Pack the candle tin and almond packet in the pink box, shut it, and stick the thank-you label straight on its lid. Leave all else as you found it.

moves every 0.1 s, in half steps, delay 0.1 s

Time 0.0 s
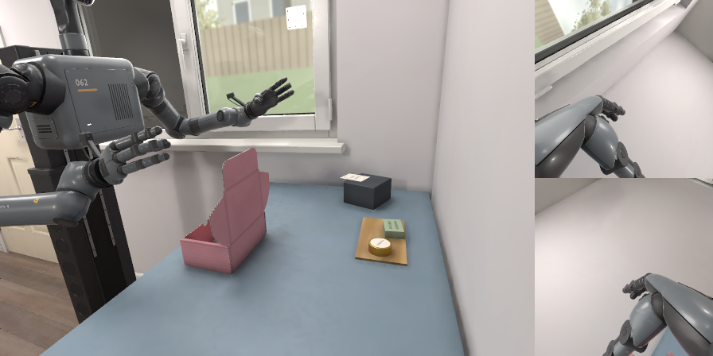C517 R446524394594483529524474407096t517487622i529606624m506607625r482607621e310547402 L502507505521483404412540473096t517513622i529394624m506393625r482393621e395538588

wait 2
Lr501511502
Lr504542495
Lr505563468
Lr503550450
Lr501522458
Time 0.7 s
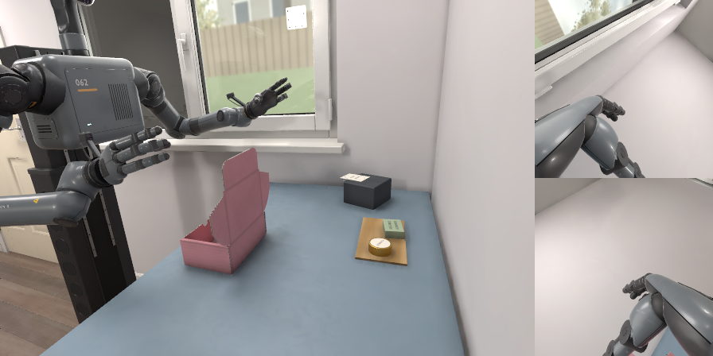C517 R446524394594483529524474407096t517487622i529606624m506607625r482607621e310547402 L502507505521483404412540473096t517513622i529394624m506393625r487450602e395538588

hold
Lr500501493
Lr500500495
Lr500499496
Rr501490501
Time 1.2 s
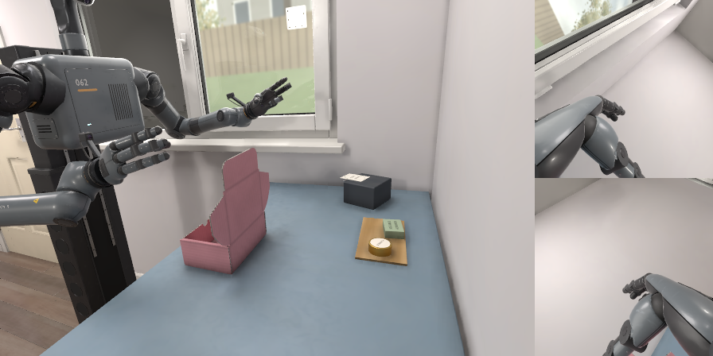C517 R446524394594483529524474407096t517487622i529606624m506607625r482607621e310547402 L502507505521483404412540473096t517513622i529394624m506393625r487460568e395538588

Rr504458495
Rr505437468
Rr503450449
Rr501478455
hold
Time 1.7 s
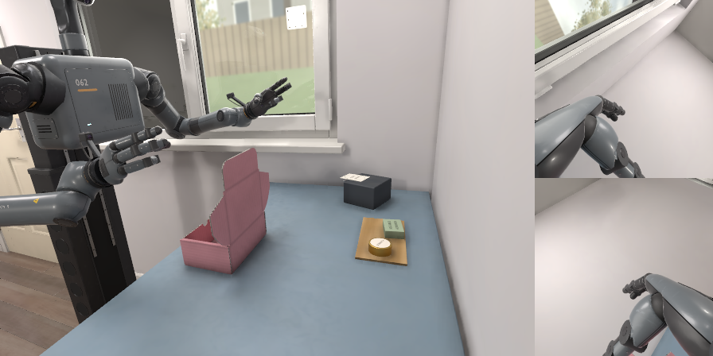C517 R446524394594483529524474407096t517487622i529606624m506607625r487540581e310547402 L502507505521483404412540473096t517513622i529394624m506393625r487460567e395538588

Rr500500492
hold
B502500495
B509500481
L501500498 B517499463
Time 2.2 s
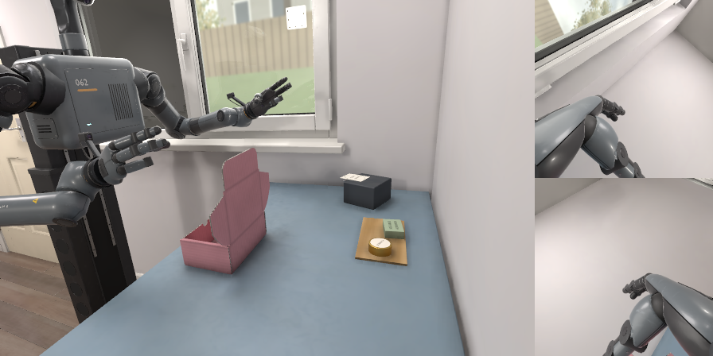C517 R445524393594483529523474406096t517487622i529606624m506607625r487540567e310547402 L503507504520483404412541474096t517513622i529394624m506393625r487460567e396538588

R503504495 B524499446
R504504492 L506502492 B528498438
B529498436
R497500499 L498500496 B528498440
B524499450
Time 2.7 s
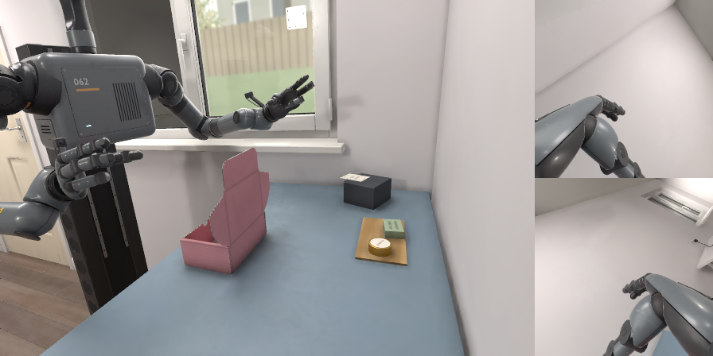C517 R436524368598483508503474404096t517487622i529606623m506607625r487540567e305547406 L515507464500483401409540493096t517513622i529394623m506393625r487460567e426539572

L499498503 B517499464
R499498503 L499498505 B509500482
R499496506
L497498509
hold
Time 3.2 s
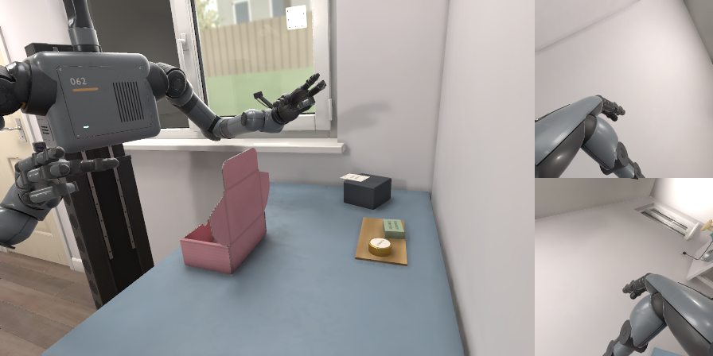C517 R430524359599483499495474404096t517487622i529606623m506607625r487540567e303547409 L518507447491483402409540502096t517513622i529394623m506393625r487460567e442539559

hold
hold
hold
hold
R501500502
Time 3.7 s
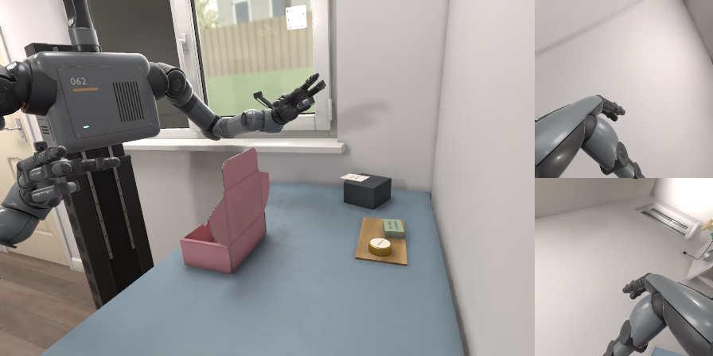C517 R430524359599483499495474404096t517487622i529606623m506607625r487540567e303547409 L518507448491483402409540501096t517513622i529394623m506393625r487460567e441538560

hold
Lt500499500
L525516487508502495500t500494502i499506501m500506500
L565538468525504487500t500489502i499511501m500512500
L602554463537498483500t500487501i499511500m500512500
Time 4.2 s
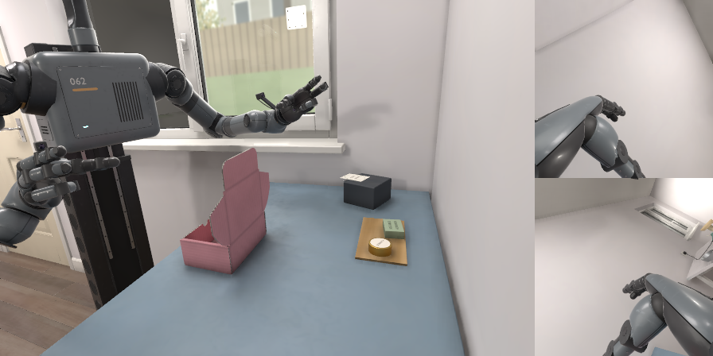C517 R430524359599483499495474404096t517487622i529606623m506607625r487540567e303548409 L521510446489488401410543505095t517510623i529399625m506397625r487460567e444536560

L624560470543486486500t500493500i500505500m500505500
L630564480549476492500i500504500m500505500
L633564485556472498500t500497500i500504500m500503500
L631572489558470505500t500487501i499508501m500507500r500500498
L627584490561468510500t500496500i500502500m500502500r500500499
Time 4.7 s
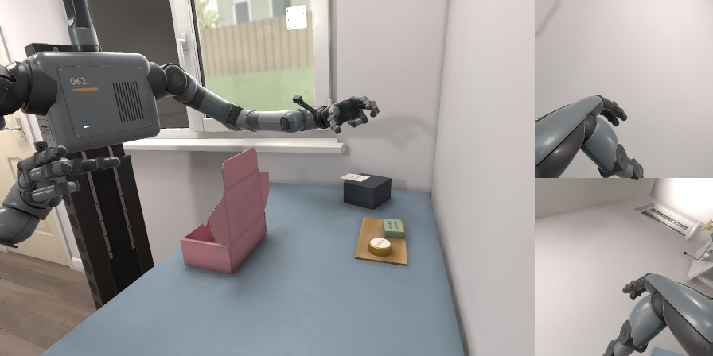C517 R430524359599483499495474404096t517487622i529606623m506607625r487540567e303548409 L556529439505533406412547512073t517498624i528410625m506408625r487460567e465529549

L606596484567472519500t500502500i500498500m500499500r500500501
L576602475569480529500t500506499r500500501
L535596466569490537500
L493590457566502540500
L460572452559514540500
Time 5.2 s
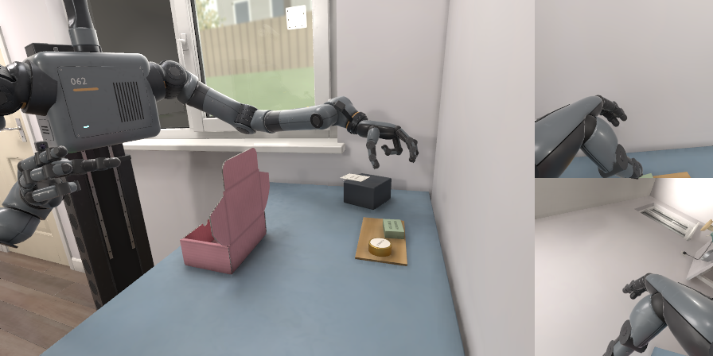C517 R430524359599483499495474404096t517487622i529606623m506607625r487540567e303548409 L576556434503582443403516518072t517498623i528409625m506408625r487460567e479529525

L439554454548522538500
L449542466531516525500
L482540483510504505500
L511548498495494489500
L528558506490488480500
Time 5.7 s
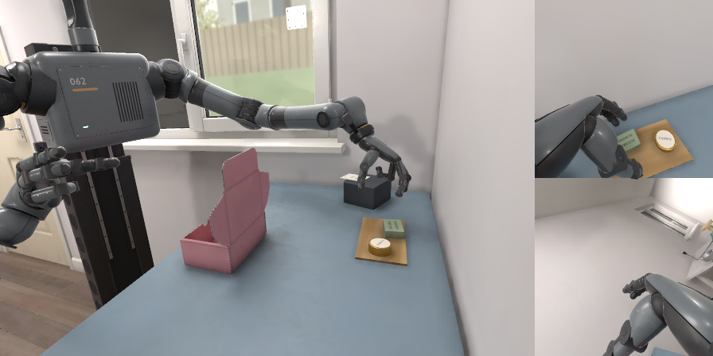C517 R430524359599483499495474404096t517487622i529606623m506607625r487540567e303548409 L566570426481593469405490528073t517498623i528409625m506408625r487460567e485523509

L531556508489488479500
L529542508489490483500
L517526504494494490500
hold
hold
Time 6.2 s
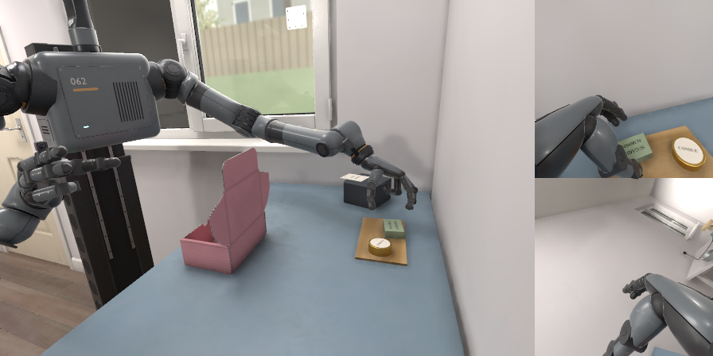C517 R430524359599483499495474404096t517487622i529606623m506607625r487540567e303548409 L573581427496592462402504521073t517498623i528409625m506408625r487460567e481530509

hold
L502502499
L507520496499498498500
L511536495499496498500
L511546495500496500500
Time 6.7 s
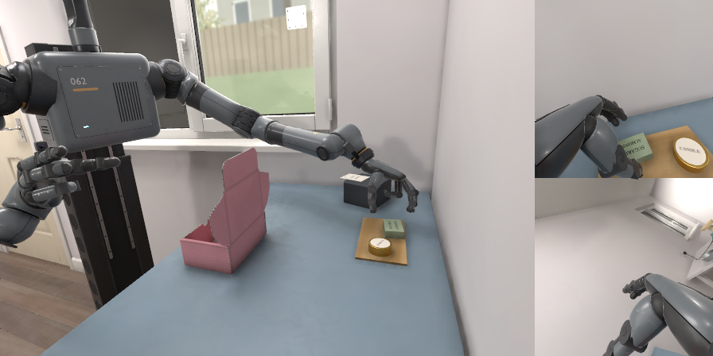C517 R430524359599483499495474404096t517487622i529606623m506607625r487540567e303548409 L574584427497592461402505520073t517498623i528409625m506408625r487460567e481530507

L508548495
L503544498
L503534501
L501520502
hold
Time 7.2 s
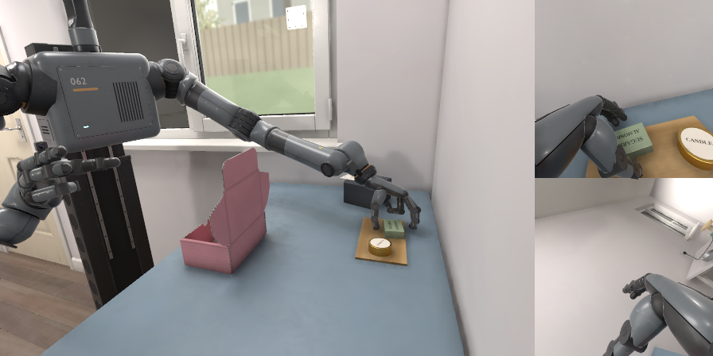C517 R430524359599483499495474404096t517487622i529606623m506607625r487540567e303548409 L576595426497592461402505519073t517498623i528409625m506408625r487460567e480531499

hold
Lt500496500i500502500m500503500
Lt500493500i500505500m500505500
Lm500505500
Lt500494500i500505500m500505500
Lt500495500i500505500m500505500
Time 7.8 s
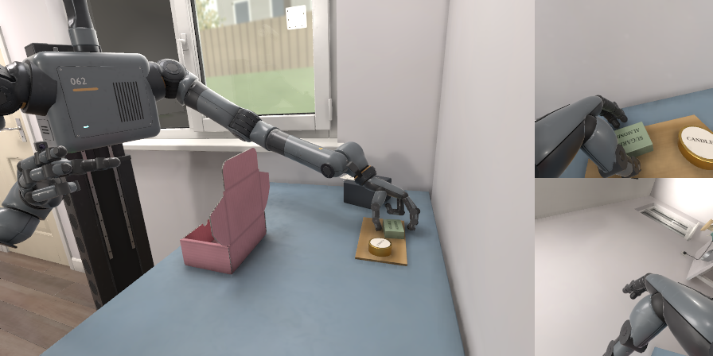C517 R430524359599483499495474404096t517487622i529606623m506607625r487540567e303548409 L576595426498592461402505519062t517492623i527413625m506413625r487460567e480531498

Lt500495500i500505500m500505500
Lt500496500i500505500m500505500
Lt500496500i500505500m500505500
Lt500496500i500505500m500505500
Lt500496500i500505500m500505500
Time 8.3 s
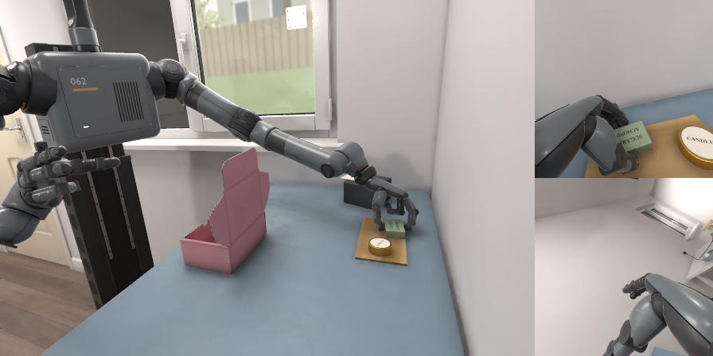C517 R430524359599483499495474404096t517487622i529606623m506607625r487540567e303548409 L576595426498592461402505519048t517485623i526421625m506421625r487460567e480531498

Lt500496500i500505500m500505500
Lt500501500i500505500m500501500
Lt500499500i500501500m500501500
Lt500493499i500502499m500503499r500500498
Lt501487498i500504499m500506498r500500497
Lt501486498i500506499m500507498r500500497
L497496499i499507499m500507498r500500497
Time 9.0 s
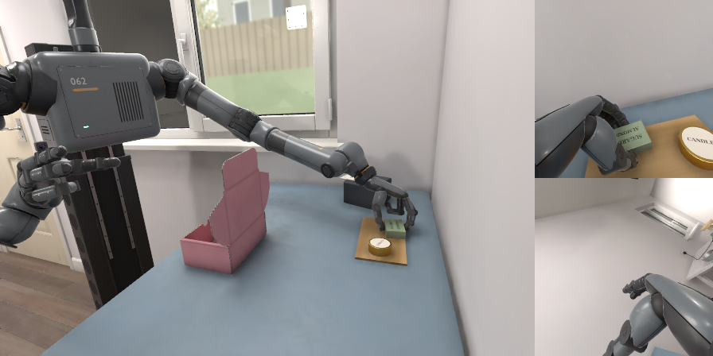C517 R430524359599483499495474404096t517487622i529606623m506607625r487540567e303548409 L576595426498592461402505519041t517483623i526426624m506424625r487459565e480531498

L496476500501500502500r500500497
L490452499502502503500r500500497
L475422497504506509500t501487498r500500497e514484551
L457400497508510516500e520470554
L459380503513516525500r500499497
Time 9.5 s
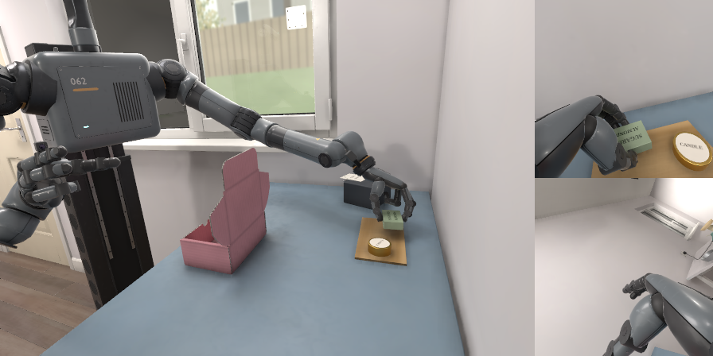C517 R430524359599483499495474404096t517487622i529606623m506607625r487540567e303548409 L573586426494593463402502521041t517482623i526426624m506425624r487459560e481530505

L460372512518522529500
L446382523520526520500
L422408531517524508500r500499499
L390454521512518497500
L365494501506510491500
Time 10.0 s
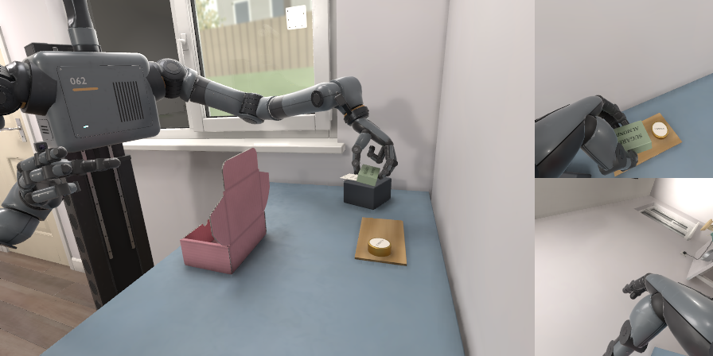C517 R430524359599483499495474404096t517487622i529606623m506607625r487540567e303547408 L558557431474594480408482535040t517482623i526426624m506425624r487458557e486519516

L355520486502506489500
L357528478501504490500e468530549
L361530473499502491500
L366530472499502491500
L377530475499502491500
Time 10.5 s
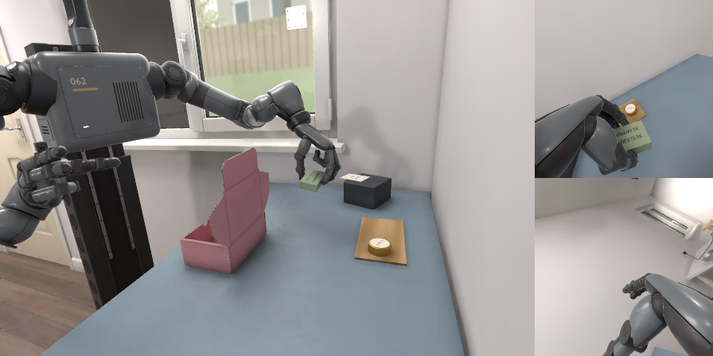C517 R430524359599483499495474404096t517487622i529606623m506607625r487540567e303547409 L521560428483597483409491540040t517482623i526426624m506425624r486458557e478527532

L389528476498502494500
L398526475500500496500
L404526476498500494500
L407528477498502494500
L407528477498500494500e479532475
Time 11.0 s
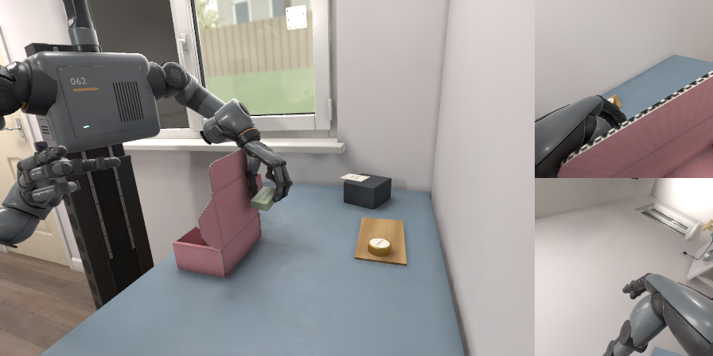C517 R430524359599483499495474404096t517487622i529606623m506607625r487540567e303548409 L491567421491598482409499541040t517482623i526426624m506425624r486458557e471537530

L405526478500500493500e481530470
L409524477500500493500
L426520481
L446514487499500498500
L472508494
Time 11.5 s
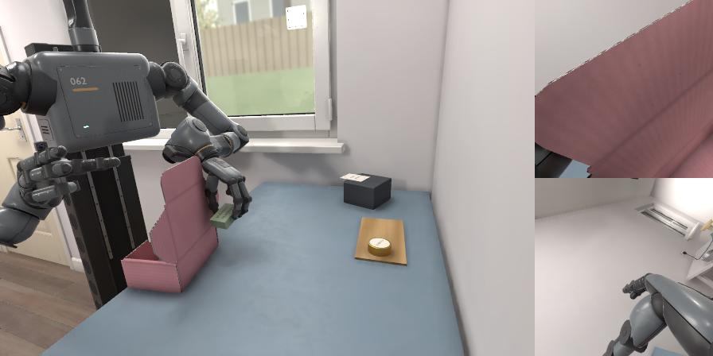C517 R430524359599483499495474404096t517487622i529606623m506607625r487540567e303547409 L467573415496598481409505541040t517482623i526426624m506425624r486458557e465546522

L490504499
hold
hold
R491492479525494494500t500503501i500498501m500497500 L509494518
R484486460549486487500t500508502i499492501m500492500 L518490536
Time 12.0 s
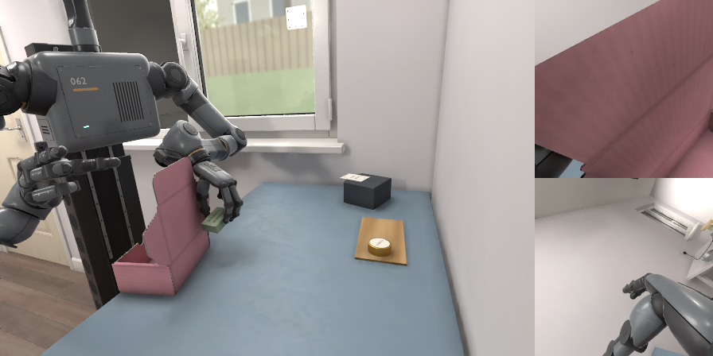C517 R430524359599483499495474404096t517487622i529606623m506607625r487540567e303547409 L463574415497598480409505541040t517482623i526426624m506425624r486458557e463547521

R485488462553486487500t500512502i499489501m500488500 L520492542502500499500
R488492470547488489500t500510501i499488500m500488500e521524536 L518492539e507480541
R490492473543488489500t500511500i499489500m500488500e490488480 L518492539501498497500e507478541
R493498467553488487500t500509500i499488500m500488500e455442415 L528492551502492489500e501478547
R493504459568486484500t500510500i499488500m500488500e449418395 L539494568507484481500e496476553
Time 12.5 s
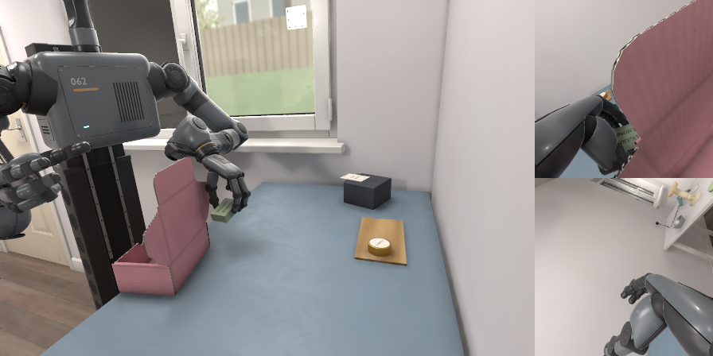C517 R427520350596472502507517402073t517501624i528590625m506591625r487540567e304549412 L468572425497598481409506541040t517482623i526426624m506425624r486458557e464543532

R496508460579486482500t500510500i499489500m500488500 L545494581508478476500e493474552
R499510462584490482500t500509500i500495500m500495500 L548494586510474472500e494472549
R503516467586492482500t500509500i500495500m500495500 L551496586511472469500e492474543
R504524469588496486500t500504499i500495499m500496499 L551498583511472469500e493474540
R502534473592500488500t500499500i500499500m500499500 L551498583509472470500e492472539
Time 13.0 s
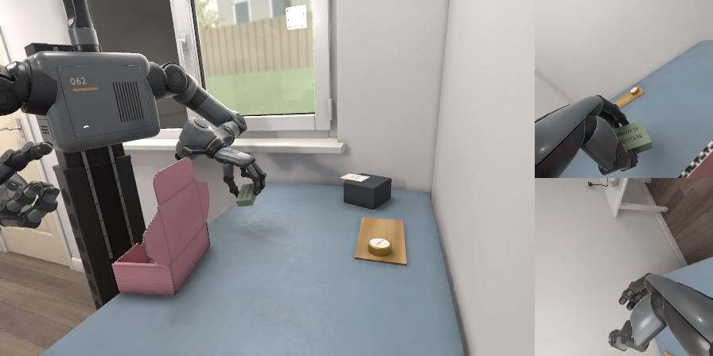C517 R426522339591460487525575439045t517516624i526576625m506577625r487540567e295529390 L481570446523597490406525523040t517482623i526426624m506425624r486458557e463535546

R501542476593506490500t500502500i500499500m500499500 L551496583511472469500e495472537
R501550483593512493500t501514498i500494499m500494499r500500499 L550498582512474471500
R501554490593516497500t500501500i500499500m500499500r500501500 L548498578510474472500
R495560496591520501500t499498500i500502500 L541498567508478476500
R489564502590524504500r500500501 L529498548505484482500
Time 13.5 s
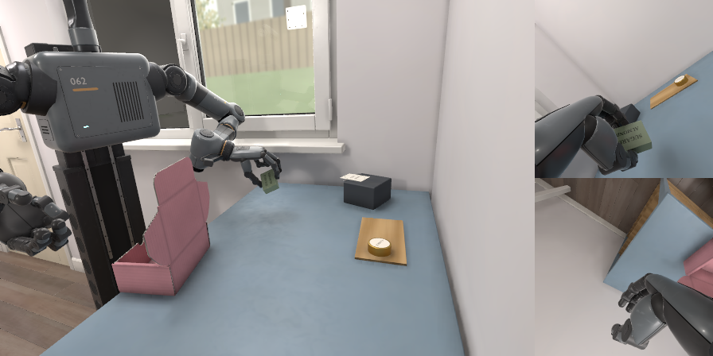C517 R426535332585479451532593515030t518525623i526570624m506572624r487540566e294512378 L496569469548587507412548503040t517482623i526426624m506425624r486458557e461528555

R485566510588528508500 L516498525503492491500
R480566517586530511500e518444472 L505500508502496496500
R479564526584532515500e520454475
R477560534581532519500e518464479 L500500500
R475554547579530523500e519472481
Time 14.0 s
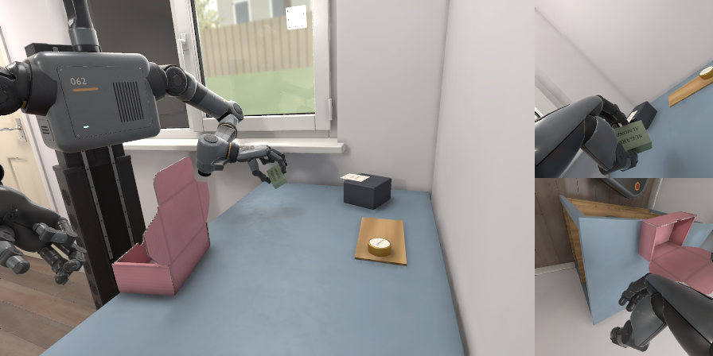C517 R421555335567533434540559570039t516519624i526574624m506574624r487540567e298498370 L500569476555582514417556498040t517482623i526426624m506425624r486458557e460527557

R475550557577526527500e520490483
R480540568573520529500
R485530576572512527500
R492516584568500525500
R497504588564488525500
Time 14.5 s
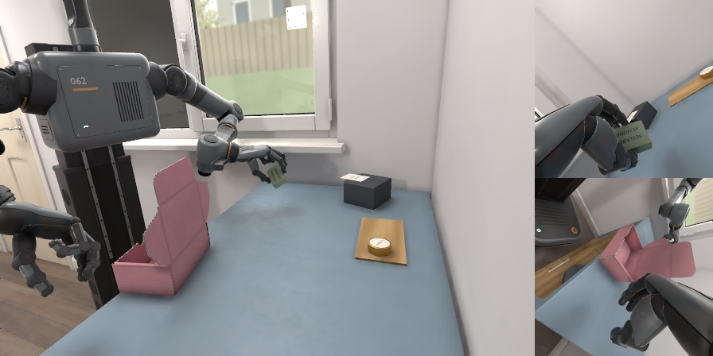C517 R414569352540584464549513586039t516519624i526574624m506574624r487540567e303497366 L500569476555582514417556498040t517482623i526426624m506425624r486458557e460526557

R501494587558476524500
R507488581550468522500
R513492568539460527500
R519500552526456533500
R517504530513468525500
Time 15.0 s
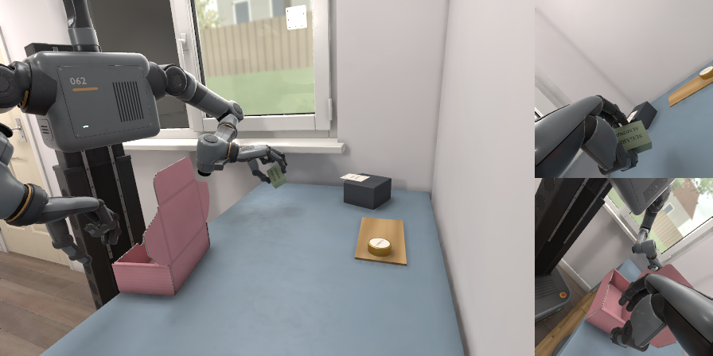C517 R414568376519597517530478593039t516519624i526574624m506574624r487540567e316512361 L500569476555582514417556498040t517482623i526426624m506425624r486458557e460526557

R508502512504486509500
hold
hold
R500500500500500500500
hold
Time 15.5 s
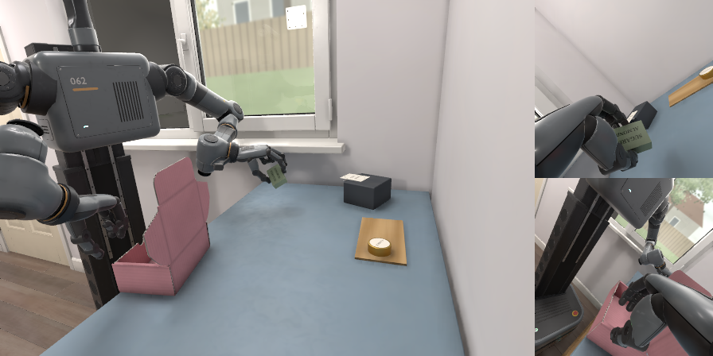C517 R415568380505597524519476595039t516519624i526574624m506574624r487540567e326517359 L500569476555582514417556498040t517482623i526426624m506425624r486458557e460526557

hold
L501502502
hold
L500500500
hold
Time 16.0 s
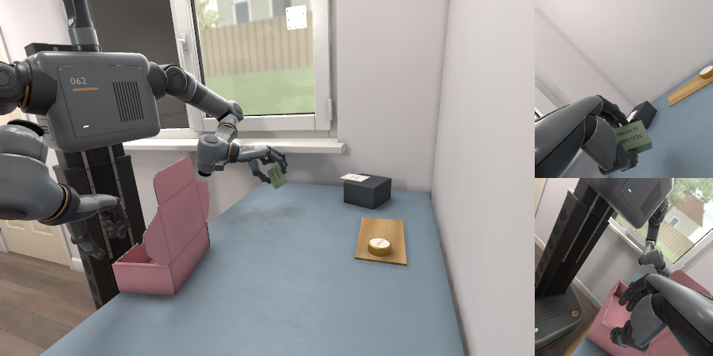C517 R415568380505597524519476595039t516519624i526574624m506574624r487540567e326517359 L500569476555582514417556498040t517482623i526426624m506425624r486458557e460526557

hold
R507514503
R513528506
R520540509
R524548511
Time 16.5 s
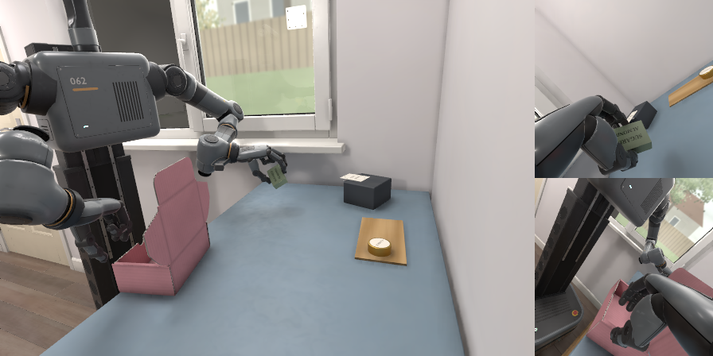C517 R417571381505597524519476595039t516519624i526574624m506574624r487540567e328519359 L500569476555582514417556498040t517482623i526426624m506425624r486458557e460526557

R520550509
R513544506
R506538501
R501532502
R498518501
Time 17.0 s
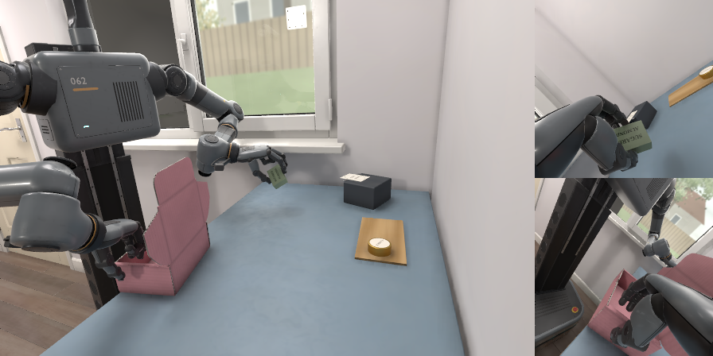C517 R421584383505597524519475595039t516519624i526574624m506574624r487540567e333526361 L500569476555582514417556498040t517482623i526426624m506425624r486458557e460526557

hold
hold
hold
Rt500506500i500496500m500495500
hold
Rt500506500i500496500m500495500
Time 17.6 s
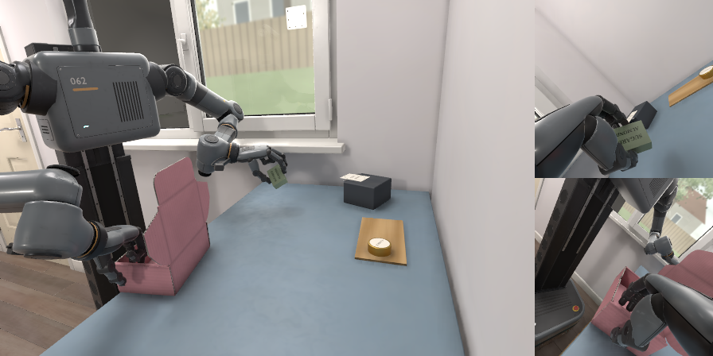C517 R421586383505597524519476595037t516520624i526573624m506573624r487540567e333527362 L500569476555582514417556498040t517482623i526426624m506425624r486458557e460526557

Rt500505500i500496500m500495500 Lm500506499
Rt500504500i500496500m500495500
Rt500504500i500496500m500495500
Rt500504500i500496500m500495500
Rt500504500i500496500m500495500
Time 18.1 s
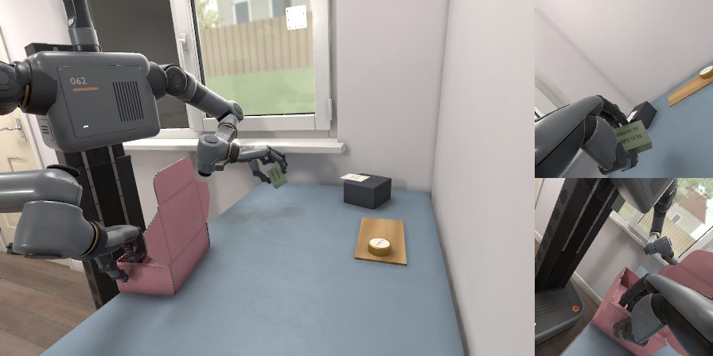C517 R421586383505597524519476595021t517528624i525567624m506564624r487540567e333527362 L500569476555582514417556498041t517482623i526426624m506425624r486458557e460526557

Rt500504500i500496500m500495500
Rt500505500i500496500m500495500
Rt500505500i500496500m500495500
Rt500503500i500496500m500499500
Rt500500499i500496500m500500499
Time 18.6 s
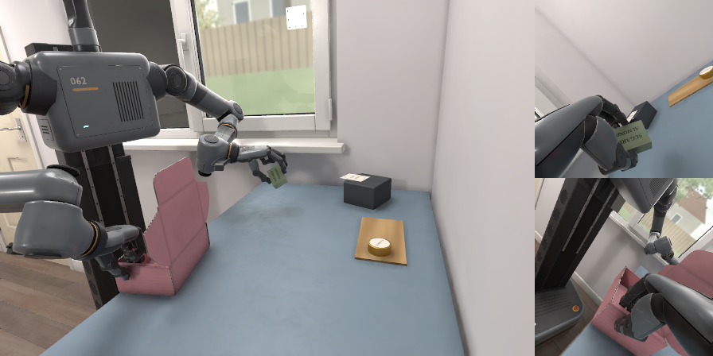C517 R421586383505597524519476595009t516534624i525561624m506558625r487540567e333527362 L500569476555582514417556498041t517482623i526426624m506425624r486458557e460526557

Ri500496500
Rt501504499i500500499m500497499
Rt501509498i500499499m500496499r500500498
Rt501513497i500497499m500494498r500500497
Ri500495499r500500497
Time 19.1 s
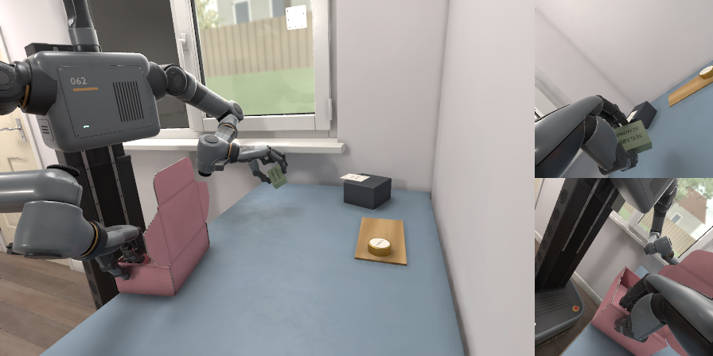C517 R421586383505597524519476595007t517535623i525559624m506558625r487540567e333527362 L500569476555582514417556498041t517482623i526426624m506425624r486458557e460526557

Rm500493497r500500497
Rr500500497
Rr500500497
Rr500500497
hold
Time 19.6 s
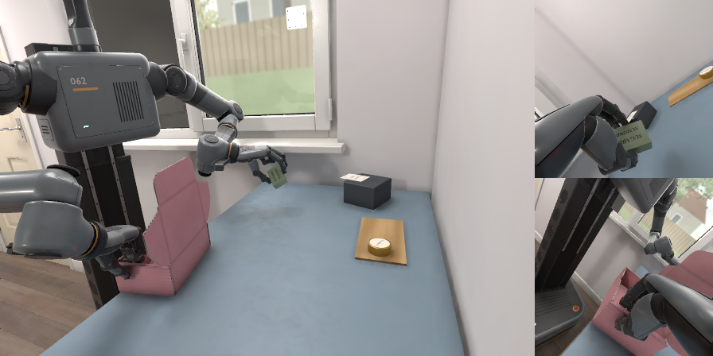C517 R421586383505597524519476595006t516536624i525558625m506558625r487540561e333527362 L500569476555582514417556498041t517482623i526426624m506425624r486458557e460526557

R507498503r500501497
R515498509500502500500
R525498517500506500500
R533498522500508500500r500501499
R538498526500508500500
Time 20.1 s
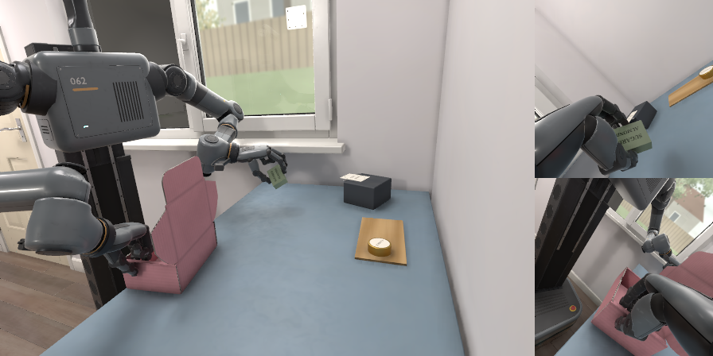C517 R425586386505597524522476595006t516536624i525558625m506558625r487541558e335528362 L500569476555582514417556498041t517482623i526426624m506425624r486458557e460526557

R544500528500508500500e529510500
R549500532500510500500e532510501
R550500534500510500500
R550498534501510497500
R549498532501510497500
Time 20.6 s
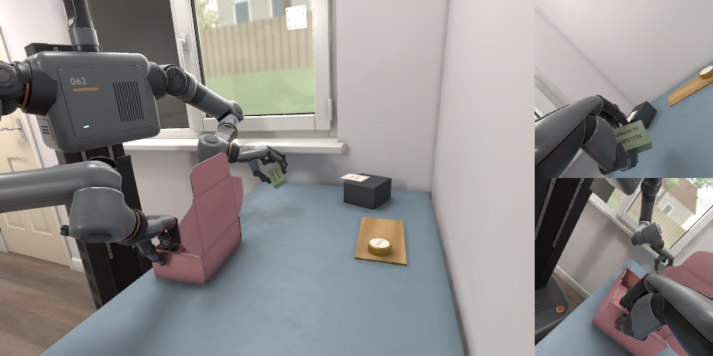C517 R438586394507597523529476593006t516536624i525558625m506558625r487542557e343531363 L500569476555582514417556498041t517482623i526426624m506425624r486458557e460527557

R547498532499510498500
R543500530500508500500
R535500525500508500500
R529498519
R518498512499504498500
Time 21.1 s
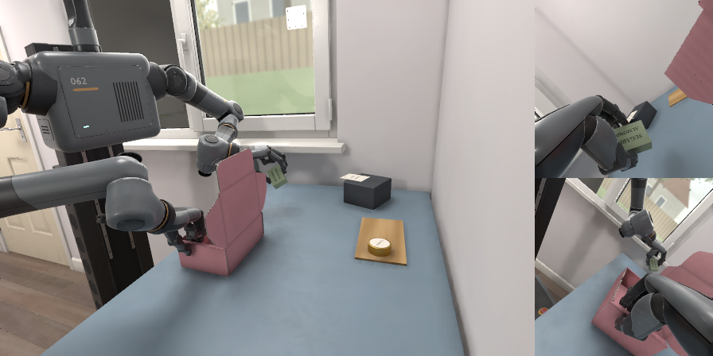C517 R449586402508597522537476590006t516536624i525558625m506558625r487542557e351534365 L500569476555582514417556498041t517482623i526426624m506425624r486458557e460527557

R507500507
R501500502
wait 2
Rt501505499i500498499m500497499
Rt500501500i500499500m500499500
Rt500499500i500501500m500501500
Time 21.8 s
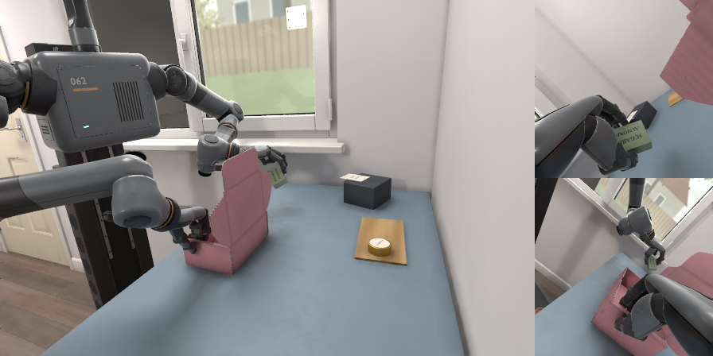C517 R451586403509597522538476590007t517535624i525559625m506558625r487542557e353535365 L500569476555582514417556498041t517482623i526426624m506425624r486458557e460527557

Rt500499500i500502500m500502500
Rt500498500i500502500m500502500
Rt500497500i500503500m500503500
Rt500492500i501508500m500508500r500499503
Rt500488500i501513500m500513500r500499505
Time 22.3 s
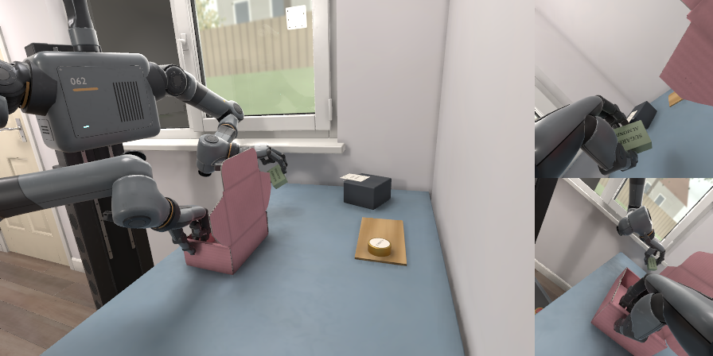C517 R451586403510597522538476590014t516532624i525562625m506561625r487542557e353535365 L500569476555582514417556498041t517482623i526426624m506425624r486458557e460526557

Rt500485500i501515500m500515500r500499505
Ri501510500r500499506
hold
Rr500500503
hold
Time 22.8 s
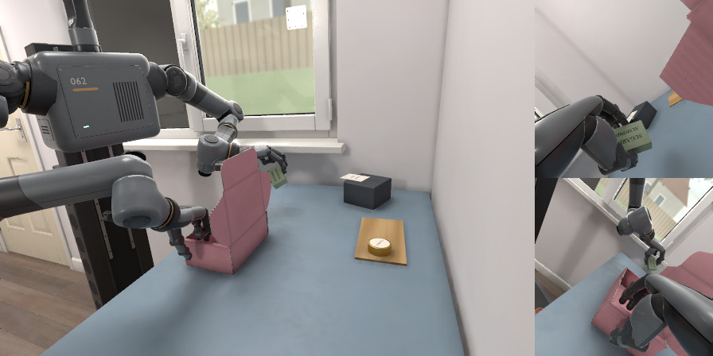C517 R451586403509597522538476590046t516516624i526578625m506578625r487540566e353535365 L500569476555582514417556498041t517482623i526426624m506425624r486458557e460527557

Rr500500501
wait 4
R500488500 L493500493499502503500e506500494
R499468498500504500500 L480500477497504507500e504512488
R492446491 L462502460497506509500
R478426481502504499500 L446504442495508515500e472564468
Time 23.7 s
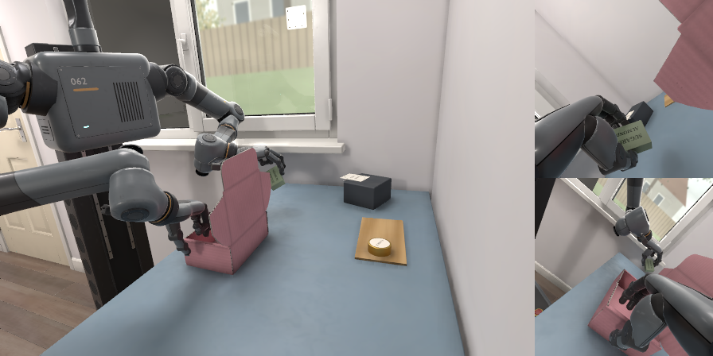C517 R451581403510597522539476589046t516515624i526578625m506578625r487540567e352534365 L497570473552584512415553499041t517482623i526426624m506425624r486458557e460527556

R463422462503508498500 L437506431494510520500e446584461
R450430444505518497500 L432508427494512523500e431590452
R444444431508528495500 L436508422492512522500e429584441
R446458423512538492500 L445506419494512520500e451566432
R448468419513544491500 L456506417494512520500e480544428
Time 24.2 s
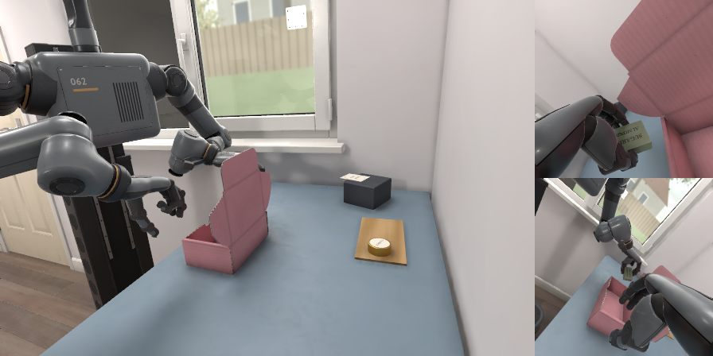C517 R440563389518596524552471580046t516515624i526578625m506578625r487540567e336526360 L480572453536593502407536505041t517482623i526426624m506425624r486458557e447548544

R449472421513544491500 L465506416492510522500e495532425
R457476433510538494500 L470506417494510523500
R466482448508530495500e443472518 L472504416495510522500
R479490468505518497500 L473504417494510520500
R493496485502508499500 L474504419492508522500
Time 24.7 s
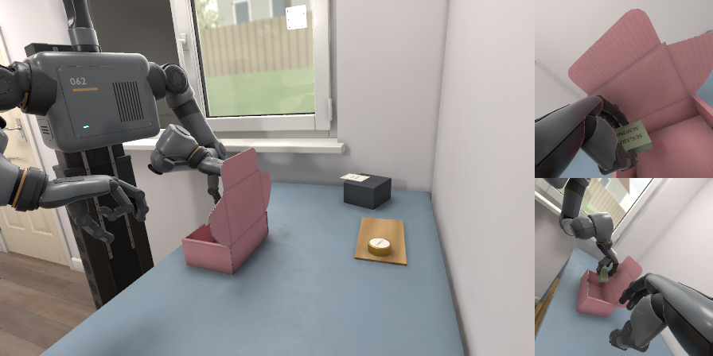C517 R429556371532592524574460555046t516515624i526578625m506578625r487540567e313517365 L470573429517598495403518513041t517482623i526426624m506425624r486458557e444558523

L478504429493508519500
R500500500 L482504443495506515500
R497500499 L488502463497504509500
hold
hold
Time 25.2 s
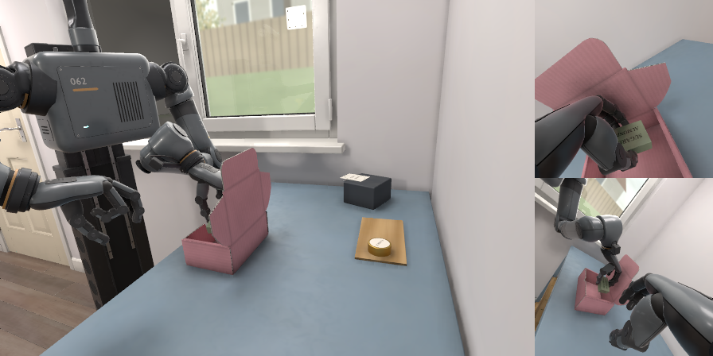C517 R428556370533591524574460553046t516515624i526578625m506578625r487540567e311516366 L465574414504600491402505518041t517482623i526426624m506425624r486458557e441560508

R501500502 L501500502
Le508498502
hold
hold
L501518502491502501500
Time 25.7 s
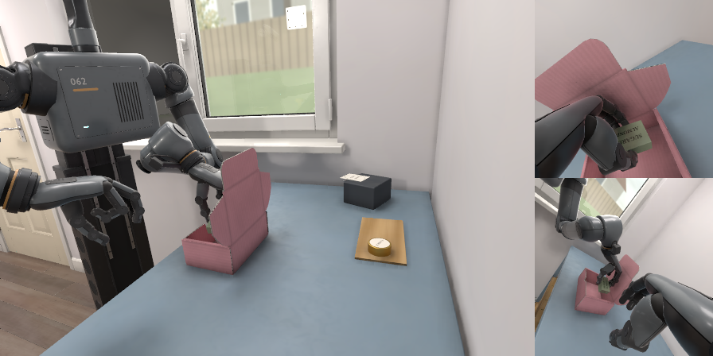C517 R428556370533591524574460553046t516515624i526578625m506578625r487540567e311517366 L465574414504599490402505518041t517482623i526426624m506425624r486458557e442560508

L504540502481502503500
L508558505472500504500
L508566505468500506500
L505562504473502506500
L502552503481502503500e493492545
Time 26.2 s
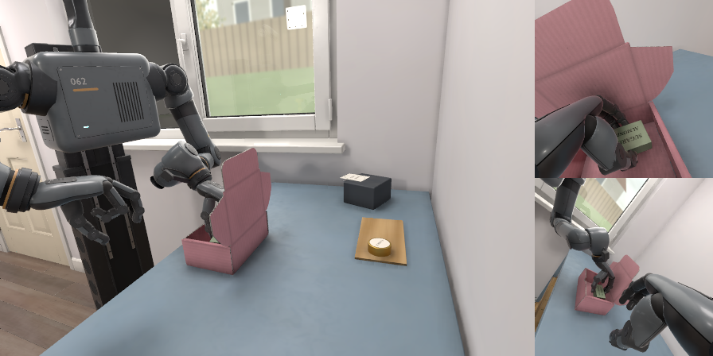C517 R428556370533591524574460553046t516515624i526578625m506578625r487540567e311517366 L466587414499596470402505518040t517482623i526426624m506425625r486458557e439560520

L502542503487500501500e498494530
L502534503489500502500
L501522502
L500506500497500499500
hold
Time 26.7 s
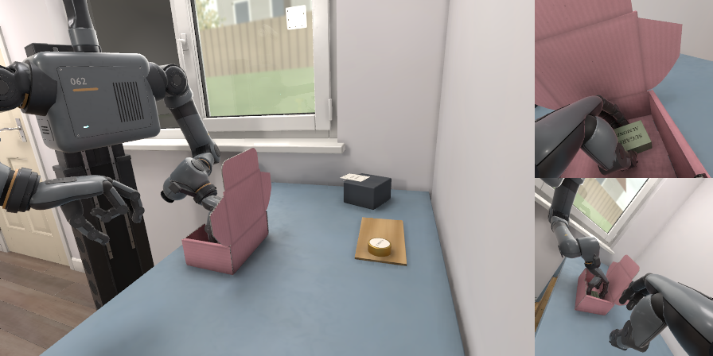C517 R428555371533591524574460553046t516515624i526578625m506578625r487540567e311517366 L466595414498592461402505519040t517483623i526426624m506425624r486458557e437559527

hold
L500506500t501493499i500503500m500503500
Lt500499500i500499500m500500501
Lt500501500m500499500
Lt500501500i500498500m500498500
Lt500502500i500498500m500497500
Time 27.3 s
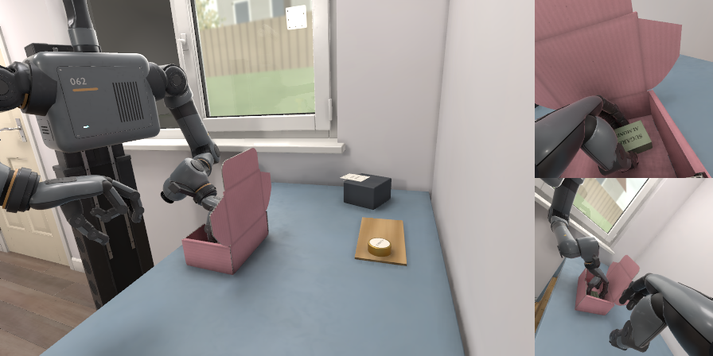C517 R428556370533591524574460553046t516515624i526578625m506578625r487540567e311517366 L466595414498592461402506519043t517485623i526425625m506425624r486458557e437559527

Lt500502500i500497500m500496501
Lt500505500i501494500m500492501r500501504
Lt500505500m500491501r500501505
Lt499505500m500491501r500501505
Lm500492501r500501505
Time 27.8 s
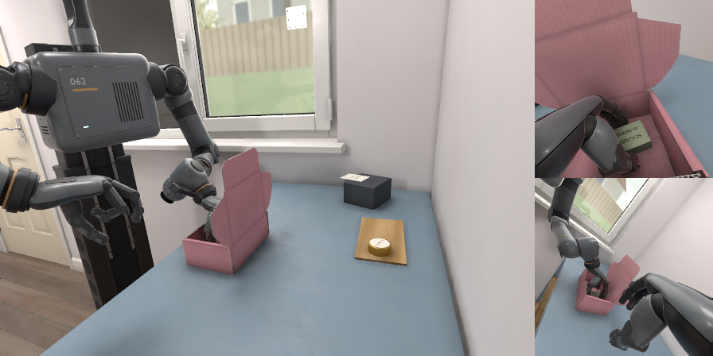C517 R428556370533591524574460553046t516515624i526578625m506578625r487540567e311517366 L466595414498592461402506519052t517488623i527419625m506420624r487459561e437559527

L500492500504500500500t499503500m500493501r500501505
L497472502510500501500
L492442498518498498500t500499500
L489416498530498495500t500498500m500503500e517506437
L488410503540502491500m500504500e528502425
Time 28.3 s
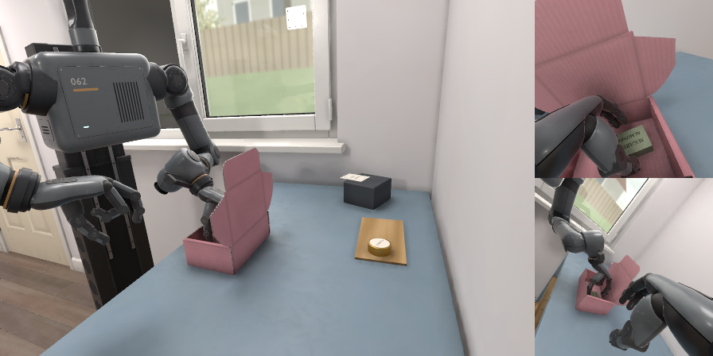C517 R428556370533591524574460553046t516515624i526578625m506578625r487540567e311517366 L465587414500595470402505518058t517491623i527418625m506413625r487460566e437560524

L493422514543506486500t500498500m500504500e534496431
L503446531545512481500
L516470547541520476500
L522488557539524475500
L525496560536526474500
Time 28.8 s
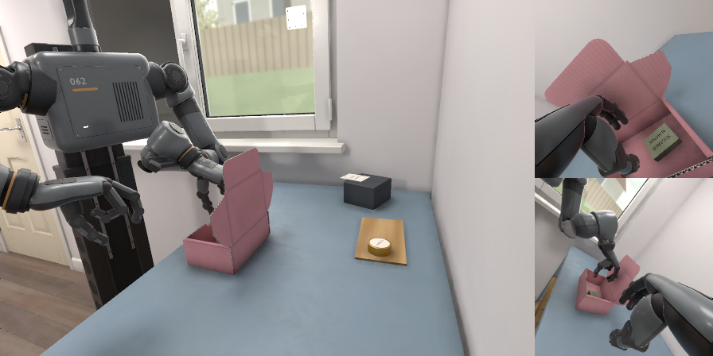C517 R428556370533591524574460553046t516515624i526578625m506578625r487540567e311516366 L467572423517598506406514532054t517489623i527418625m506417625r487460566e446558512

L525498558535526473500
L525498558535526473500e545468545
L523496559536524475500e545464547
L523498559536524475500e539460549
L523500559535524473500e535456551
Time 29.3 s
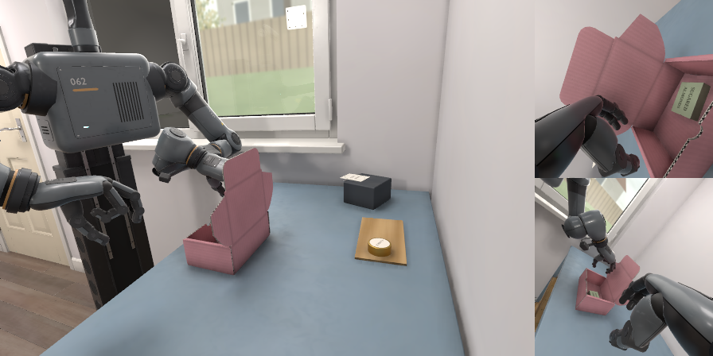C517 R428556370533591524574460553046t516515624i526578625m506578625r487540567e311517366 L474571440544585529422521559054t517489623i527418625m506417625r487460566e458550524

L525500560535526473500
L525500560536526475500
L525500560536524475500
L527500564535524473500
L532500565533524474500
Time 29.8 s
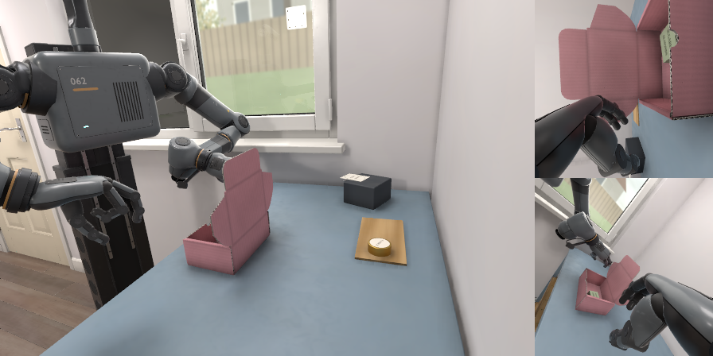C517 R428556370533591524574460553046t516515624i526578625m506578625r487540567e311516366 L482570457572558539444515581054t517489623i527418625m506417625r487460566e466537539

L554502565528522477500e524412556
L590502566521516481500e526392555
L627502549512512490500e523388543
L649506521503510501500
L658510486496508512500
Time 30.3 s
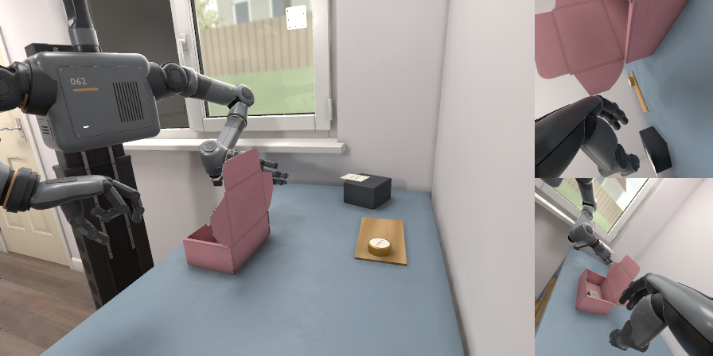C517 R428555371533591524574460553046t516515624i526578625m506578625r487540567e311517366 L506571472586538535460505592054t517489623i527418625m506417625r487460566e472512554

L654512455491510520500
L642512425487512528500e532494461
L629514401486514533500
L608516380484514539500
L586518364484516546500
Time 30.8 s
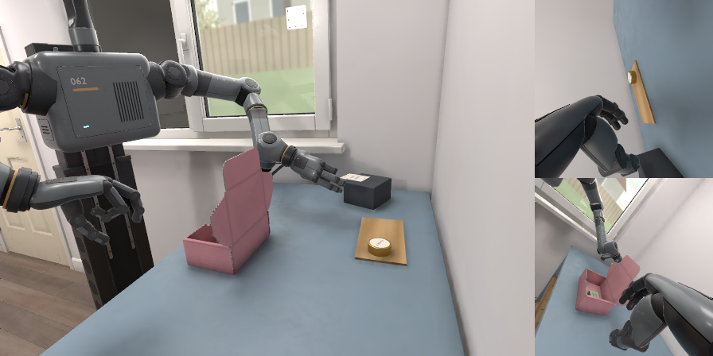C517 R428556370533592523574460553046t516515624i526578625m506578625r487540567e311516366 L544576455578558524468504595054t517488623i527418625m506417625r487460566e479506546

L563516357484518546500e544514391
L538512359486516545500e541496383
L518510369488514541500e532486384
L503510379489514538500e523476385
L497508400490512533500
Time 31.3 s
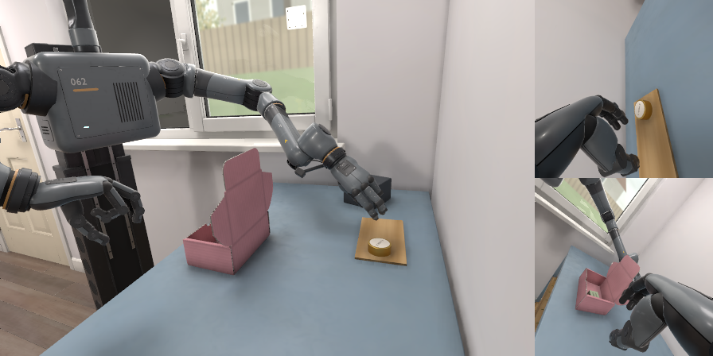C517 R428556370533592524574460553046t516515624i526578625m506578625r487540567e311517366 L557581420551586508479504598054t517488623i527418625m506417625r487460567e490509518

L495504422494508523500
L495502451495506515500
L497500481
hold
hold
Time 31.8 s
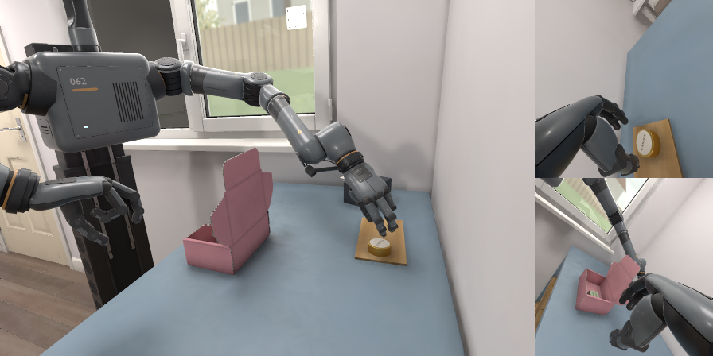C517 R428556370533591524574460553046t516515624i526578625m506578625r487540567e311516366 L556582405538593501484505599054t517488623i527418625m506417625r487460566e492503499

hold
L498502497
Lt500503500i500497500m500498500
Lt500508500i501491500m500492500
Lt500513500i501488500m500488500
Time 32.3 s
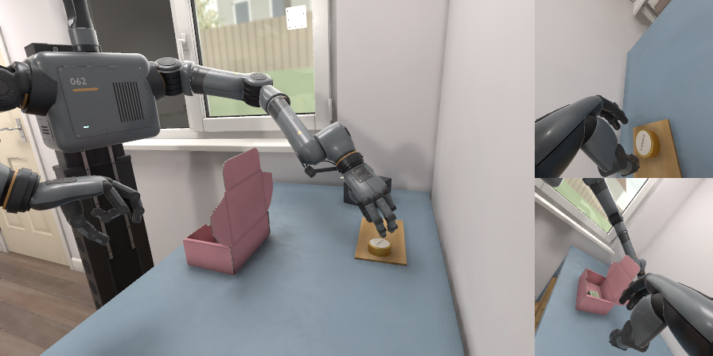C517 R428556370533591524574460553046t516515624i526578625m506578625r487540567e311516366 L556582405538593501484505598057t516490623i527416625m506416625r487460566e492504499

hold
hold
hold
L500502500i500499500
L506518498
L509536496
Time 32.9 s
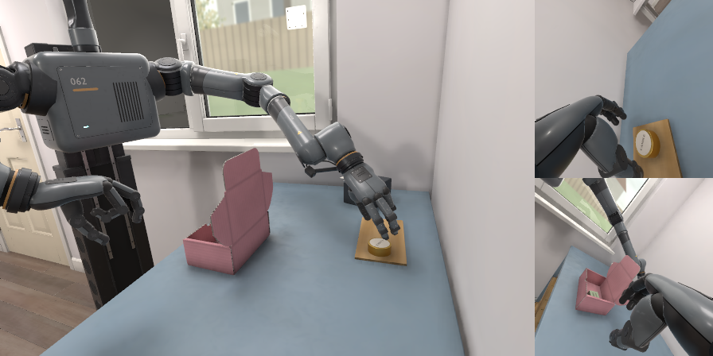C517 R428556370533591524574460553046t516515624i526578625m506578625r487540567e311517366 L556582405538593501484505598080t516502623i528406625m506405625r487460566e492504499

L507546496500502500500
L505546497
L504542500
L503534501
L500520500
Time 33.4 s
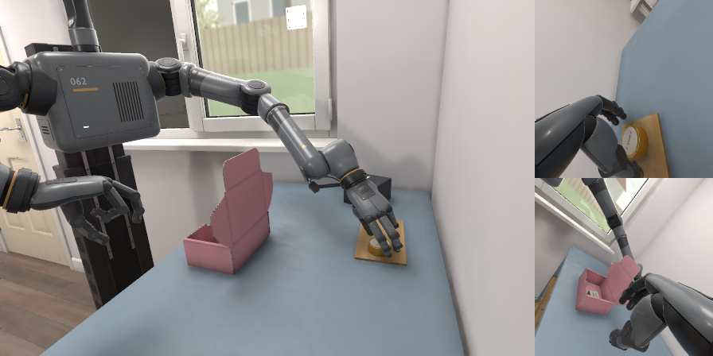C517 R428556370533591524574460553046t516515624i526578625m506578625r487540567e311516366 L558593404537593501485505599080t516502623i528405625m506405625r487460566e489510492

hold
L500500500
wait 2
Lt501499500
hold
L498498501
Lt501499501
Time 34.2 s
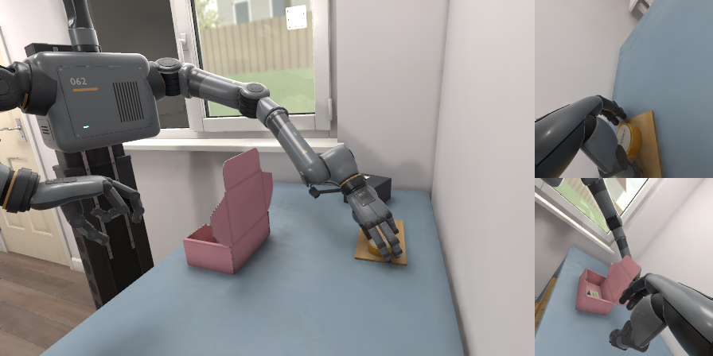C517 R428556370533591524574460553046t516515624i526578625m506578625r487540567e311516366 L558596405538593501485505599080t517502623i528405625m506405625r487460566e488512491

L501500502
hold
hold
Lt500497500i500505500m500504500
hold
Li500505500m500505500
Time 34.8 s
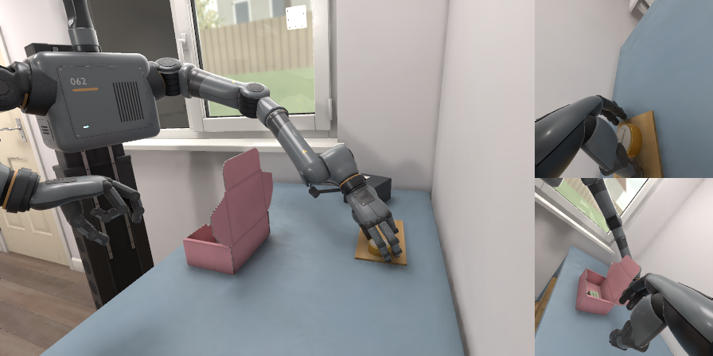C517 R428556370533591524574460553046t516515624i526578625m506578625r487540567e311517366 L558595405538593501484505599078t517501624i528406625m506406625r487460566e489511491

Lt500497500i500505500m500505500
Lt500497500i499505500m500505500
Lt500497500i500505500m500505500
Lt500497500i500505500m500505500
Lt500497500i500505500m500505500
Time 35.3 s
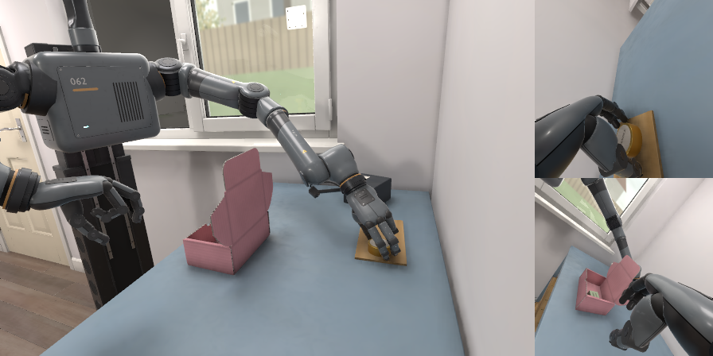C517 R428556370533591524574460553046t516515624i526578625m506578625r487540567e311517366 L558595405538593501484505599066t517497624i527415625m506414625r487460566e489511491

Lt500497500i500505500m500505500
Lt500497500i500505500m500505500
Lt500496500i500505500m500506500
Li500505500m500506500
Lt501496500i500505500m500506500
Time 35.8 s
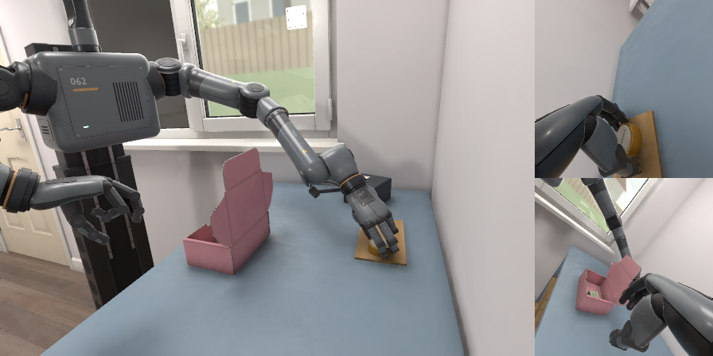C517 R428556370533591524574460553046t516515624i526578625m506578625r487540567e311516366 L558595405538593501484505599055t516494624i526422625m506422625r487460566e489511491

Lt501496500i500505500m500506500
Lt501495500i500505500m500506500
Lt500499500i500501500m500501500
Lt500494500i500502500m500502499
Lt501488499i500504499m500504498r500500497
Lt501485499i500506499m500506498
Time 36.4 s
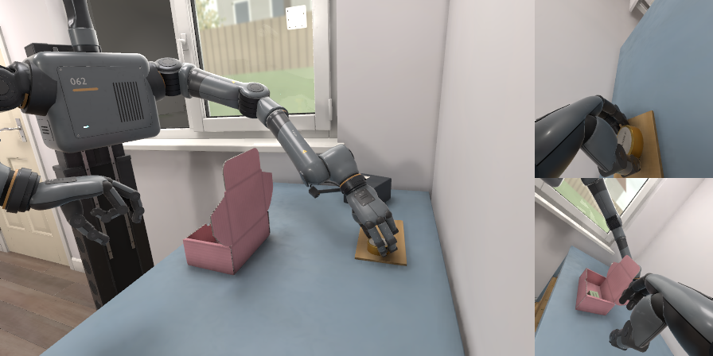C517 R428556370533591524574460553046t516515624i526578625m506578625r487540567e311516366 L558595405538593501485505599046t516491624i526427625m506429625r487460566e489511491

Lm500506498r500500497
L499490503t501485499i499509499m500509498r500500497
L497470509501498497500r500500497
L497458528502498492500r500500497
L494460554504496483500
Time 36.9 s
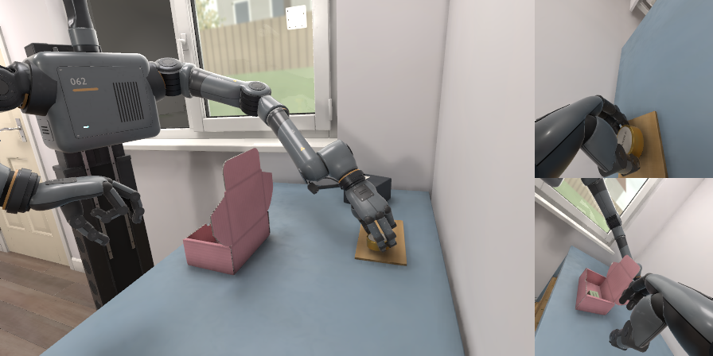C517 R428556370533591524574460553046t516515624i526578625m506578625r487540567e311517366 L558591406539592502484505599044t516490624i526428625m506430625r487460561e489510494

L494462575505492478500r500499497e496518605
L492458598507490470500
L488454617508488461500
L474462626509486459500r500499499
L458472627512486459500
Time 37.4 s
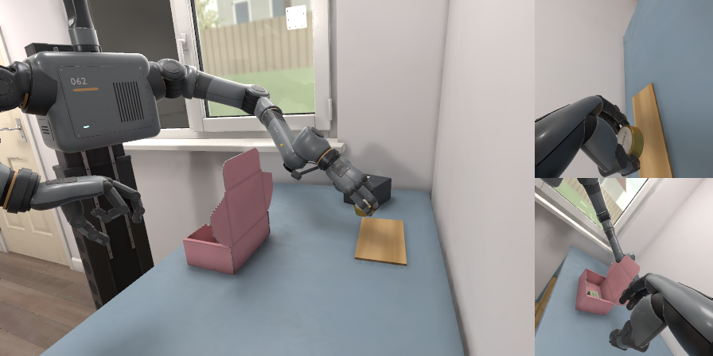C517 R428556370533591524574460553046t516515624i526578625m506578625r487540567e311517366 L555580431562578511477505597044t516490624i526428625m506430625r487459558e488513523

L442482621513486461500
L428486613511488462500e460476585
L411488602512488466500
L399486591512488471500
L386488574510488475500
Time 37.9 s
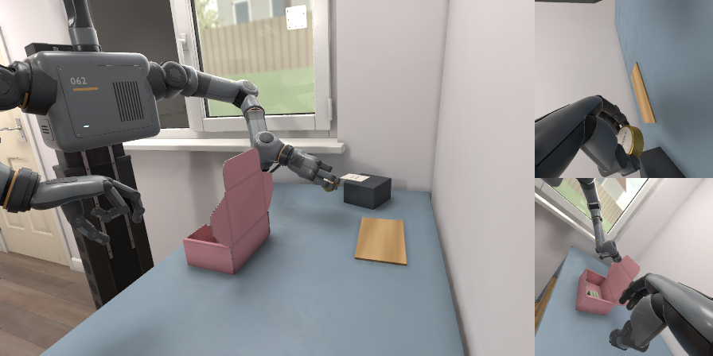C517 R428556370533591524574460553046t516515624i526578625m506578625r487540567e311516366 L537574462582552525468506594044t516490624i526428625m506430625r487458557e477508550

L375490557510488479500
L367494533509490485500e480526513
L363496512506490491500
L366498484503492498500
L374502455502494503500
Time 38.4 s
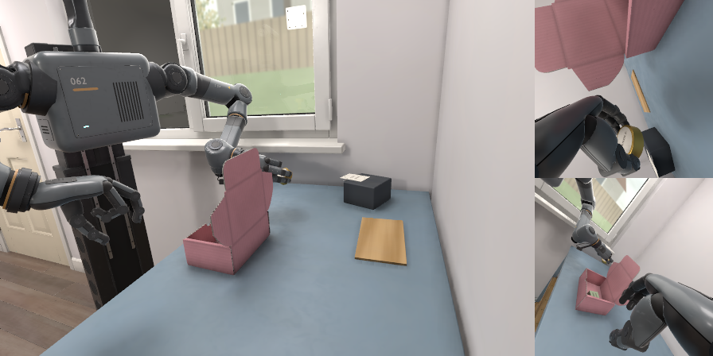C517 R428556370533591524574460553046t516515624i526578625m506578625r487540567e311516366 L502570472586538534461506592044t517490624i526428625m506430625r487458557e470511557

L391508427499496510500e479618435
L409512406495496515500e481616412
L436512396495498518500
L457514397495502518500
L473514403494502516500
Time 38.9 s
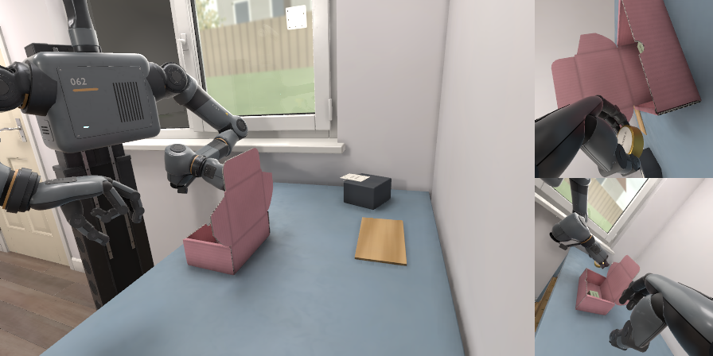C517 R428556370533591524574460553046t516515624i526578625m506578625r487540567e311517366 L478572449581548534458505591044t517490624i526428625m506430625r487458557e464540539

L483512411494502516500
L488508427493502514500e496522438
L491508446495502510500
L496504472
L499500491
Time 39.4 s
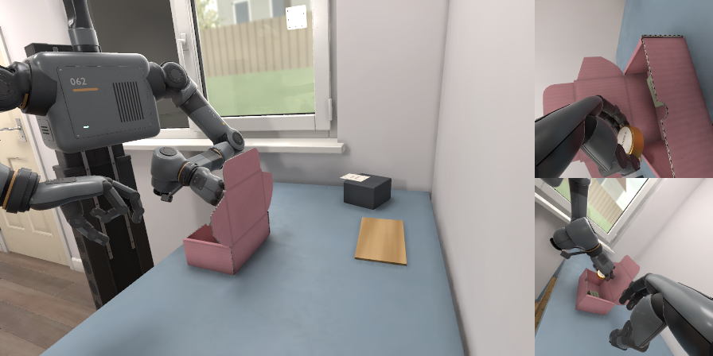C517 R428556370533591524574460553046t516515624i526578625m506578625r487540567e311516366 L474575429575559531459505591044t517490624i526428625m506430625r487458557e461549520

L500500500498502501500
hold
hold
L503508501495500508500
L503518501490500518500
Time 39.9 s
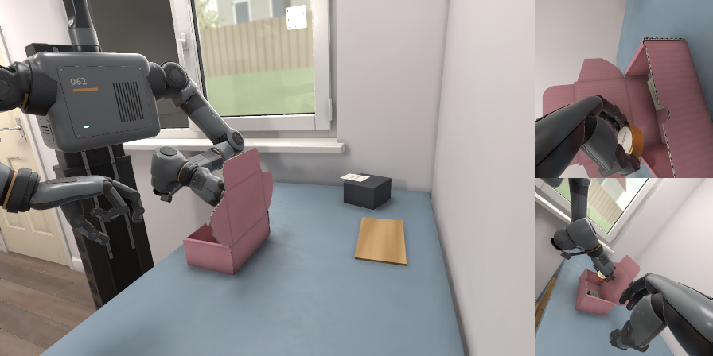C517 R428556370533591524574460553046t516515624i526578625m506578625r487540567e311517366 L474575429574560530459505591044t516490624i526428625m506430625r487458557e461549519

L504528502487502528500
L506536501483504537500
L508542502483504540500
L508542502482502538500
L506542501483502530500e500486533
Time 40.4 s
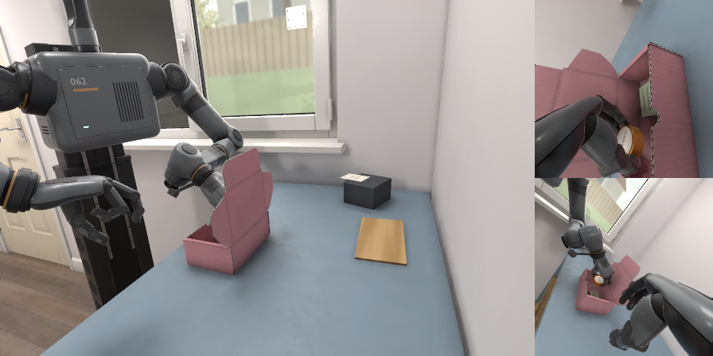C517 R428556370533591524574460553046t516515624i526578625m506578625r487540567e311517366 L475585429553583519460505591044t516490624i526428625m506430625r487458557e459548528

L506540501488502522500
L506538501492502517500
L503532501493500514500
L501518502497500509500
hold
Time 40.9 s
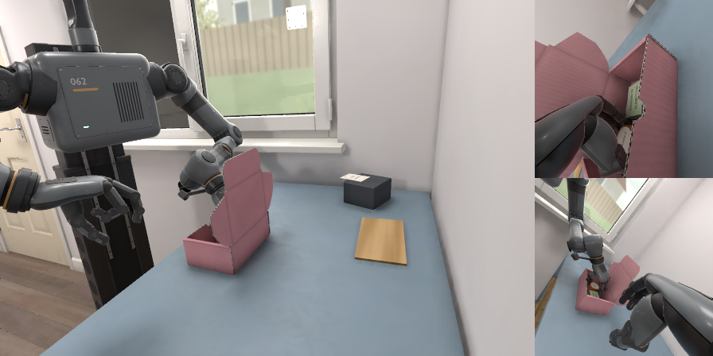C517 R428556370533591524574460553046t516515624i526578625m506578625r487540567e311517366 L475596429536592511459505591044t516490624i526428625m506430625r487458557e459546535

hold
L500502500
Lt500488499i500506498m500505498r500499499
Lt500496500i500502500m500502500r500500499
Lt500501500i500499500m500499500r500501500
Lt500501500i500499500m500499500r500501501
Lt500501500i500497500m500498500
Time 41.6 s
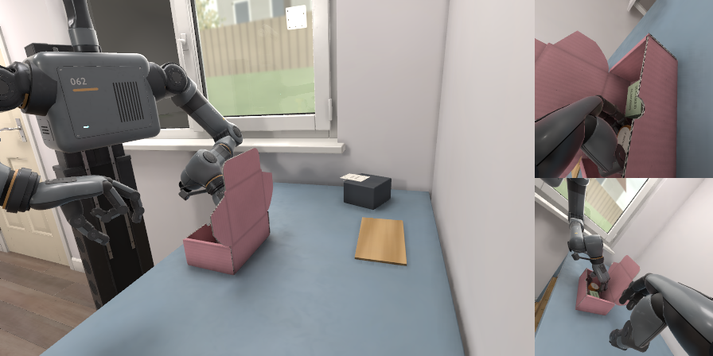C517 R428556370533591524574460553046t516515624i526578625m506578625r487540567e311517366 L475596429536593511459505591046t516492624i526428625m506429625r487458557e459546535

Lt500502500i500497500m500497500
Lt500504500i501492500m500493500r500500501
Lt501505500i501485500m500488500r500501505
Lt501502500i501485500r500501505
Lt500498500i501489499m500495499r500501506
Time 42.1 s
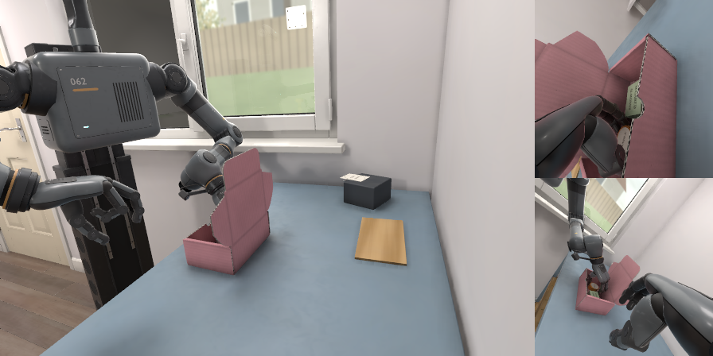C517 R428556370533591524574460553046t516515624i526578625m506578625r487540567e311517366 L475596429536593511459505591058t516496624i527421625m506421625r487459559e459546535

L502498499t500496500m500497499r500500505
L500484500503500493500t500495500i500501500
L497466499506500484500t500496500i500505501m500499500r500500502
L494454499511498476500t500496500i500504501m500502500
L490450499513498472500t500492499i500506500m500505499r500500498
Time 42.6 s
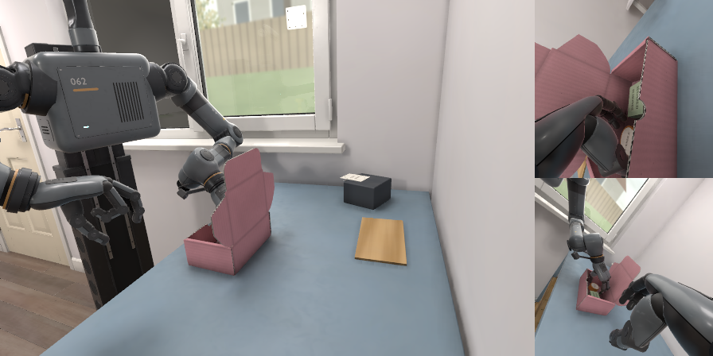C517 R428556370533591524574460553046t516515624i526578625m506578625r487540567e311517366 L475592429541590513460505591061t517492624i527412625m506415624r487459566e459546534

L487450499515498469500t501488499i500507500m500507499r500500497
L488454500518498465500t500502500i500501500m500498500r500500501
L488458500517498463500
L488464500514498467500r500500502
L491470501513498475500
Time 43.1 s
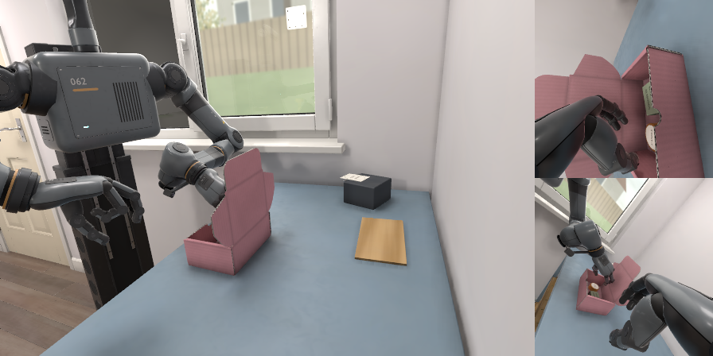C517 R428556370533591524574460553046t516515624i526578625m506578625r487540567e311517366 L473579429566571525460505591054t517488624i527417625m506417624r487460566e460549524

L494478502510498482500
L496490500
Le505496492
hold
L503500501
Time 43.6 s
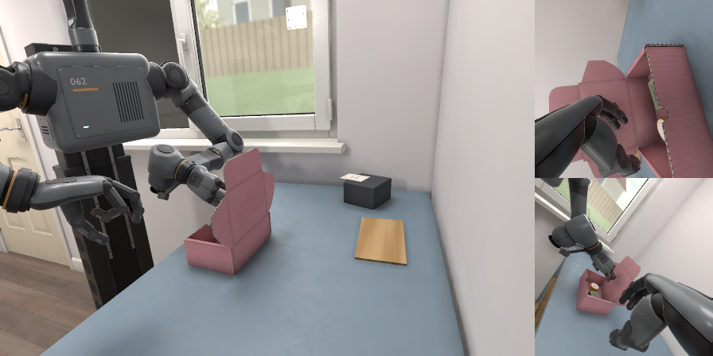C517 R428556370533591524574460553046t516515624i526578625m506578625r487540567e311516366 L472573429575560530459505591058t517491624i527416625m506416624r487460567e460550519

L500500500500500500500 B499500500
L500500500 B491500501
B478500501
B468500502
B471500503
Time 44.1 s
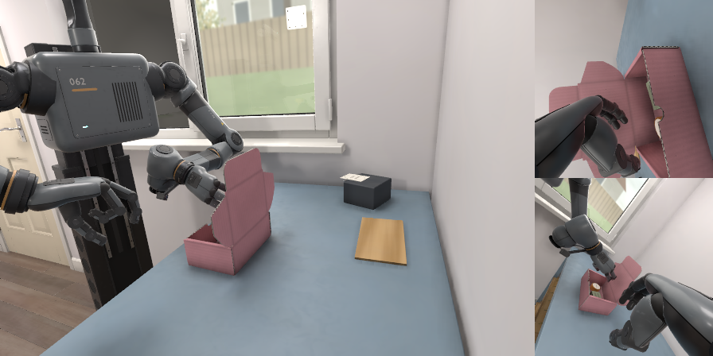C517 R425556372532592524575460553046t516515624i526578625m506578625r487540567e307516369 L470574431575560530460505591058t517491624i527416625m506416624r487460567e458549521

B483500504
hold
hold
hold
hold
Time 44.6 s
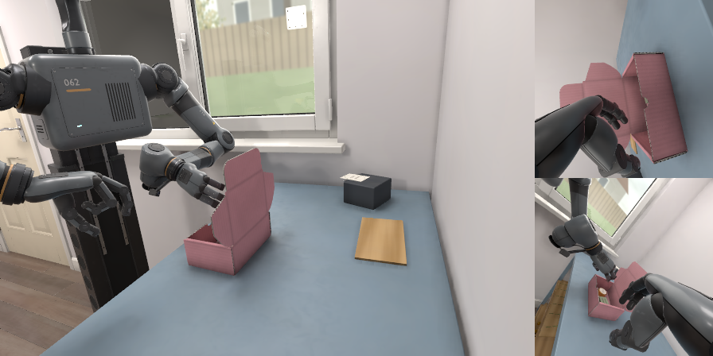C517 R420556378533592524574460554046t516515624i526578625m506578625r487540567e302516374 L463574438574560530459505591058t517491624i527416625m506416624r487460567e451549528

hold
hold
hold
hold
hold
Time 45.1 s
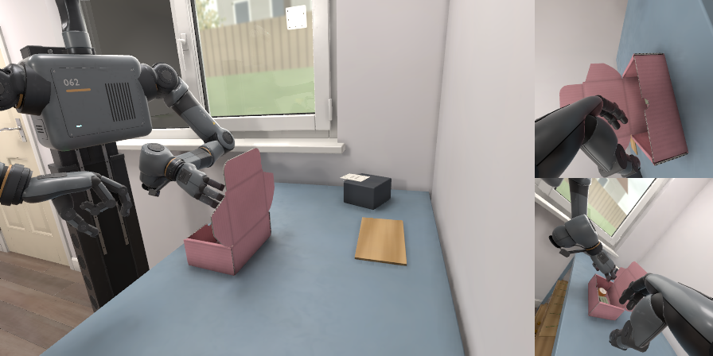C517 R419556378533591524574460553046t516515624i526578625m506578625r487540567e302516374 L463573437575559530459505591058t517491624i527416625m506416624r487460567e451549527

R507498500499506506500 L502500499497504502500t500497500i500501500m500501500
R519496500497512514500 L505500497494506506500t500494500i500504500m500505500
R536492496495520522500 L512502492493510512500
R548486493497528525500 L515504490490512514500t500495500i500505500m500505500
R562474486500536522500 L517502489487514518500t500496500i500505500m500505500
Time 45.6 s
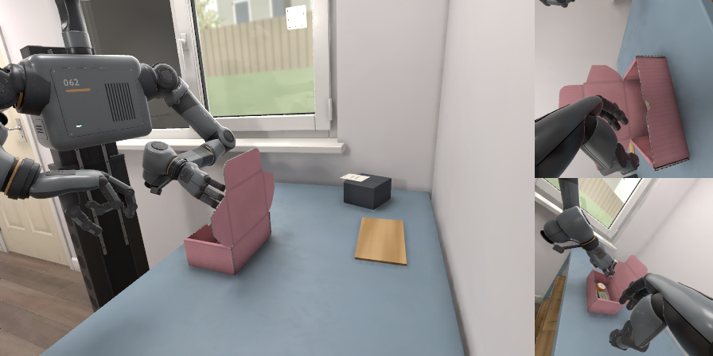C517 R423555378525595520582468547046t516515624i526578625m506578625r487540567e305513370 L464574436573564525463506593050t517486624i527419625m506420624r487460567e452548530

R574464481504542514500 L517500486487514520500t500496500i500505500m500505500
R580458480513542506500 L516498485487514525500t500496500i499506500m500504500
R581458481521536499500 L516496485488512526500t500496500i499506500m500504500
R581464486529528493500 L515496486488508526500t500496500i499506500m500504500
R580474491537518488500 L513496487488506526500t500496500i499506500m500504500e514480517
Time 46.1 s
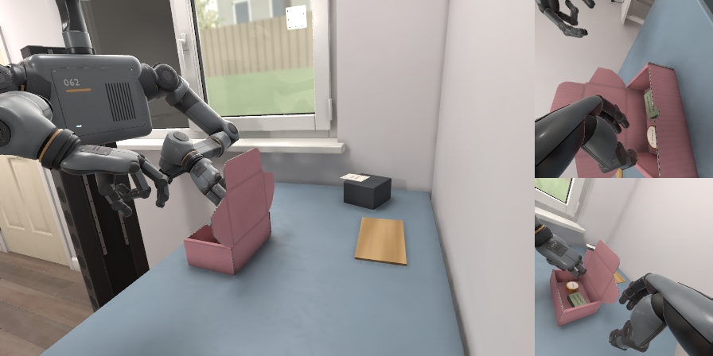C517 R442546373520596521596477514046t516515624i526578625m506578625r487540567e320513364 L468575432560579509472510596036t517480624i526428625m506427624r487460567e456543538

R574486500543508482500 L513498491490504528500t500496500i499506500m500504501
R566494507545498478500 L513500494491502527500t500496500i499506500m500504501
R554502513544492476500 L512504497491500527500t500495500i499507500m500505500
R545506519542490473500 L512506500491498527500t500495500i499507500m500506500
R535508518537492472500 L509508503493496526500t500495500i499507500m500506500
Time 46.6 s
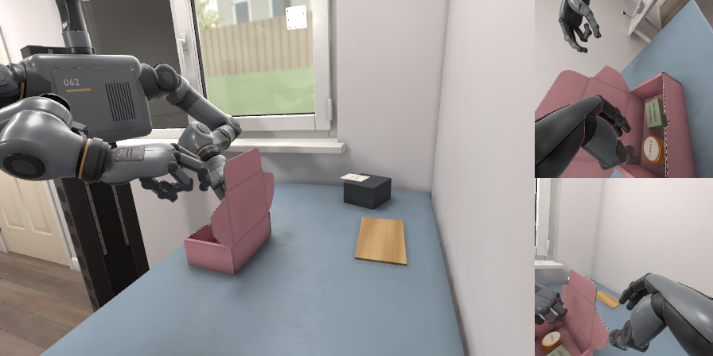C517 R462542375534577554592461497046t516515624i526578625m506578625r487540567e336525367 L471575429538592500472512595022t517474624i525437625m506433625r487460567e458539542

R528506518530492473500 L508508505495496522500t500495500i499507500m500506500
R519506514522494479500 L505508504496498517500t500495500i499507499m500506499
R514504510516496485500 L504506502496498512500t500495500m500506499
R506502506509498492500 Lt500495500m500505500
L501500502t500495500m500505500
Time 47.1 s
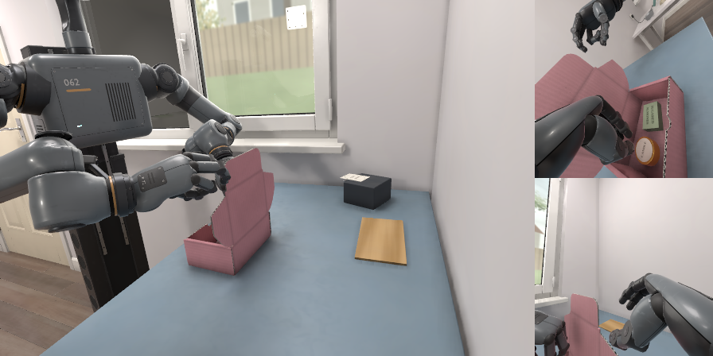C517 R469543380544551574582444491046t516515624i526578625m506578625r487540567e346538376 L472577430520598496468510594004t517467624i524448625m506443624r487460567e458537545

Lt500495500m500504500
Lt500494500m500503500
Lt500497499i500501500
Lt501493498i500504499m500503499r500500498
R505502511 L498508501t501489496i499506498m500505497r500500497
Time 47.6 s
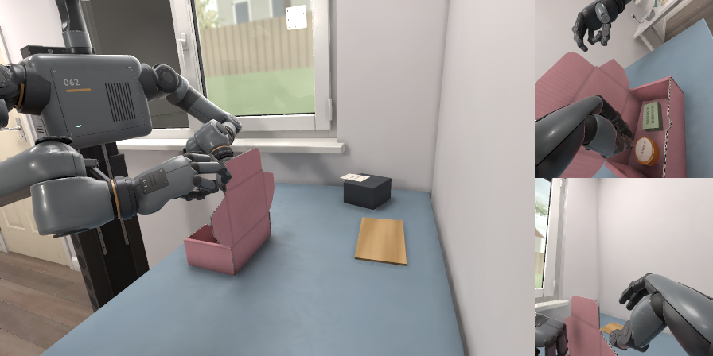C517 R469543381544550575582443490046t516515624i526578625m506578625r487540567e346538377 L472577430520598496467510594000t517460624i524448625m506448625r487460567e458537545

R512508530498498497500 L495524503t500496499i500503499m500502499r500500497
R520514549496494493500 L498540504502500503500r500500497
R527518564495494492500 L506550501503498508500r500500497
R532518565492492488500 L506550501504500507500r500499498
R530518557490490485500 L500544504506500506500
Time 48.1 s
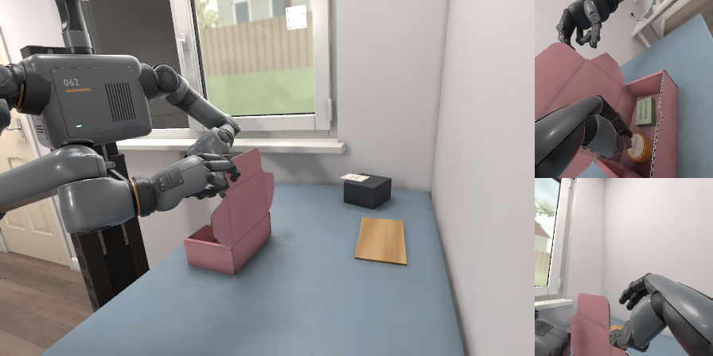C517 R473546390544550575579439494046t516515624i526578625m506578625r487540567e349541380 L472585431517598497467508594000t516460624i524449625m506450624r487460562e456539545

R521514544488486477500 L498534508506500506500
R511508524483480470500 L498526511507500503500
R505502511480476465500e544494510 L496526512507500503500t501494498i500503499m500502499
R500502504479476464500 Lt502490496i500506497m500504498r500500499
R498502504477476465500 Lt502487495i499507497m500505497r500499498
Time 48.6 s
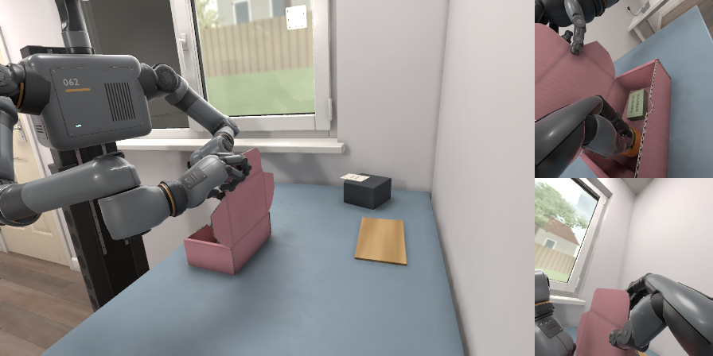C517 R478548400544550575562423515046t516515624i526578625m506578625r487540567e360544386 L472591432514599501467504594000t516459624i524448625m506450624r487459561e456540544

R493502504477476465500 Lr500500497
R492504505479474464500 Lr500499497
R492506505479474464500t498500499m500500499 Lm500504498
R493512504476476463500
R493518504476474463500t494500499i500498500 Lr500500499
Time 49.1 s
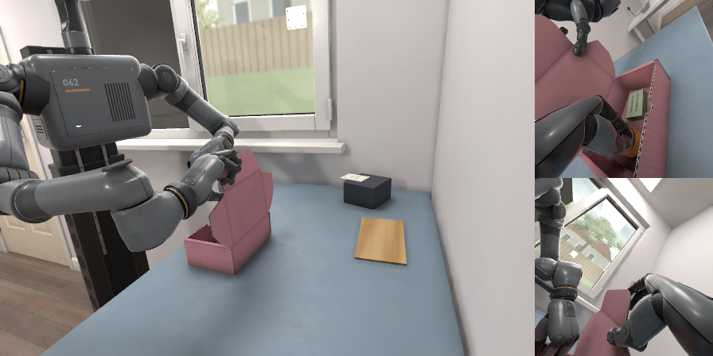C517 R475549402544549575527413541047t521516624i526579625m506578625r487540567e370540387 L472591432514599501467504594000t516458623i524449624m506451623r486458557e456540544

R494524506478474466500
R496532505482478471500t493497500i500496500
R499538503486484478500t493496500
R501542502491490489500t493496500i500496499
R503536501t494495500i500496499
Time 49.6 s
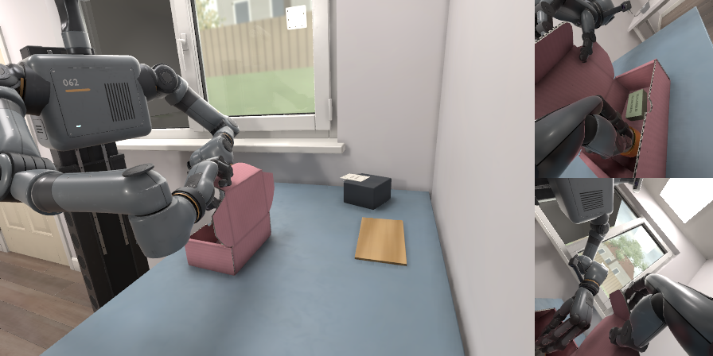C517 R472554404545549575493419558044t518518623i527580625m506578624r487540567e379534388 L471591432513599501467504594000t516458623i524449624m506451623r486458557e455540544

R503522498497498499500t495495500i500496499
R501502490500502504500i500495500
R498484478505506511500t497495500
R490468459509510518500e469504477
R482460443512514523500t500498500e457504470
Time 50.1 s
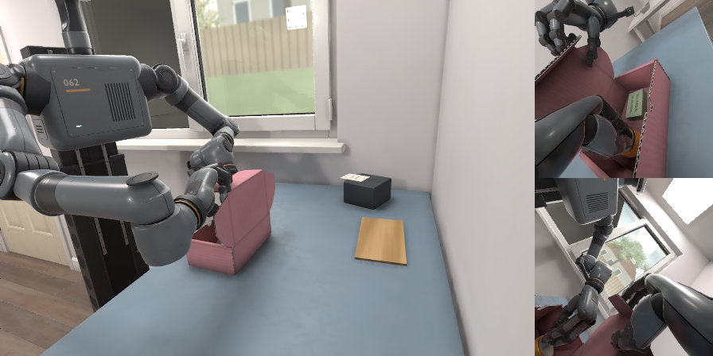C517 R472556402544549575494418557048t513514623i526579625m506578624r487540567e379534388 L471591432513599501467504594000t516458623i524450624m506451623r486458557e455540544

R477460434516518528500t501499500e453506471
R479462430518520531500t502500500e452504474
R487472439518522536500t503502500i500501500e455504479
R504486457519524538500t503503500i500503500e463506486
R514498474520526539500e469508492
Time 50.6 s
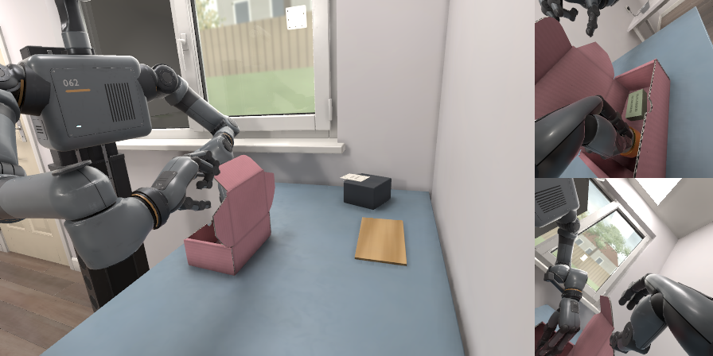C517 R466545386543551574525414544047t515513624i526575624m506578624r487540567e367535380 L471591432513599501467504594000t516458623i524450624m506451623r486458557e456540544

R521506482519526540500
R524508485518524539500
R525510487518524539500
R526510488518526539500
R525508487516526540500
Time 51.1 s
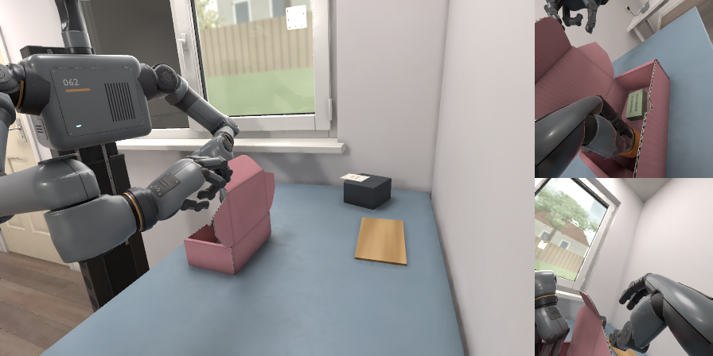C517 R471546381541554574563425519046t517515624i526578624m506578624r487540567e360537379 L471591432513599501467504594000t516459623i524450624m506451623r486458557e456540544

R525508487516524540500
R525508487518524539500
R525510487518526539500e485478476
R525512487516526540500
R521526489518526539500
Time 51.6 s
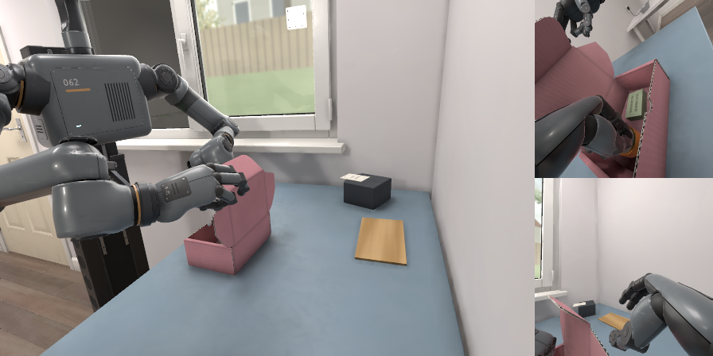C517 R477548378537556574588453492046t517515624i526578624m506578624r487540567e356533374 L471591432513599501467504594000t516459623i524450624m506451623r486458557e456540544

R517544496518526539500
R512562500518528539500
R509572503517528537500
R498568508514524529500
R483550518509516518500
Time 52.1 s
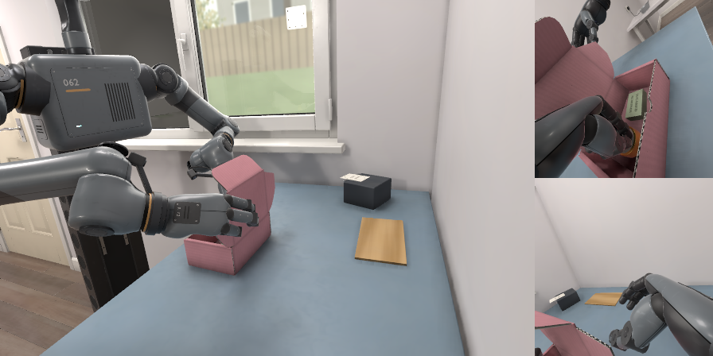C517 R480561377535557574593490464046t517515624i526578624m506578624r487540567e354529371 L471591432513599501467504594000t516459623i524450624m506451623r486458557e456540544

R469532522504508509500e461498492
R461518525
R462508529501500502500
R469506537
R483502544t500497500
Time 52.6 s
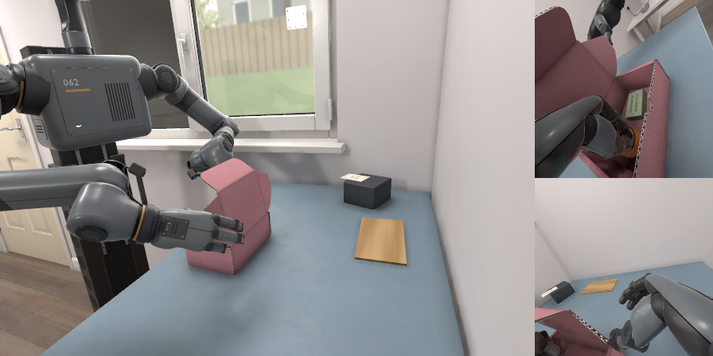C517 R472568383535557574590500457044t517518623i526578624m506578624r487540567e344529369 L471591432513599501467503594000t516459623i524450624m506451623r486458557e456540544

R501500549
R514498548500498500500t501494500
R524494544499498498500t502494501
R522496531
R514498515
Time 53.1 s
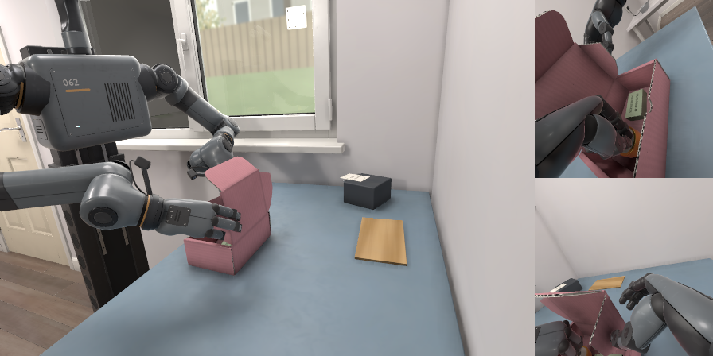C517 R471568395535558574591499458046t516515623i526578624m506578624r487540567e343531370 L471591432513599501467503594000t516459623i524450624m506451623r486458557e456540544

hold
Rt502500500
Rt502501500
R507502507499498498500t501506500i500495500m500495500
R514500522t500512500i499489500m500489500
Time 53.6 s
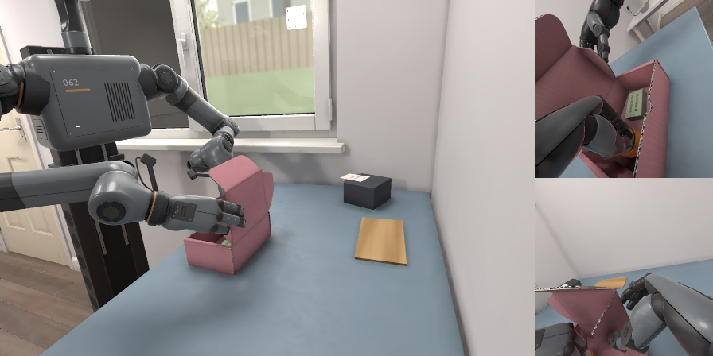C517 R472567397535558574591499458049t517513624i526578624m506578624r487540567e344532371 L471591432513599501467503594000t516459623i524450624m506451623r486458557e456540544

R517498527499498498500t500512500i499489500m500488500
R516498525500498496500t500498500i499489500m500488500
R512500516501498497500t501500499m500494500
R507504507500498500500t501506499i500501500m500502500r500500499
Rt502512498i500502499m500503499r500500497
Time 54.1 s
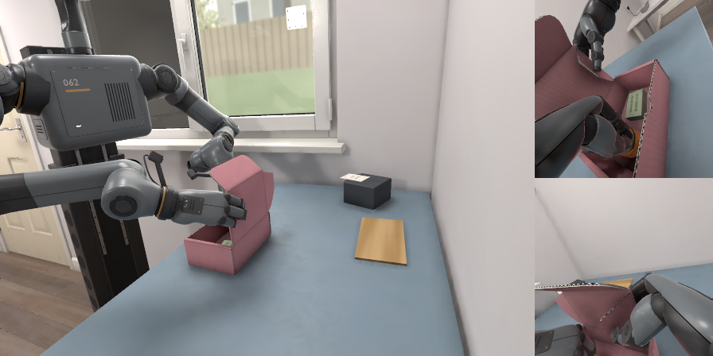C517 R475566402535557574592496460028t516519624i525564625m506563625r487540567e346534372 L471591432513599501467503594000t516459623i524450624m506451623r486458557e456540544

R500502500t502515498i500499499m500498499
Rt501506499m500498499r500500497
Rt500502500i500495499m500497499r500500497
Rt500501500m500497499r500500497
Rt500504499i500496499m500496499r500500497
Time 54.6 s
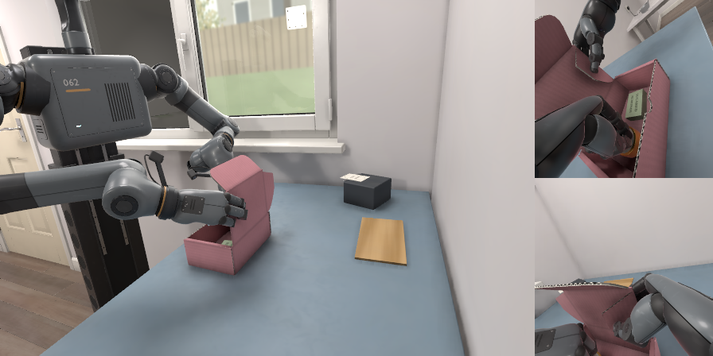C517 R475566403535557574592496461020t517529623i525565624m506565624r487540563e346534372 L471591432513599501467503594000t516459623i524450624m506451623r486458557e456540544

Rm500497499r500500497
Rt500506499i500496499m500496499
Ri500496499r500501498
Ri500496499
Ri500496499m500496499r500501499
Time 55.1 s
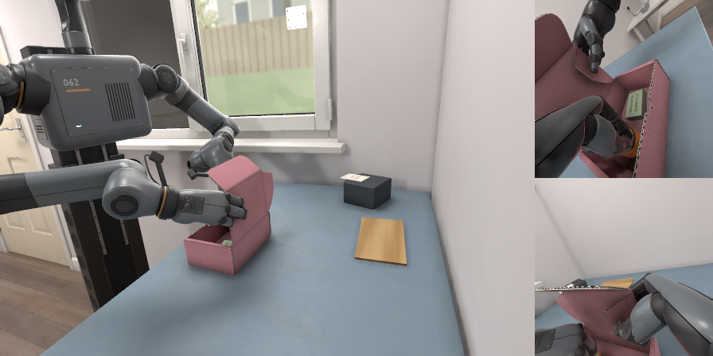C517 R475566403535557574592496461016t516531623i525563624m506562624r487541558e346534372 L471591432513599501467503594000t516459623i524450624m506451623r486458557e456540544

Ri500496499r500501499
Rt500504499r500501499
R498502494t500502500i500498500m500498500 Lt502490497i500503499m500502499
R490500480502502503500t500501500i500501500m500501500r500499500 Lt501502499i501493501m500492501r500501503
R482496464503504505500t500499500m500501500r500499501 Lt501518501i502482502m500479502r500500506
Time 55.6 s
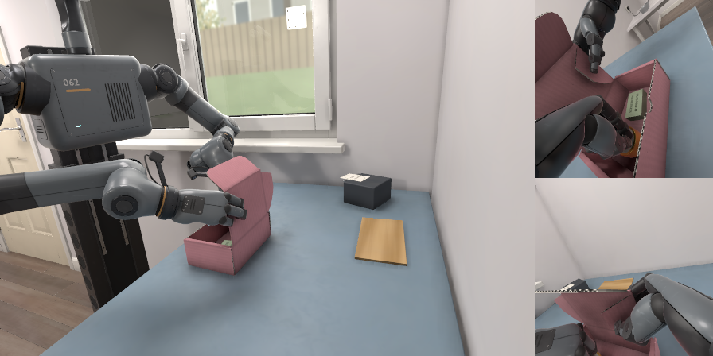C517 R475566402535557574592496461014t516531623i525561624m506561624r486542557e346534372 L471591432513599501467503594000t516459623i524450624m506451623r486458557e456540544

R477490449502504506500t500498500i500502500m500502500 Lt501525501i502474501m500476501r500500507
R469486441500504504500t500498500i500502500m500501499 L502516503502498499500t501528501m500480500r500501506
R458486446495502503500t500497500i500503500m500502499 L503496498498498497500t501524500i502476501r500501504e501498502
R440492465487500501500t500495500i500505500m500506500r500499503 L504468495491498494500t500507500i503473502m500494500r500501503
R412502504475500502500t501495501i500505501m500506501r500499505 L503438508486498490500t500499500m500498500
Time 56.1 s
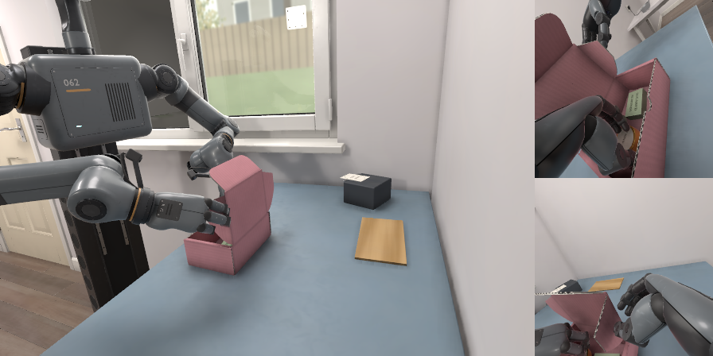C517 R467563390535559573590499457020t516529623i525565624m506564623r487541558e338528368 L471591432514599501466504594043t517486623i526429624m506424624r487459565e456540545

R402506547466498503500i500504501r500499506 L503426538479494490500i500500501
R418500579460496504500t501497500r500500505 L519436578467488493500i499507500
R451498591457494506500m500501500r500500504 L534454602459486495500i499508500
R488498593456490509500t500499500i500501500 L543466608456486498500
R509500577463490509500 L549470602455486500500
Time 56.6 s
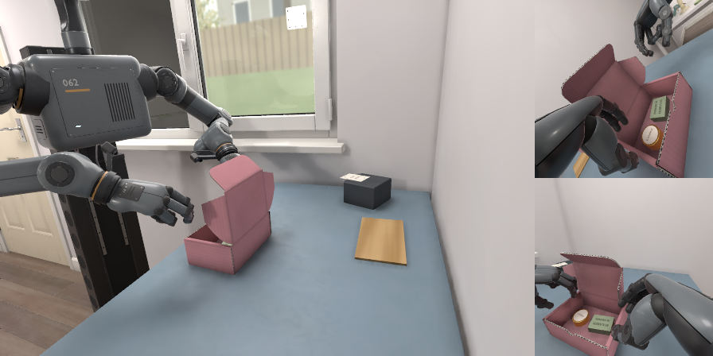C517 R446564401531580551592489461031t517523623i526570625m506570624r487540565e319529372 L476575445521595478460529587047t517485623i527421624m506422624r487459567e445531566

R509500540480494506500 L554472591453488501500
L558474579453492504500
R497500499 L563476569454494506500
L570478550455496512500
L577480527457500518500
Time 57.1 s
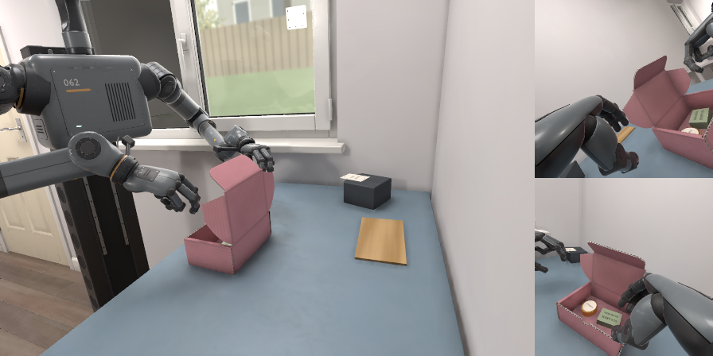C517 R446564410525589538594487468032t517522624i526571625m506571624r487540566e325534374 L490566467521579442451560563046t517485623i526422624m506422624r487459567e419528580

R503502501 L577476498461504525500
L569472467469510534500
L553474457480510532500
L529486474492506517500
L506496494
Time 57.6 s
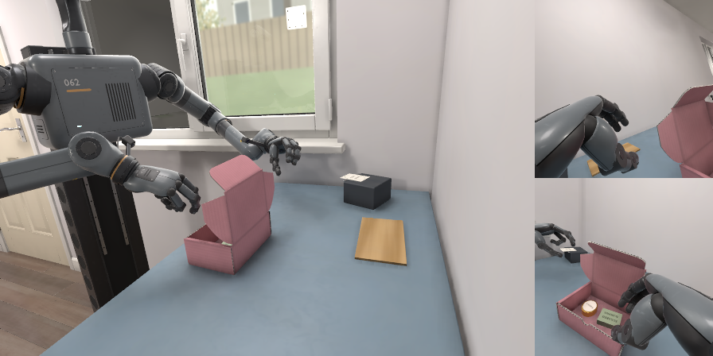C517 R447564410525589538594487468032t517522624i526571625m506571624r487540566e325534374 L508559464500560420438563547046t517485623i526422624m506422624r487459567e436525576

hold
hold
hold
hold
L501500497
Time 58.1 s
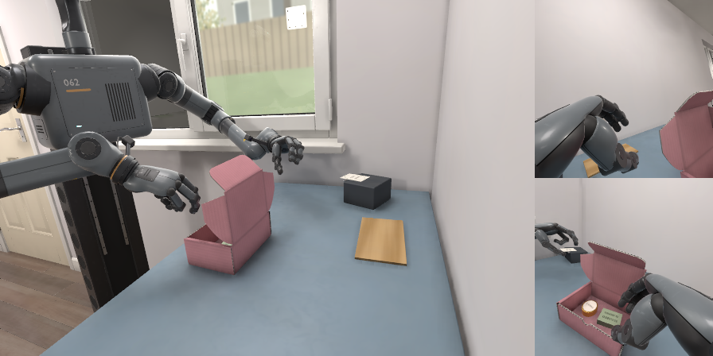C517 R447564410525589538594487468032t517522624i526571625m506571624r487540566e325534374 L509559463498559419437562547046t517485623i526422624m506422624r487459567e438525575

R500500500
hold
L500502500
hold
Rt500502500i500498500m500499500 L499500498
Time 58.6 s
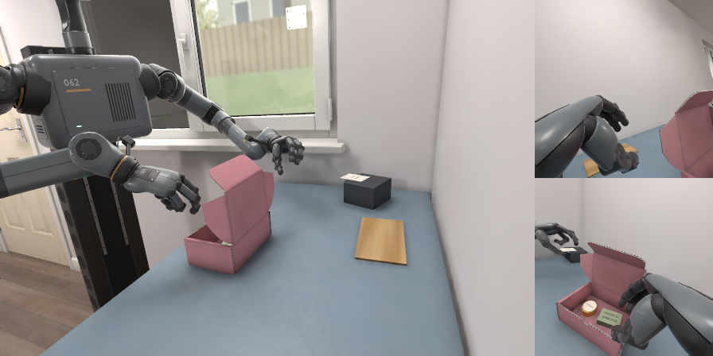C517 R447564410525589538594487468032t517522624i526571625m506571624r487540566e325534374 L509559463498559419437562547046t517485623i526422624m506422624r487459567e438525575

R503508508494496502500t500505500i499494500m500495500 L504500483499502506500
R505516518484492505500 L511500462497504514500
R525526532473486510500t500504500i499494500m500495500 L522494438499508524500
R549536540465480515500t500504500i499494500m500495500 L530480421501512535500
R567544538460478516500i499494500m500495500 L515462424506514539500
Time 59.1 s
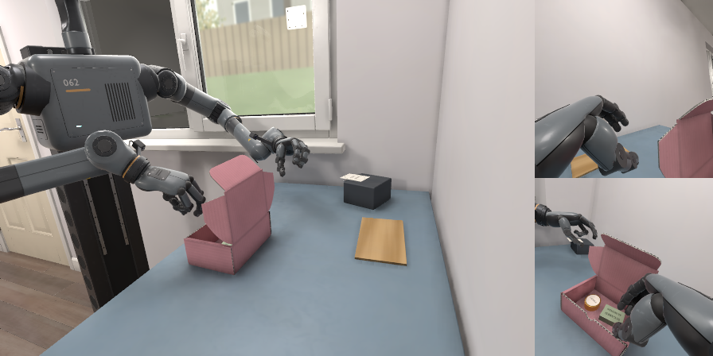C517 R450569415518595526597488477020t517528624i525564625m506565624r487540566e331536374 L511558452486557419432553550046t517485623i526422624m506422624r487459567e446523571

R573548532459478514500t500504500i499494500m500495500 L492450436514514541500
R559554517465480513500t500504500i499494500m500495500 L482480461517502541500
R540562503473484513500t500504500i499493499m500495500 L486526483518486539500
R523564495484490512500t500504500i499494499m500495500 L492562491518478536500
R508558495497496509500t500505500m500495500e520500509 L497570492517474534500
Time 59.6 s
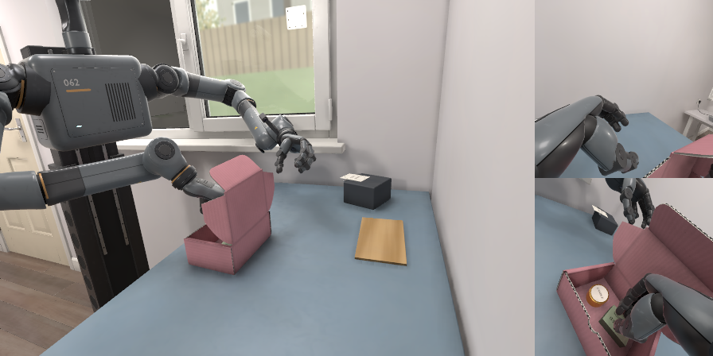C517 R465584419502600497600498498006t517534624i524554625m506557625r487540566e358537378 L509556441464557426418518554046t517485623i526422624m506422624r487459567e464506562

R497548495501500509500t500505500m500495500 L487560499513480525500
R488534496501500509500t500505500 L468540506509490513500
R487520499t500505500 L456522514503496505500
R487522499t500507498i500498500m500497499 L451510517
Rt502519492i499490496m500491495r500500498 L452506507
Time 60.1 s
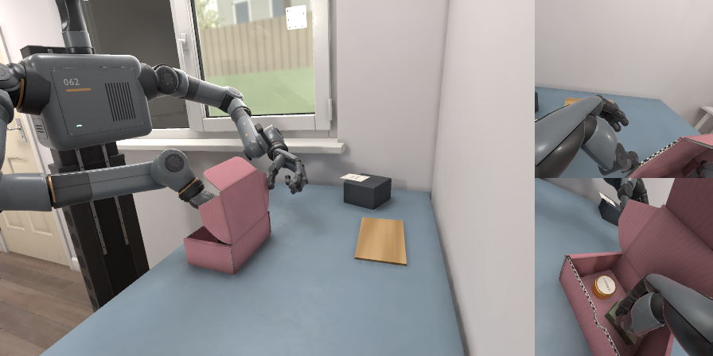C517 R464591419496600497600504499000t517539624i524549624m506551624r487540566e361536379 L502568442464557426410500544045t517484623i526422624m506422624r487459567e461513563

Rt503523490i499492497m500491495r500500497 L454504494
Rt506535481i499485492m500486491r500500497 L462502477
Rt507538479i499484491m500486491r500500497 L467498464t500502501
Rr500500497 L475496457499502498500t500505501
Rr500500497 L482496457e505526478
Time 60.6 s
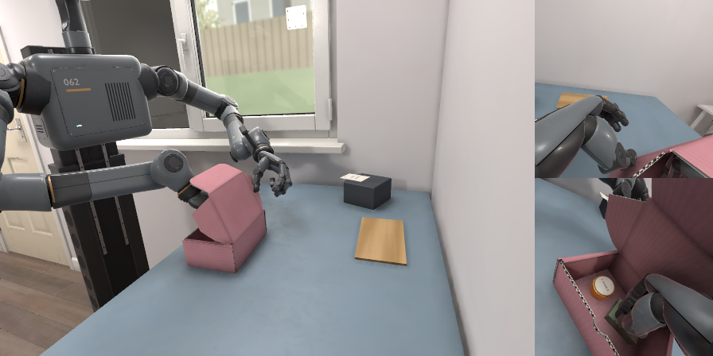C517 R464592419496600497600504499000t516541623i524548623m506546622r487540562e361537379 L492568439464557426410501544041t516479623i526422624m506422624r487459567e454520566

Rr500500497 L488498470t501509501e505516485
L492502484t501510501e500512493
Rr500501498 Le496510498
Rr500501498 Lt502510500
Lt502510500
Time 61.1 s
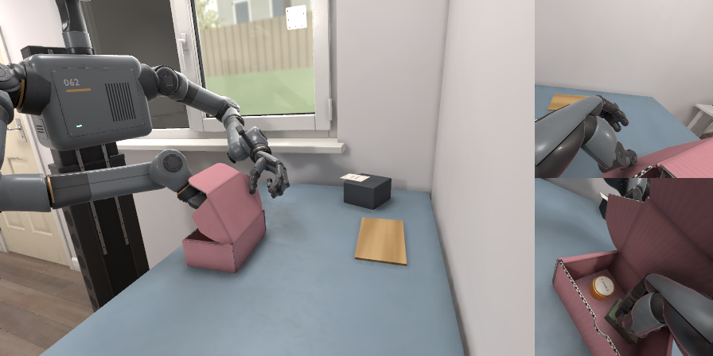C517 R464592419496600496600503499000t515541623i524548623m506546622r487541558e361537379 L490567434464557427411501545043t515481624i526422624m506422624r487459567e456522563

Rr500501499 L500504496500496500500t503510500
R498520494500502504500 L512502504500490500500t503510500
Rr500501499 L523502514501484502500t502510499
Rr500501499 L531502523501486502500t501508499
L537502528498490501500t499504499
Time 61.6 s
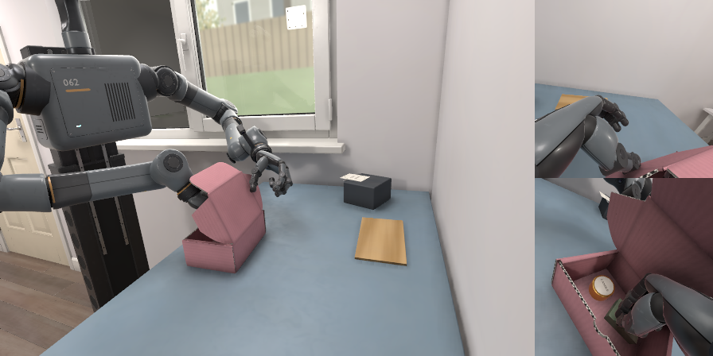C517 R464592419496600497600504498000t515541623i524548623m506546622r486542557e361537379 L493567436469558424408500539051t519489624i526422624m506422624r487459567e454525564

L538502530498494501500t499502500
L534504531t498499500
L530504528t498498500
L524504523t499495500
L514502510t500495500
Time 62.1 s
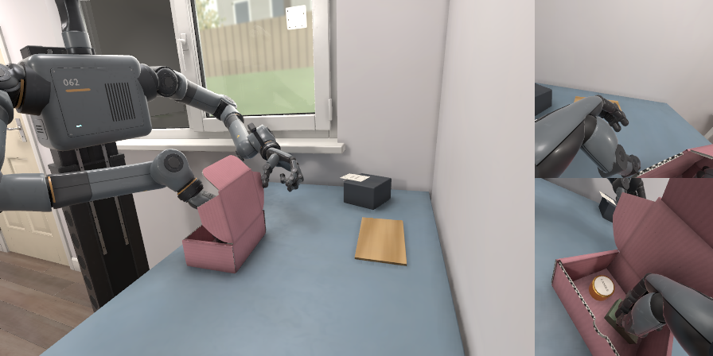C517 R464592419495600497600504498000t515541623i524548623m506546622r486543556e361537379 L502567445471557423406500535051t517490623i526422624m506422624r487459567e453520567

L507502500t500495500
hold
hold
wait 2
L503504498
hold
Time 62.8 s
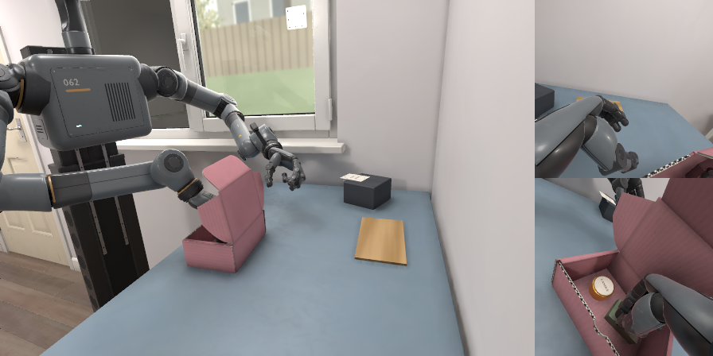C517 R464592419495600497600505498000t515541623i524548623m506546622r486543556e361537379 L503567446471557423406500535046t517485623i526422624m506422624r487459567e453519568

hold
L489506502
L475508509
L465510513
L463510512
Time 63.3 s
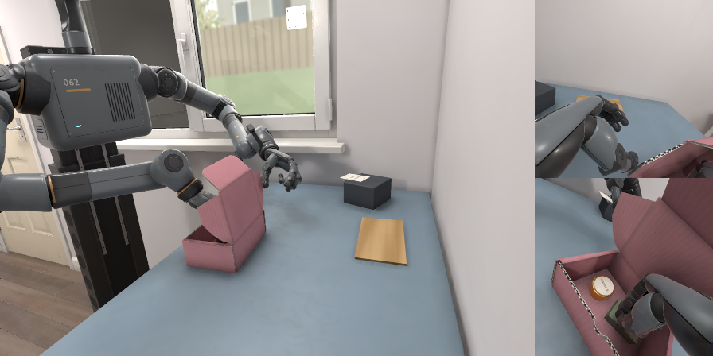C517 R464592419495600497600505498000t515541623i524548623m506546622r486543556e361537379 L499568447471557423406500535046t517484623i526422624m506422624r487459567e451520569

L462510508
L462510503
L461508494t500503501
L464506485t500505501
L470506476500500500500t500506501
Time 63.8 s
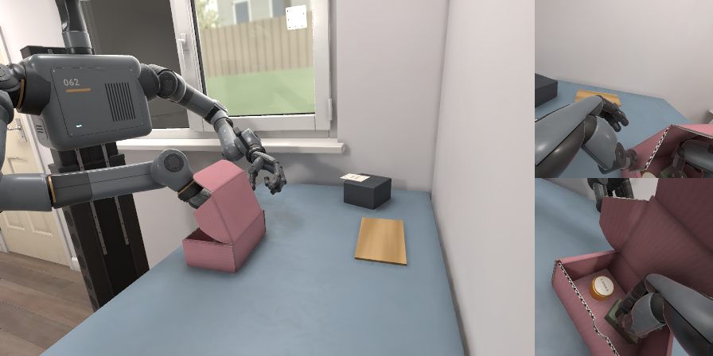C517 R464592419495600497600505498000t515541623i524548623m506546622r486543556e361537379 L489570448472557423406500535042t516480623i526422624m506422624r487459567e442525573

L477504472t501507501
L489502479
Lt501506500
Lt501504500
hold
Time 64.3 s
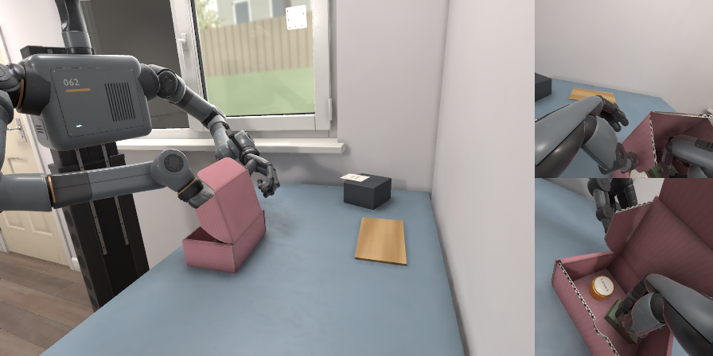C517 R464592419495600497600505498000t515541623i524548623m506546622r486543556e361537379 L484570444472557423406501535048t517487624i526422624m506422624r487459567e440530571

Lt501501500
L502502489e508500495
L501498476t501500500
L502494466502498499500t500499500
L507492462501500497500t500498500
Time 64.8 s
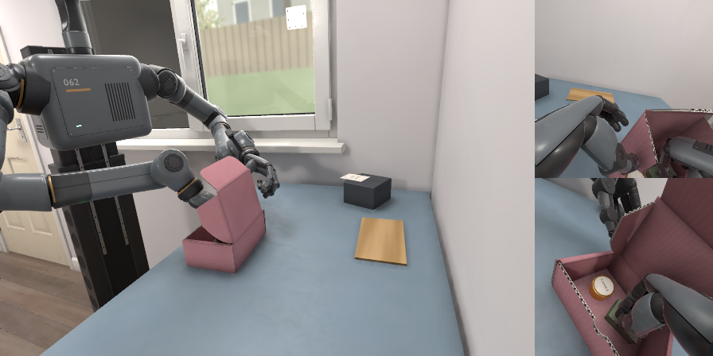C517 R464592419495600497600505498000t515541623i524548623m506546622r486543556e361537379 L484569442472557423406501535049t517488624i526422624m506422624r487459567e441530569

L508494471t500497500
L505498485
Lt501496500
hold
hold
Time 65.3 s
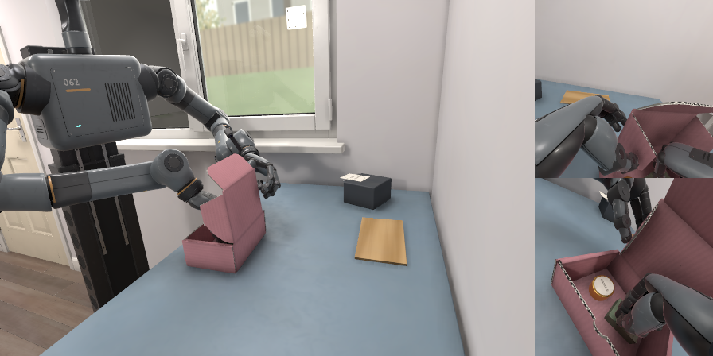C517 R464592419495600497600505498000t515541623i524548623m506546622r486543556e361537379 L485568437472557423406502535047t516486624i526422624m506422624r487459567e444532566

L503500482499500498500t501496499i500502500m500503500
L498498468499502498500t500494499i500504500m500505500
L497498466499504498500t500495500i500504500
L497498473500502496500t501502500i500504500m500505500
Li500504500m500505500
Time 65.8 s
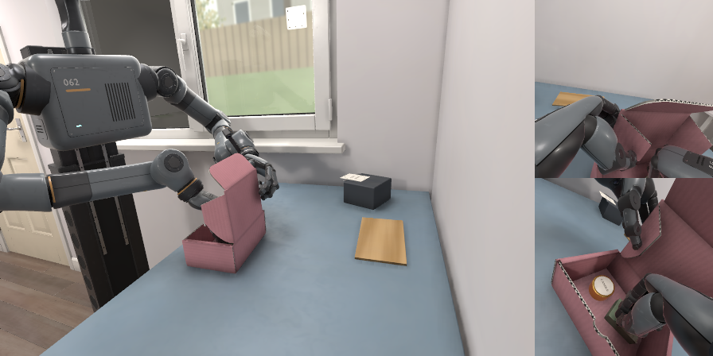C517 R464592419495600497600505498000t515541623i524548623m506546622r486543556e361537379 L484567432472557423407504537039t516481623i526426624m506427624r487459567e445535562

L501502494500500500500i500504500m500505500
L502502499i500504500m500505500
L500502500i500504500m500505500
Li500504500m500505500
Li500504500m500505500
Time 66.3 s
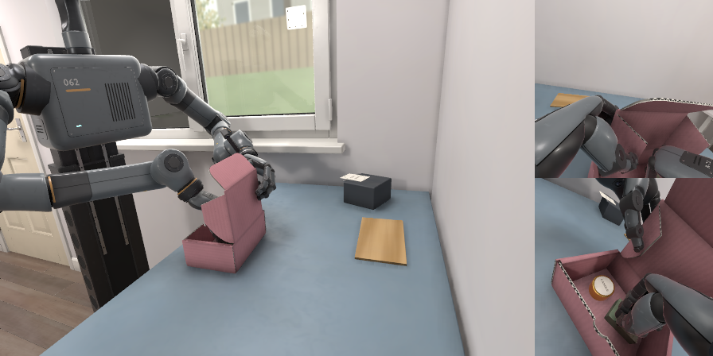C517 R464592419495600497600505498000t515541623i524548623m506546622r486543556e361537379 L483567431472557423407505537035t516485623i525432624m506435624r487459567e445536562

Li500504500m500505500
Li500504500m500499500
Li500504501m500499500
Li500504500
Lt501497501i500501500m500501500
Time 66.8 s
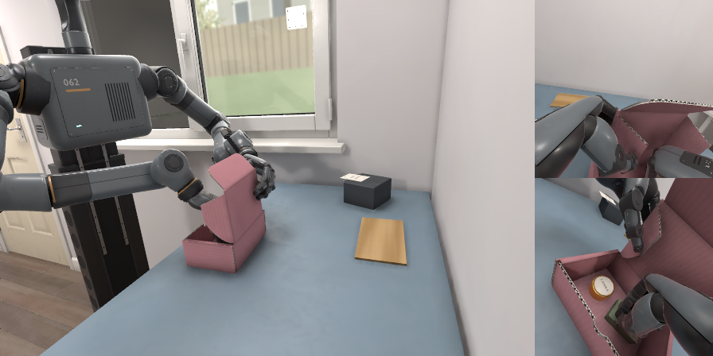C517 R464592419495600497600505498000t515541623i524548623m506546622r486543556e361537379 L483567431472557423407505537032t516486623i525438625m506436625r487459567e445536562

Lt501488499i500503498m500505498r500500499
Lt502479497i499507497m500508496r500500497
Lt502475495i499511496m500510495
Lt501483496i499510497m500509496r500500497
Li499510497m500510497r500500497
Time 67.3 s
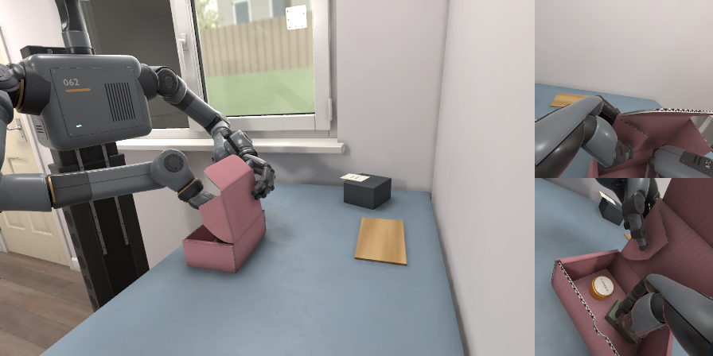C517 R464592419495600497600505498000t515541623i524548623m506546622r486543556e361537379 L483567431472557423407505537007t517467621i524444622m506443622r487459564e445536561

Lt500494499i499508498m500509498r500500497
Lt500494499m500507498r500500497
L502502499i499507498m500508498r500500497
Lt500491498i499508499m500509498
Lt500494499i500504499m500505499
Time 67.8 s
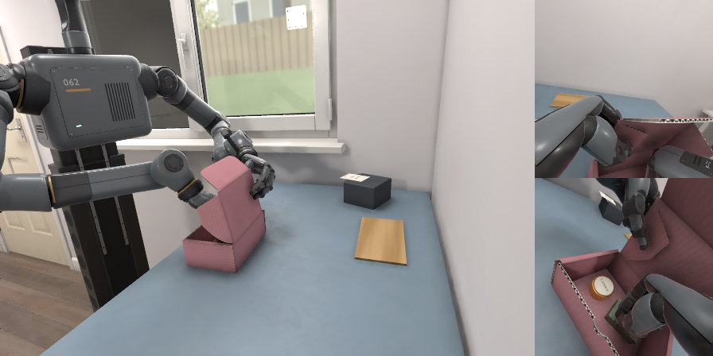C517 R464592419495600497600505498000t515541623i524548623m506546622r486543556e361537379 L483567431472557423407505537004t517468622i524449623m506447623r487459559e445536561

L504504502t500498499i500500499m500500499r500500501
L508504505501500502500t500499499i500497499m500498499
L509504506t500500499i500497500m500497499
L509502506501498502500t500502500i500497500m500497499r500500501
L509502506t500502500i500498500m500498500
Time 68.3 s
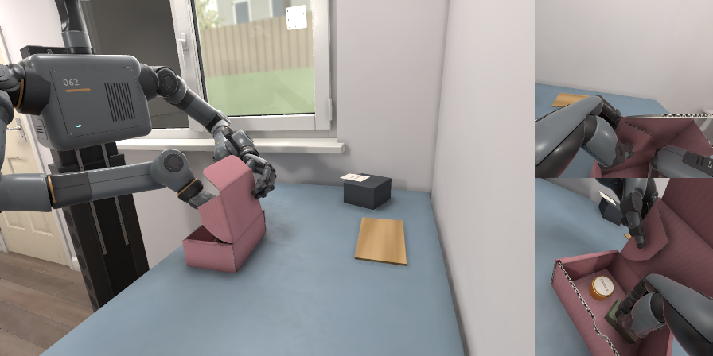C517 R464592419495600497600504498000t515541623i524548623m506546622r486543556e361537379 L484567432472558423407504537009t516471622i524446623m506444623r487459560e445535562

L508502505t501507501i501488501m500488501r500500502
Lt501511501i502482501m500482501r500500504
Lt501511501m500487501r500500505
L503502498t500509501i501493501
Lt500506500r500500502
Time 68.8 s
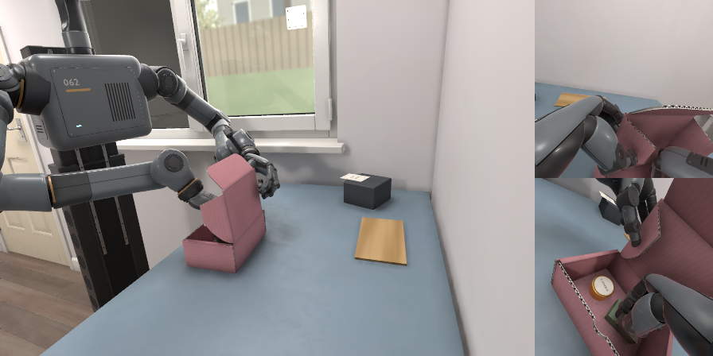C517 R464592419495600497600504498000t515541623i524548623m506546622r486543556e361537379 L485567433472558423407504536040t517484623i526428624m506427624r487459565e445534563

L501502494t500496500i500503500m500503500r500500501
L497500485t500496500i499508500m500509501
L496498479499502498500t500497500i499512500m500511500
Li499512500m500512500
Lt501495499i500498499m500498499
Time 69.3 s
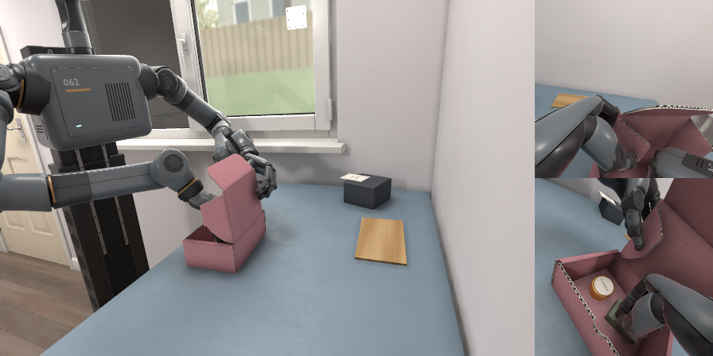C517 R464592419495600497600504498000t515541623i524548623m506546622r486543556e361537379 L484567431472557423407505537031t516484624i525437625m506437625r487459566e446535561

L502502499t501491499i500496499m500496499r500500498
Lr500500497
Lt501491500i500502500m500502500r500500497
Lm500503500r500500497
hold
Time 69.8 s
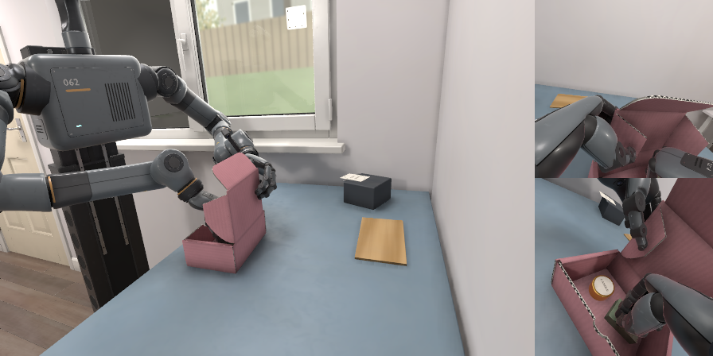C517 R464592419496600497600504498000t515541623i524548623m506546622r486543556e361537379 L484566431472557423407505537023t517476623i525436624m506436624r487459563e446536561

Lt500494499i500504499m500504499r500499498
Lt500494499i500505499m500505499r500499498
Lt500493498i500505499r500500497
Lt501493498m500504499r500499497
L501502497t501492498i500504499m500504499
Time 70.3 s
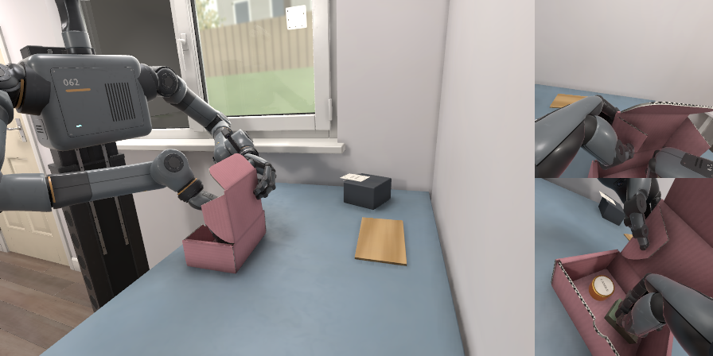C517 R464592419496600497600504498000t515541623i524548623m506546622r486543556e361537379 L484567431472557423407505537013t517470622i525440624m506440623r487459559e446536561

Lt501493498i500505499m500505498r500500501
L500502496t500493498m500505498
Lt500493498i500505499m500506498
Lt500493499
Lt501492498i500504499m500506499
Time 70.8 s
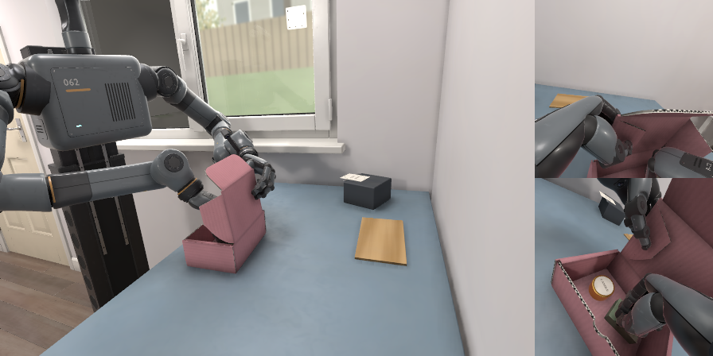C517 R464592419495600497600504498000t515541623i524548623m506546622r486543556e361537379 L484567430472557423407505537004t517465621i524445623m506444623r487458560e445536561

Lt501490497i500505498m500506498
Lt501488496i499507498m500508497
Lt501487496r500500499
R496512498500496500500t506532483i499487493m500491493r500500501 Lt502486496i499507498m500509497
R497498499501488497500t503512494i500502499m500506499r500499504 Lt502484495i499508497m500509496
R497476502500486493500t502487500i502519502m500524503r500498508 Lt502482494i499509497m500510495
R493446504500488488500t501472502i503530502m500526503r500500507 L501504497t502481493i499510497m500511495
R475428502507492486500i502522501m500522502r500500506 Lt502480493
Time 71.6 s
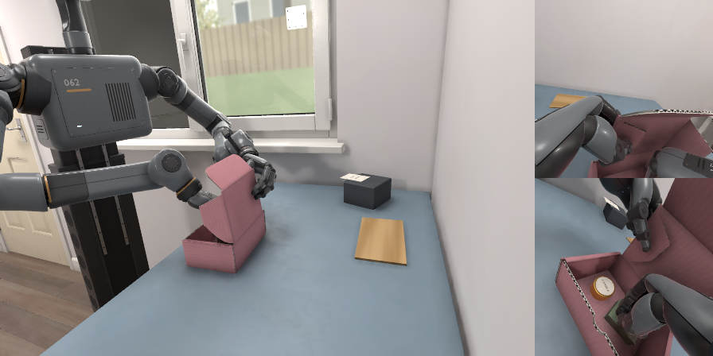C517 R464590419498600497600502505000t517542621i524555624m506554622r487541560e360536377 L484566430472557423407505537003t517465622i524446623m506446623r487458559e445536561

R448426497523496488500t500484501i501512500m500512501r500499504 Lt503479492i499511496m500512495
R430434490536498489500i500503499m500506500e401468461 Lt503478491i499511495m500512494
R424440482542498492500e393456462 Lt503477491
R431448470546498494500e397446469 Lt503476490i499512495m500513493
R444456457547500496500e411432472 Lt503475490
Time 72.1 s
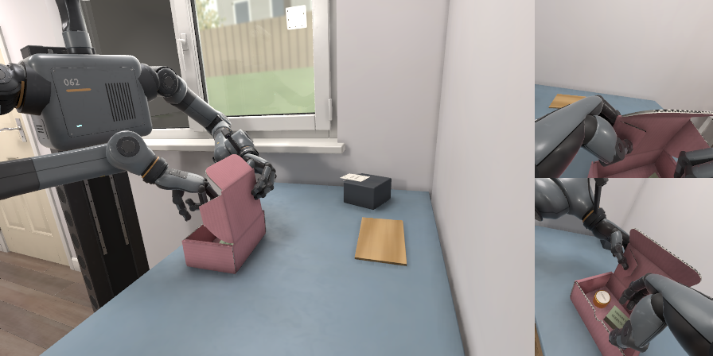C517 R450571418509598519599489508046t517516624i526578625m506578625r487540567e339528369 L484566430472557423407505537002t517465622i524447624m506446624r487458559e445536561

R461466442546502497500 Lt503474489i499512494m500514492r500499499
R480474428545504500500e455436481 Lt504473488i499513494
R499482413546508501500e478468492
R519490404546510501500e503504501 Lt504471487i499514493m500515491
R540500403543514504500
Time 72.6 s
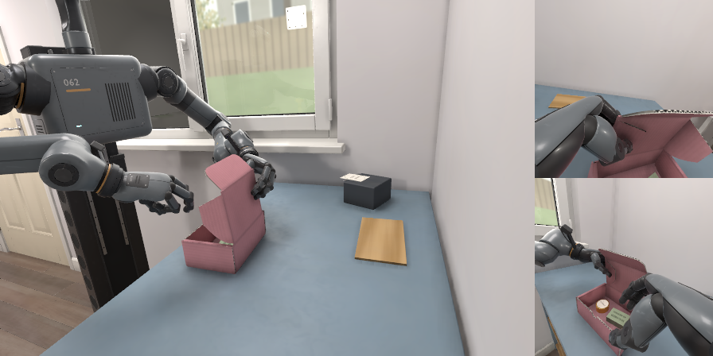C517 R441562403513581557599485499046t517516624i526578624m506578624r487540567e323513363 L484566430472557423407505537002t517465622i524447624m506446624r487458558e445536561

R565508416540520507500 Lt504470486i499515493m500516491r500500499
R580516439533524510500 Lt504469485
R588518477524528511500
R579520511515528509500 Lt505468484i499516492m500517490
R559520533509522506500e539496498
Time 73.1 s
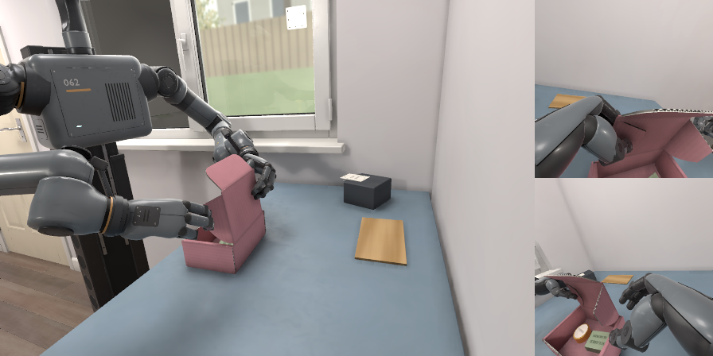C517 R459564385522560577597495476046t517516624i526578624m506578624r487540567e337522365 L484566430472557423407505537002t516465622i524447624m506446624r486458557e445536561

R537520543503514505500
R522516545
R515512542499502498500
R517504534
R515502526499498498500
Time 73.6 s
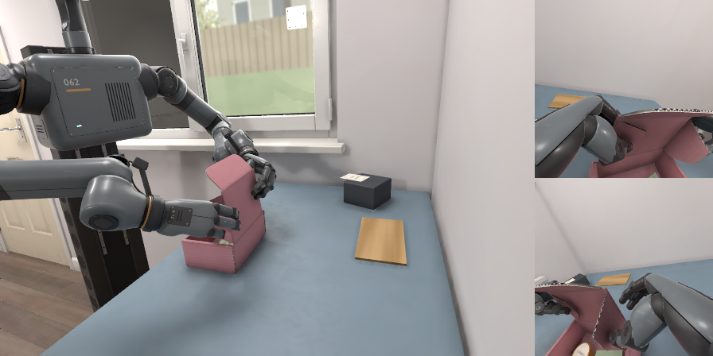C517 R469568395528557577594500466046t517515624i526578624m506578624r487540567e345522365 L484566430472557423407505537001t516464622i524447624m506446624r486458557e445536561

R510500515t500500499
hold
R500500500 L500504500
hold
hold
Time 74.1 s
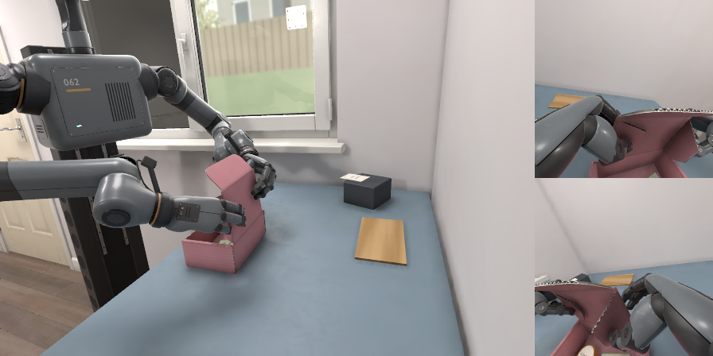C517 R471568399528558577594499467047t517515623i526578624m506578624r487540567e347523366 L484566430472557423407505537001t516464622i524447624m506446624r486458557e445536561

R508498512499500498500t500502500i500499500m500499500
R512496523500498496500t500505500i500496500m500495500
R513496525t500500501i500496500
R510496520499498498500i500495500m500495500
R505498511499498498500i500496500m500495500
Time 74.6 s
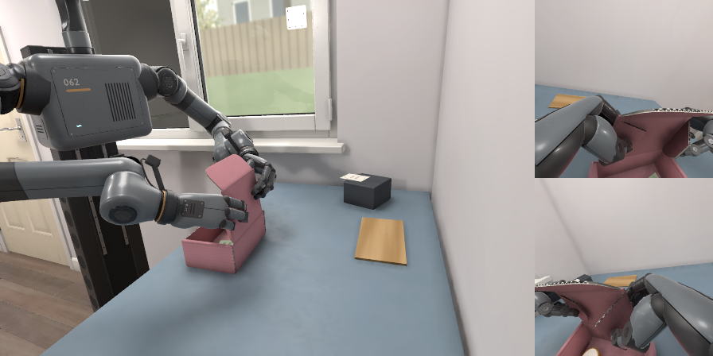C517 R473568403528557577595497468041t516517623i526575624m506574624r487540567e349524367 L484566430472557423407505537001t516464622i524447624m506446624r486458557e445536561

Rt501500500i500496500m500495500
R503500501i500496500m500495500
R504498502i500496500m500495500
R504498502i500496500m500495500
Ri500496500m500495500
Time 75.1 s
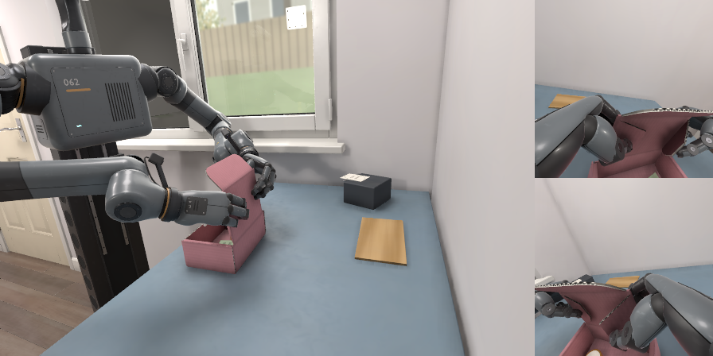C517 R474567404528557577595496469037t516514624i525569624m506567624r487540567e350524367 L484566430472557423407505537001t516464622i524447624m506446624r486458557e445536561

Ri500496500m500495500
Ri500496500m500495500
Ri500496500m500495500
Ri500496500m500499500
Ri500496500
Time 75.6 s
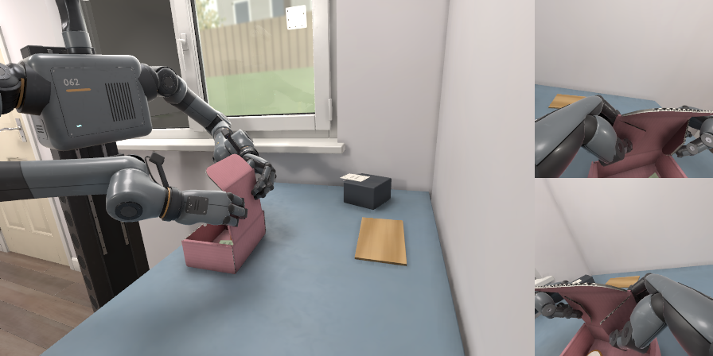C517 R475567404528557577595496469031t516514624i525562624m506560625r487540567e350524367 L484566430472557423407505537001t516464622i524447624m506446624r486458557e445536561

Ri500496500m500501499
Ri500495500
Rt502518497i500494498m500493497r500500498
R501500502t503533492i499488494m500486494r500500497
R499500503t504541486i499482491m500482491r500500497
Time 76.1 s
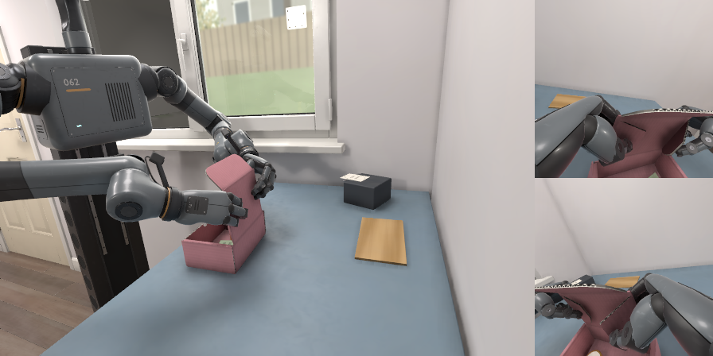C517 R475567404528557577595496469025t516517624i524558625m506560624r487540567e350524367 L484566430472557423407505537001t516464622i524447624m506446624r486458557e445536561

Rt503527490i499484492m500486492r500500497 Lt505469485m500518489
R499498498t502521493i499484494m500486494r500500497
Rt501514496i499487496m500489496r500500497
Rt501514496r500500497
Rt501508497i500495497m500495497r500500499 Lt502483494i499508497m500510495
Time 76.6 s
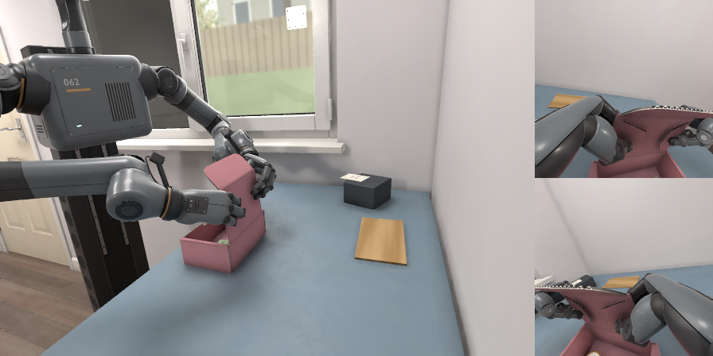C517 R475567404528557577595496469003t517533622i524552623m506552622r487540562e350524367 L484566430472557423407505538001t516464622i524447624m506446624r486458557e446536561

Rt500501499i500501499m500501499r500500502 Lt501500500i500500501m500501500
Rt500500499i500502499m500502499 Lt500501500i500499500m500499500
Ri500502500m500502500 Lt500501500i500499500m500499500
Rt500499500i500502500m500502500 Lt500501499i500498499m500498499
Rt500498500i500503500m500503500 Lt500502499i500497499m500498499
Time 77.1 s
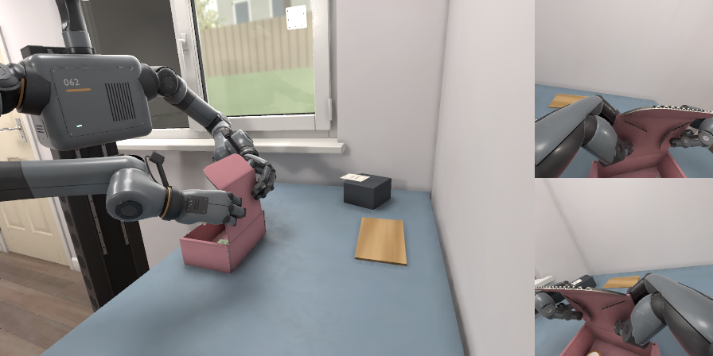C517 R474567405528557577595496469007t517531621i524554623m506554622r487540562e350524367 L484567430472557423407505537006t517467623i524445624m506444624r486458557e446536561

Rt500491501i501514501m500515501r500500502 Lt500508500i501488500m500488500r500501504
Rt500488501i502517501m500518501r500500503 Lt500515501i502483501m500481500r500501505
Rt501488502m500513502r500500503 Lt500522501i502481501m500480501r500501505
Rt501491502i500504501m500504501r500500502 Lt501526499i502482500m500483500r500501505
Rm500499501 Lt501527497i502483500m500485500r500501505
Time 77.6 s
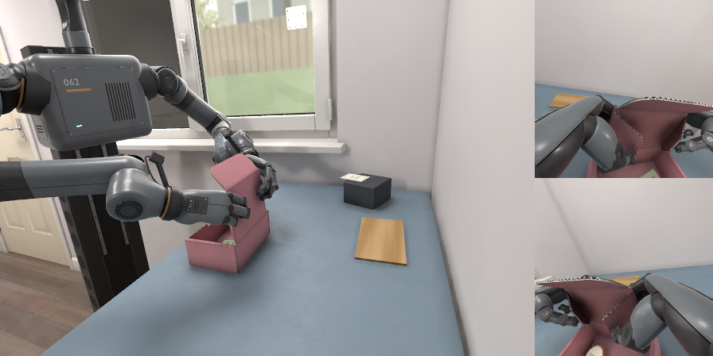C517 R474567404528557577595496469037t517518623i526571624m506572624r487540565e350524367 L484567430472557423407505537040t516483623i526427625m506426624r487459562e445536561

Rr500500501 Lt500516499i502483500m500484500
Rt500501500 Lt500508501i501487500m500483500
Rt500503500 Lt500505501i501487500m500483500
Rt500506499i500498499m500498499 Lt500504500i501491500m500488500
Rt500510499i500496499m500496499r500500498 Lt500504499i501493499
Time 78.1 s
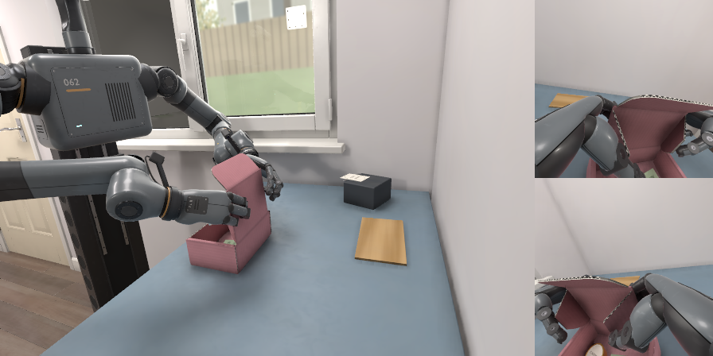C517 R475567404528557577595496469041t517514624i526571625m506571625r487540567e350524367 L484567430472557423407505537093t517510623i528401625m506399625r487460567e445536561

Rt500510498i500495499m500495498r500500497 Lt500503499i500496499
Rt501509499i500494500m500495499r500500497
Rt501507499i499494499m500494499r500500497 Lt501500500
Rt501507499i499494499m500494499r500500497 Lt500499500
R494500499500502500500t500508499i500495499r500500497 L500500507501502502500
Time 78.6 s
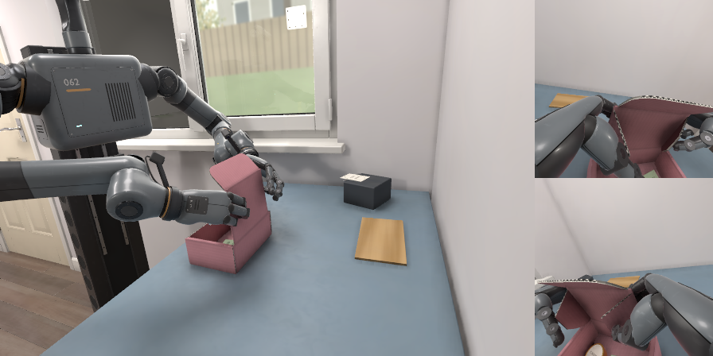C517 R475567404528557577595496469025t517524623i525566624m506566623r487540563e350524367 L484567430472557423407505537096t517514621i529395624m506393625r487460567e445536561

R487500499500506500500t500505500m500497500r500500497 L501498516501506502500
R481500489501508502500t500502500i500498500 L506494532500506504500
R476496473502510503500r500501498e472486490 L515490550502500506500
R474490455502508506500t499500500m500499500e471476485 L528486555505500504500
R474484441502504506500r500501500e473470484 L542486551508504502500
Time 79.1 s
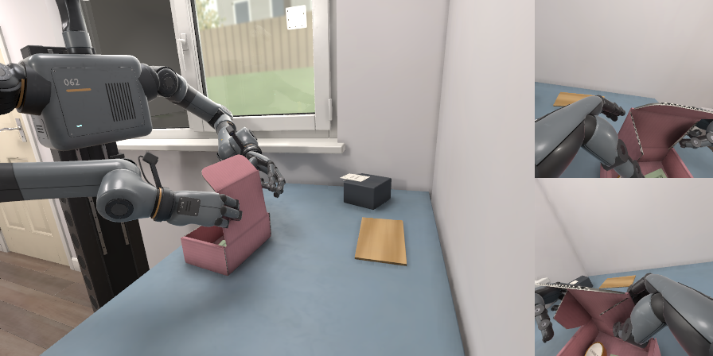C517 R471567402531557576593497463018t517528623i525562624m506562623r487541559e345523366 L486566437469557424408501539096t517513622i529395624m506393625r487460567e447528566

R481478441497500502500r500500502e481470486 L551492527513512499500
R495472456486496497500t500498501i501506501m500507501r500499508e492474488 L548506493518518495500
R504466466480494494500t500494501i501510501m500510501r500498507e501476490 L548514471523518495500e579428445
R510466475478492495500i501508501r500499505 L549516469526518495500e570440436
R513464487472492494500r500500502 L546516468526520495500e563448431
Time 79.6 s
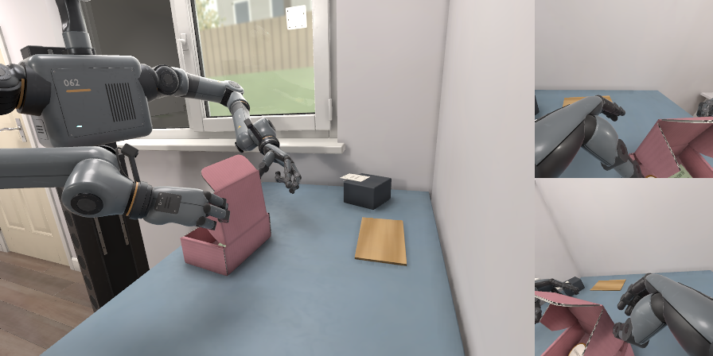C517 R468560388531563571593494464025t516526623i525567624m506567624r487540565e341516362 L498567441462567437413497549096t517513622i529395624m506393625r487460567e464505563

R518464498467492493500 L546514468526522493500e552474429
R522464505464492492500 L544514465529524493500e542500428
R526460512457490492500 L542516461533528493500
R529458519450490492500 L537516462536534493500
R529460531448492493500 L532512465538536492500
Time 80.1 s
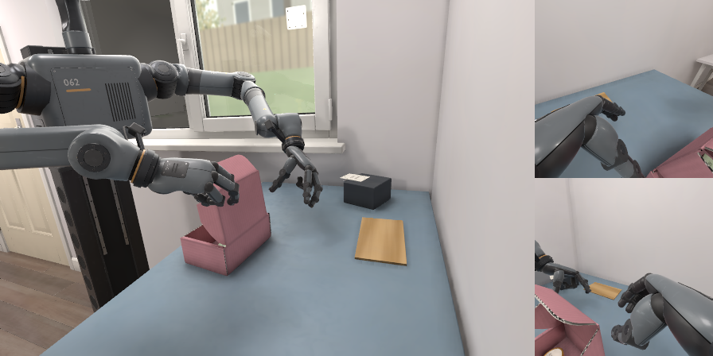C517 R473551387531581550595479476032t516522624i526571625m506571624r487540567e345510360 L511572433455583466425486565096t517513622i529395624m506393625r487460567e477500544

R525466543447494496500 L523510473537536491500
R521470558447496498500 L511506481537534491500
R516474573447496503500 L500500488537534491500
R507476588449498506500 L487496499537536488500
R498480594453500509500 L475494506535536487500
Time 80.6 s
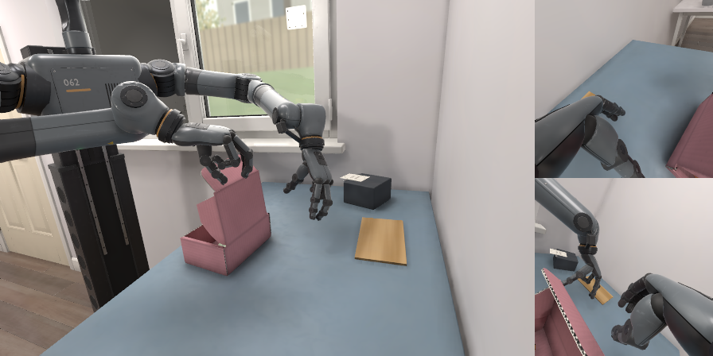C517 R479543398530595507595470496032t516522624i526571625m506571624r487540567e357512363 L516575428457590511447466578096t517513622i529395624m506393625r487460567e483502520

R493486578465500508500 L460488516533536488500
R494490554477500508500 L450486522529532486500
R496496527489500505500 L457490518516524485500
L470498512507516488500e501484516
L485500507503508493500
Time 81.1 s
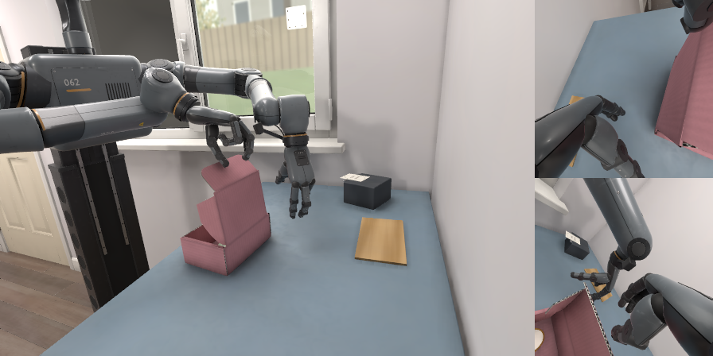C517 R478539415524595480597476504032t516522624i526571625m506571624r487540567e372510367 L507572433477587544466450580096t517513622i529395624m506393625r487460567e484498516

L496500500
R500500500
hold
hold
hold
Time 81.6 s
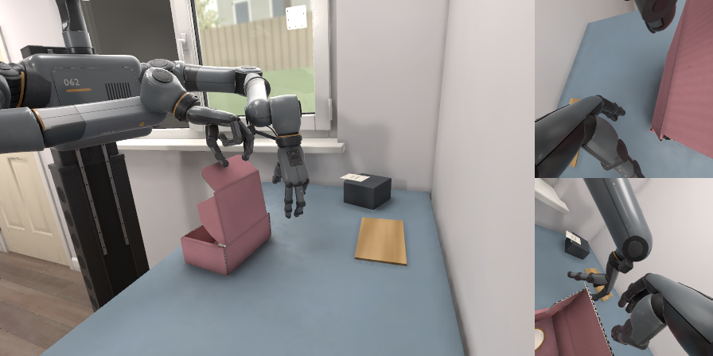C517 R478539415524595480597476504032t516522624i526571625m506571624r487540567e372510367 L505572434482587546467450580096t517513622i529395624m506393625r487460567e484496516

L498498501
L497496502
hold
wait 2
R499500498500504500500t501507500i499495500m500495500
R498500497500508500500
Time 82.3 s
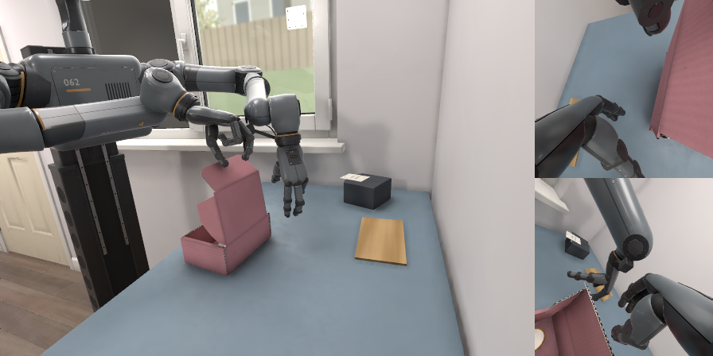C517 R478539415524595480597476504032t516522624i526571625m506571624r487540567e372510367 L505572434481587546467450580096t517513622i529395624m506393625r487460567e484496517

R498500497500508500500t500506500i499494500m500495500
R497500495500508500500t500505500i499494500m500495500
R497500495500508500500t500504500i499494500m500495500 L500500500
R498500497500508500500t500505500i499494500m500495500e506496501
R498500497500510500500t500505500i499494500m500495500
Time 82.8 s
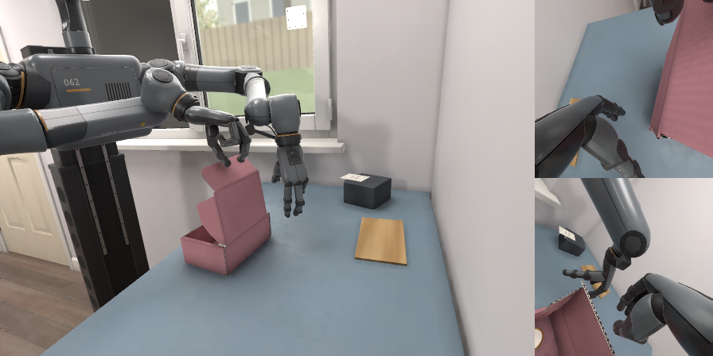C517 R477539414523595479597476497015t517531624i525562625m506563624r487540567e372511368 L505572435481587546467450580096t517513622i529395624m506393625r487460567e484496517

R497502495500510500500t500505500i499494500m500495500
R489512502t500505500i499493500m500495500
R479520511t500505500m500495500
R469522518t500505500i500497499m500495500 L501500494500502500500
R462518522t500504498i500497498m500498499 L499500487500506500500
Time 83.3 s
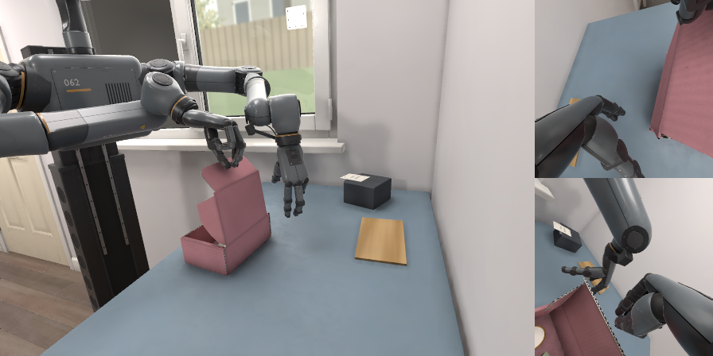C517 R475542414521595477597476491000t517539624i524553626m506555625r487540567e372512368 L505572434481587546467450580096t517513622i529395624m506393625r487460567e484496517

R457520525t502516494i499491496m500493496r500500498 L485500469500508500500
R455522526499500503500t501509497i500494498m500496498r500500497e486508497 L468500454500508500500
R457528525t501502499i500497499m500500501r500500497e486514500 L459500450500508500500
R460532523t501501500m500501501r500500497e485518503 L455502453500510500500
R462534522501500502500i500497499r500500497 L454504458500508500500
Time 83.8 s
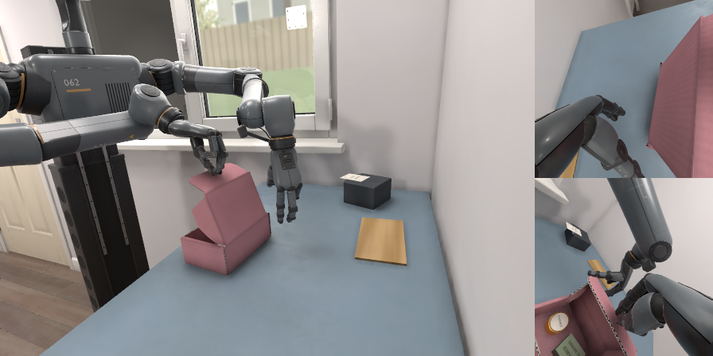C517 R464547421521595477597476491000t516543623i524553625m506552624r487540564e367516368 L499572426484587547473450582096t517513622i529395624m506393625r487460567e484498509

R465532520499500503500r500501498 L452506462500506500500
R467536519 L451510468500504500500
R471538518501500502500 L450514470500504500500
R473540517 L450518477
R476538515499500503500t502515493i499490496m500493496 L453520485
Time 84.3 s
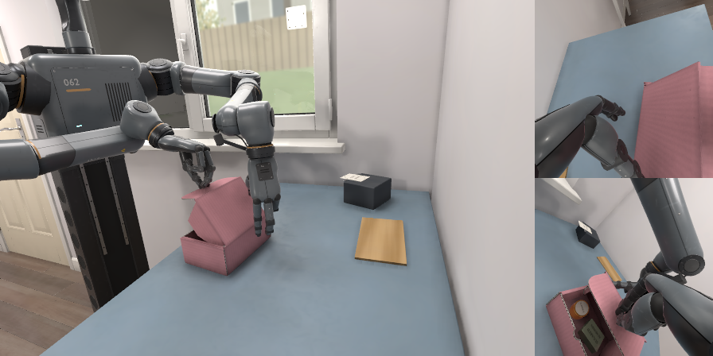C517 R455557426520595477597478491000t517542623i524553625m506552624r487541561e363522369 L487574416487586549477450583096t517513622i529395624m506393625r487460567e482501501

R485524510t504529485i499483492m500487492r500500499 L471514492
Rt506535479i498479489m500484490r500501498
R500502500t506533481m500486491r500500497
Rr500501497
hold
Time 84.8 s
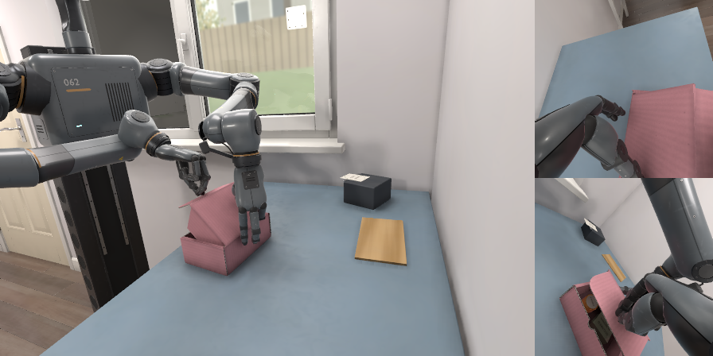C517 R451562428519595477597479491000t516546621i524551624m506549622r487541559e361524370 L480577414487586549478450584096t517513622i529395624m506393625r487460567e481503499

Rt505525486i499484492m500490494r500501498
R493510504501500502500t503518491i499488495m500494497r500501498 L495500503
R478528517500500504500t502510495i499492497m500497499r500501498e499510506 L488500508500502500500
R468536528501500509500t501502498i500496499m500501501r500501498e501516509 L487502509
R467534530501500513500t500497500i500499500m500504502r500501498e508516512 L491502508
R474532526502500518500t500498500r500499501 L496504505e501496502
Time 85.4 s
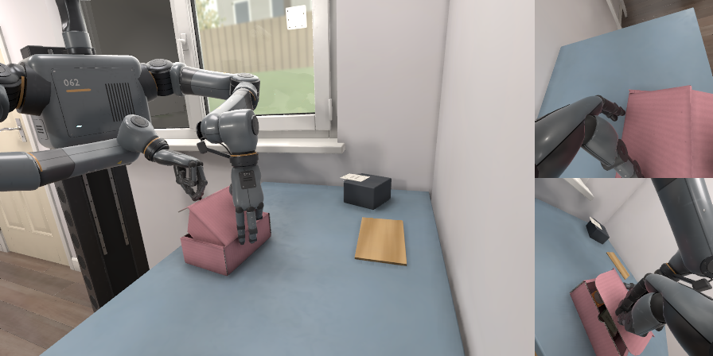C517 R447566431516596478598482491000t516544622i524552625m506551623r486543555e361526371 L478577415488587549479450584096t517513622i529395624m506393625r487460567e482503500

R484532520501500521500t500499500r500499504 L497506502500500500500e501494502
R493534512501500516500r500498505 L497504502
R505530504501500502500m500501500r500499504 L497504502
R513524499499500487500 L496504500
R519516493498502478500m500501500 L496504500
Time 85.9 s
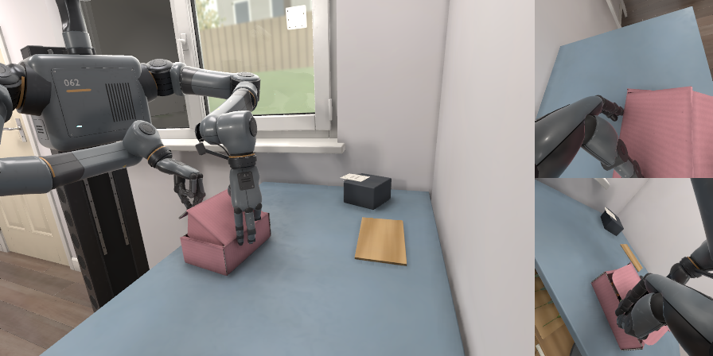C517 R443575436504598479599494491000t515541622i524552625m506553624r487541559e364530374 L477578416488587548478450584096t517513621i529394624m506393625r487460567e482502501

R522510490499500472500m500501501r500500501 Li500498499
R526510488497500469500m500501501
R525508487497500466500t501502500
R522500486497500462500i500499500e477506498 Lt501500500
R519494485497500462500m500502500 L497504502
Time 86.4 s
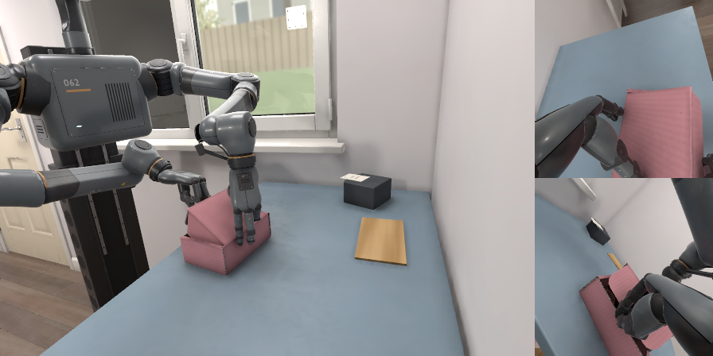C517 R450578434529593476594469491000t515541622i524552625m506551624r487542561e359533374 L477579415488587548478450584096t516513621i529395624m506393625r487460567e482502501

R516490488496500464500t500502499i500498499 Lt502499501
R512490490496500467500m500502501
R509492492498500471500 Li500497499
R507494493499500479500 Lt503497501
Li500497499
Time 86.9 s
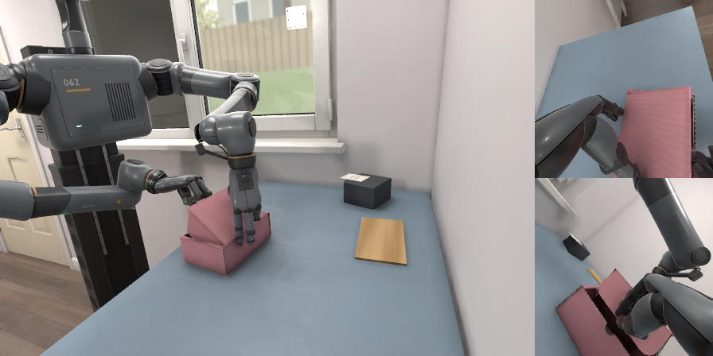C517 R454575431556579474580441492000t515540622i524552625m506550623r487542561e354535375 L477578415488586549478450584096t515514621i529395624m506393625r487460567e482502500

Lt504497500
R505498497499500498500 Lt504497501
Lt505496501
Ri500498499 Lt505495502i500501500
hold
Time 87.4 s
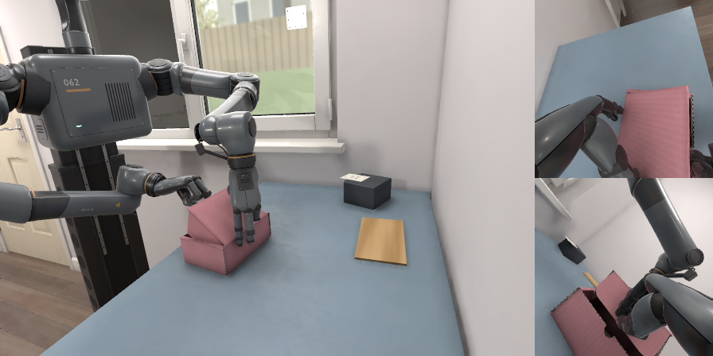C517 R454575431559576473577437493000t515540622i524551625m506549623r487542561e353535375 L477578415488586549479449584096t515515621i529392623m506393625r487460567e482502500

L499510503t505495502i500502501
R503498498501502497500i500498500 L498514501
R504498500 L497520502t505495502
R503500498 L498524504t505494502i500503501
R503500498 L499526503t504493503
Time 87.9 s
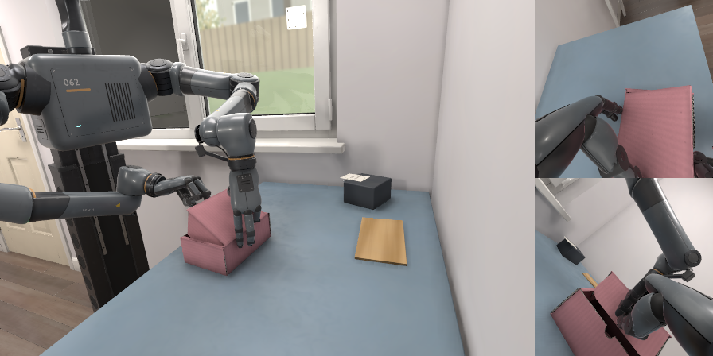C517 R454575431560575473577436492000t515540622i524551625m506549623r487542561e353536375 L477580415488586549479449584096t517515621i529392623m506393625r487460567e482503500

R502502496 L498528501t503492503
R501502497 L497528502t502489504i500503501
R501502497 L498526504t502486505
R500502500t501502499 L499524506t501484505
R498504501e504498500 L499522506t501483505
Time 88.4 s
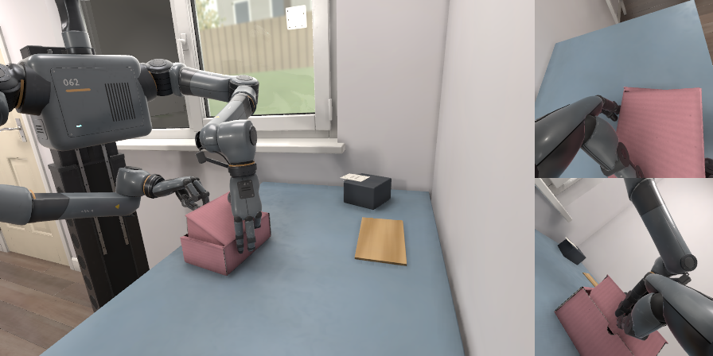C517 R452576432560575473576436492000t515540622i524551625m506549623r487542561e353536376 L477583415488586549478449583096t519520619i529393623m506393625r487460567e481505499

R500502500m500504501 L498518504t500483505
Rm500503501 L499512503
Lt499490503i500504502
hold
Lt499491502
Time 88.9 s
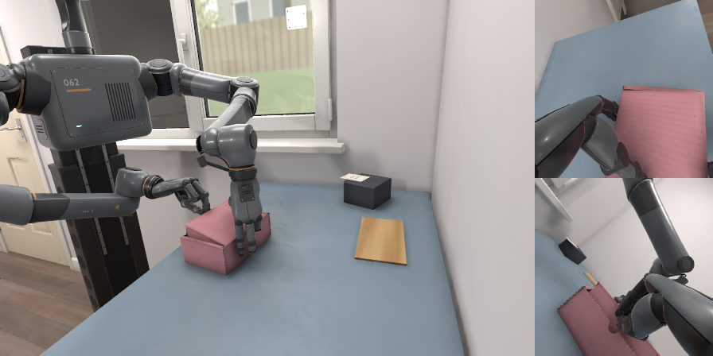C517 R452577433560575473576436492000t516540622i524551625m506550623r487542561e353536376 L477585415488586549478450584096t519511623i529393623m506393625r487460567e481506500

R499498498t501503500 Lt499495501
R489486502502496499500 Lt499497501
R482474502507490500500 Lt499498500
R486464485515478502500 Lt499499500i500499500
R498460468519468504500t501502499m500499500 Lt499500500i500498499
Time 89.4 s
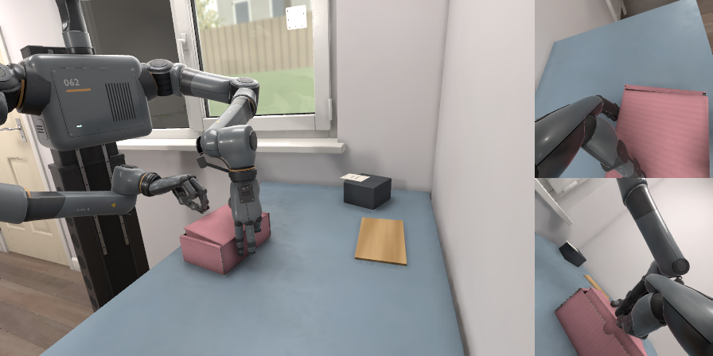C517 R450574433561576477577436493000t516540622i524551625m506553624r487542561e351534374 L477586416488587549478450584096t518507624i529397625m506393625r487460567e481506500

R510466456519462507500 Lt499501500i500498499
R518480450515464509500e470414457 Lt499502499i500498499
R525504453508470512500 Lt499502499
R526526462502478511500 Lt499502499i500499500
R515540479502488506500 Lt499502499i500499500
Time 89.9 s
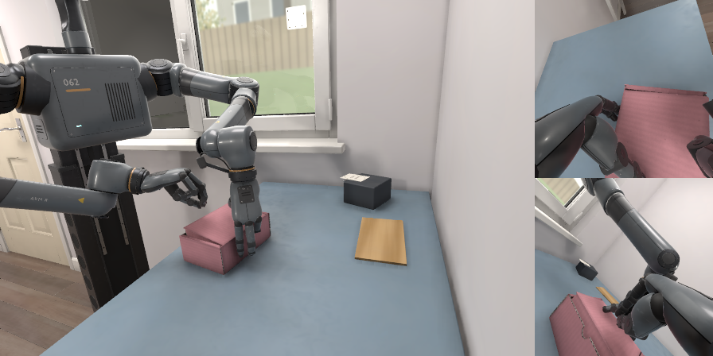C517 R453568423558581505581442509000t516540622i524551625m506552624r487542561e342514362 L477586416488586549479450584096t517510623i529395623m506393625r487460567e481506500

R503544491499496503500 Lt500502499
R496542498498500504500e504516507
R494536499499500506500e508506502
R494534499498500508500e507504500 Lt501501500
R494530499498500508500e506502501
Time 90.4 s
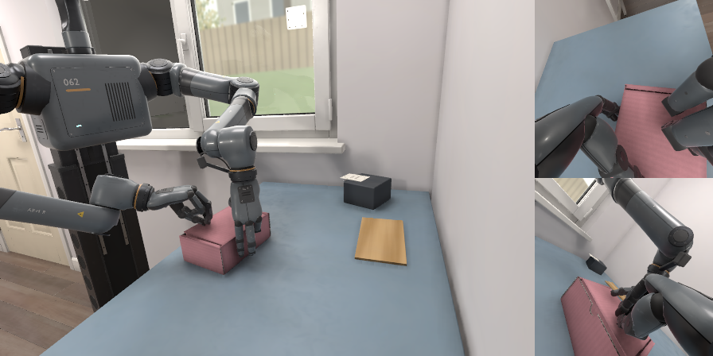C517 R454579420553584508583446513000t516541622i524551625m506552624r487542561e343517363 L477586416488587548479450584096t516512622i529394623m506393625r487460567e481506500

R496520498499500506500t501507498i499494498m500496498e506500501
Rt503518491i499485493m500489493e503502501
Rt505528483i498478489m500482489r500500499
R502512499r500501497
Rm500484490
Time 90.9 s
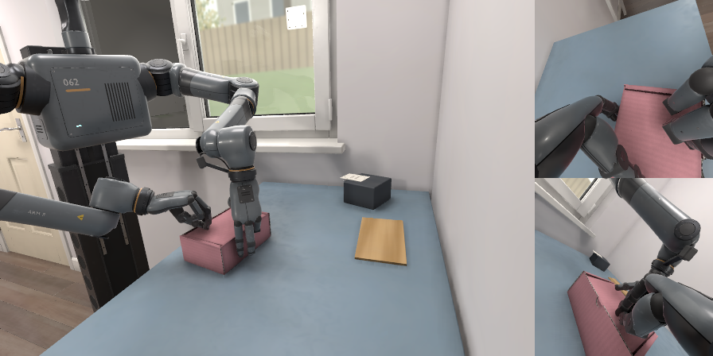C517 R453582420550586507585449514000t515547619i524551625m506552624r487542561e344517363 L477586416488587548479450584096t517513622i529394623m506393625r487460567e481506500

Rt506527484r500501497
hold
Rm500484491
Rt507527484
hold
hold
Rt507528485
hold
Rt507528484
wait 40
R503502501 L510492494t500491502i500502501m500502500
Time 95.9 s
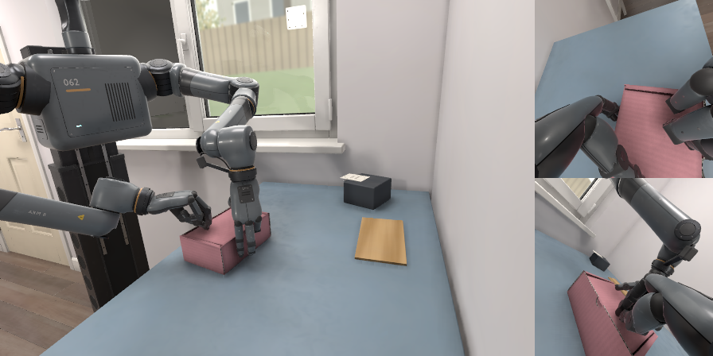C517 R453582420551586507585449514000t515549620i524552625m506552624r486543557e344517363 L477586416488587548478450584096t517513622i529394623m506393625r487460567e481506500

R504490502502502499500 L521482489t500485502i499507501m500508500
R503478505502502496500 L522464493t500483501i499511501m500512500
R503470505501504494500 L514448503t500487500i499512500m500512500
R504468502501502494500 L508448509t500488500i499512500m500512500
R506468498502498496500 L512458511t500487500i499512500m500512500
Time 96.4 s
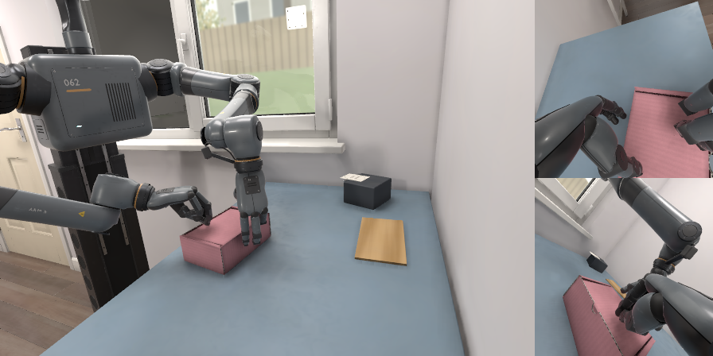C517 R454578420552585507584447512000t515549620i524552625m506552624r486543557e344516362 L481579415488587548478450584073t517495623i528406625m506405625r487460567e482503500

R513472487503494501500 L545452526497494499500t500488500i499512500m500512500
R520476475503488505500 L583438544494488499500t500493500i499512500m500512500e512460556
R523482469504484509500t506525486i498480491m500485491r500501499 L602430563491486501500i499512500m500512500e510456572
R523486466503482512500t504518490i499485493m500489494r500501498 L600424571485488503500t499498500i500505500m500507500e504462583
R522488464503482512500t503511494i499489495m500493496r500501498 L591428575475494506500i500505500m500505500e497466592
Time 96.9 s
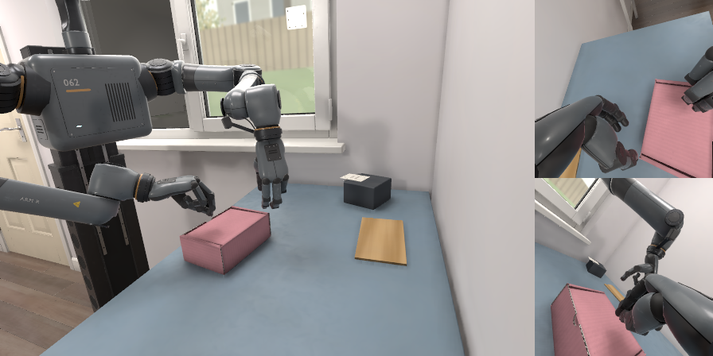C517 R457571416550586513584449517000t515549620i524552625m506552624r486543556e343511361 L496564424485589544472454584040t517481624i526425625m506424625r487460567e484494512

R522490464502482511500t502503497i499493497m500497498r500501498 L580434570464498507500t500497500m500503500e487470599
R521490463502482511500t500496500i500498499m500501500r500501498 L569450556454498503500t501500500i500501500m500501500e482480597
R523488462503482512500t500494501i500499500m500502501r500500501 L563462538447498496500t501492499i500504499m500505499r500500499
R522490464503482512500r500499503 L557480523445496488500t500498500i500501500m500501500r500500501
R522490467504484509500r500498504 L557494511443490485500t500494499i500504499m500503499r500500499
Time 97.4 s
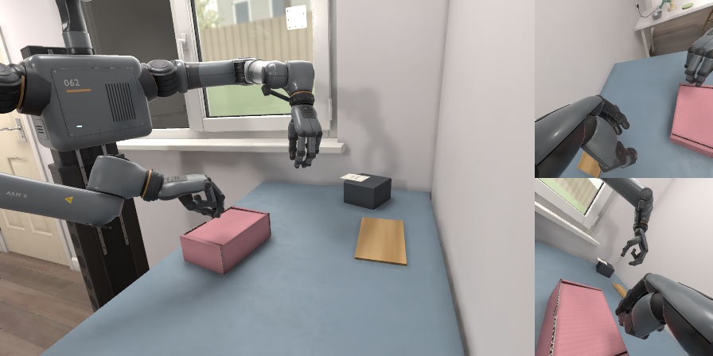C517 R463568406536590523585458531000t515545620i524553625m506553624r486544555e346511360 L517548439482598509470486594031t517478623i526430624m506430625r487460566e480487538

R517492475503488508500i500499500r500498504 L553504504442486480500t499502500i500499500m500499500r500500501
R511494481502490506500m500499500r500499503 L547510503444482476500
R505496490 L537516510449480476500
Rt502513495i499492497m500492496r500500502e503500501 L526518512453482478500e486498523
Rt504526487i499485493m500486492r500500501e500498500 L517520520454480480500e491488513
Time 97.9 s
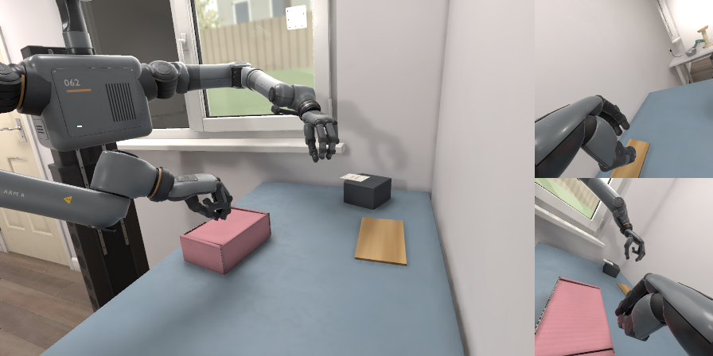C517 R467567400528592528584463539000t515542621i524553626m506554625r487541560e351510361 L531548439503591458461540583029t517476623i526431624m506431624r487460567e474490552

Rt505530483i499483491m500485490r500501498 L519526533453472475500
Rt504521489i499488495m500489494 L518536550456464476500
Rt503512493i499493497m500493496r500501497 L514542567462460477500
Rt502504497i500497499m500497498r500501498 L509546577472458478500
Rt502497500i500500501m500501500r500501498 L505550585481454481500
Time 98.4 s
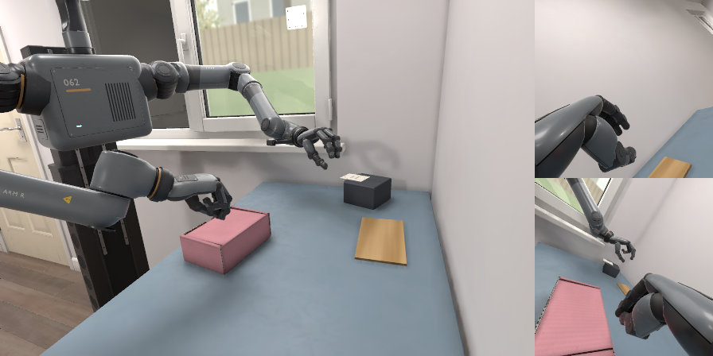C517 R467567400528592528584463539000t514547619i524551625m506552624r487542558e351510361 L538554450537563432456576548030t517477623i526430624m506430624r487460567e471492556

Rt501495501i500502501m500502501r500501498 L501552587489454486500
Rr500499500 L497554588495454489500
Rr500498503 L493554585502456492500
Rt501503499i500497499m500498499r500498504 L489554583507460496500
Rt501493502i500501500m500499501r500498509 L487550580509462499500
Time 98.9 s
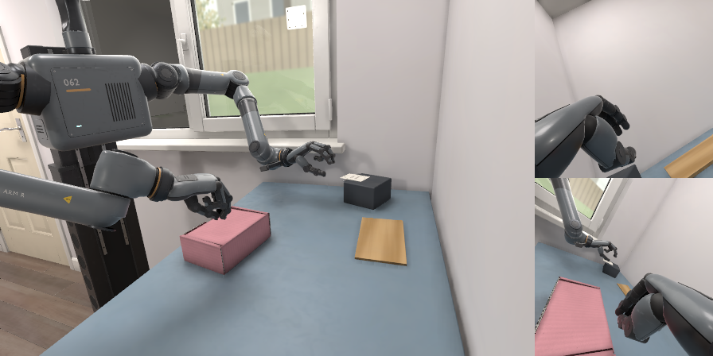C517 R467566400528592528584463539000t515541620i524553626m506554625r487542557e351510361 L539567475571550450454586521030t517477623i526430624m506430624r487460567e468499560

R500500500r500499508 L484548575512464500500
Rm500499501 L485540557510472501500
Rt500497501i500500501m500499499 L491522527506486501500
Ri500499500m500499499
Rt500496501i500497499m500499499
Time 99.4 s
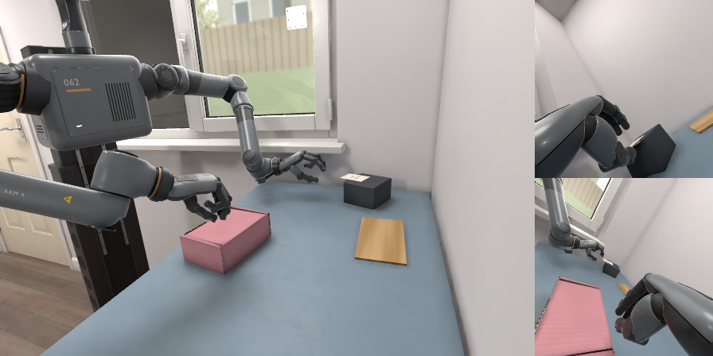C517 R467567400528592528584463539002t516535622i524555626m506552625r487540567e351510361 L537577493582552476450585515030t517477623i526430624m506430624r487460567e466502561

Rt502512496i499490496m500492496r500500498
Rt504526489i499485493m500485492r500500497
Rt505533483i499485491m500484490r500500497 L500500500
Rt504525488i499489494m500491494r500500497 L512504507
Rt503517492i499493496m500496497r500500497 L528508513
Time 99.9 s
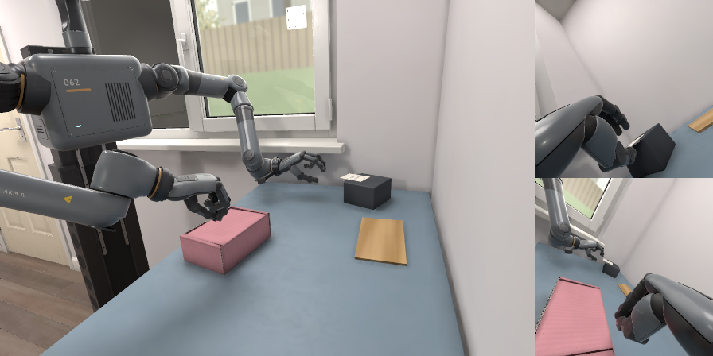C517 R467567400528592528584463539000t516539621i523546624m506544621r487541564e351510361 L537577493581553476450585515030t517477623i526430624m506430624r487460567e466502561

Rt501509497i500496498m500499500r500500497 L541510519
Rt500500499i500500499m500502501r500500497 L548512524
Rt500493501i500503501m500505502r500500497 L550512523
Rm500504502 L551510517
Rr500501499 L548506505
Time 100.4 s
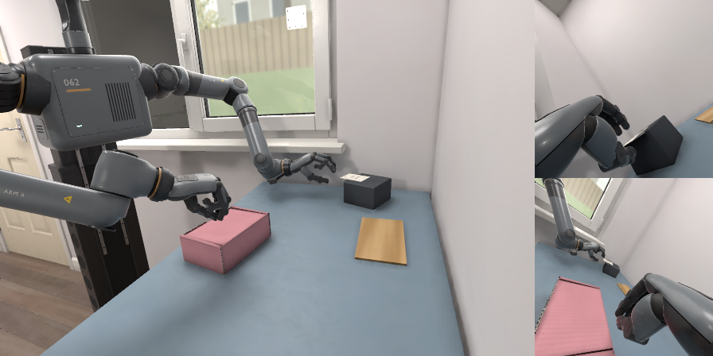C517 R467567400528592528584463539000t516538620i524550624m506548623r487541559e351510361 L547580498581553475450585515030t517477623i526430624m506430624r487460567e466505560

Rt501511497i499494497m500495497r500501501 L542506495
Rt503525490i499486493m500488492 L535504492500498500500e510508482
Rt505532484i499483491m500485490r500501500 L528502492
Rt503522489i499487494m500490494r500501497 L517500496
Rt502513494i499491496m500494497 L504500500
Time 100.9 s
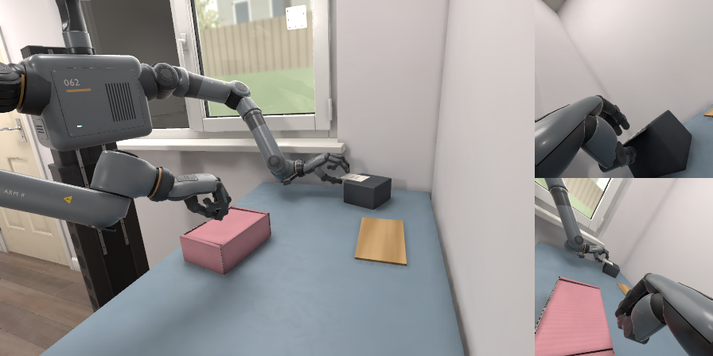C517 R467567400528592528584463539000t516542619i524549623m506546621r487542559e351510361 L559581497582552476450585515030t517477623i526430624m506430624r487460567e469509555

Rt501505498i500495498m500498499
Rt500498500i500499500m500502501r500501498
Rt499492502i500503501m500505502r500501498 L500500500t500499500i500501500m500501500
Rm500504502r500500501 Lt500496500i500504500m500504500
Rr500499503
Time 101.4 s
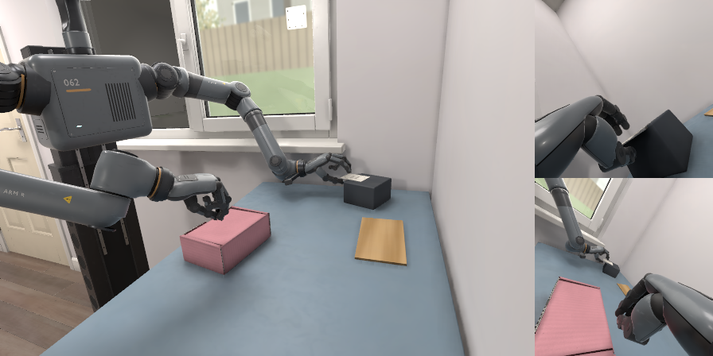C517 R467567400528592528584463539000t516539620i524551624m506549623r486543555e351510361 L559581497582553476450585515029t517477623i526431624m506431624r487460567e469509555

Rt501510497i499494498m500495498r500498504 Lt500496500i500503500m500504500
Rt504525490i499486494m500488493r500499503 Lt500497500i500503500m500504500
Rt505532484i499482491m500484490r500500501 Lt500497500i500503500m500504500
Rt504522489i499487493m500489493r500501497 Lt500497500i500503500m500504500
Rt503513494i499491496m500493496r500501497 Lt500497500i500504500m500504500
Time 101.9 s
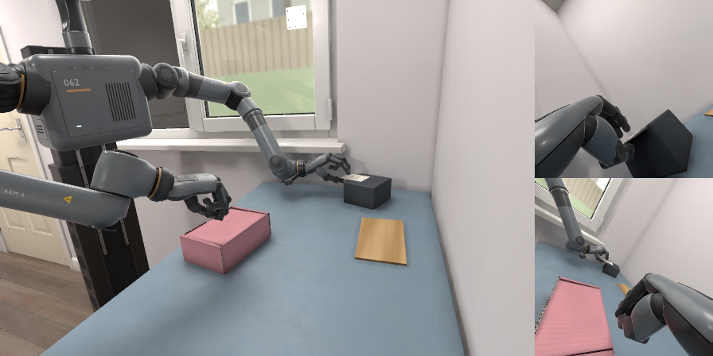C517 R467567400528592528584463539000t516543619i524549624m506547622r487542559e351510361 L559581497582553476450585515018t517471623i525436624m506437624r487460567e469509555

Rt501505498i500496498m500497499 Lt500497500m500504500
Rt500497500i500499500m500501501r500501498 Lt500497500i500504500m500504500
Rt500491502i500503501m500504502r500501498 Lt500497500i500504500m500504500
Rr500500501 Lt500497500i500504500m500505500
Ri500502501r500499503 Lt500497500i500504500m500505500
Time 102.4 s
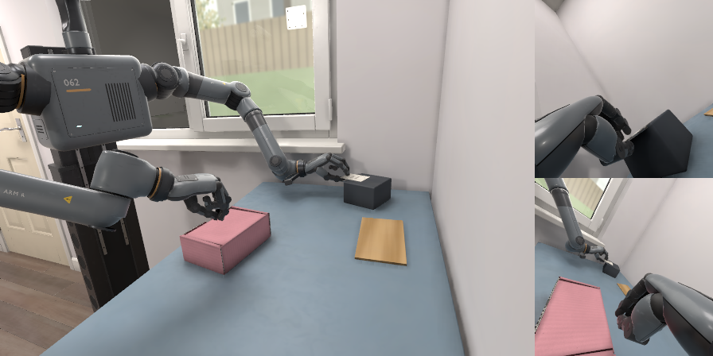C517 R467567400528592528584463539000t516539620i524551624m506549624r486543555e351510361 L559581497582553476450585515008t517467623i525441624m506443624r487460567e469509555

Rt501510497i499494498m500495497r500498505 Lt500497500i500504500m500504500
Rt503525490i499485494m500488493r500499503 Lt500496500i500504500
Rt505532484i499482490m500484490r500500501 Lt500499500i500501500r500500499
Rt504522489i499487493m500490493r500501497 Lt501494498i500502499m500503498r500500498
Rt502513494i499492496m500494496 Lt501489496i500504498m500506497r500500497
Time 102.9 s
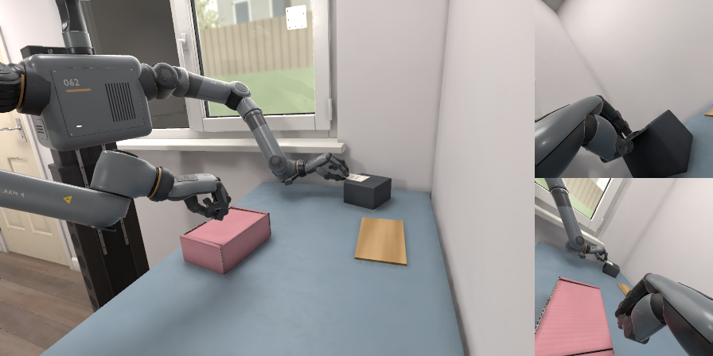C517 R467567400528592528584463539000t516542619i524549624m506547622r487542559e351510361 L559581497582553476450585515001t517464624i524446625m506447625r487460567e469509555

Rt501505498i500495498m500498499 L500500500t501488496i500505498r500500497
Rt500497501i500499500m500501501r500501498 L497486499m500507496r500500497
Rt499491502i500503501m500504502r500501498 L494472502r500500497
Rm500504502r500500501 L488454503i500505498m500507497r500500497
Rr500499503 L481440503500502500500r500500497
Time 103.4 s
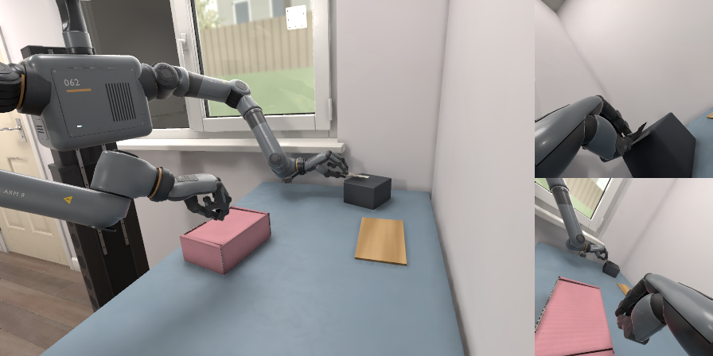C517 R467567400528592528584463539000t516539620i524551624m506549623r486543555e351510361 L559578497582553476450585515000t517460622i524447624m506450623r487460562e469506556

Rt501509497i499494498m500495497r500498504 L463438486499510498500i500506498m500503499r500500497
Rt504525490i499486494m500487493 L445446466495520496500
Rt505532485i499482491m500484490r500500501 L432464442493532493500r500499498
Rt504522490i499488494m500489494r500501497 L422482422492542488500
Rt503513494i499492496m500494496r500501497 L418494413492546488500
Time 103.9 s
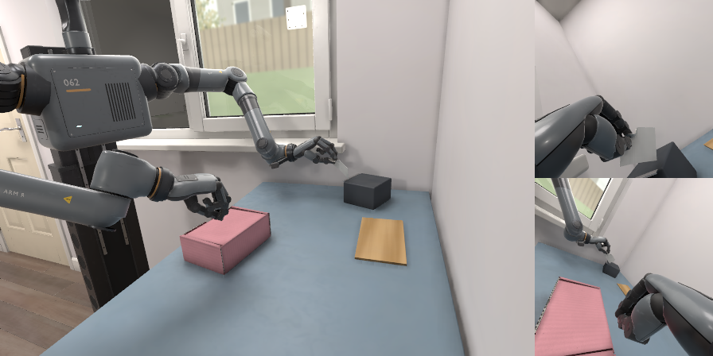C517 R467567400528592528584462539000t516543619i524549624m506547622r487542559e351510361 L547564490579550464454587519000t517460622i524447624m506451623r487459558e466495562

Rt502505497i500496498m500497498 L417496408491548489500r500499499e505518492
Rt500497500i500499500m500501500r500501498 L417494411492546488500
Rt499490502i500503501m500504502r500501498 L417494411492542488500
Rr500500501 L414498417495530489500
Rt500494502i500502501r500499503 L412500421499516491500
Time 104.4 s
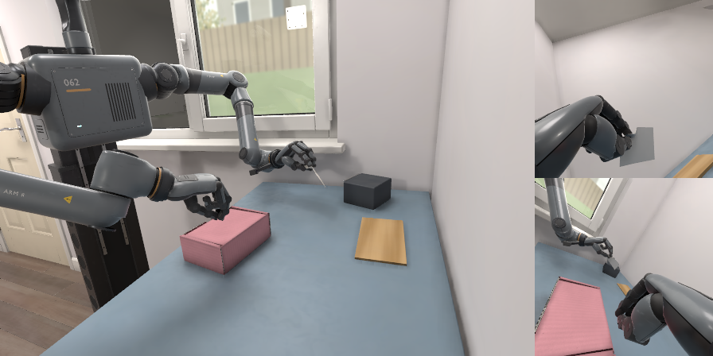C517 R467567400528592528584463539000t516539619i524551624m506549623r486543555e351510361 L524562465562539432473592529000t517460622i524448624m506451623r487458557e467500561

Rt502510497i499494498m500495497r500498505 L410502430503498491500
Rt504526490i499485494m500487493r500499503 L409504435506482491500e505544478
Rt505532484i499482490m500484490r500500501 L407508441510472494500
Rt504525487i499486492m500488492r500501498 L409508444512466492500
Rt503516492i499490495m500492495 L411510446512464492500
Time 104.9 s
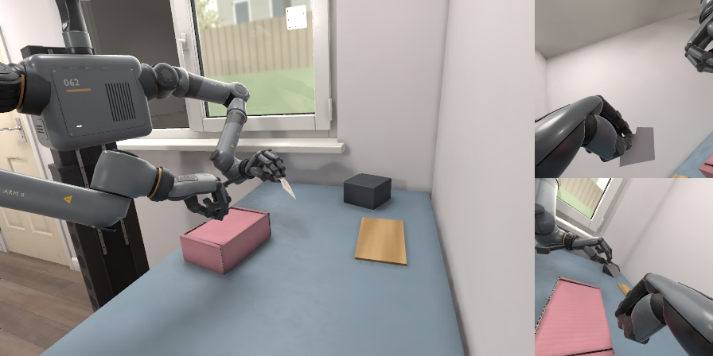C517 R467567400528592528584463539000t516543619i524549624m506547622r487542559e351510361 L500562447569536437479593531000t517459622i524448624m506451623r487458557e467511556

Rt502508496i499494497m500496498r500501498 L411510446512462492500
Rt500500499i500498499m500499500r500501498 L411510446515462493500e470606420
Rt499493502i500502501m500503502r500501498 L412510445515462493500e460602404
Rt499491503i500503502m500504503 L414510444512462492500m500502499r500499500e444596398
Rm500504502r500499501 L415512445512464492500e415596407
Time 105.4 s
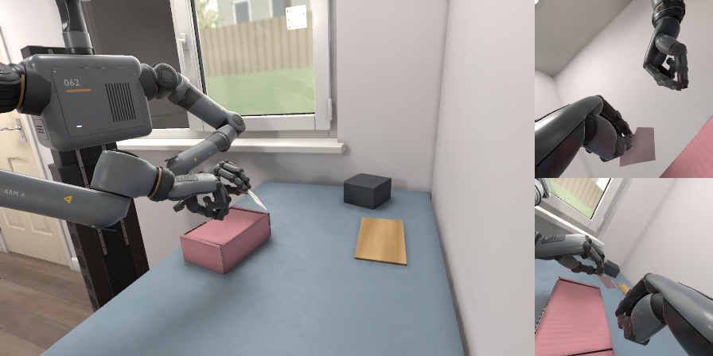C517 R467567400528592528584463539000t516540619i524551624m506548623r486543556e351510361 L476565433588537470474591533000t517460622i524448624m506451623r487458557e460539537

Rt500501500i500498499m500500499r500498503 L429510455511470495500e404578431
Rt503518493i499489495m500491494r500498504 L446506468508478497500e415554450
Rt505531485i499482491m500485490r500499502 L469502482503488498500e451526472
Rm500487492r500501499 Le483510492
Rt503517492i499490495m500492495r500501497
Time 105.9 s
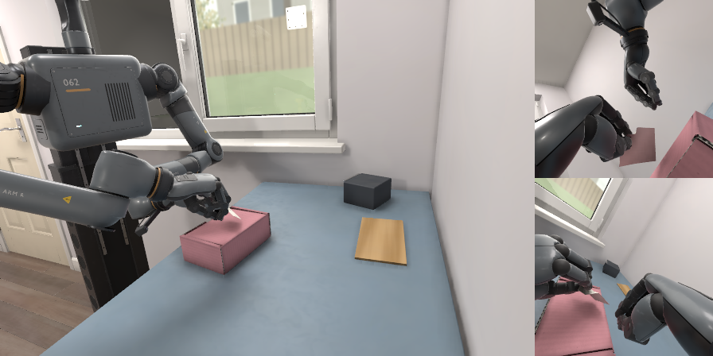C517 R467566400528592528584462539000t516541619i524548623m506547622r487541559e351510361 L459567424594534495470589533000t517459622i524448624m506451623r486457557e440557519

Rt502509496i500494497m500496498
Rt501501499i500498499m500499500r500501498 L500500500502502499500
Rt500494502i500502501m500503502r500501498 L500500500511506498500e495500515
Rt499491502i500503501m500504502r500501499 L502500499519512497500e492500529
Rr500499502 L503500501530518495500
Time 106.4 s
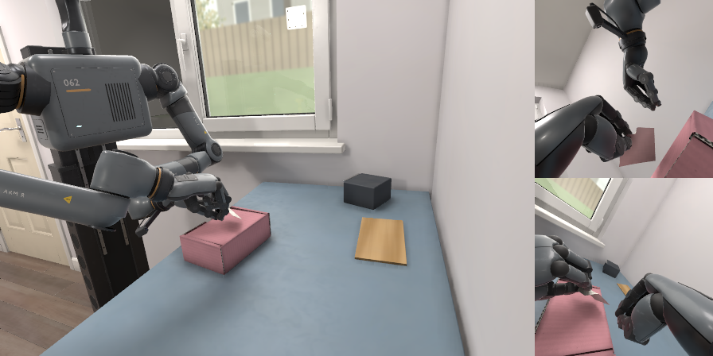C517 R467567400528592528584463539000t516540619i524550624m506548623r486543556e351510361 L460567423594533495471588537000t517459622i524448624m506451623r486457557e439557520

Rt500501500i500499500m500499500r500498504 L503500498541524493500
Rt503518494i499490496m500491495r500498504 L505500497547526491500
Rt505531486i499483492m500484491r500500502 L505500497547526491500
Ri499485492m500487491r500501498 L503506498539524494500
Rt503517492i499490495m500492495 L503512498531518497500
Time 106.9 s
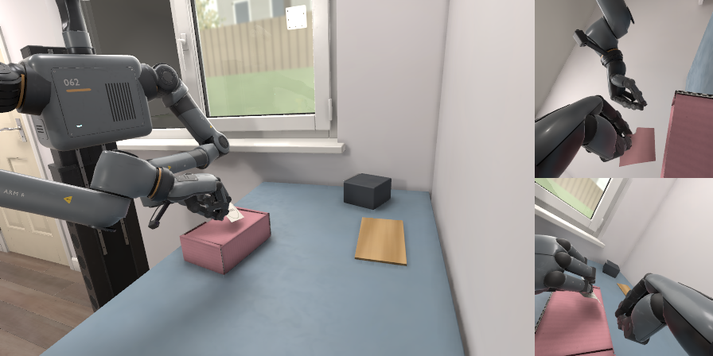C517 R467567400528592528584463539000t516542619i524549624m506547623r487541559e351510361 L461567423594531487487569571000t517459622i524448624m506451623r486457557e447552530

Rt502509496i500494497m500496497 L500522500518510498500
Rt501501499i500498499m500499500r500501498 L497530502
Rt500493502i500502501m500503502r500501498 L493532504i500506498m500501500
Rt500491502i500503501m500504502 L492528505500500500500
Ri500502501r500499502 L492528505
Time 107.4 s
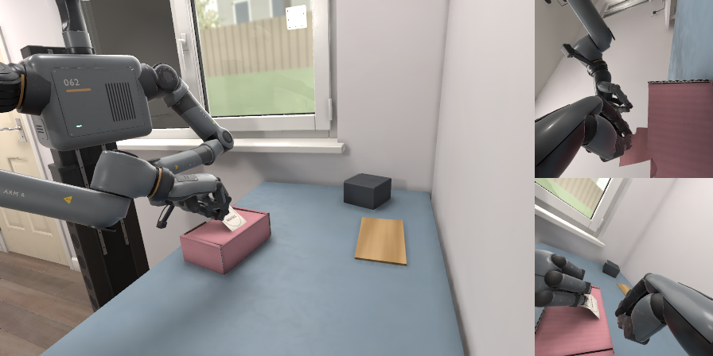C517 R467567400528592528584463539000t516540619i524551624m506549624r486543556e351510361 L460573423594531484495558581000t517459622i524448624m506451623r486457557e449549533

Rt500501500i500498499m500499499r500498504 L492528505
Rt502518494i499490496m500491495r500499504 L496518505
Rt505531486i499483492m500484491r500500502
Rm500487492r500501498 L498504501
Rt503517492i499489495m500492495
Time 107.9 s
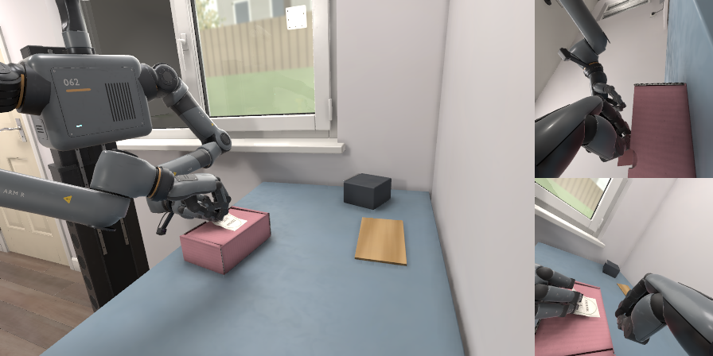C517 R467566400528592528584463539000t516542619i524549624m506547622r487542559e351510361 L459578424594530484495558581000t516459622i524448624m506450624r486457557e447551533

R501500502500498500500t502509496i499493497m500496498
R504504509502492503500t501501499i500497499m500499500r500501498 L501504502501502502500
R509508521506486506500t500494502i500501501m500503502r500501498 L499504503501504502500
R514514536507478507500t499492502i500503501m500504502 L500504504500506500500e513490506
R515518545509470511500r500499502 L500504504500508500500
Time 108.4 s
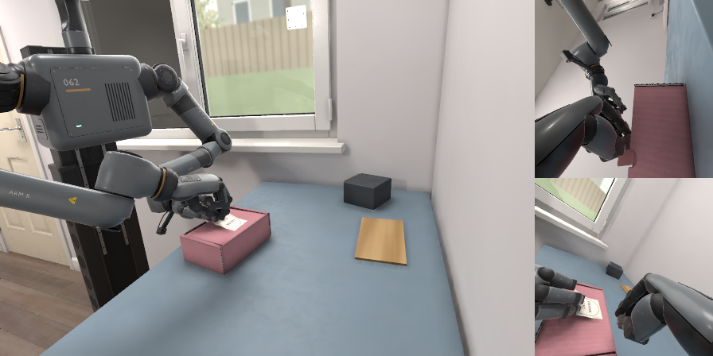C517 R467567403524592532583463543000t516540620i524550624m506548624r486543556e354511362 L459578424593531482496558581000t516459622i524448624m506450624r486457557e448550534

R515518550512468511500t500501499i500499499m500499499r500498504 L499504503500508500500
R517518549511468510500t503518493i499490495m500491494r500498504 L499504503501506502500
R513514542508472509500t505531486i499483492m500485490 Lt502494498i499507497m500503499
R509510530507480507500r500501498
R505506516503490505500t503517492i499490495m500492495r500501497
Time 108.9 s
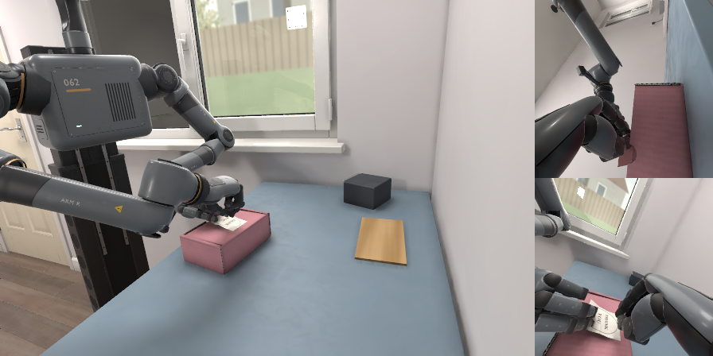C517 R471572416505590544571466561000t516541619i524549623m506547622r487541559e370516369 L458578425592531477500558581000t516459622i524447624m506451624r486457557e450548536

Rt502509496i499493497m500496498 L500502500502502499500
Rt501501499i500497499m500499500r500501498
Rt500494501i500501501m500503502r500501498 L500502500500500500500
Rt499491502i500503501m500504502r500501499
R500500500t499493502i500502501r500499502
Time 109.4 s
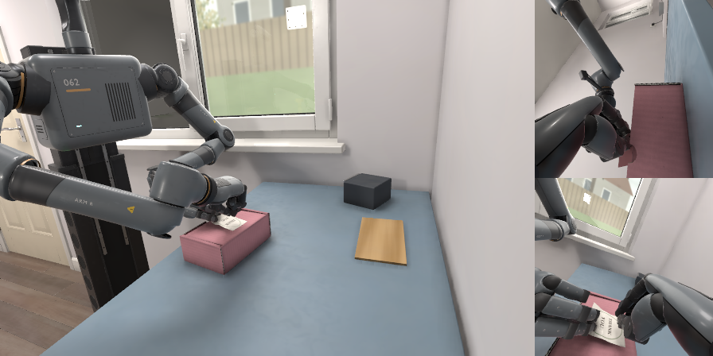C517 R471573418501589546569466564000t516540619i524550624m506548623r486543555e373516370 L458578425592531477501558581000t517459622i524447624m506451624r486457557e450548536

R493512504t500501500i500498499m500499499r500498504
R485526507t503518494i499489496m500491495r500499504
R484530505498500501500t505531485i499483491m500485490r500500502
R488526500496500500500i499485492m500487492r500501499
R492524498494500502500t503518492i499490495m500492496r500501497
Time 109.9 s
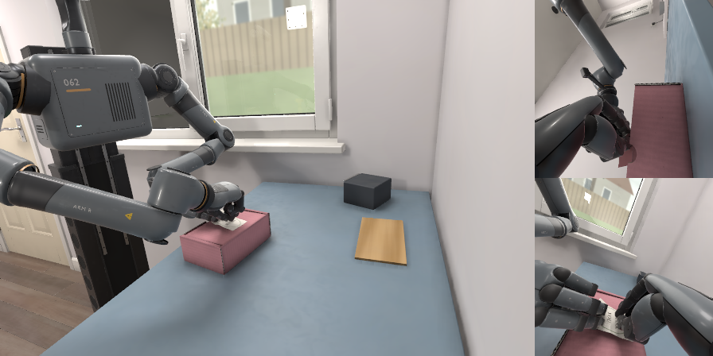C517 R469577419501589545569467564000t516541619i524549624m506547622r487542559e371518371 L458578425592531477501558581000t517459622i524447624m506451624r486457557e450548536

R493522497493500504500t502509496i499494497m500496498
R493522497493500504500t501501499i500498499m500499500r500501498
R490530495493500504500t501501500r500501498
Rt503515493i499489495m500492496r500500499
R492530495t504526487i499482491m500486492r500499501
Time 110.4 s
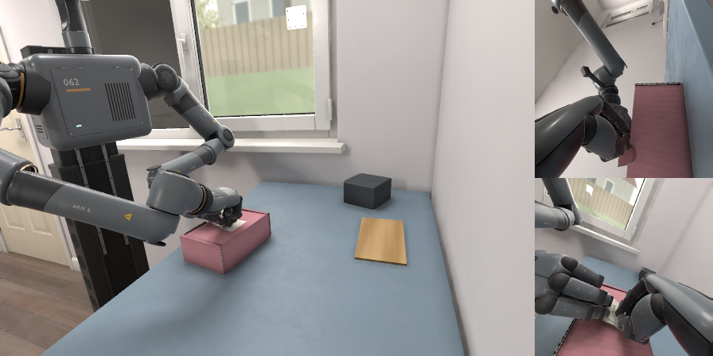C517 R467580418500591541570471566000t516542619i524551624m506548622r486544556e371518370 L458578425592531477501558581000t517459622i524447624m506451624r486457557e450548536

Li499508496m500502499
Rr500500501
Rt505523488 L502502496t501495498i500507497m500501499
Ri499482491 L503502493t500498499i500503499
Rt505523488i498481491 L502502492t500501500i500500501m500499500
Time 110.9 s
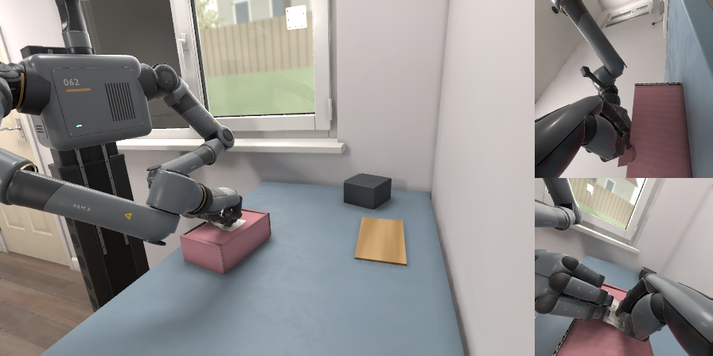C517 R467580419500592540569471566000t516545619i524550624m506548621r486543556e371518370 L458579425592531477501558581000t517460622i524447624m506451624r486457557e450548536

L502502489t500501500i500499500
Rt504520488i499483491m500487493r500500499 L503502486t501501500i500498500m500498500
Rt503514493i499487494m500491496r500501498 L503500486t501502500i500497500m500497500
Rt502507496i499491496m500495498r500501498 L502500489t501505500i501494500m500493500r500500501
R496528491t501499499i500496498m500498501r500501498 L496502498t501511501i501492500m500486500r500501504
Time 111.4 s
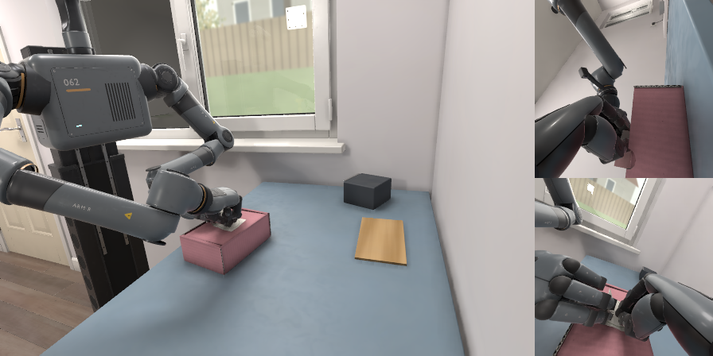C517 R467580419500592540569471566000t516545619i524551624m506548621r486543555e371518370 L458578423592531477501558581000t516462622i524445624m506448624r486457557e450549534

R499528491t500492502i500500501m500502503r500501498 L487502506t501512501i501493500m500489500r500501505
R501528490t499490502i500501501m500503504r500500501 L480502510t501511501r500501505
R502528489r500499503 L477500512r500501505
R503528486t500505498i499493497m500498501r500498505 L470502517t498507500r500501504
Rt502520491i499487493m500492497 L465502520t497507500r500501503
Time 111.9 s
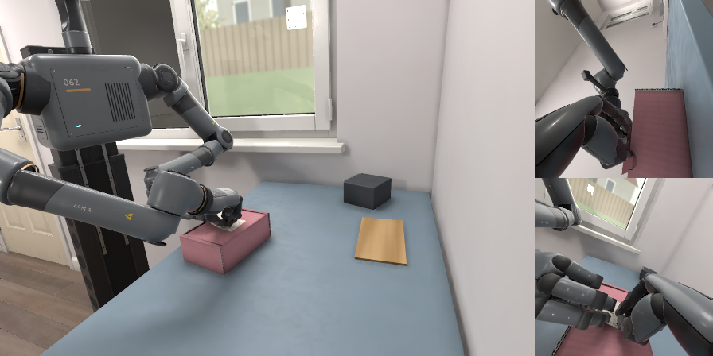C517 R467580418499591541569471566000t517539619i524551625m506548621r486543555e372518370 L456578424592530477502558581019t520472623i525436624m506436624r487458563e449549535

R497528492t504530485i499484491m500487494r500500501 L473500517t498505500
Rt505528486r500501499 L482502509t499501500
Rt505525487r500501498 L492504503t500495500
L500502500t501492500
Rm500487494
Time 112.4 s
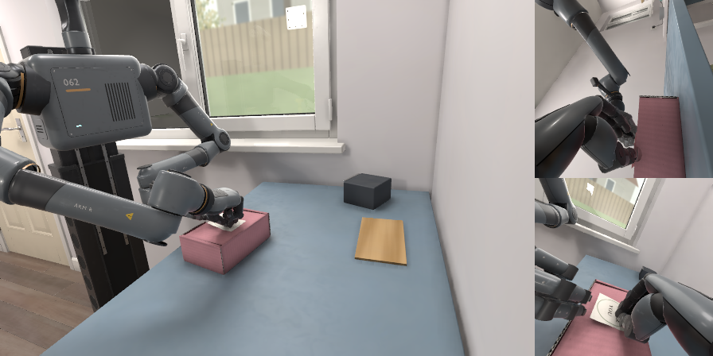C517 R468580418500592540569471566000t516544618i524549624m506547620r486543558e372518371 L449578428592531477501558581025t516477623i525436624m506436624r487459566e446550537

Rt505524488i499483491
Rt504522489i499484492m500488495r500501499
Rt503515493i499488494m500492497r500501498
Rt502508496i499492496m500495499r500501498 L504504495
Rt501500499i500496498m500499501r500501498 L506506494
Rt500493502i500500501m500503504r500501498 L507504493
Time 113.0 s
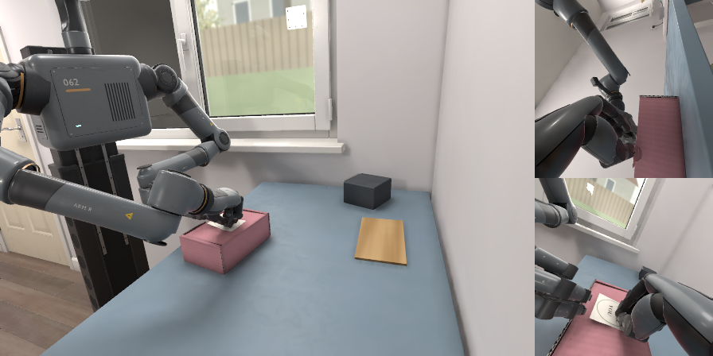C517 R468580418500592540569471566000t516544619i524550624m506547621r486544555e372518371 L449578428592531477501558581018t517470623i525436624m506436624r487459566e446550537

Rt499491502i500502501m500504504r500500501
Rr500499503 L503502498
Rr500498504
Rt500507498i500496498m500499502r500498504 Li500501500m500501500
Rt502521492i499489494m500493498 L511498502495502508500t500497500i500504500m500504500
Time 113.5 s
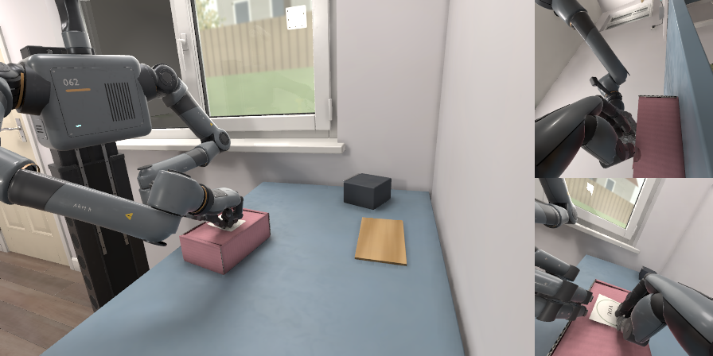C517 R468580418500592540569471566000t517537620i524549624m506548620r486542557e372518371 L449578428592531477501558581018t517470623i525436624m506436624r487459566e446550537

Rt504530485i499484491m500487494r500501500 L522494508490502518500
Rt505529485r500501498 L533488514483504530500t500496500i500504500m500504500e527470530
Rt505527486 L539484520479508537500t500497500i500504500m500504500e536456541
Rt505526487r500500498 L546480523475508542500t499497500i500504500m500504500
L548478524471508544500t500497500i500505500m500504500
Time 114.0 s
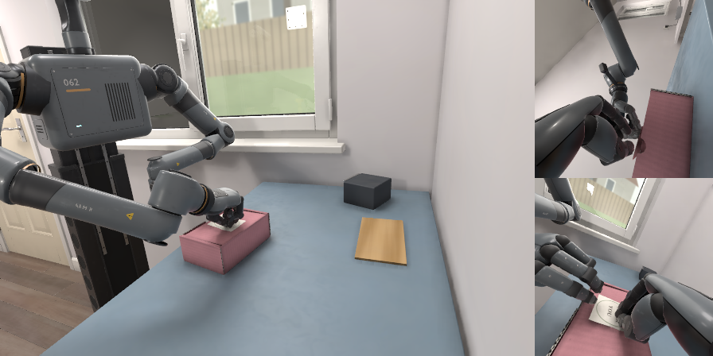C517 R468580418500592540569471566000t516543619i524549624m506547620r487542558e372518371 L455576431584545469491567574009t517466623i525441625m506441624r487459566e452544544

Ri499483491m500487494 L548478524471508544500t500497500i500505500m500504500
Rr500501500 L548482524474506545500t500496500i500505500m500504500
Rt504520489i499486492m500490496r500501498 L548498519481506533500m500504500
Rt503513493i499490495m500493498 L548514512489504519500t500496500
Rt502506497i499494497m500497501r500501498 L533516503495500510500t500496500
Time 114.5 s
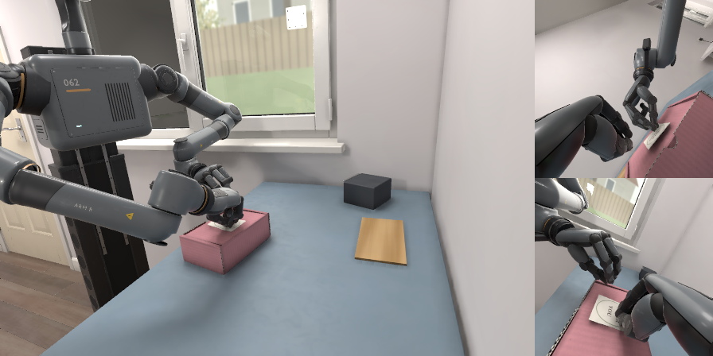C517 R468580418500592540569471566000t516543619i524549624m506547620r486543556e372518371 L466572438559564451468575558000t517462623i524448625m506447624r487459566e458527556

Rt500498500i500498499m500501503r500501498 Lt500499500i500502500
Rt499491502i500502501m500504505 Lt501494498i500504499m500503499r500500499
R502502496500500500500m500504505r500500502 Lt501490496i499507497m500506498r500500497
Rr500499504 Lt501488496i499507497m500506498
R504506500t500498501m500503502r500498505 Lr500500497
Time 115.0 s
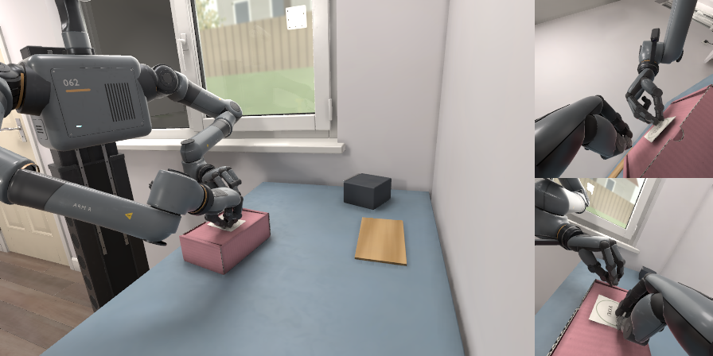C517 R468580418500592539569472566000t516536621i524552625m506548622r486543554e372517370 L470574438556565450465574557000t517459623i524449625m506450624r487459565e459526557

Rt501500501i500499500r500498504 Lr500500497
Rt501501501 Lt502489496r500500497
Rt501505499i500496498m500499500r500500502 Lt501492497i500505498m500502498r500500497
R500520500501500502500t502519493i499489495m500493496 L504502502t500499499i500501499m500499500r500500497
R498534497500500504500t504530485i499483491m500487492r500500499 L506504506r500499498
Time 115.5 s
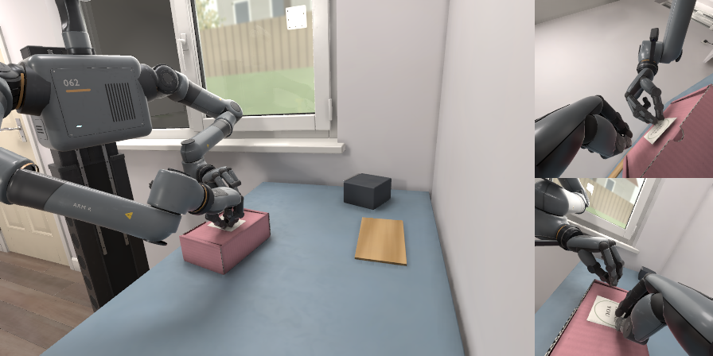C517 R468580417500592540569471566000t517536621i524550624m506549623r487541560e372517370 L470574438556565450465574557000t516458623i524449625m506451624r487459560e459526557

R496538493t505530484i499483491m500487492r500501498 L512516504501500502500r500499500
Rt505528486m500488494r500501497 L519530500503500505500r500499502
R494534490m500488495 L515534498504500507500r500500502
R492534488r500501498 L507532496506502506500m500501500
R490532492497508502500t505526486 L501530497509502506500
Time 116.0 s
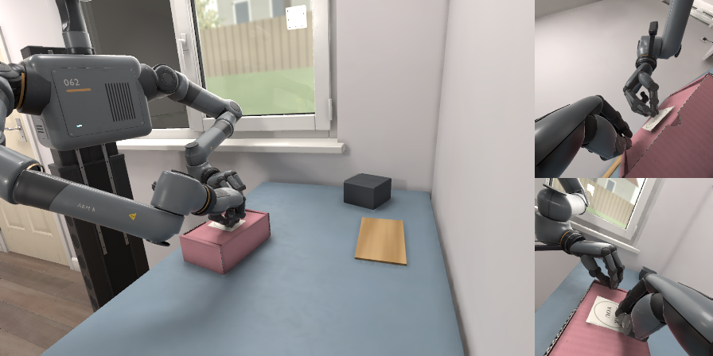C517 R469580418500592540569471567000t517543620i524550624m506546619r487542558e373518371 L473579440555567451463573558000t516460623i524448624m506450624r487458560e459526557

R489532498493518500500t504524487i499483492m500489496r500501498 L500532500509500506500t501498500i500503499m500502499r500500501
R486528504491526496500t503517491i499487494m500492498r500501498 L502530499t502496499i499506498m500505497
R485526510491532494500t502510495i499491496m500496500r500501498 L502526496505500504500t502495498i499509497m500507496r500500499
R488524510496522498500t501502498i500495498m500500502r500501498 L504524495r500500497
Rt500498500i500498499m500502503r500501498 Lt503498499
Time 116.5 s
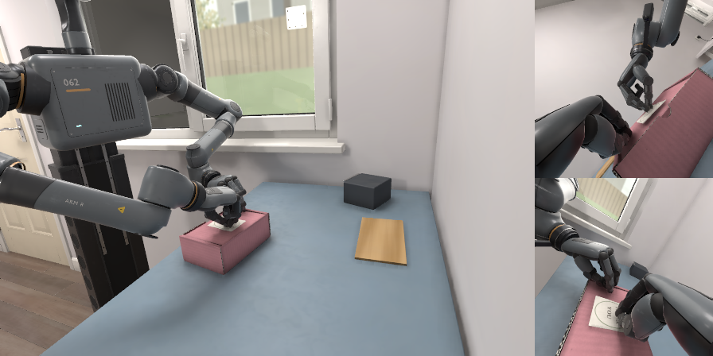C517 R468580419512594532578471555000t517542620i524550624m506546620r486544555e366516367 L472582440553570453462570561000t515451620i524445625m506447625r487459561e459526557

R498524504502500503500t502513495i499490496m500495499r500500501 L505522497r500499498
R497524502t504526487i499483491m500489495r500499502 Lr500499498
Rt504527486i499482491m500489494 Lt503498500i499511497
R504504495501500502500 L505504497500500500500t502503502i499508498m500506498r500499500
Rm500489495 Lt502503503r500501502
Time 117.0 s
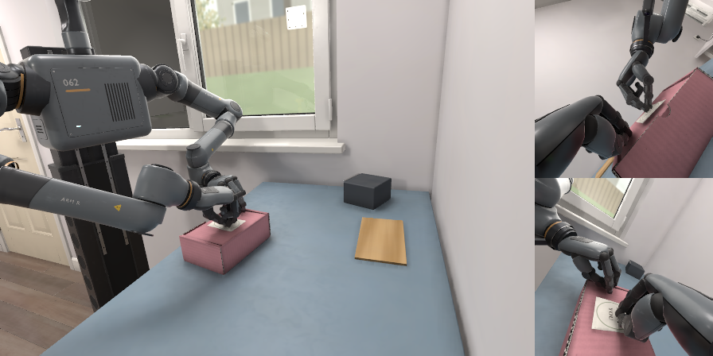C517 R468581420514594531580471553000t517543620i524550624m506545620r486543556e364516366 L472582440553571453462569561000t515451619i524446626m506447625r486458557e459525557

R504504495t505526486 Lt502501501i499506497r500501503
Lt502499500i499507497
L502510499t502498500m500506497
R498508501500502500500t504524486 L502512499502500503500t502498500r500500499
R488514510497508499500t503517491i499486494m500494497r500501498 L502524499505498504500t502497499
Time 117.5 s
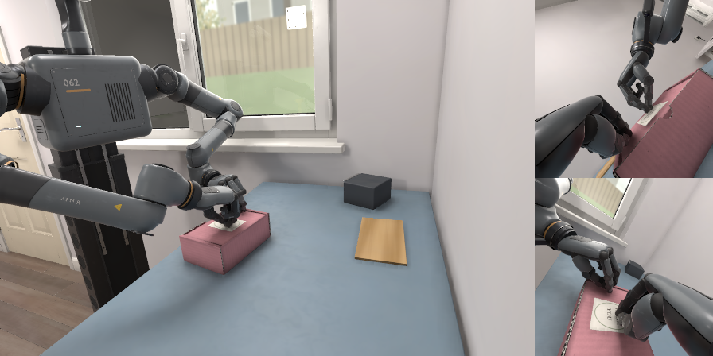C517 R468580419514594531580471553000t517544620i524550624m506544620r486543556e364515366 L472581440553570453462570561000t516453621i524446625m506448625r487458560e459525557

R474520519496512498500t501510495i499491496m500497499 L502532496505498504500t502497498r500499498
R465520520t500503498i500495498m500501502r500501498 L503532498m500507496
R464518518501502502500t500498500i500497499m500503503r500501498 Lt502501500i499510497m500508496
R467518519t502513494i499490495m500496498r500500501 Lt501505503i499508498m500506498
R477516520502500503500t504526486i499482491m500489494 L504528495r500501502
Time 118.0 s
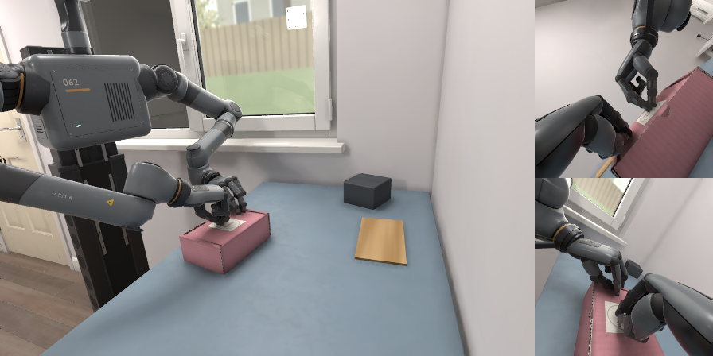C517 R462581423518594528582470548000t517541620i524551624m506546621r486543554e360513364 L472582440553571454461569561000t515450619i524445626m506446625r486457558e459526557

R497512518503502501500t504527486m500489494 Lt502505503
R516510514503504498500 L505528497t502504503i499510497m500508497r500501502
R524510501502504499500i499482491 Lr500500502
R529510486497504499500t504525487i498481490
R535510477t504524487i499482491m500494497 Lr500500501
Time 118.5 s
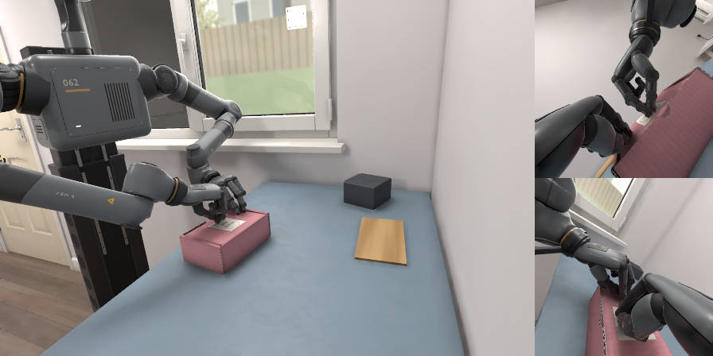C517 R461581427520594528583468546000t517544619i524550624m506541618r486543556e361512364 L472582440553571454461569561000t515450620i524445626m506445626r487459560e459526557

R539512472498502501500t502517491i499487494m500497499r500501499
R541512471t501510495i499491496m500500501r500501498
R544510472t502515492i499487494m500498500r500500499
R547510470t504524486i499482491m500494497 Li499510497
R548510467r500500501
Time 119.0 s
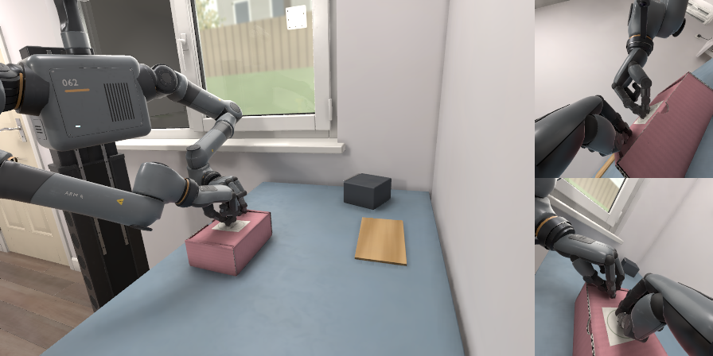C517 R469581422520594526584469546000t517543619i524551624m506541618r486544555e365513366 L473582438554570453461570561000t515449620i524444626m506445626r487459561e459527556

R545510466i499482491
R539510468t504524487r500500501
R526510474i499482491m500494497
Rt504525487i498481490
hold
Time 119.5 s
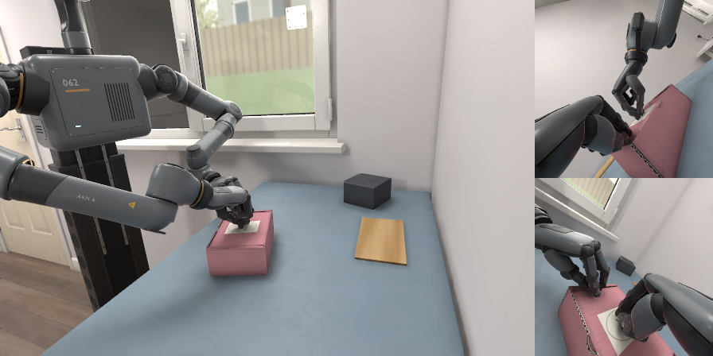C517 R477581418520594526583469546000t517544619i524551624m506541618r486543556e370516369 L473582438553570453461570560000t516449620i524444627m506445627r487459561e459527556

hold
R498512501500504500500 L500526514505502504500
R491512504501506502500 L497526518505506504500
R484512508501508502500 L495526522505508504500
R476512515501508502500 L494526528506508506500
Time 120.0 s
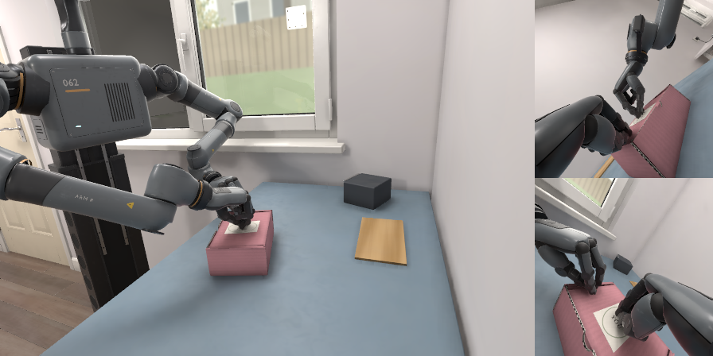C517 R477581417522594525585469543000t517545619i524551624m506541618r486543556e369515368 L472582439552570452463570561000t516448620i524443627m506444627r487459561e459525557

R471512518501510502500 L492526531505510504500
R473512517501512502500m500493496 L494526528504510502500
R475512516501512502500 L495526525505510504500
R475512516501510502500 L495526525505510504500
R477512512501508502500 L495526522505508504500
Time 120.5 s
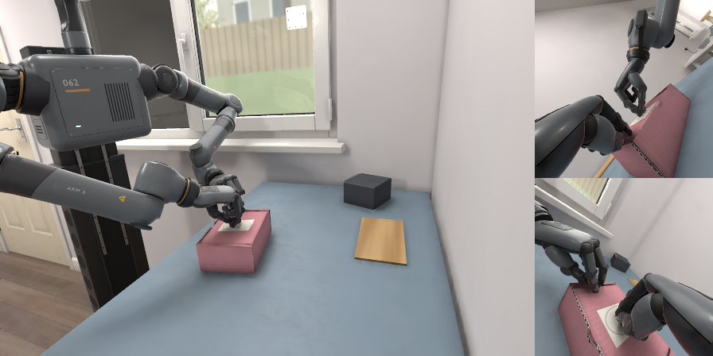C517 R471581420525594522588468535000t517545619i524551624m506542618r486543556e367508365 L470582443547571447469569565000t516448620i524443627m506444627r487459561e460519561

R482512509502506503500 L496526519505506504500
R490512506502504503500
R495512503
hold
hold
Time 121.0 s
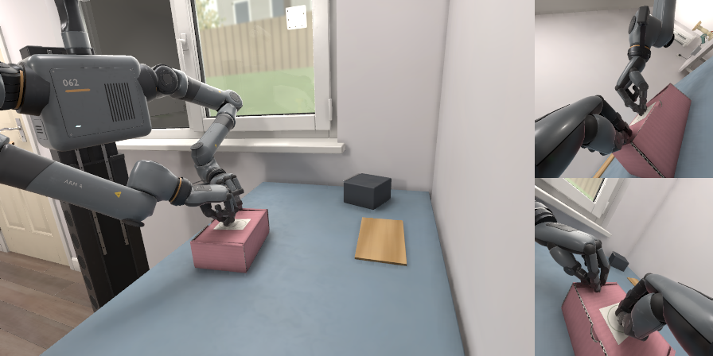C517 R467581422526594521590468530000t517545619i524551624m506542618r486543556e367503363 L469582445544571445472569567000t516448620i524443627m506444627r487459561e460516563

R505500508 L504506514m500508496
R510490515t504521488i499482491m500494497 L511488517505500504500t501513504i500503499m500501498r500501501
R505484518t502514492i499487494m500497499r500501498 L532472517506504506500t501525504i501490500m500486500r500501504
R490486518t501507496i499491496m500501501 L552462514508506509500t501527503i502480500m500480500r500501505
R484502508498500504500t500499499i500495498m500504503r500501498 L565466516510508512500t500527501i502478498m500481499r500500504
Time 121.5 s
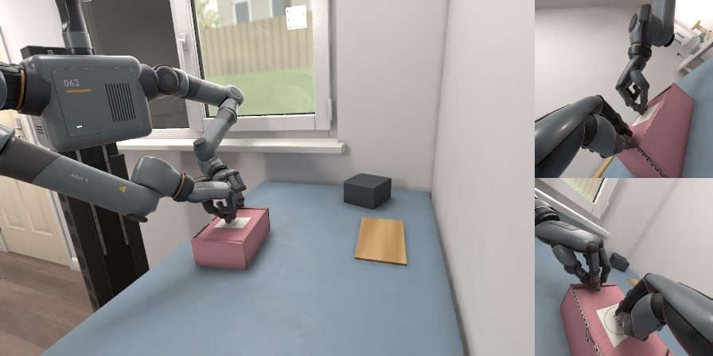C517 R468579425525594522590469530000t517545619i524551624m506542619r486544555e370500364 L473580448542574447471566569000t517459623i524444626m506443625r487459563e461510564

R485518498496500505500t499492502i500500501m500507505r500501498 L571472514511510514500t500520499m500489499
R490526495496500505500t498490502i500501501m500508505r500500501e509492504 L576476515512510516500t500511499r500500501
R492526495497500507500r500499503 L577476517512510516500t500502500i500498500
R495524496r500498505 L577476517512510516500t500498500
R495522496t500507498i499493497m500500501r500498505 L576478515512510516500m500499500
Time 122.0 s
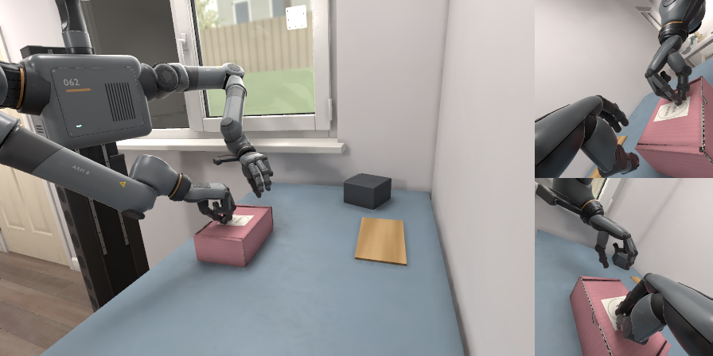C517 R465581426522596519591473531000t518540619i524552625m506544620r486543555e373495364 L491572453527584452469554578048t517487623i526422625m506423625r487460567e465489564

R499508498502500499500t502520491i499486493m500494497r500499503 L569480511510510512500t500498500
R507494500505500497500t503528486i499482490m500490494r500501500 L553486509506508510500
R525482498506500494500r500501498 L529492505504504507500
R542476495504500495500
R557484489t504524487r500501498 L499498503
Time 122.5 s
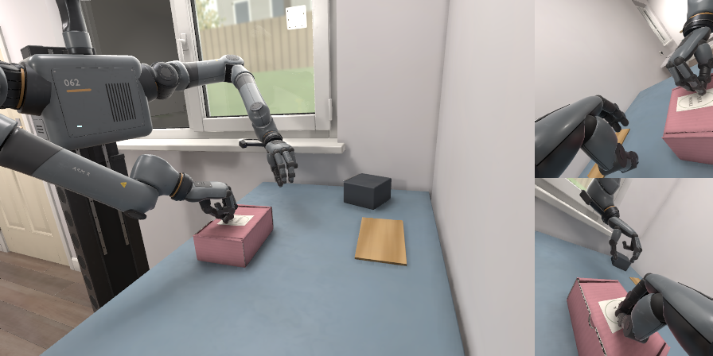C517 R468579425524595521591471530000t517544619i524550625m506543620r487542559e371497364 L506568456514590458470545584045t517484623i526422625m506422625r487460567e466482562

R566496484
R548512486498500501500
R521526489498500504500t504524488i498480490m500491495r500500499
R502530492496500505500
R494526494496500505500t503517492i499484493m500494497r500501498
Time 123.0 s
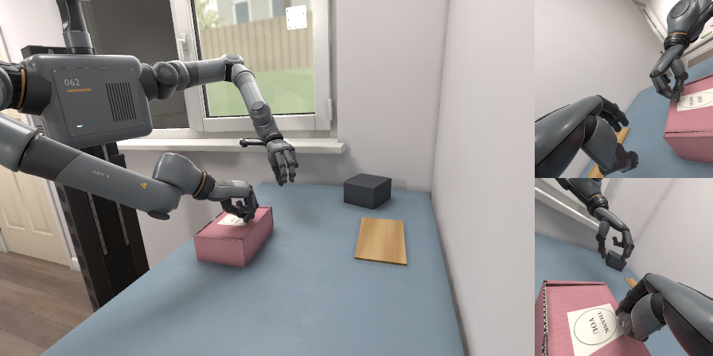C517 R480580422523595521591472531000t518545619i524551625m506543620r486543557e377503368 L507568456514590458470544584045t517484623i526422625m506422625r487460567e466482562

R491526494496500505500t501510495i499488495m500498500r500501498 L500502500
Rt500502498i499492497m500501502r500501498
R493526493t499495501i500496499m500504504r500501498 L503504493
Rt498489502i500499500m500507505r500501499
Rr500499502
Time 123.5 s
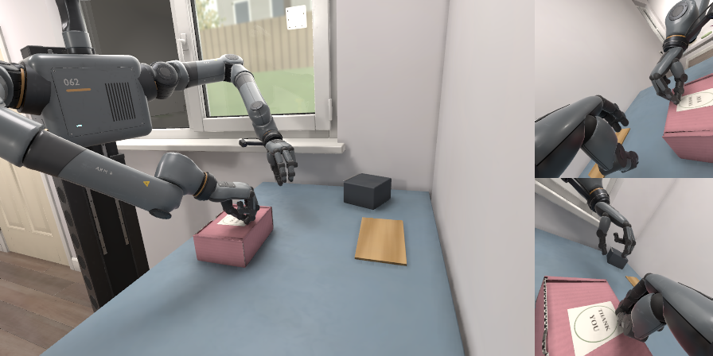C517 R480581422521596519591473532000t518544619i524553625m506543619r486544555e379501369 L506568456515590458470545584045t517484623i526422625m506422625r487460567e466482562

Rt499498500i500495498m500504503r500498504
Rt501512495i499487494m500497499r500498505
R495516492t500510497i499492496m500500501
R494496487t499494502i500504499m500514504r500499504
R489476472t498476505i502522502m500525506r500499506
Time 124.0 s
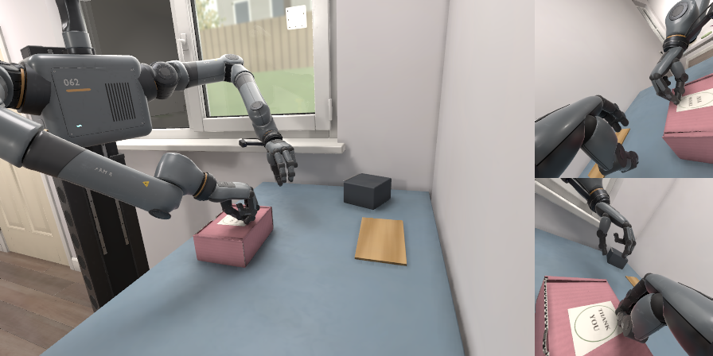C517 R480581422521596519591474532000t518545618i524553625m506544619r487541559e379501368 L506568456515590458470545584045t517484623i526422625m506422625r487460567e466482562

R485456450t498471505i502524500m500529504r500500506
R476452432t499478503m500521502r500500504 L499498503
R471460419t500490501m500511500r500500502e437500472 L498498504
R469468411e430514476
R469472408e433512481
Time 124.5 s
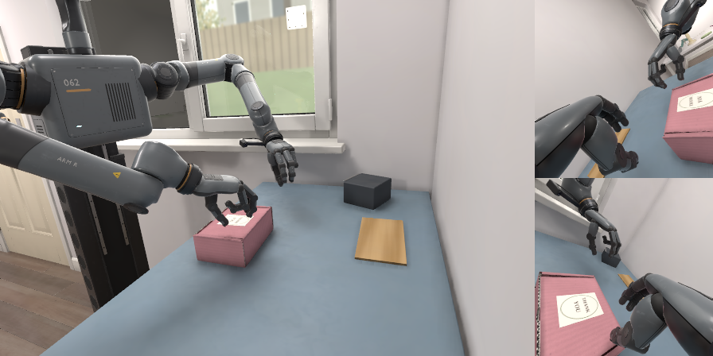C517 R475571407521596519591474531044t517517623i526577625m506576625r487541566e368496362 L506568456514590458470544584045t517484623i526422625m506422625r487460567e466482562

R470472410e441506486
R471472414e450502489
R474474426e461496492
R480480444
R489490464
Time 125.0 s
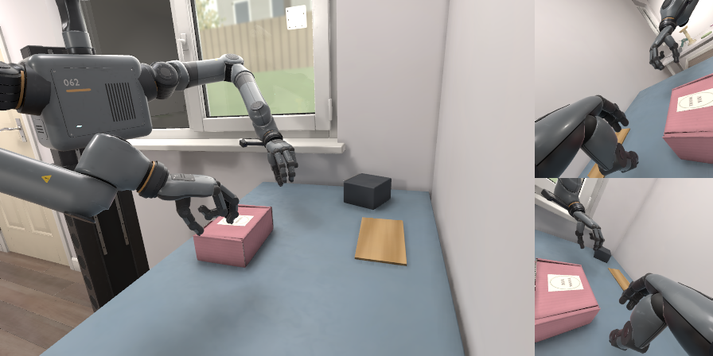C517 R467564384520596519591474531046t517516624i526578625m506578625r487541566e353498358 L506568456514590458470544584045t517484623i526422625m506422625r487460567e466482562

R495496484
hold
hold
hold
hold
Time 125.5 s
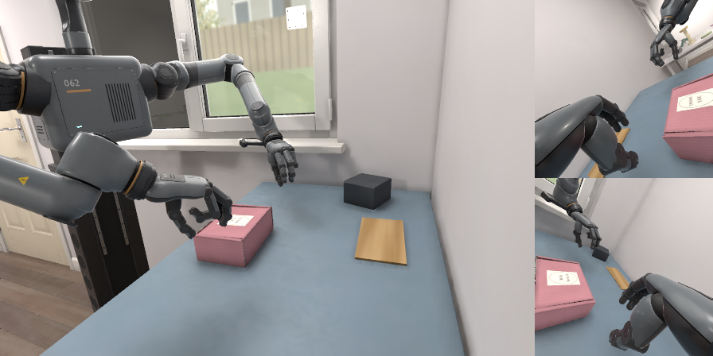C517 R465562379520596519592475531046t517516624i526578625m506578625r487541566e351497358 L506568456514590458470544584045t517484623i526422625m506422625r487460567e466482562

hold
hold
hold
hold
hold
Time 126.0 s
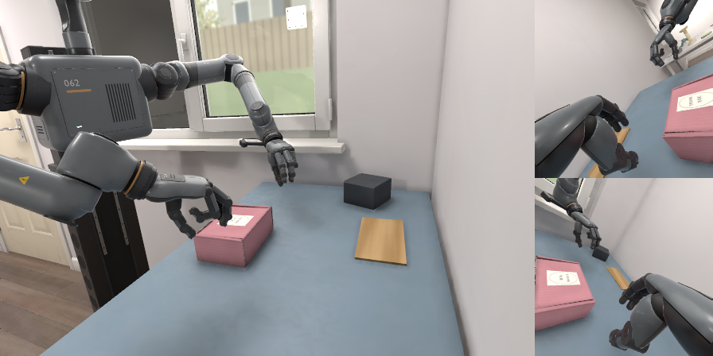C517 R465562379520596519592475531046t517516624i526578625m506578625r487541566e351497358 L506568456514590458470544584045t517484623i526422625m506422625r487460567e466482562

done
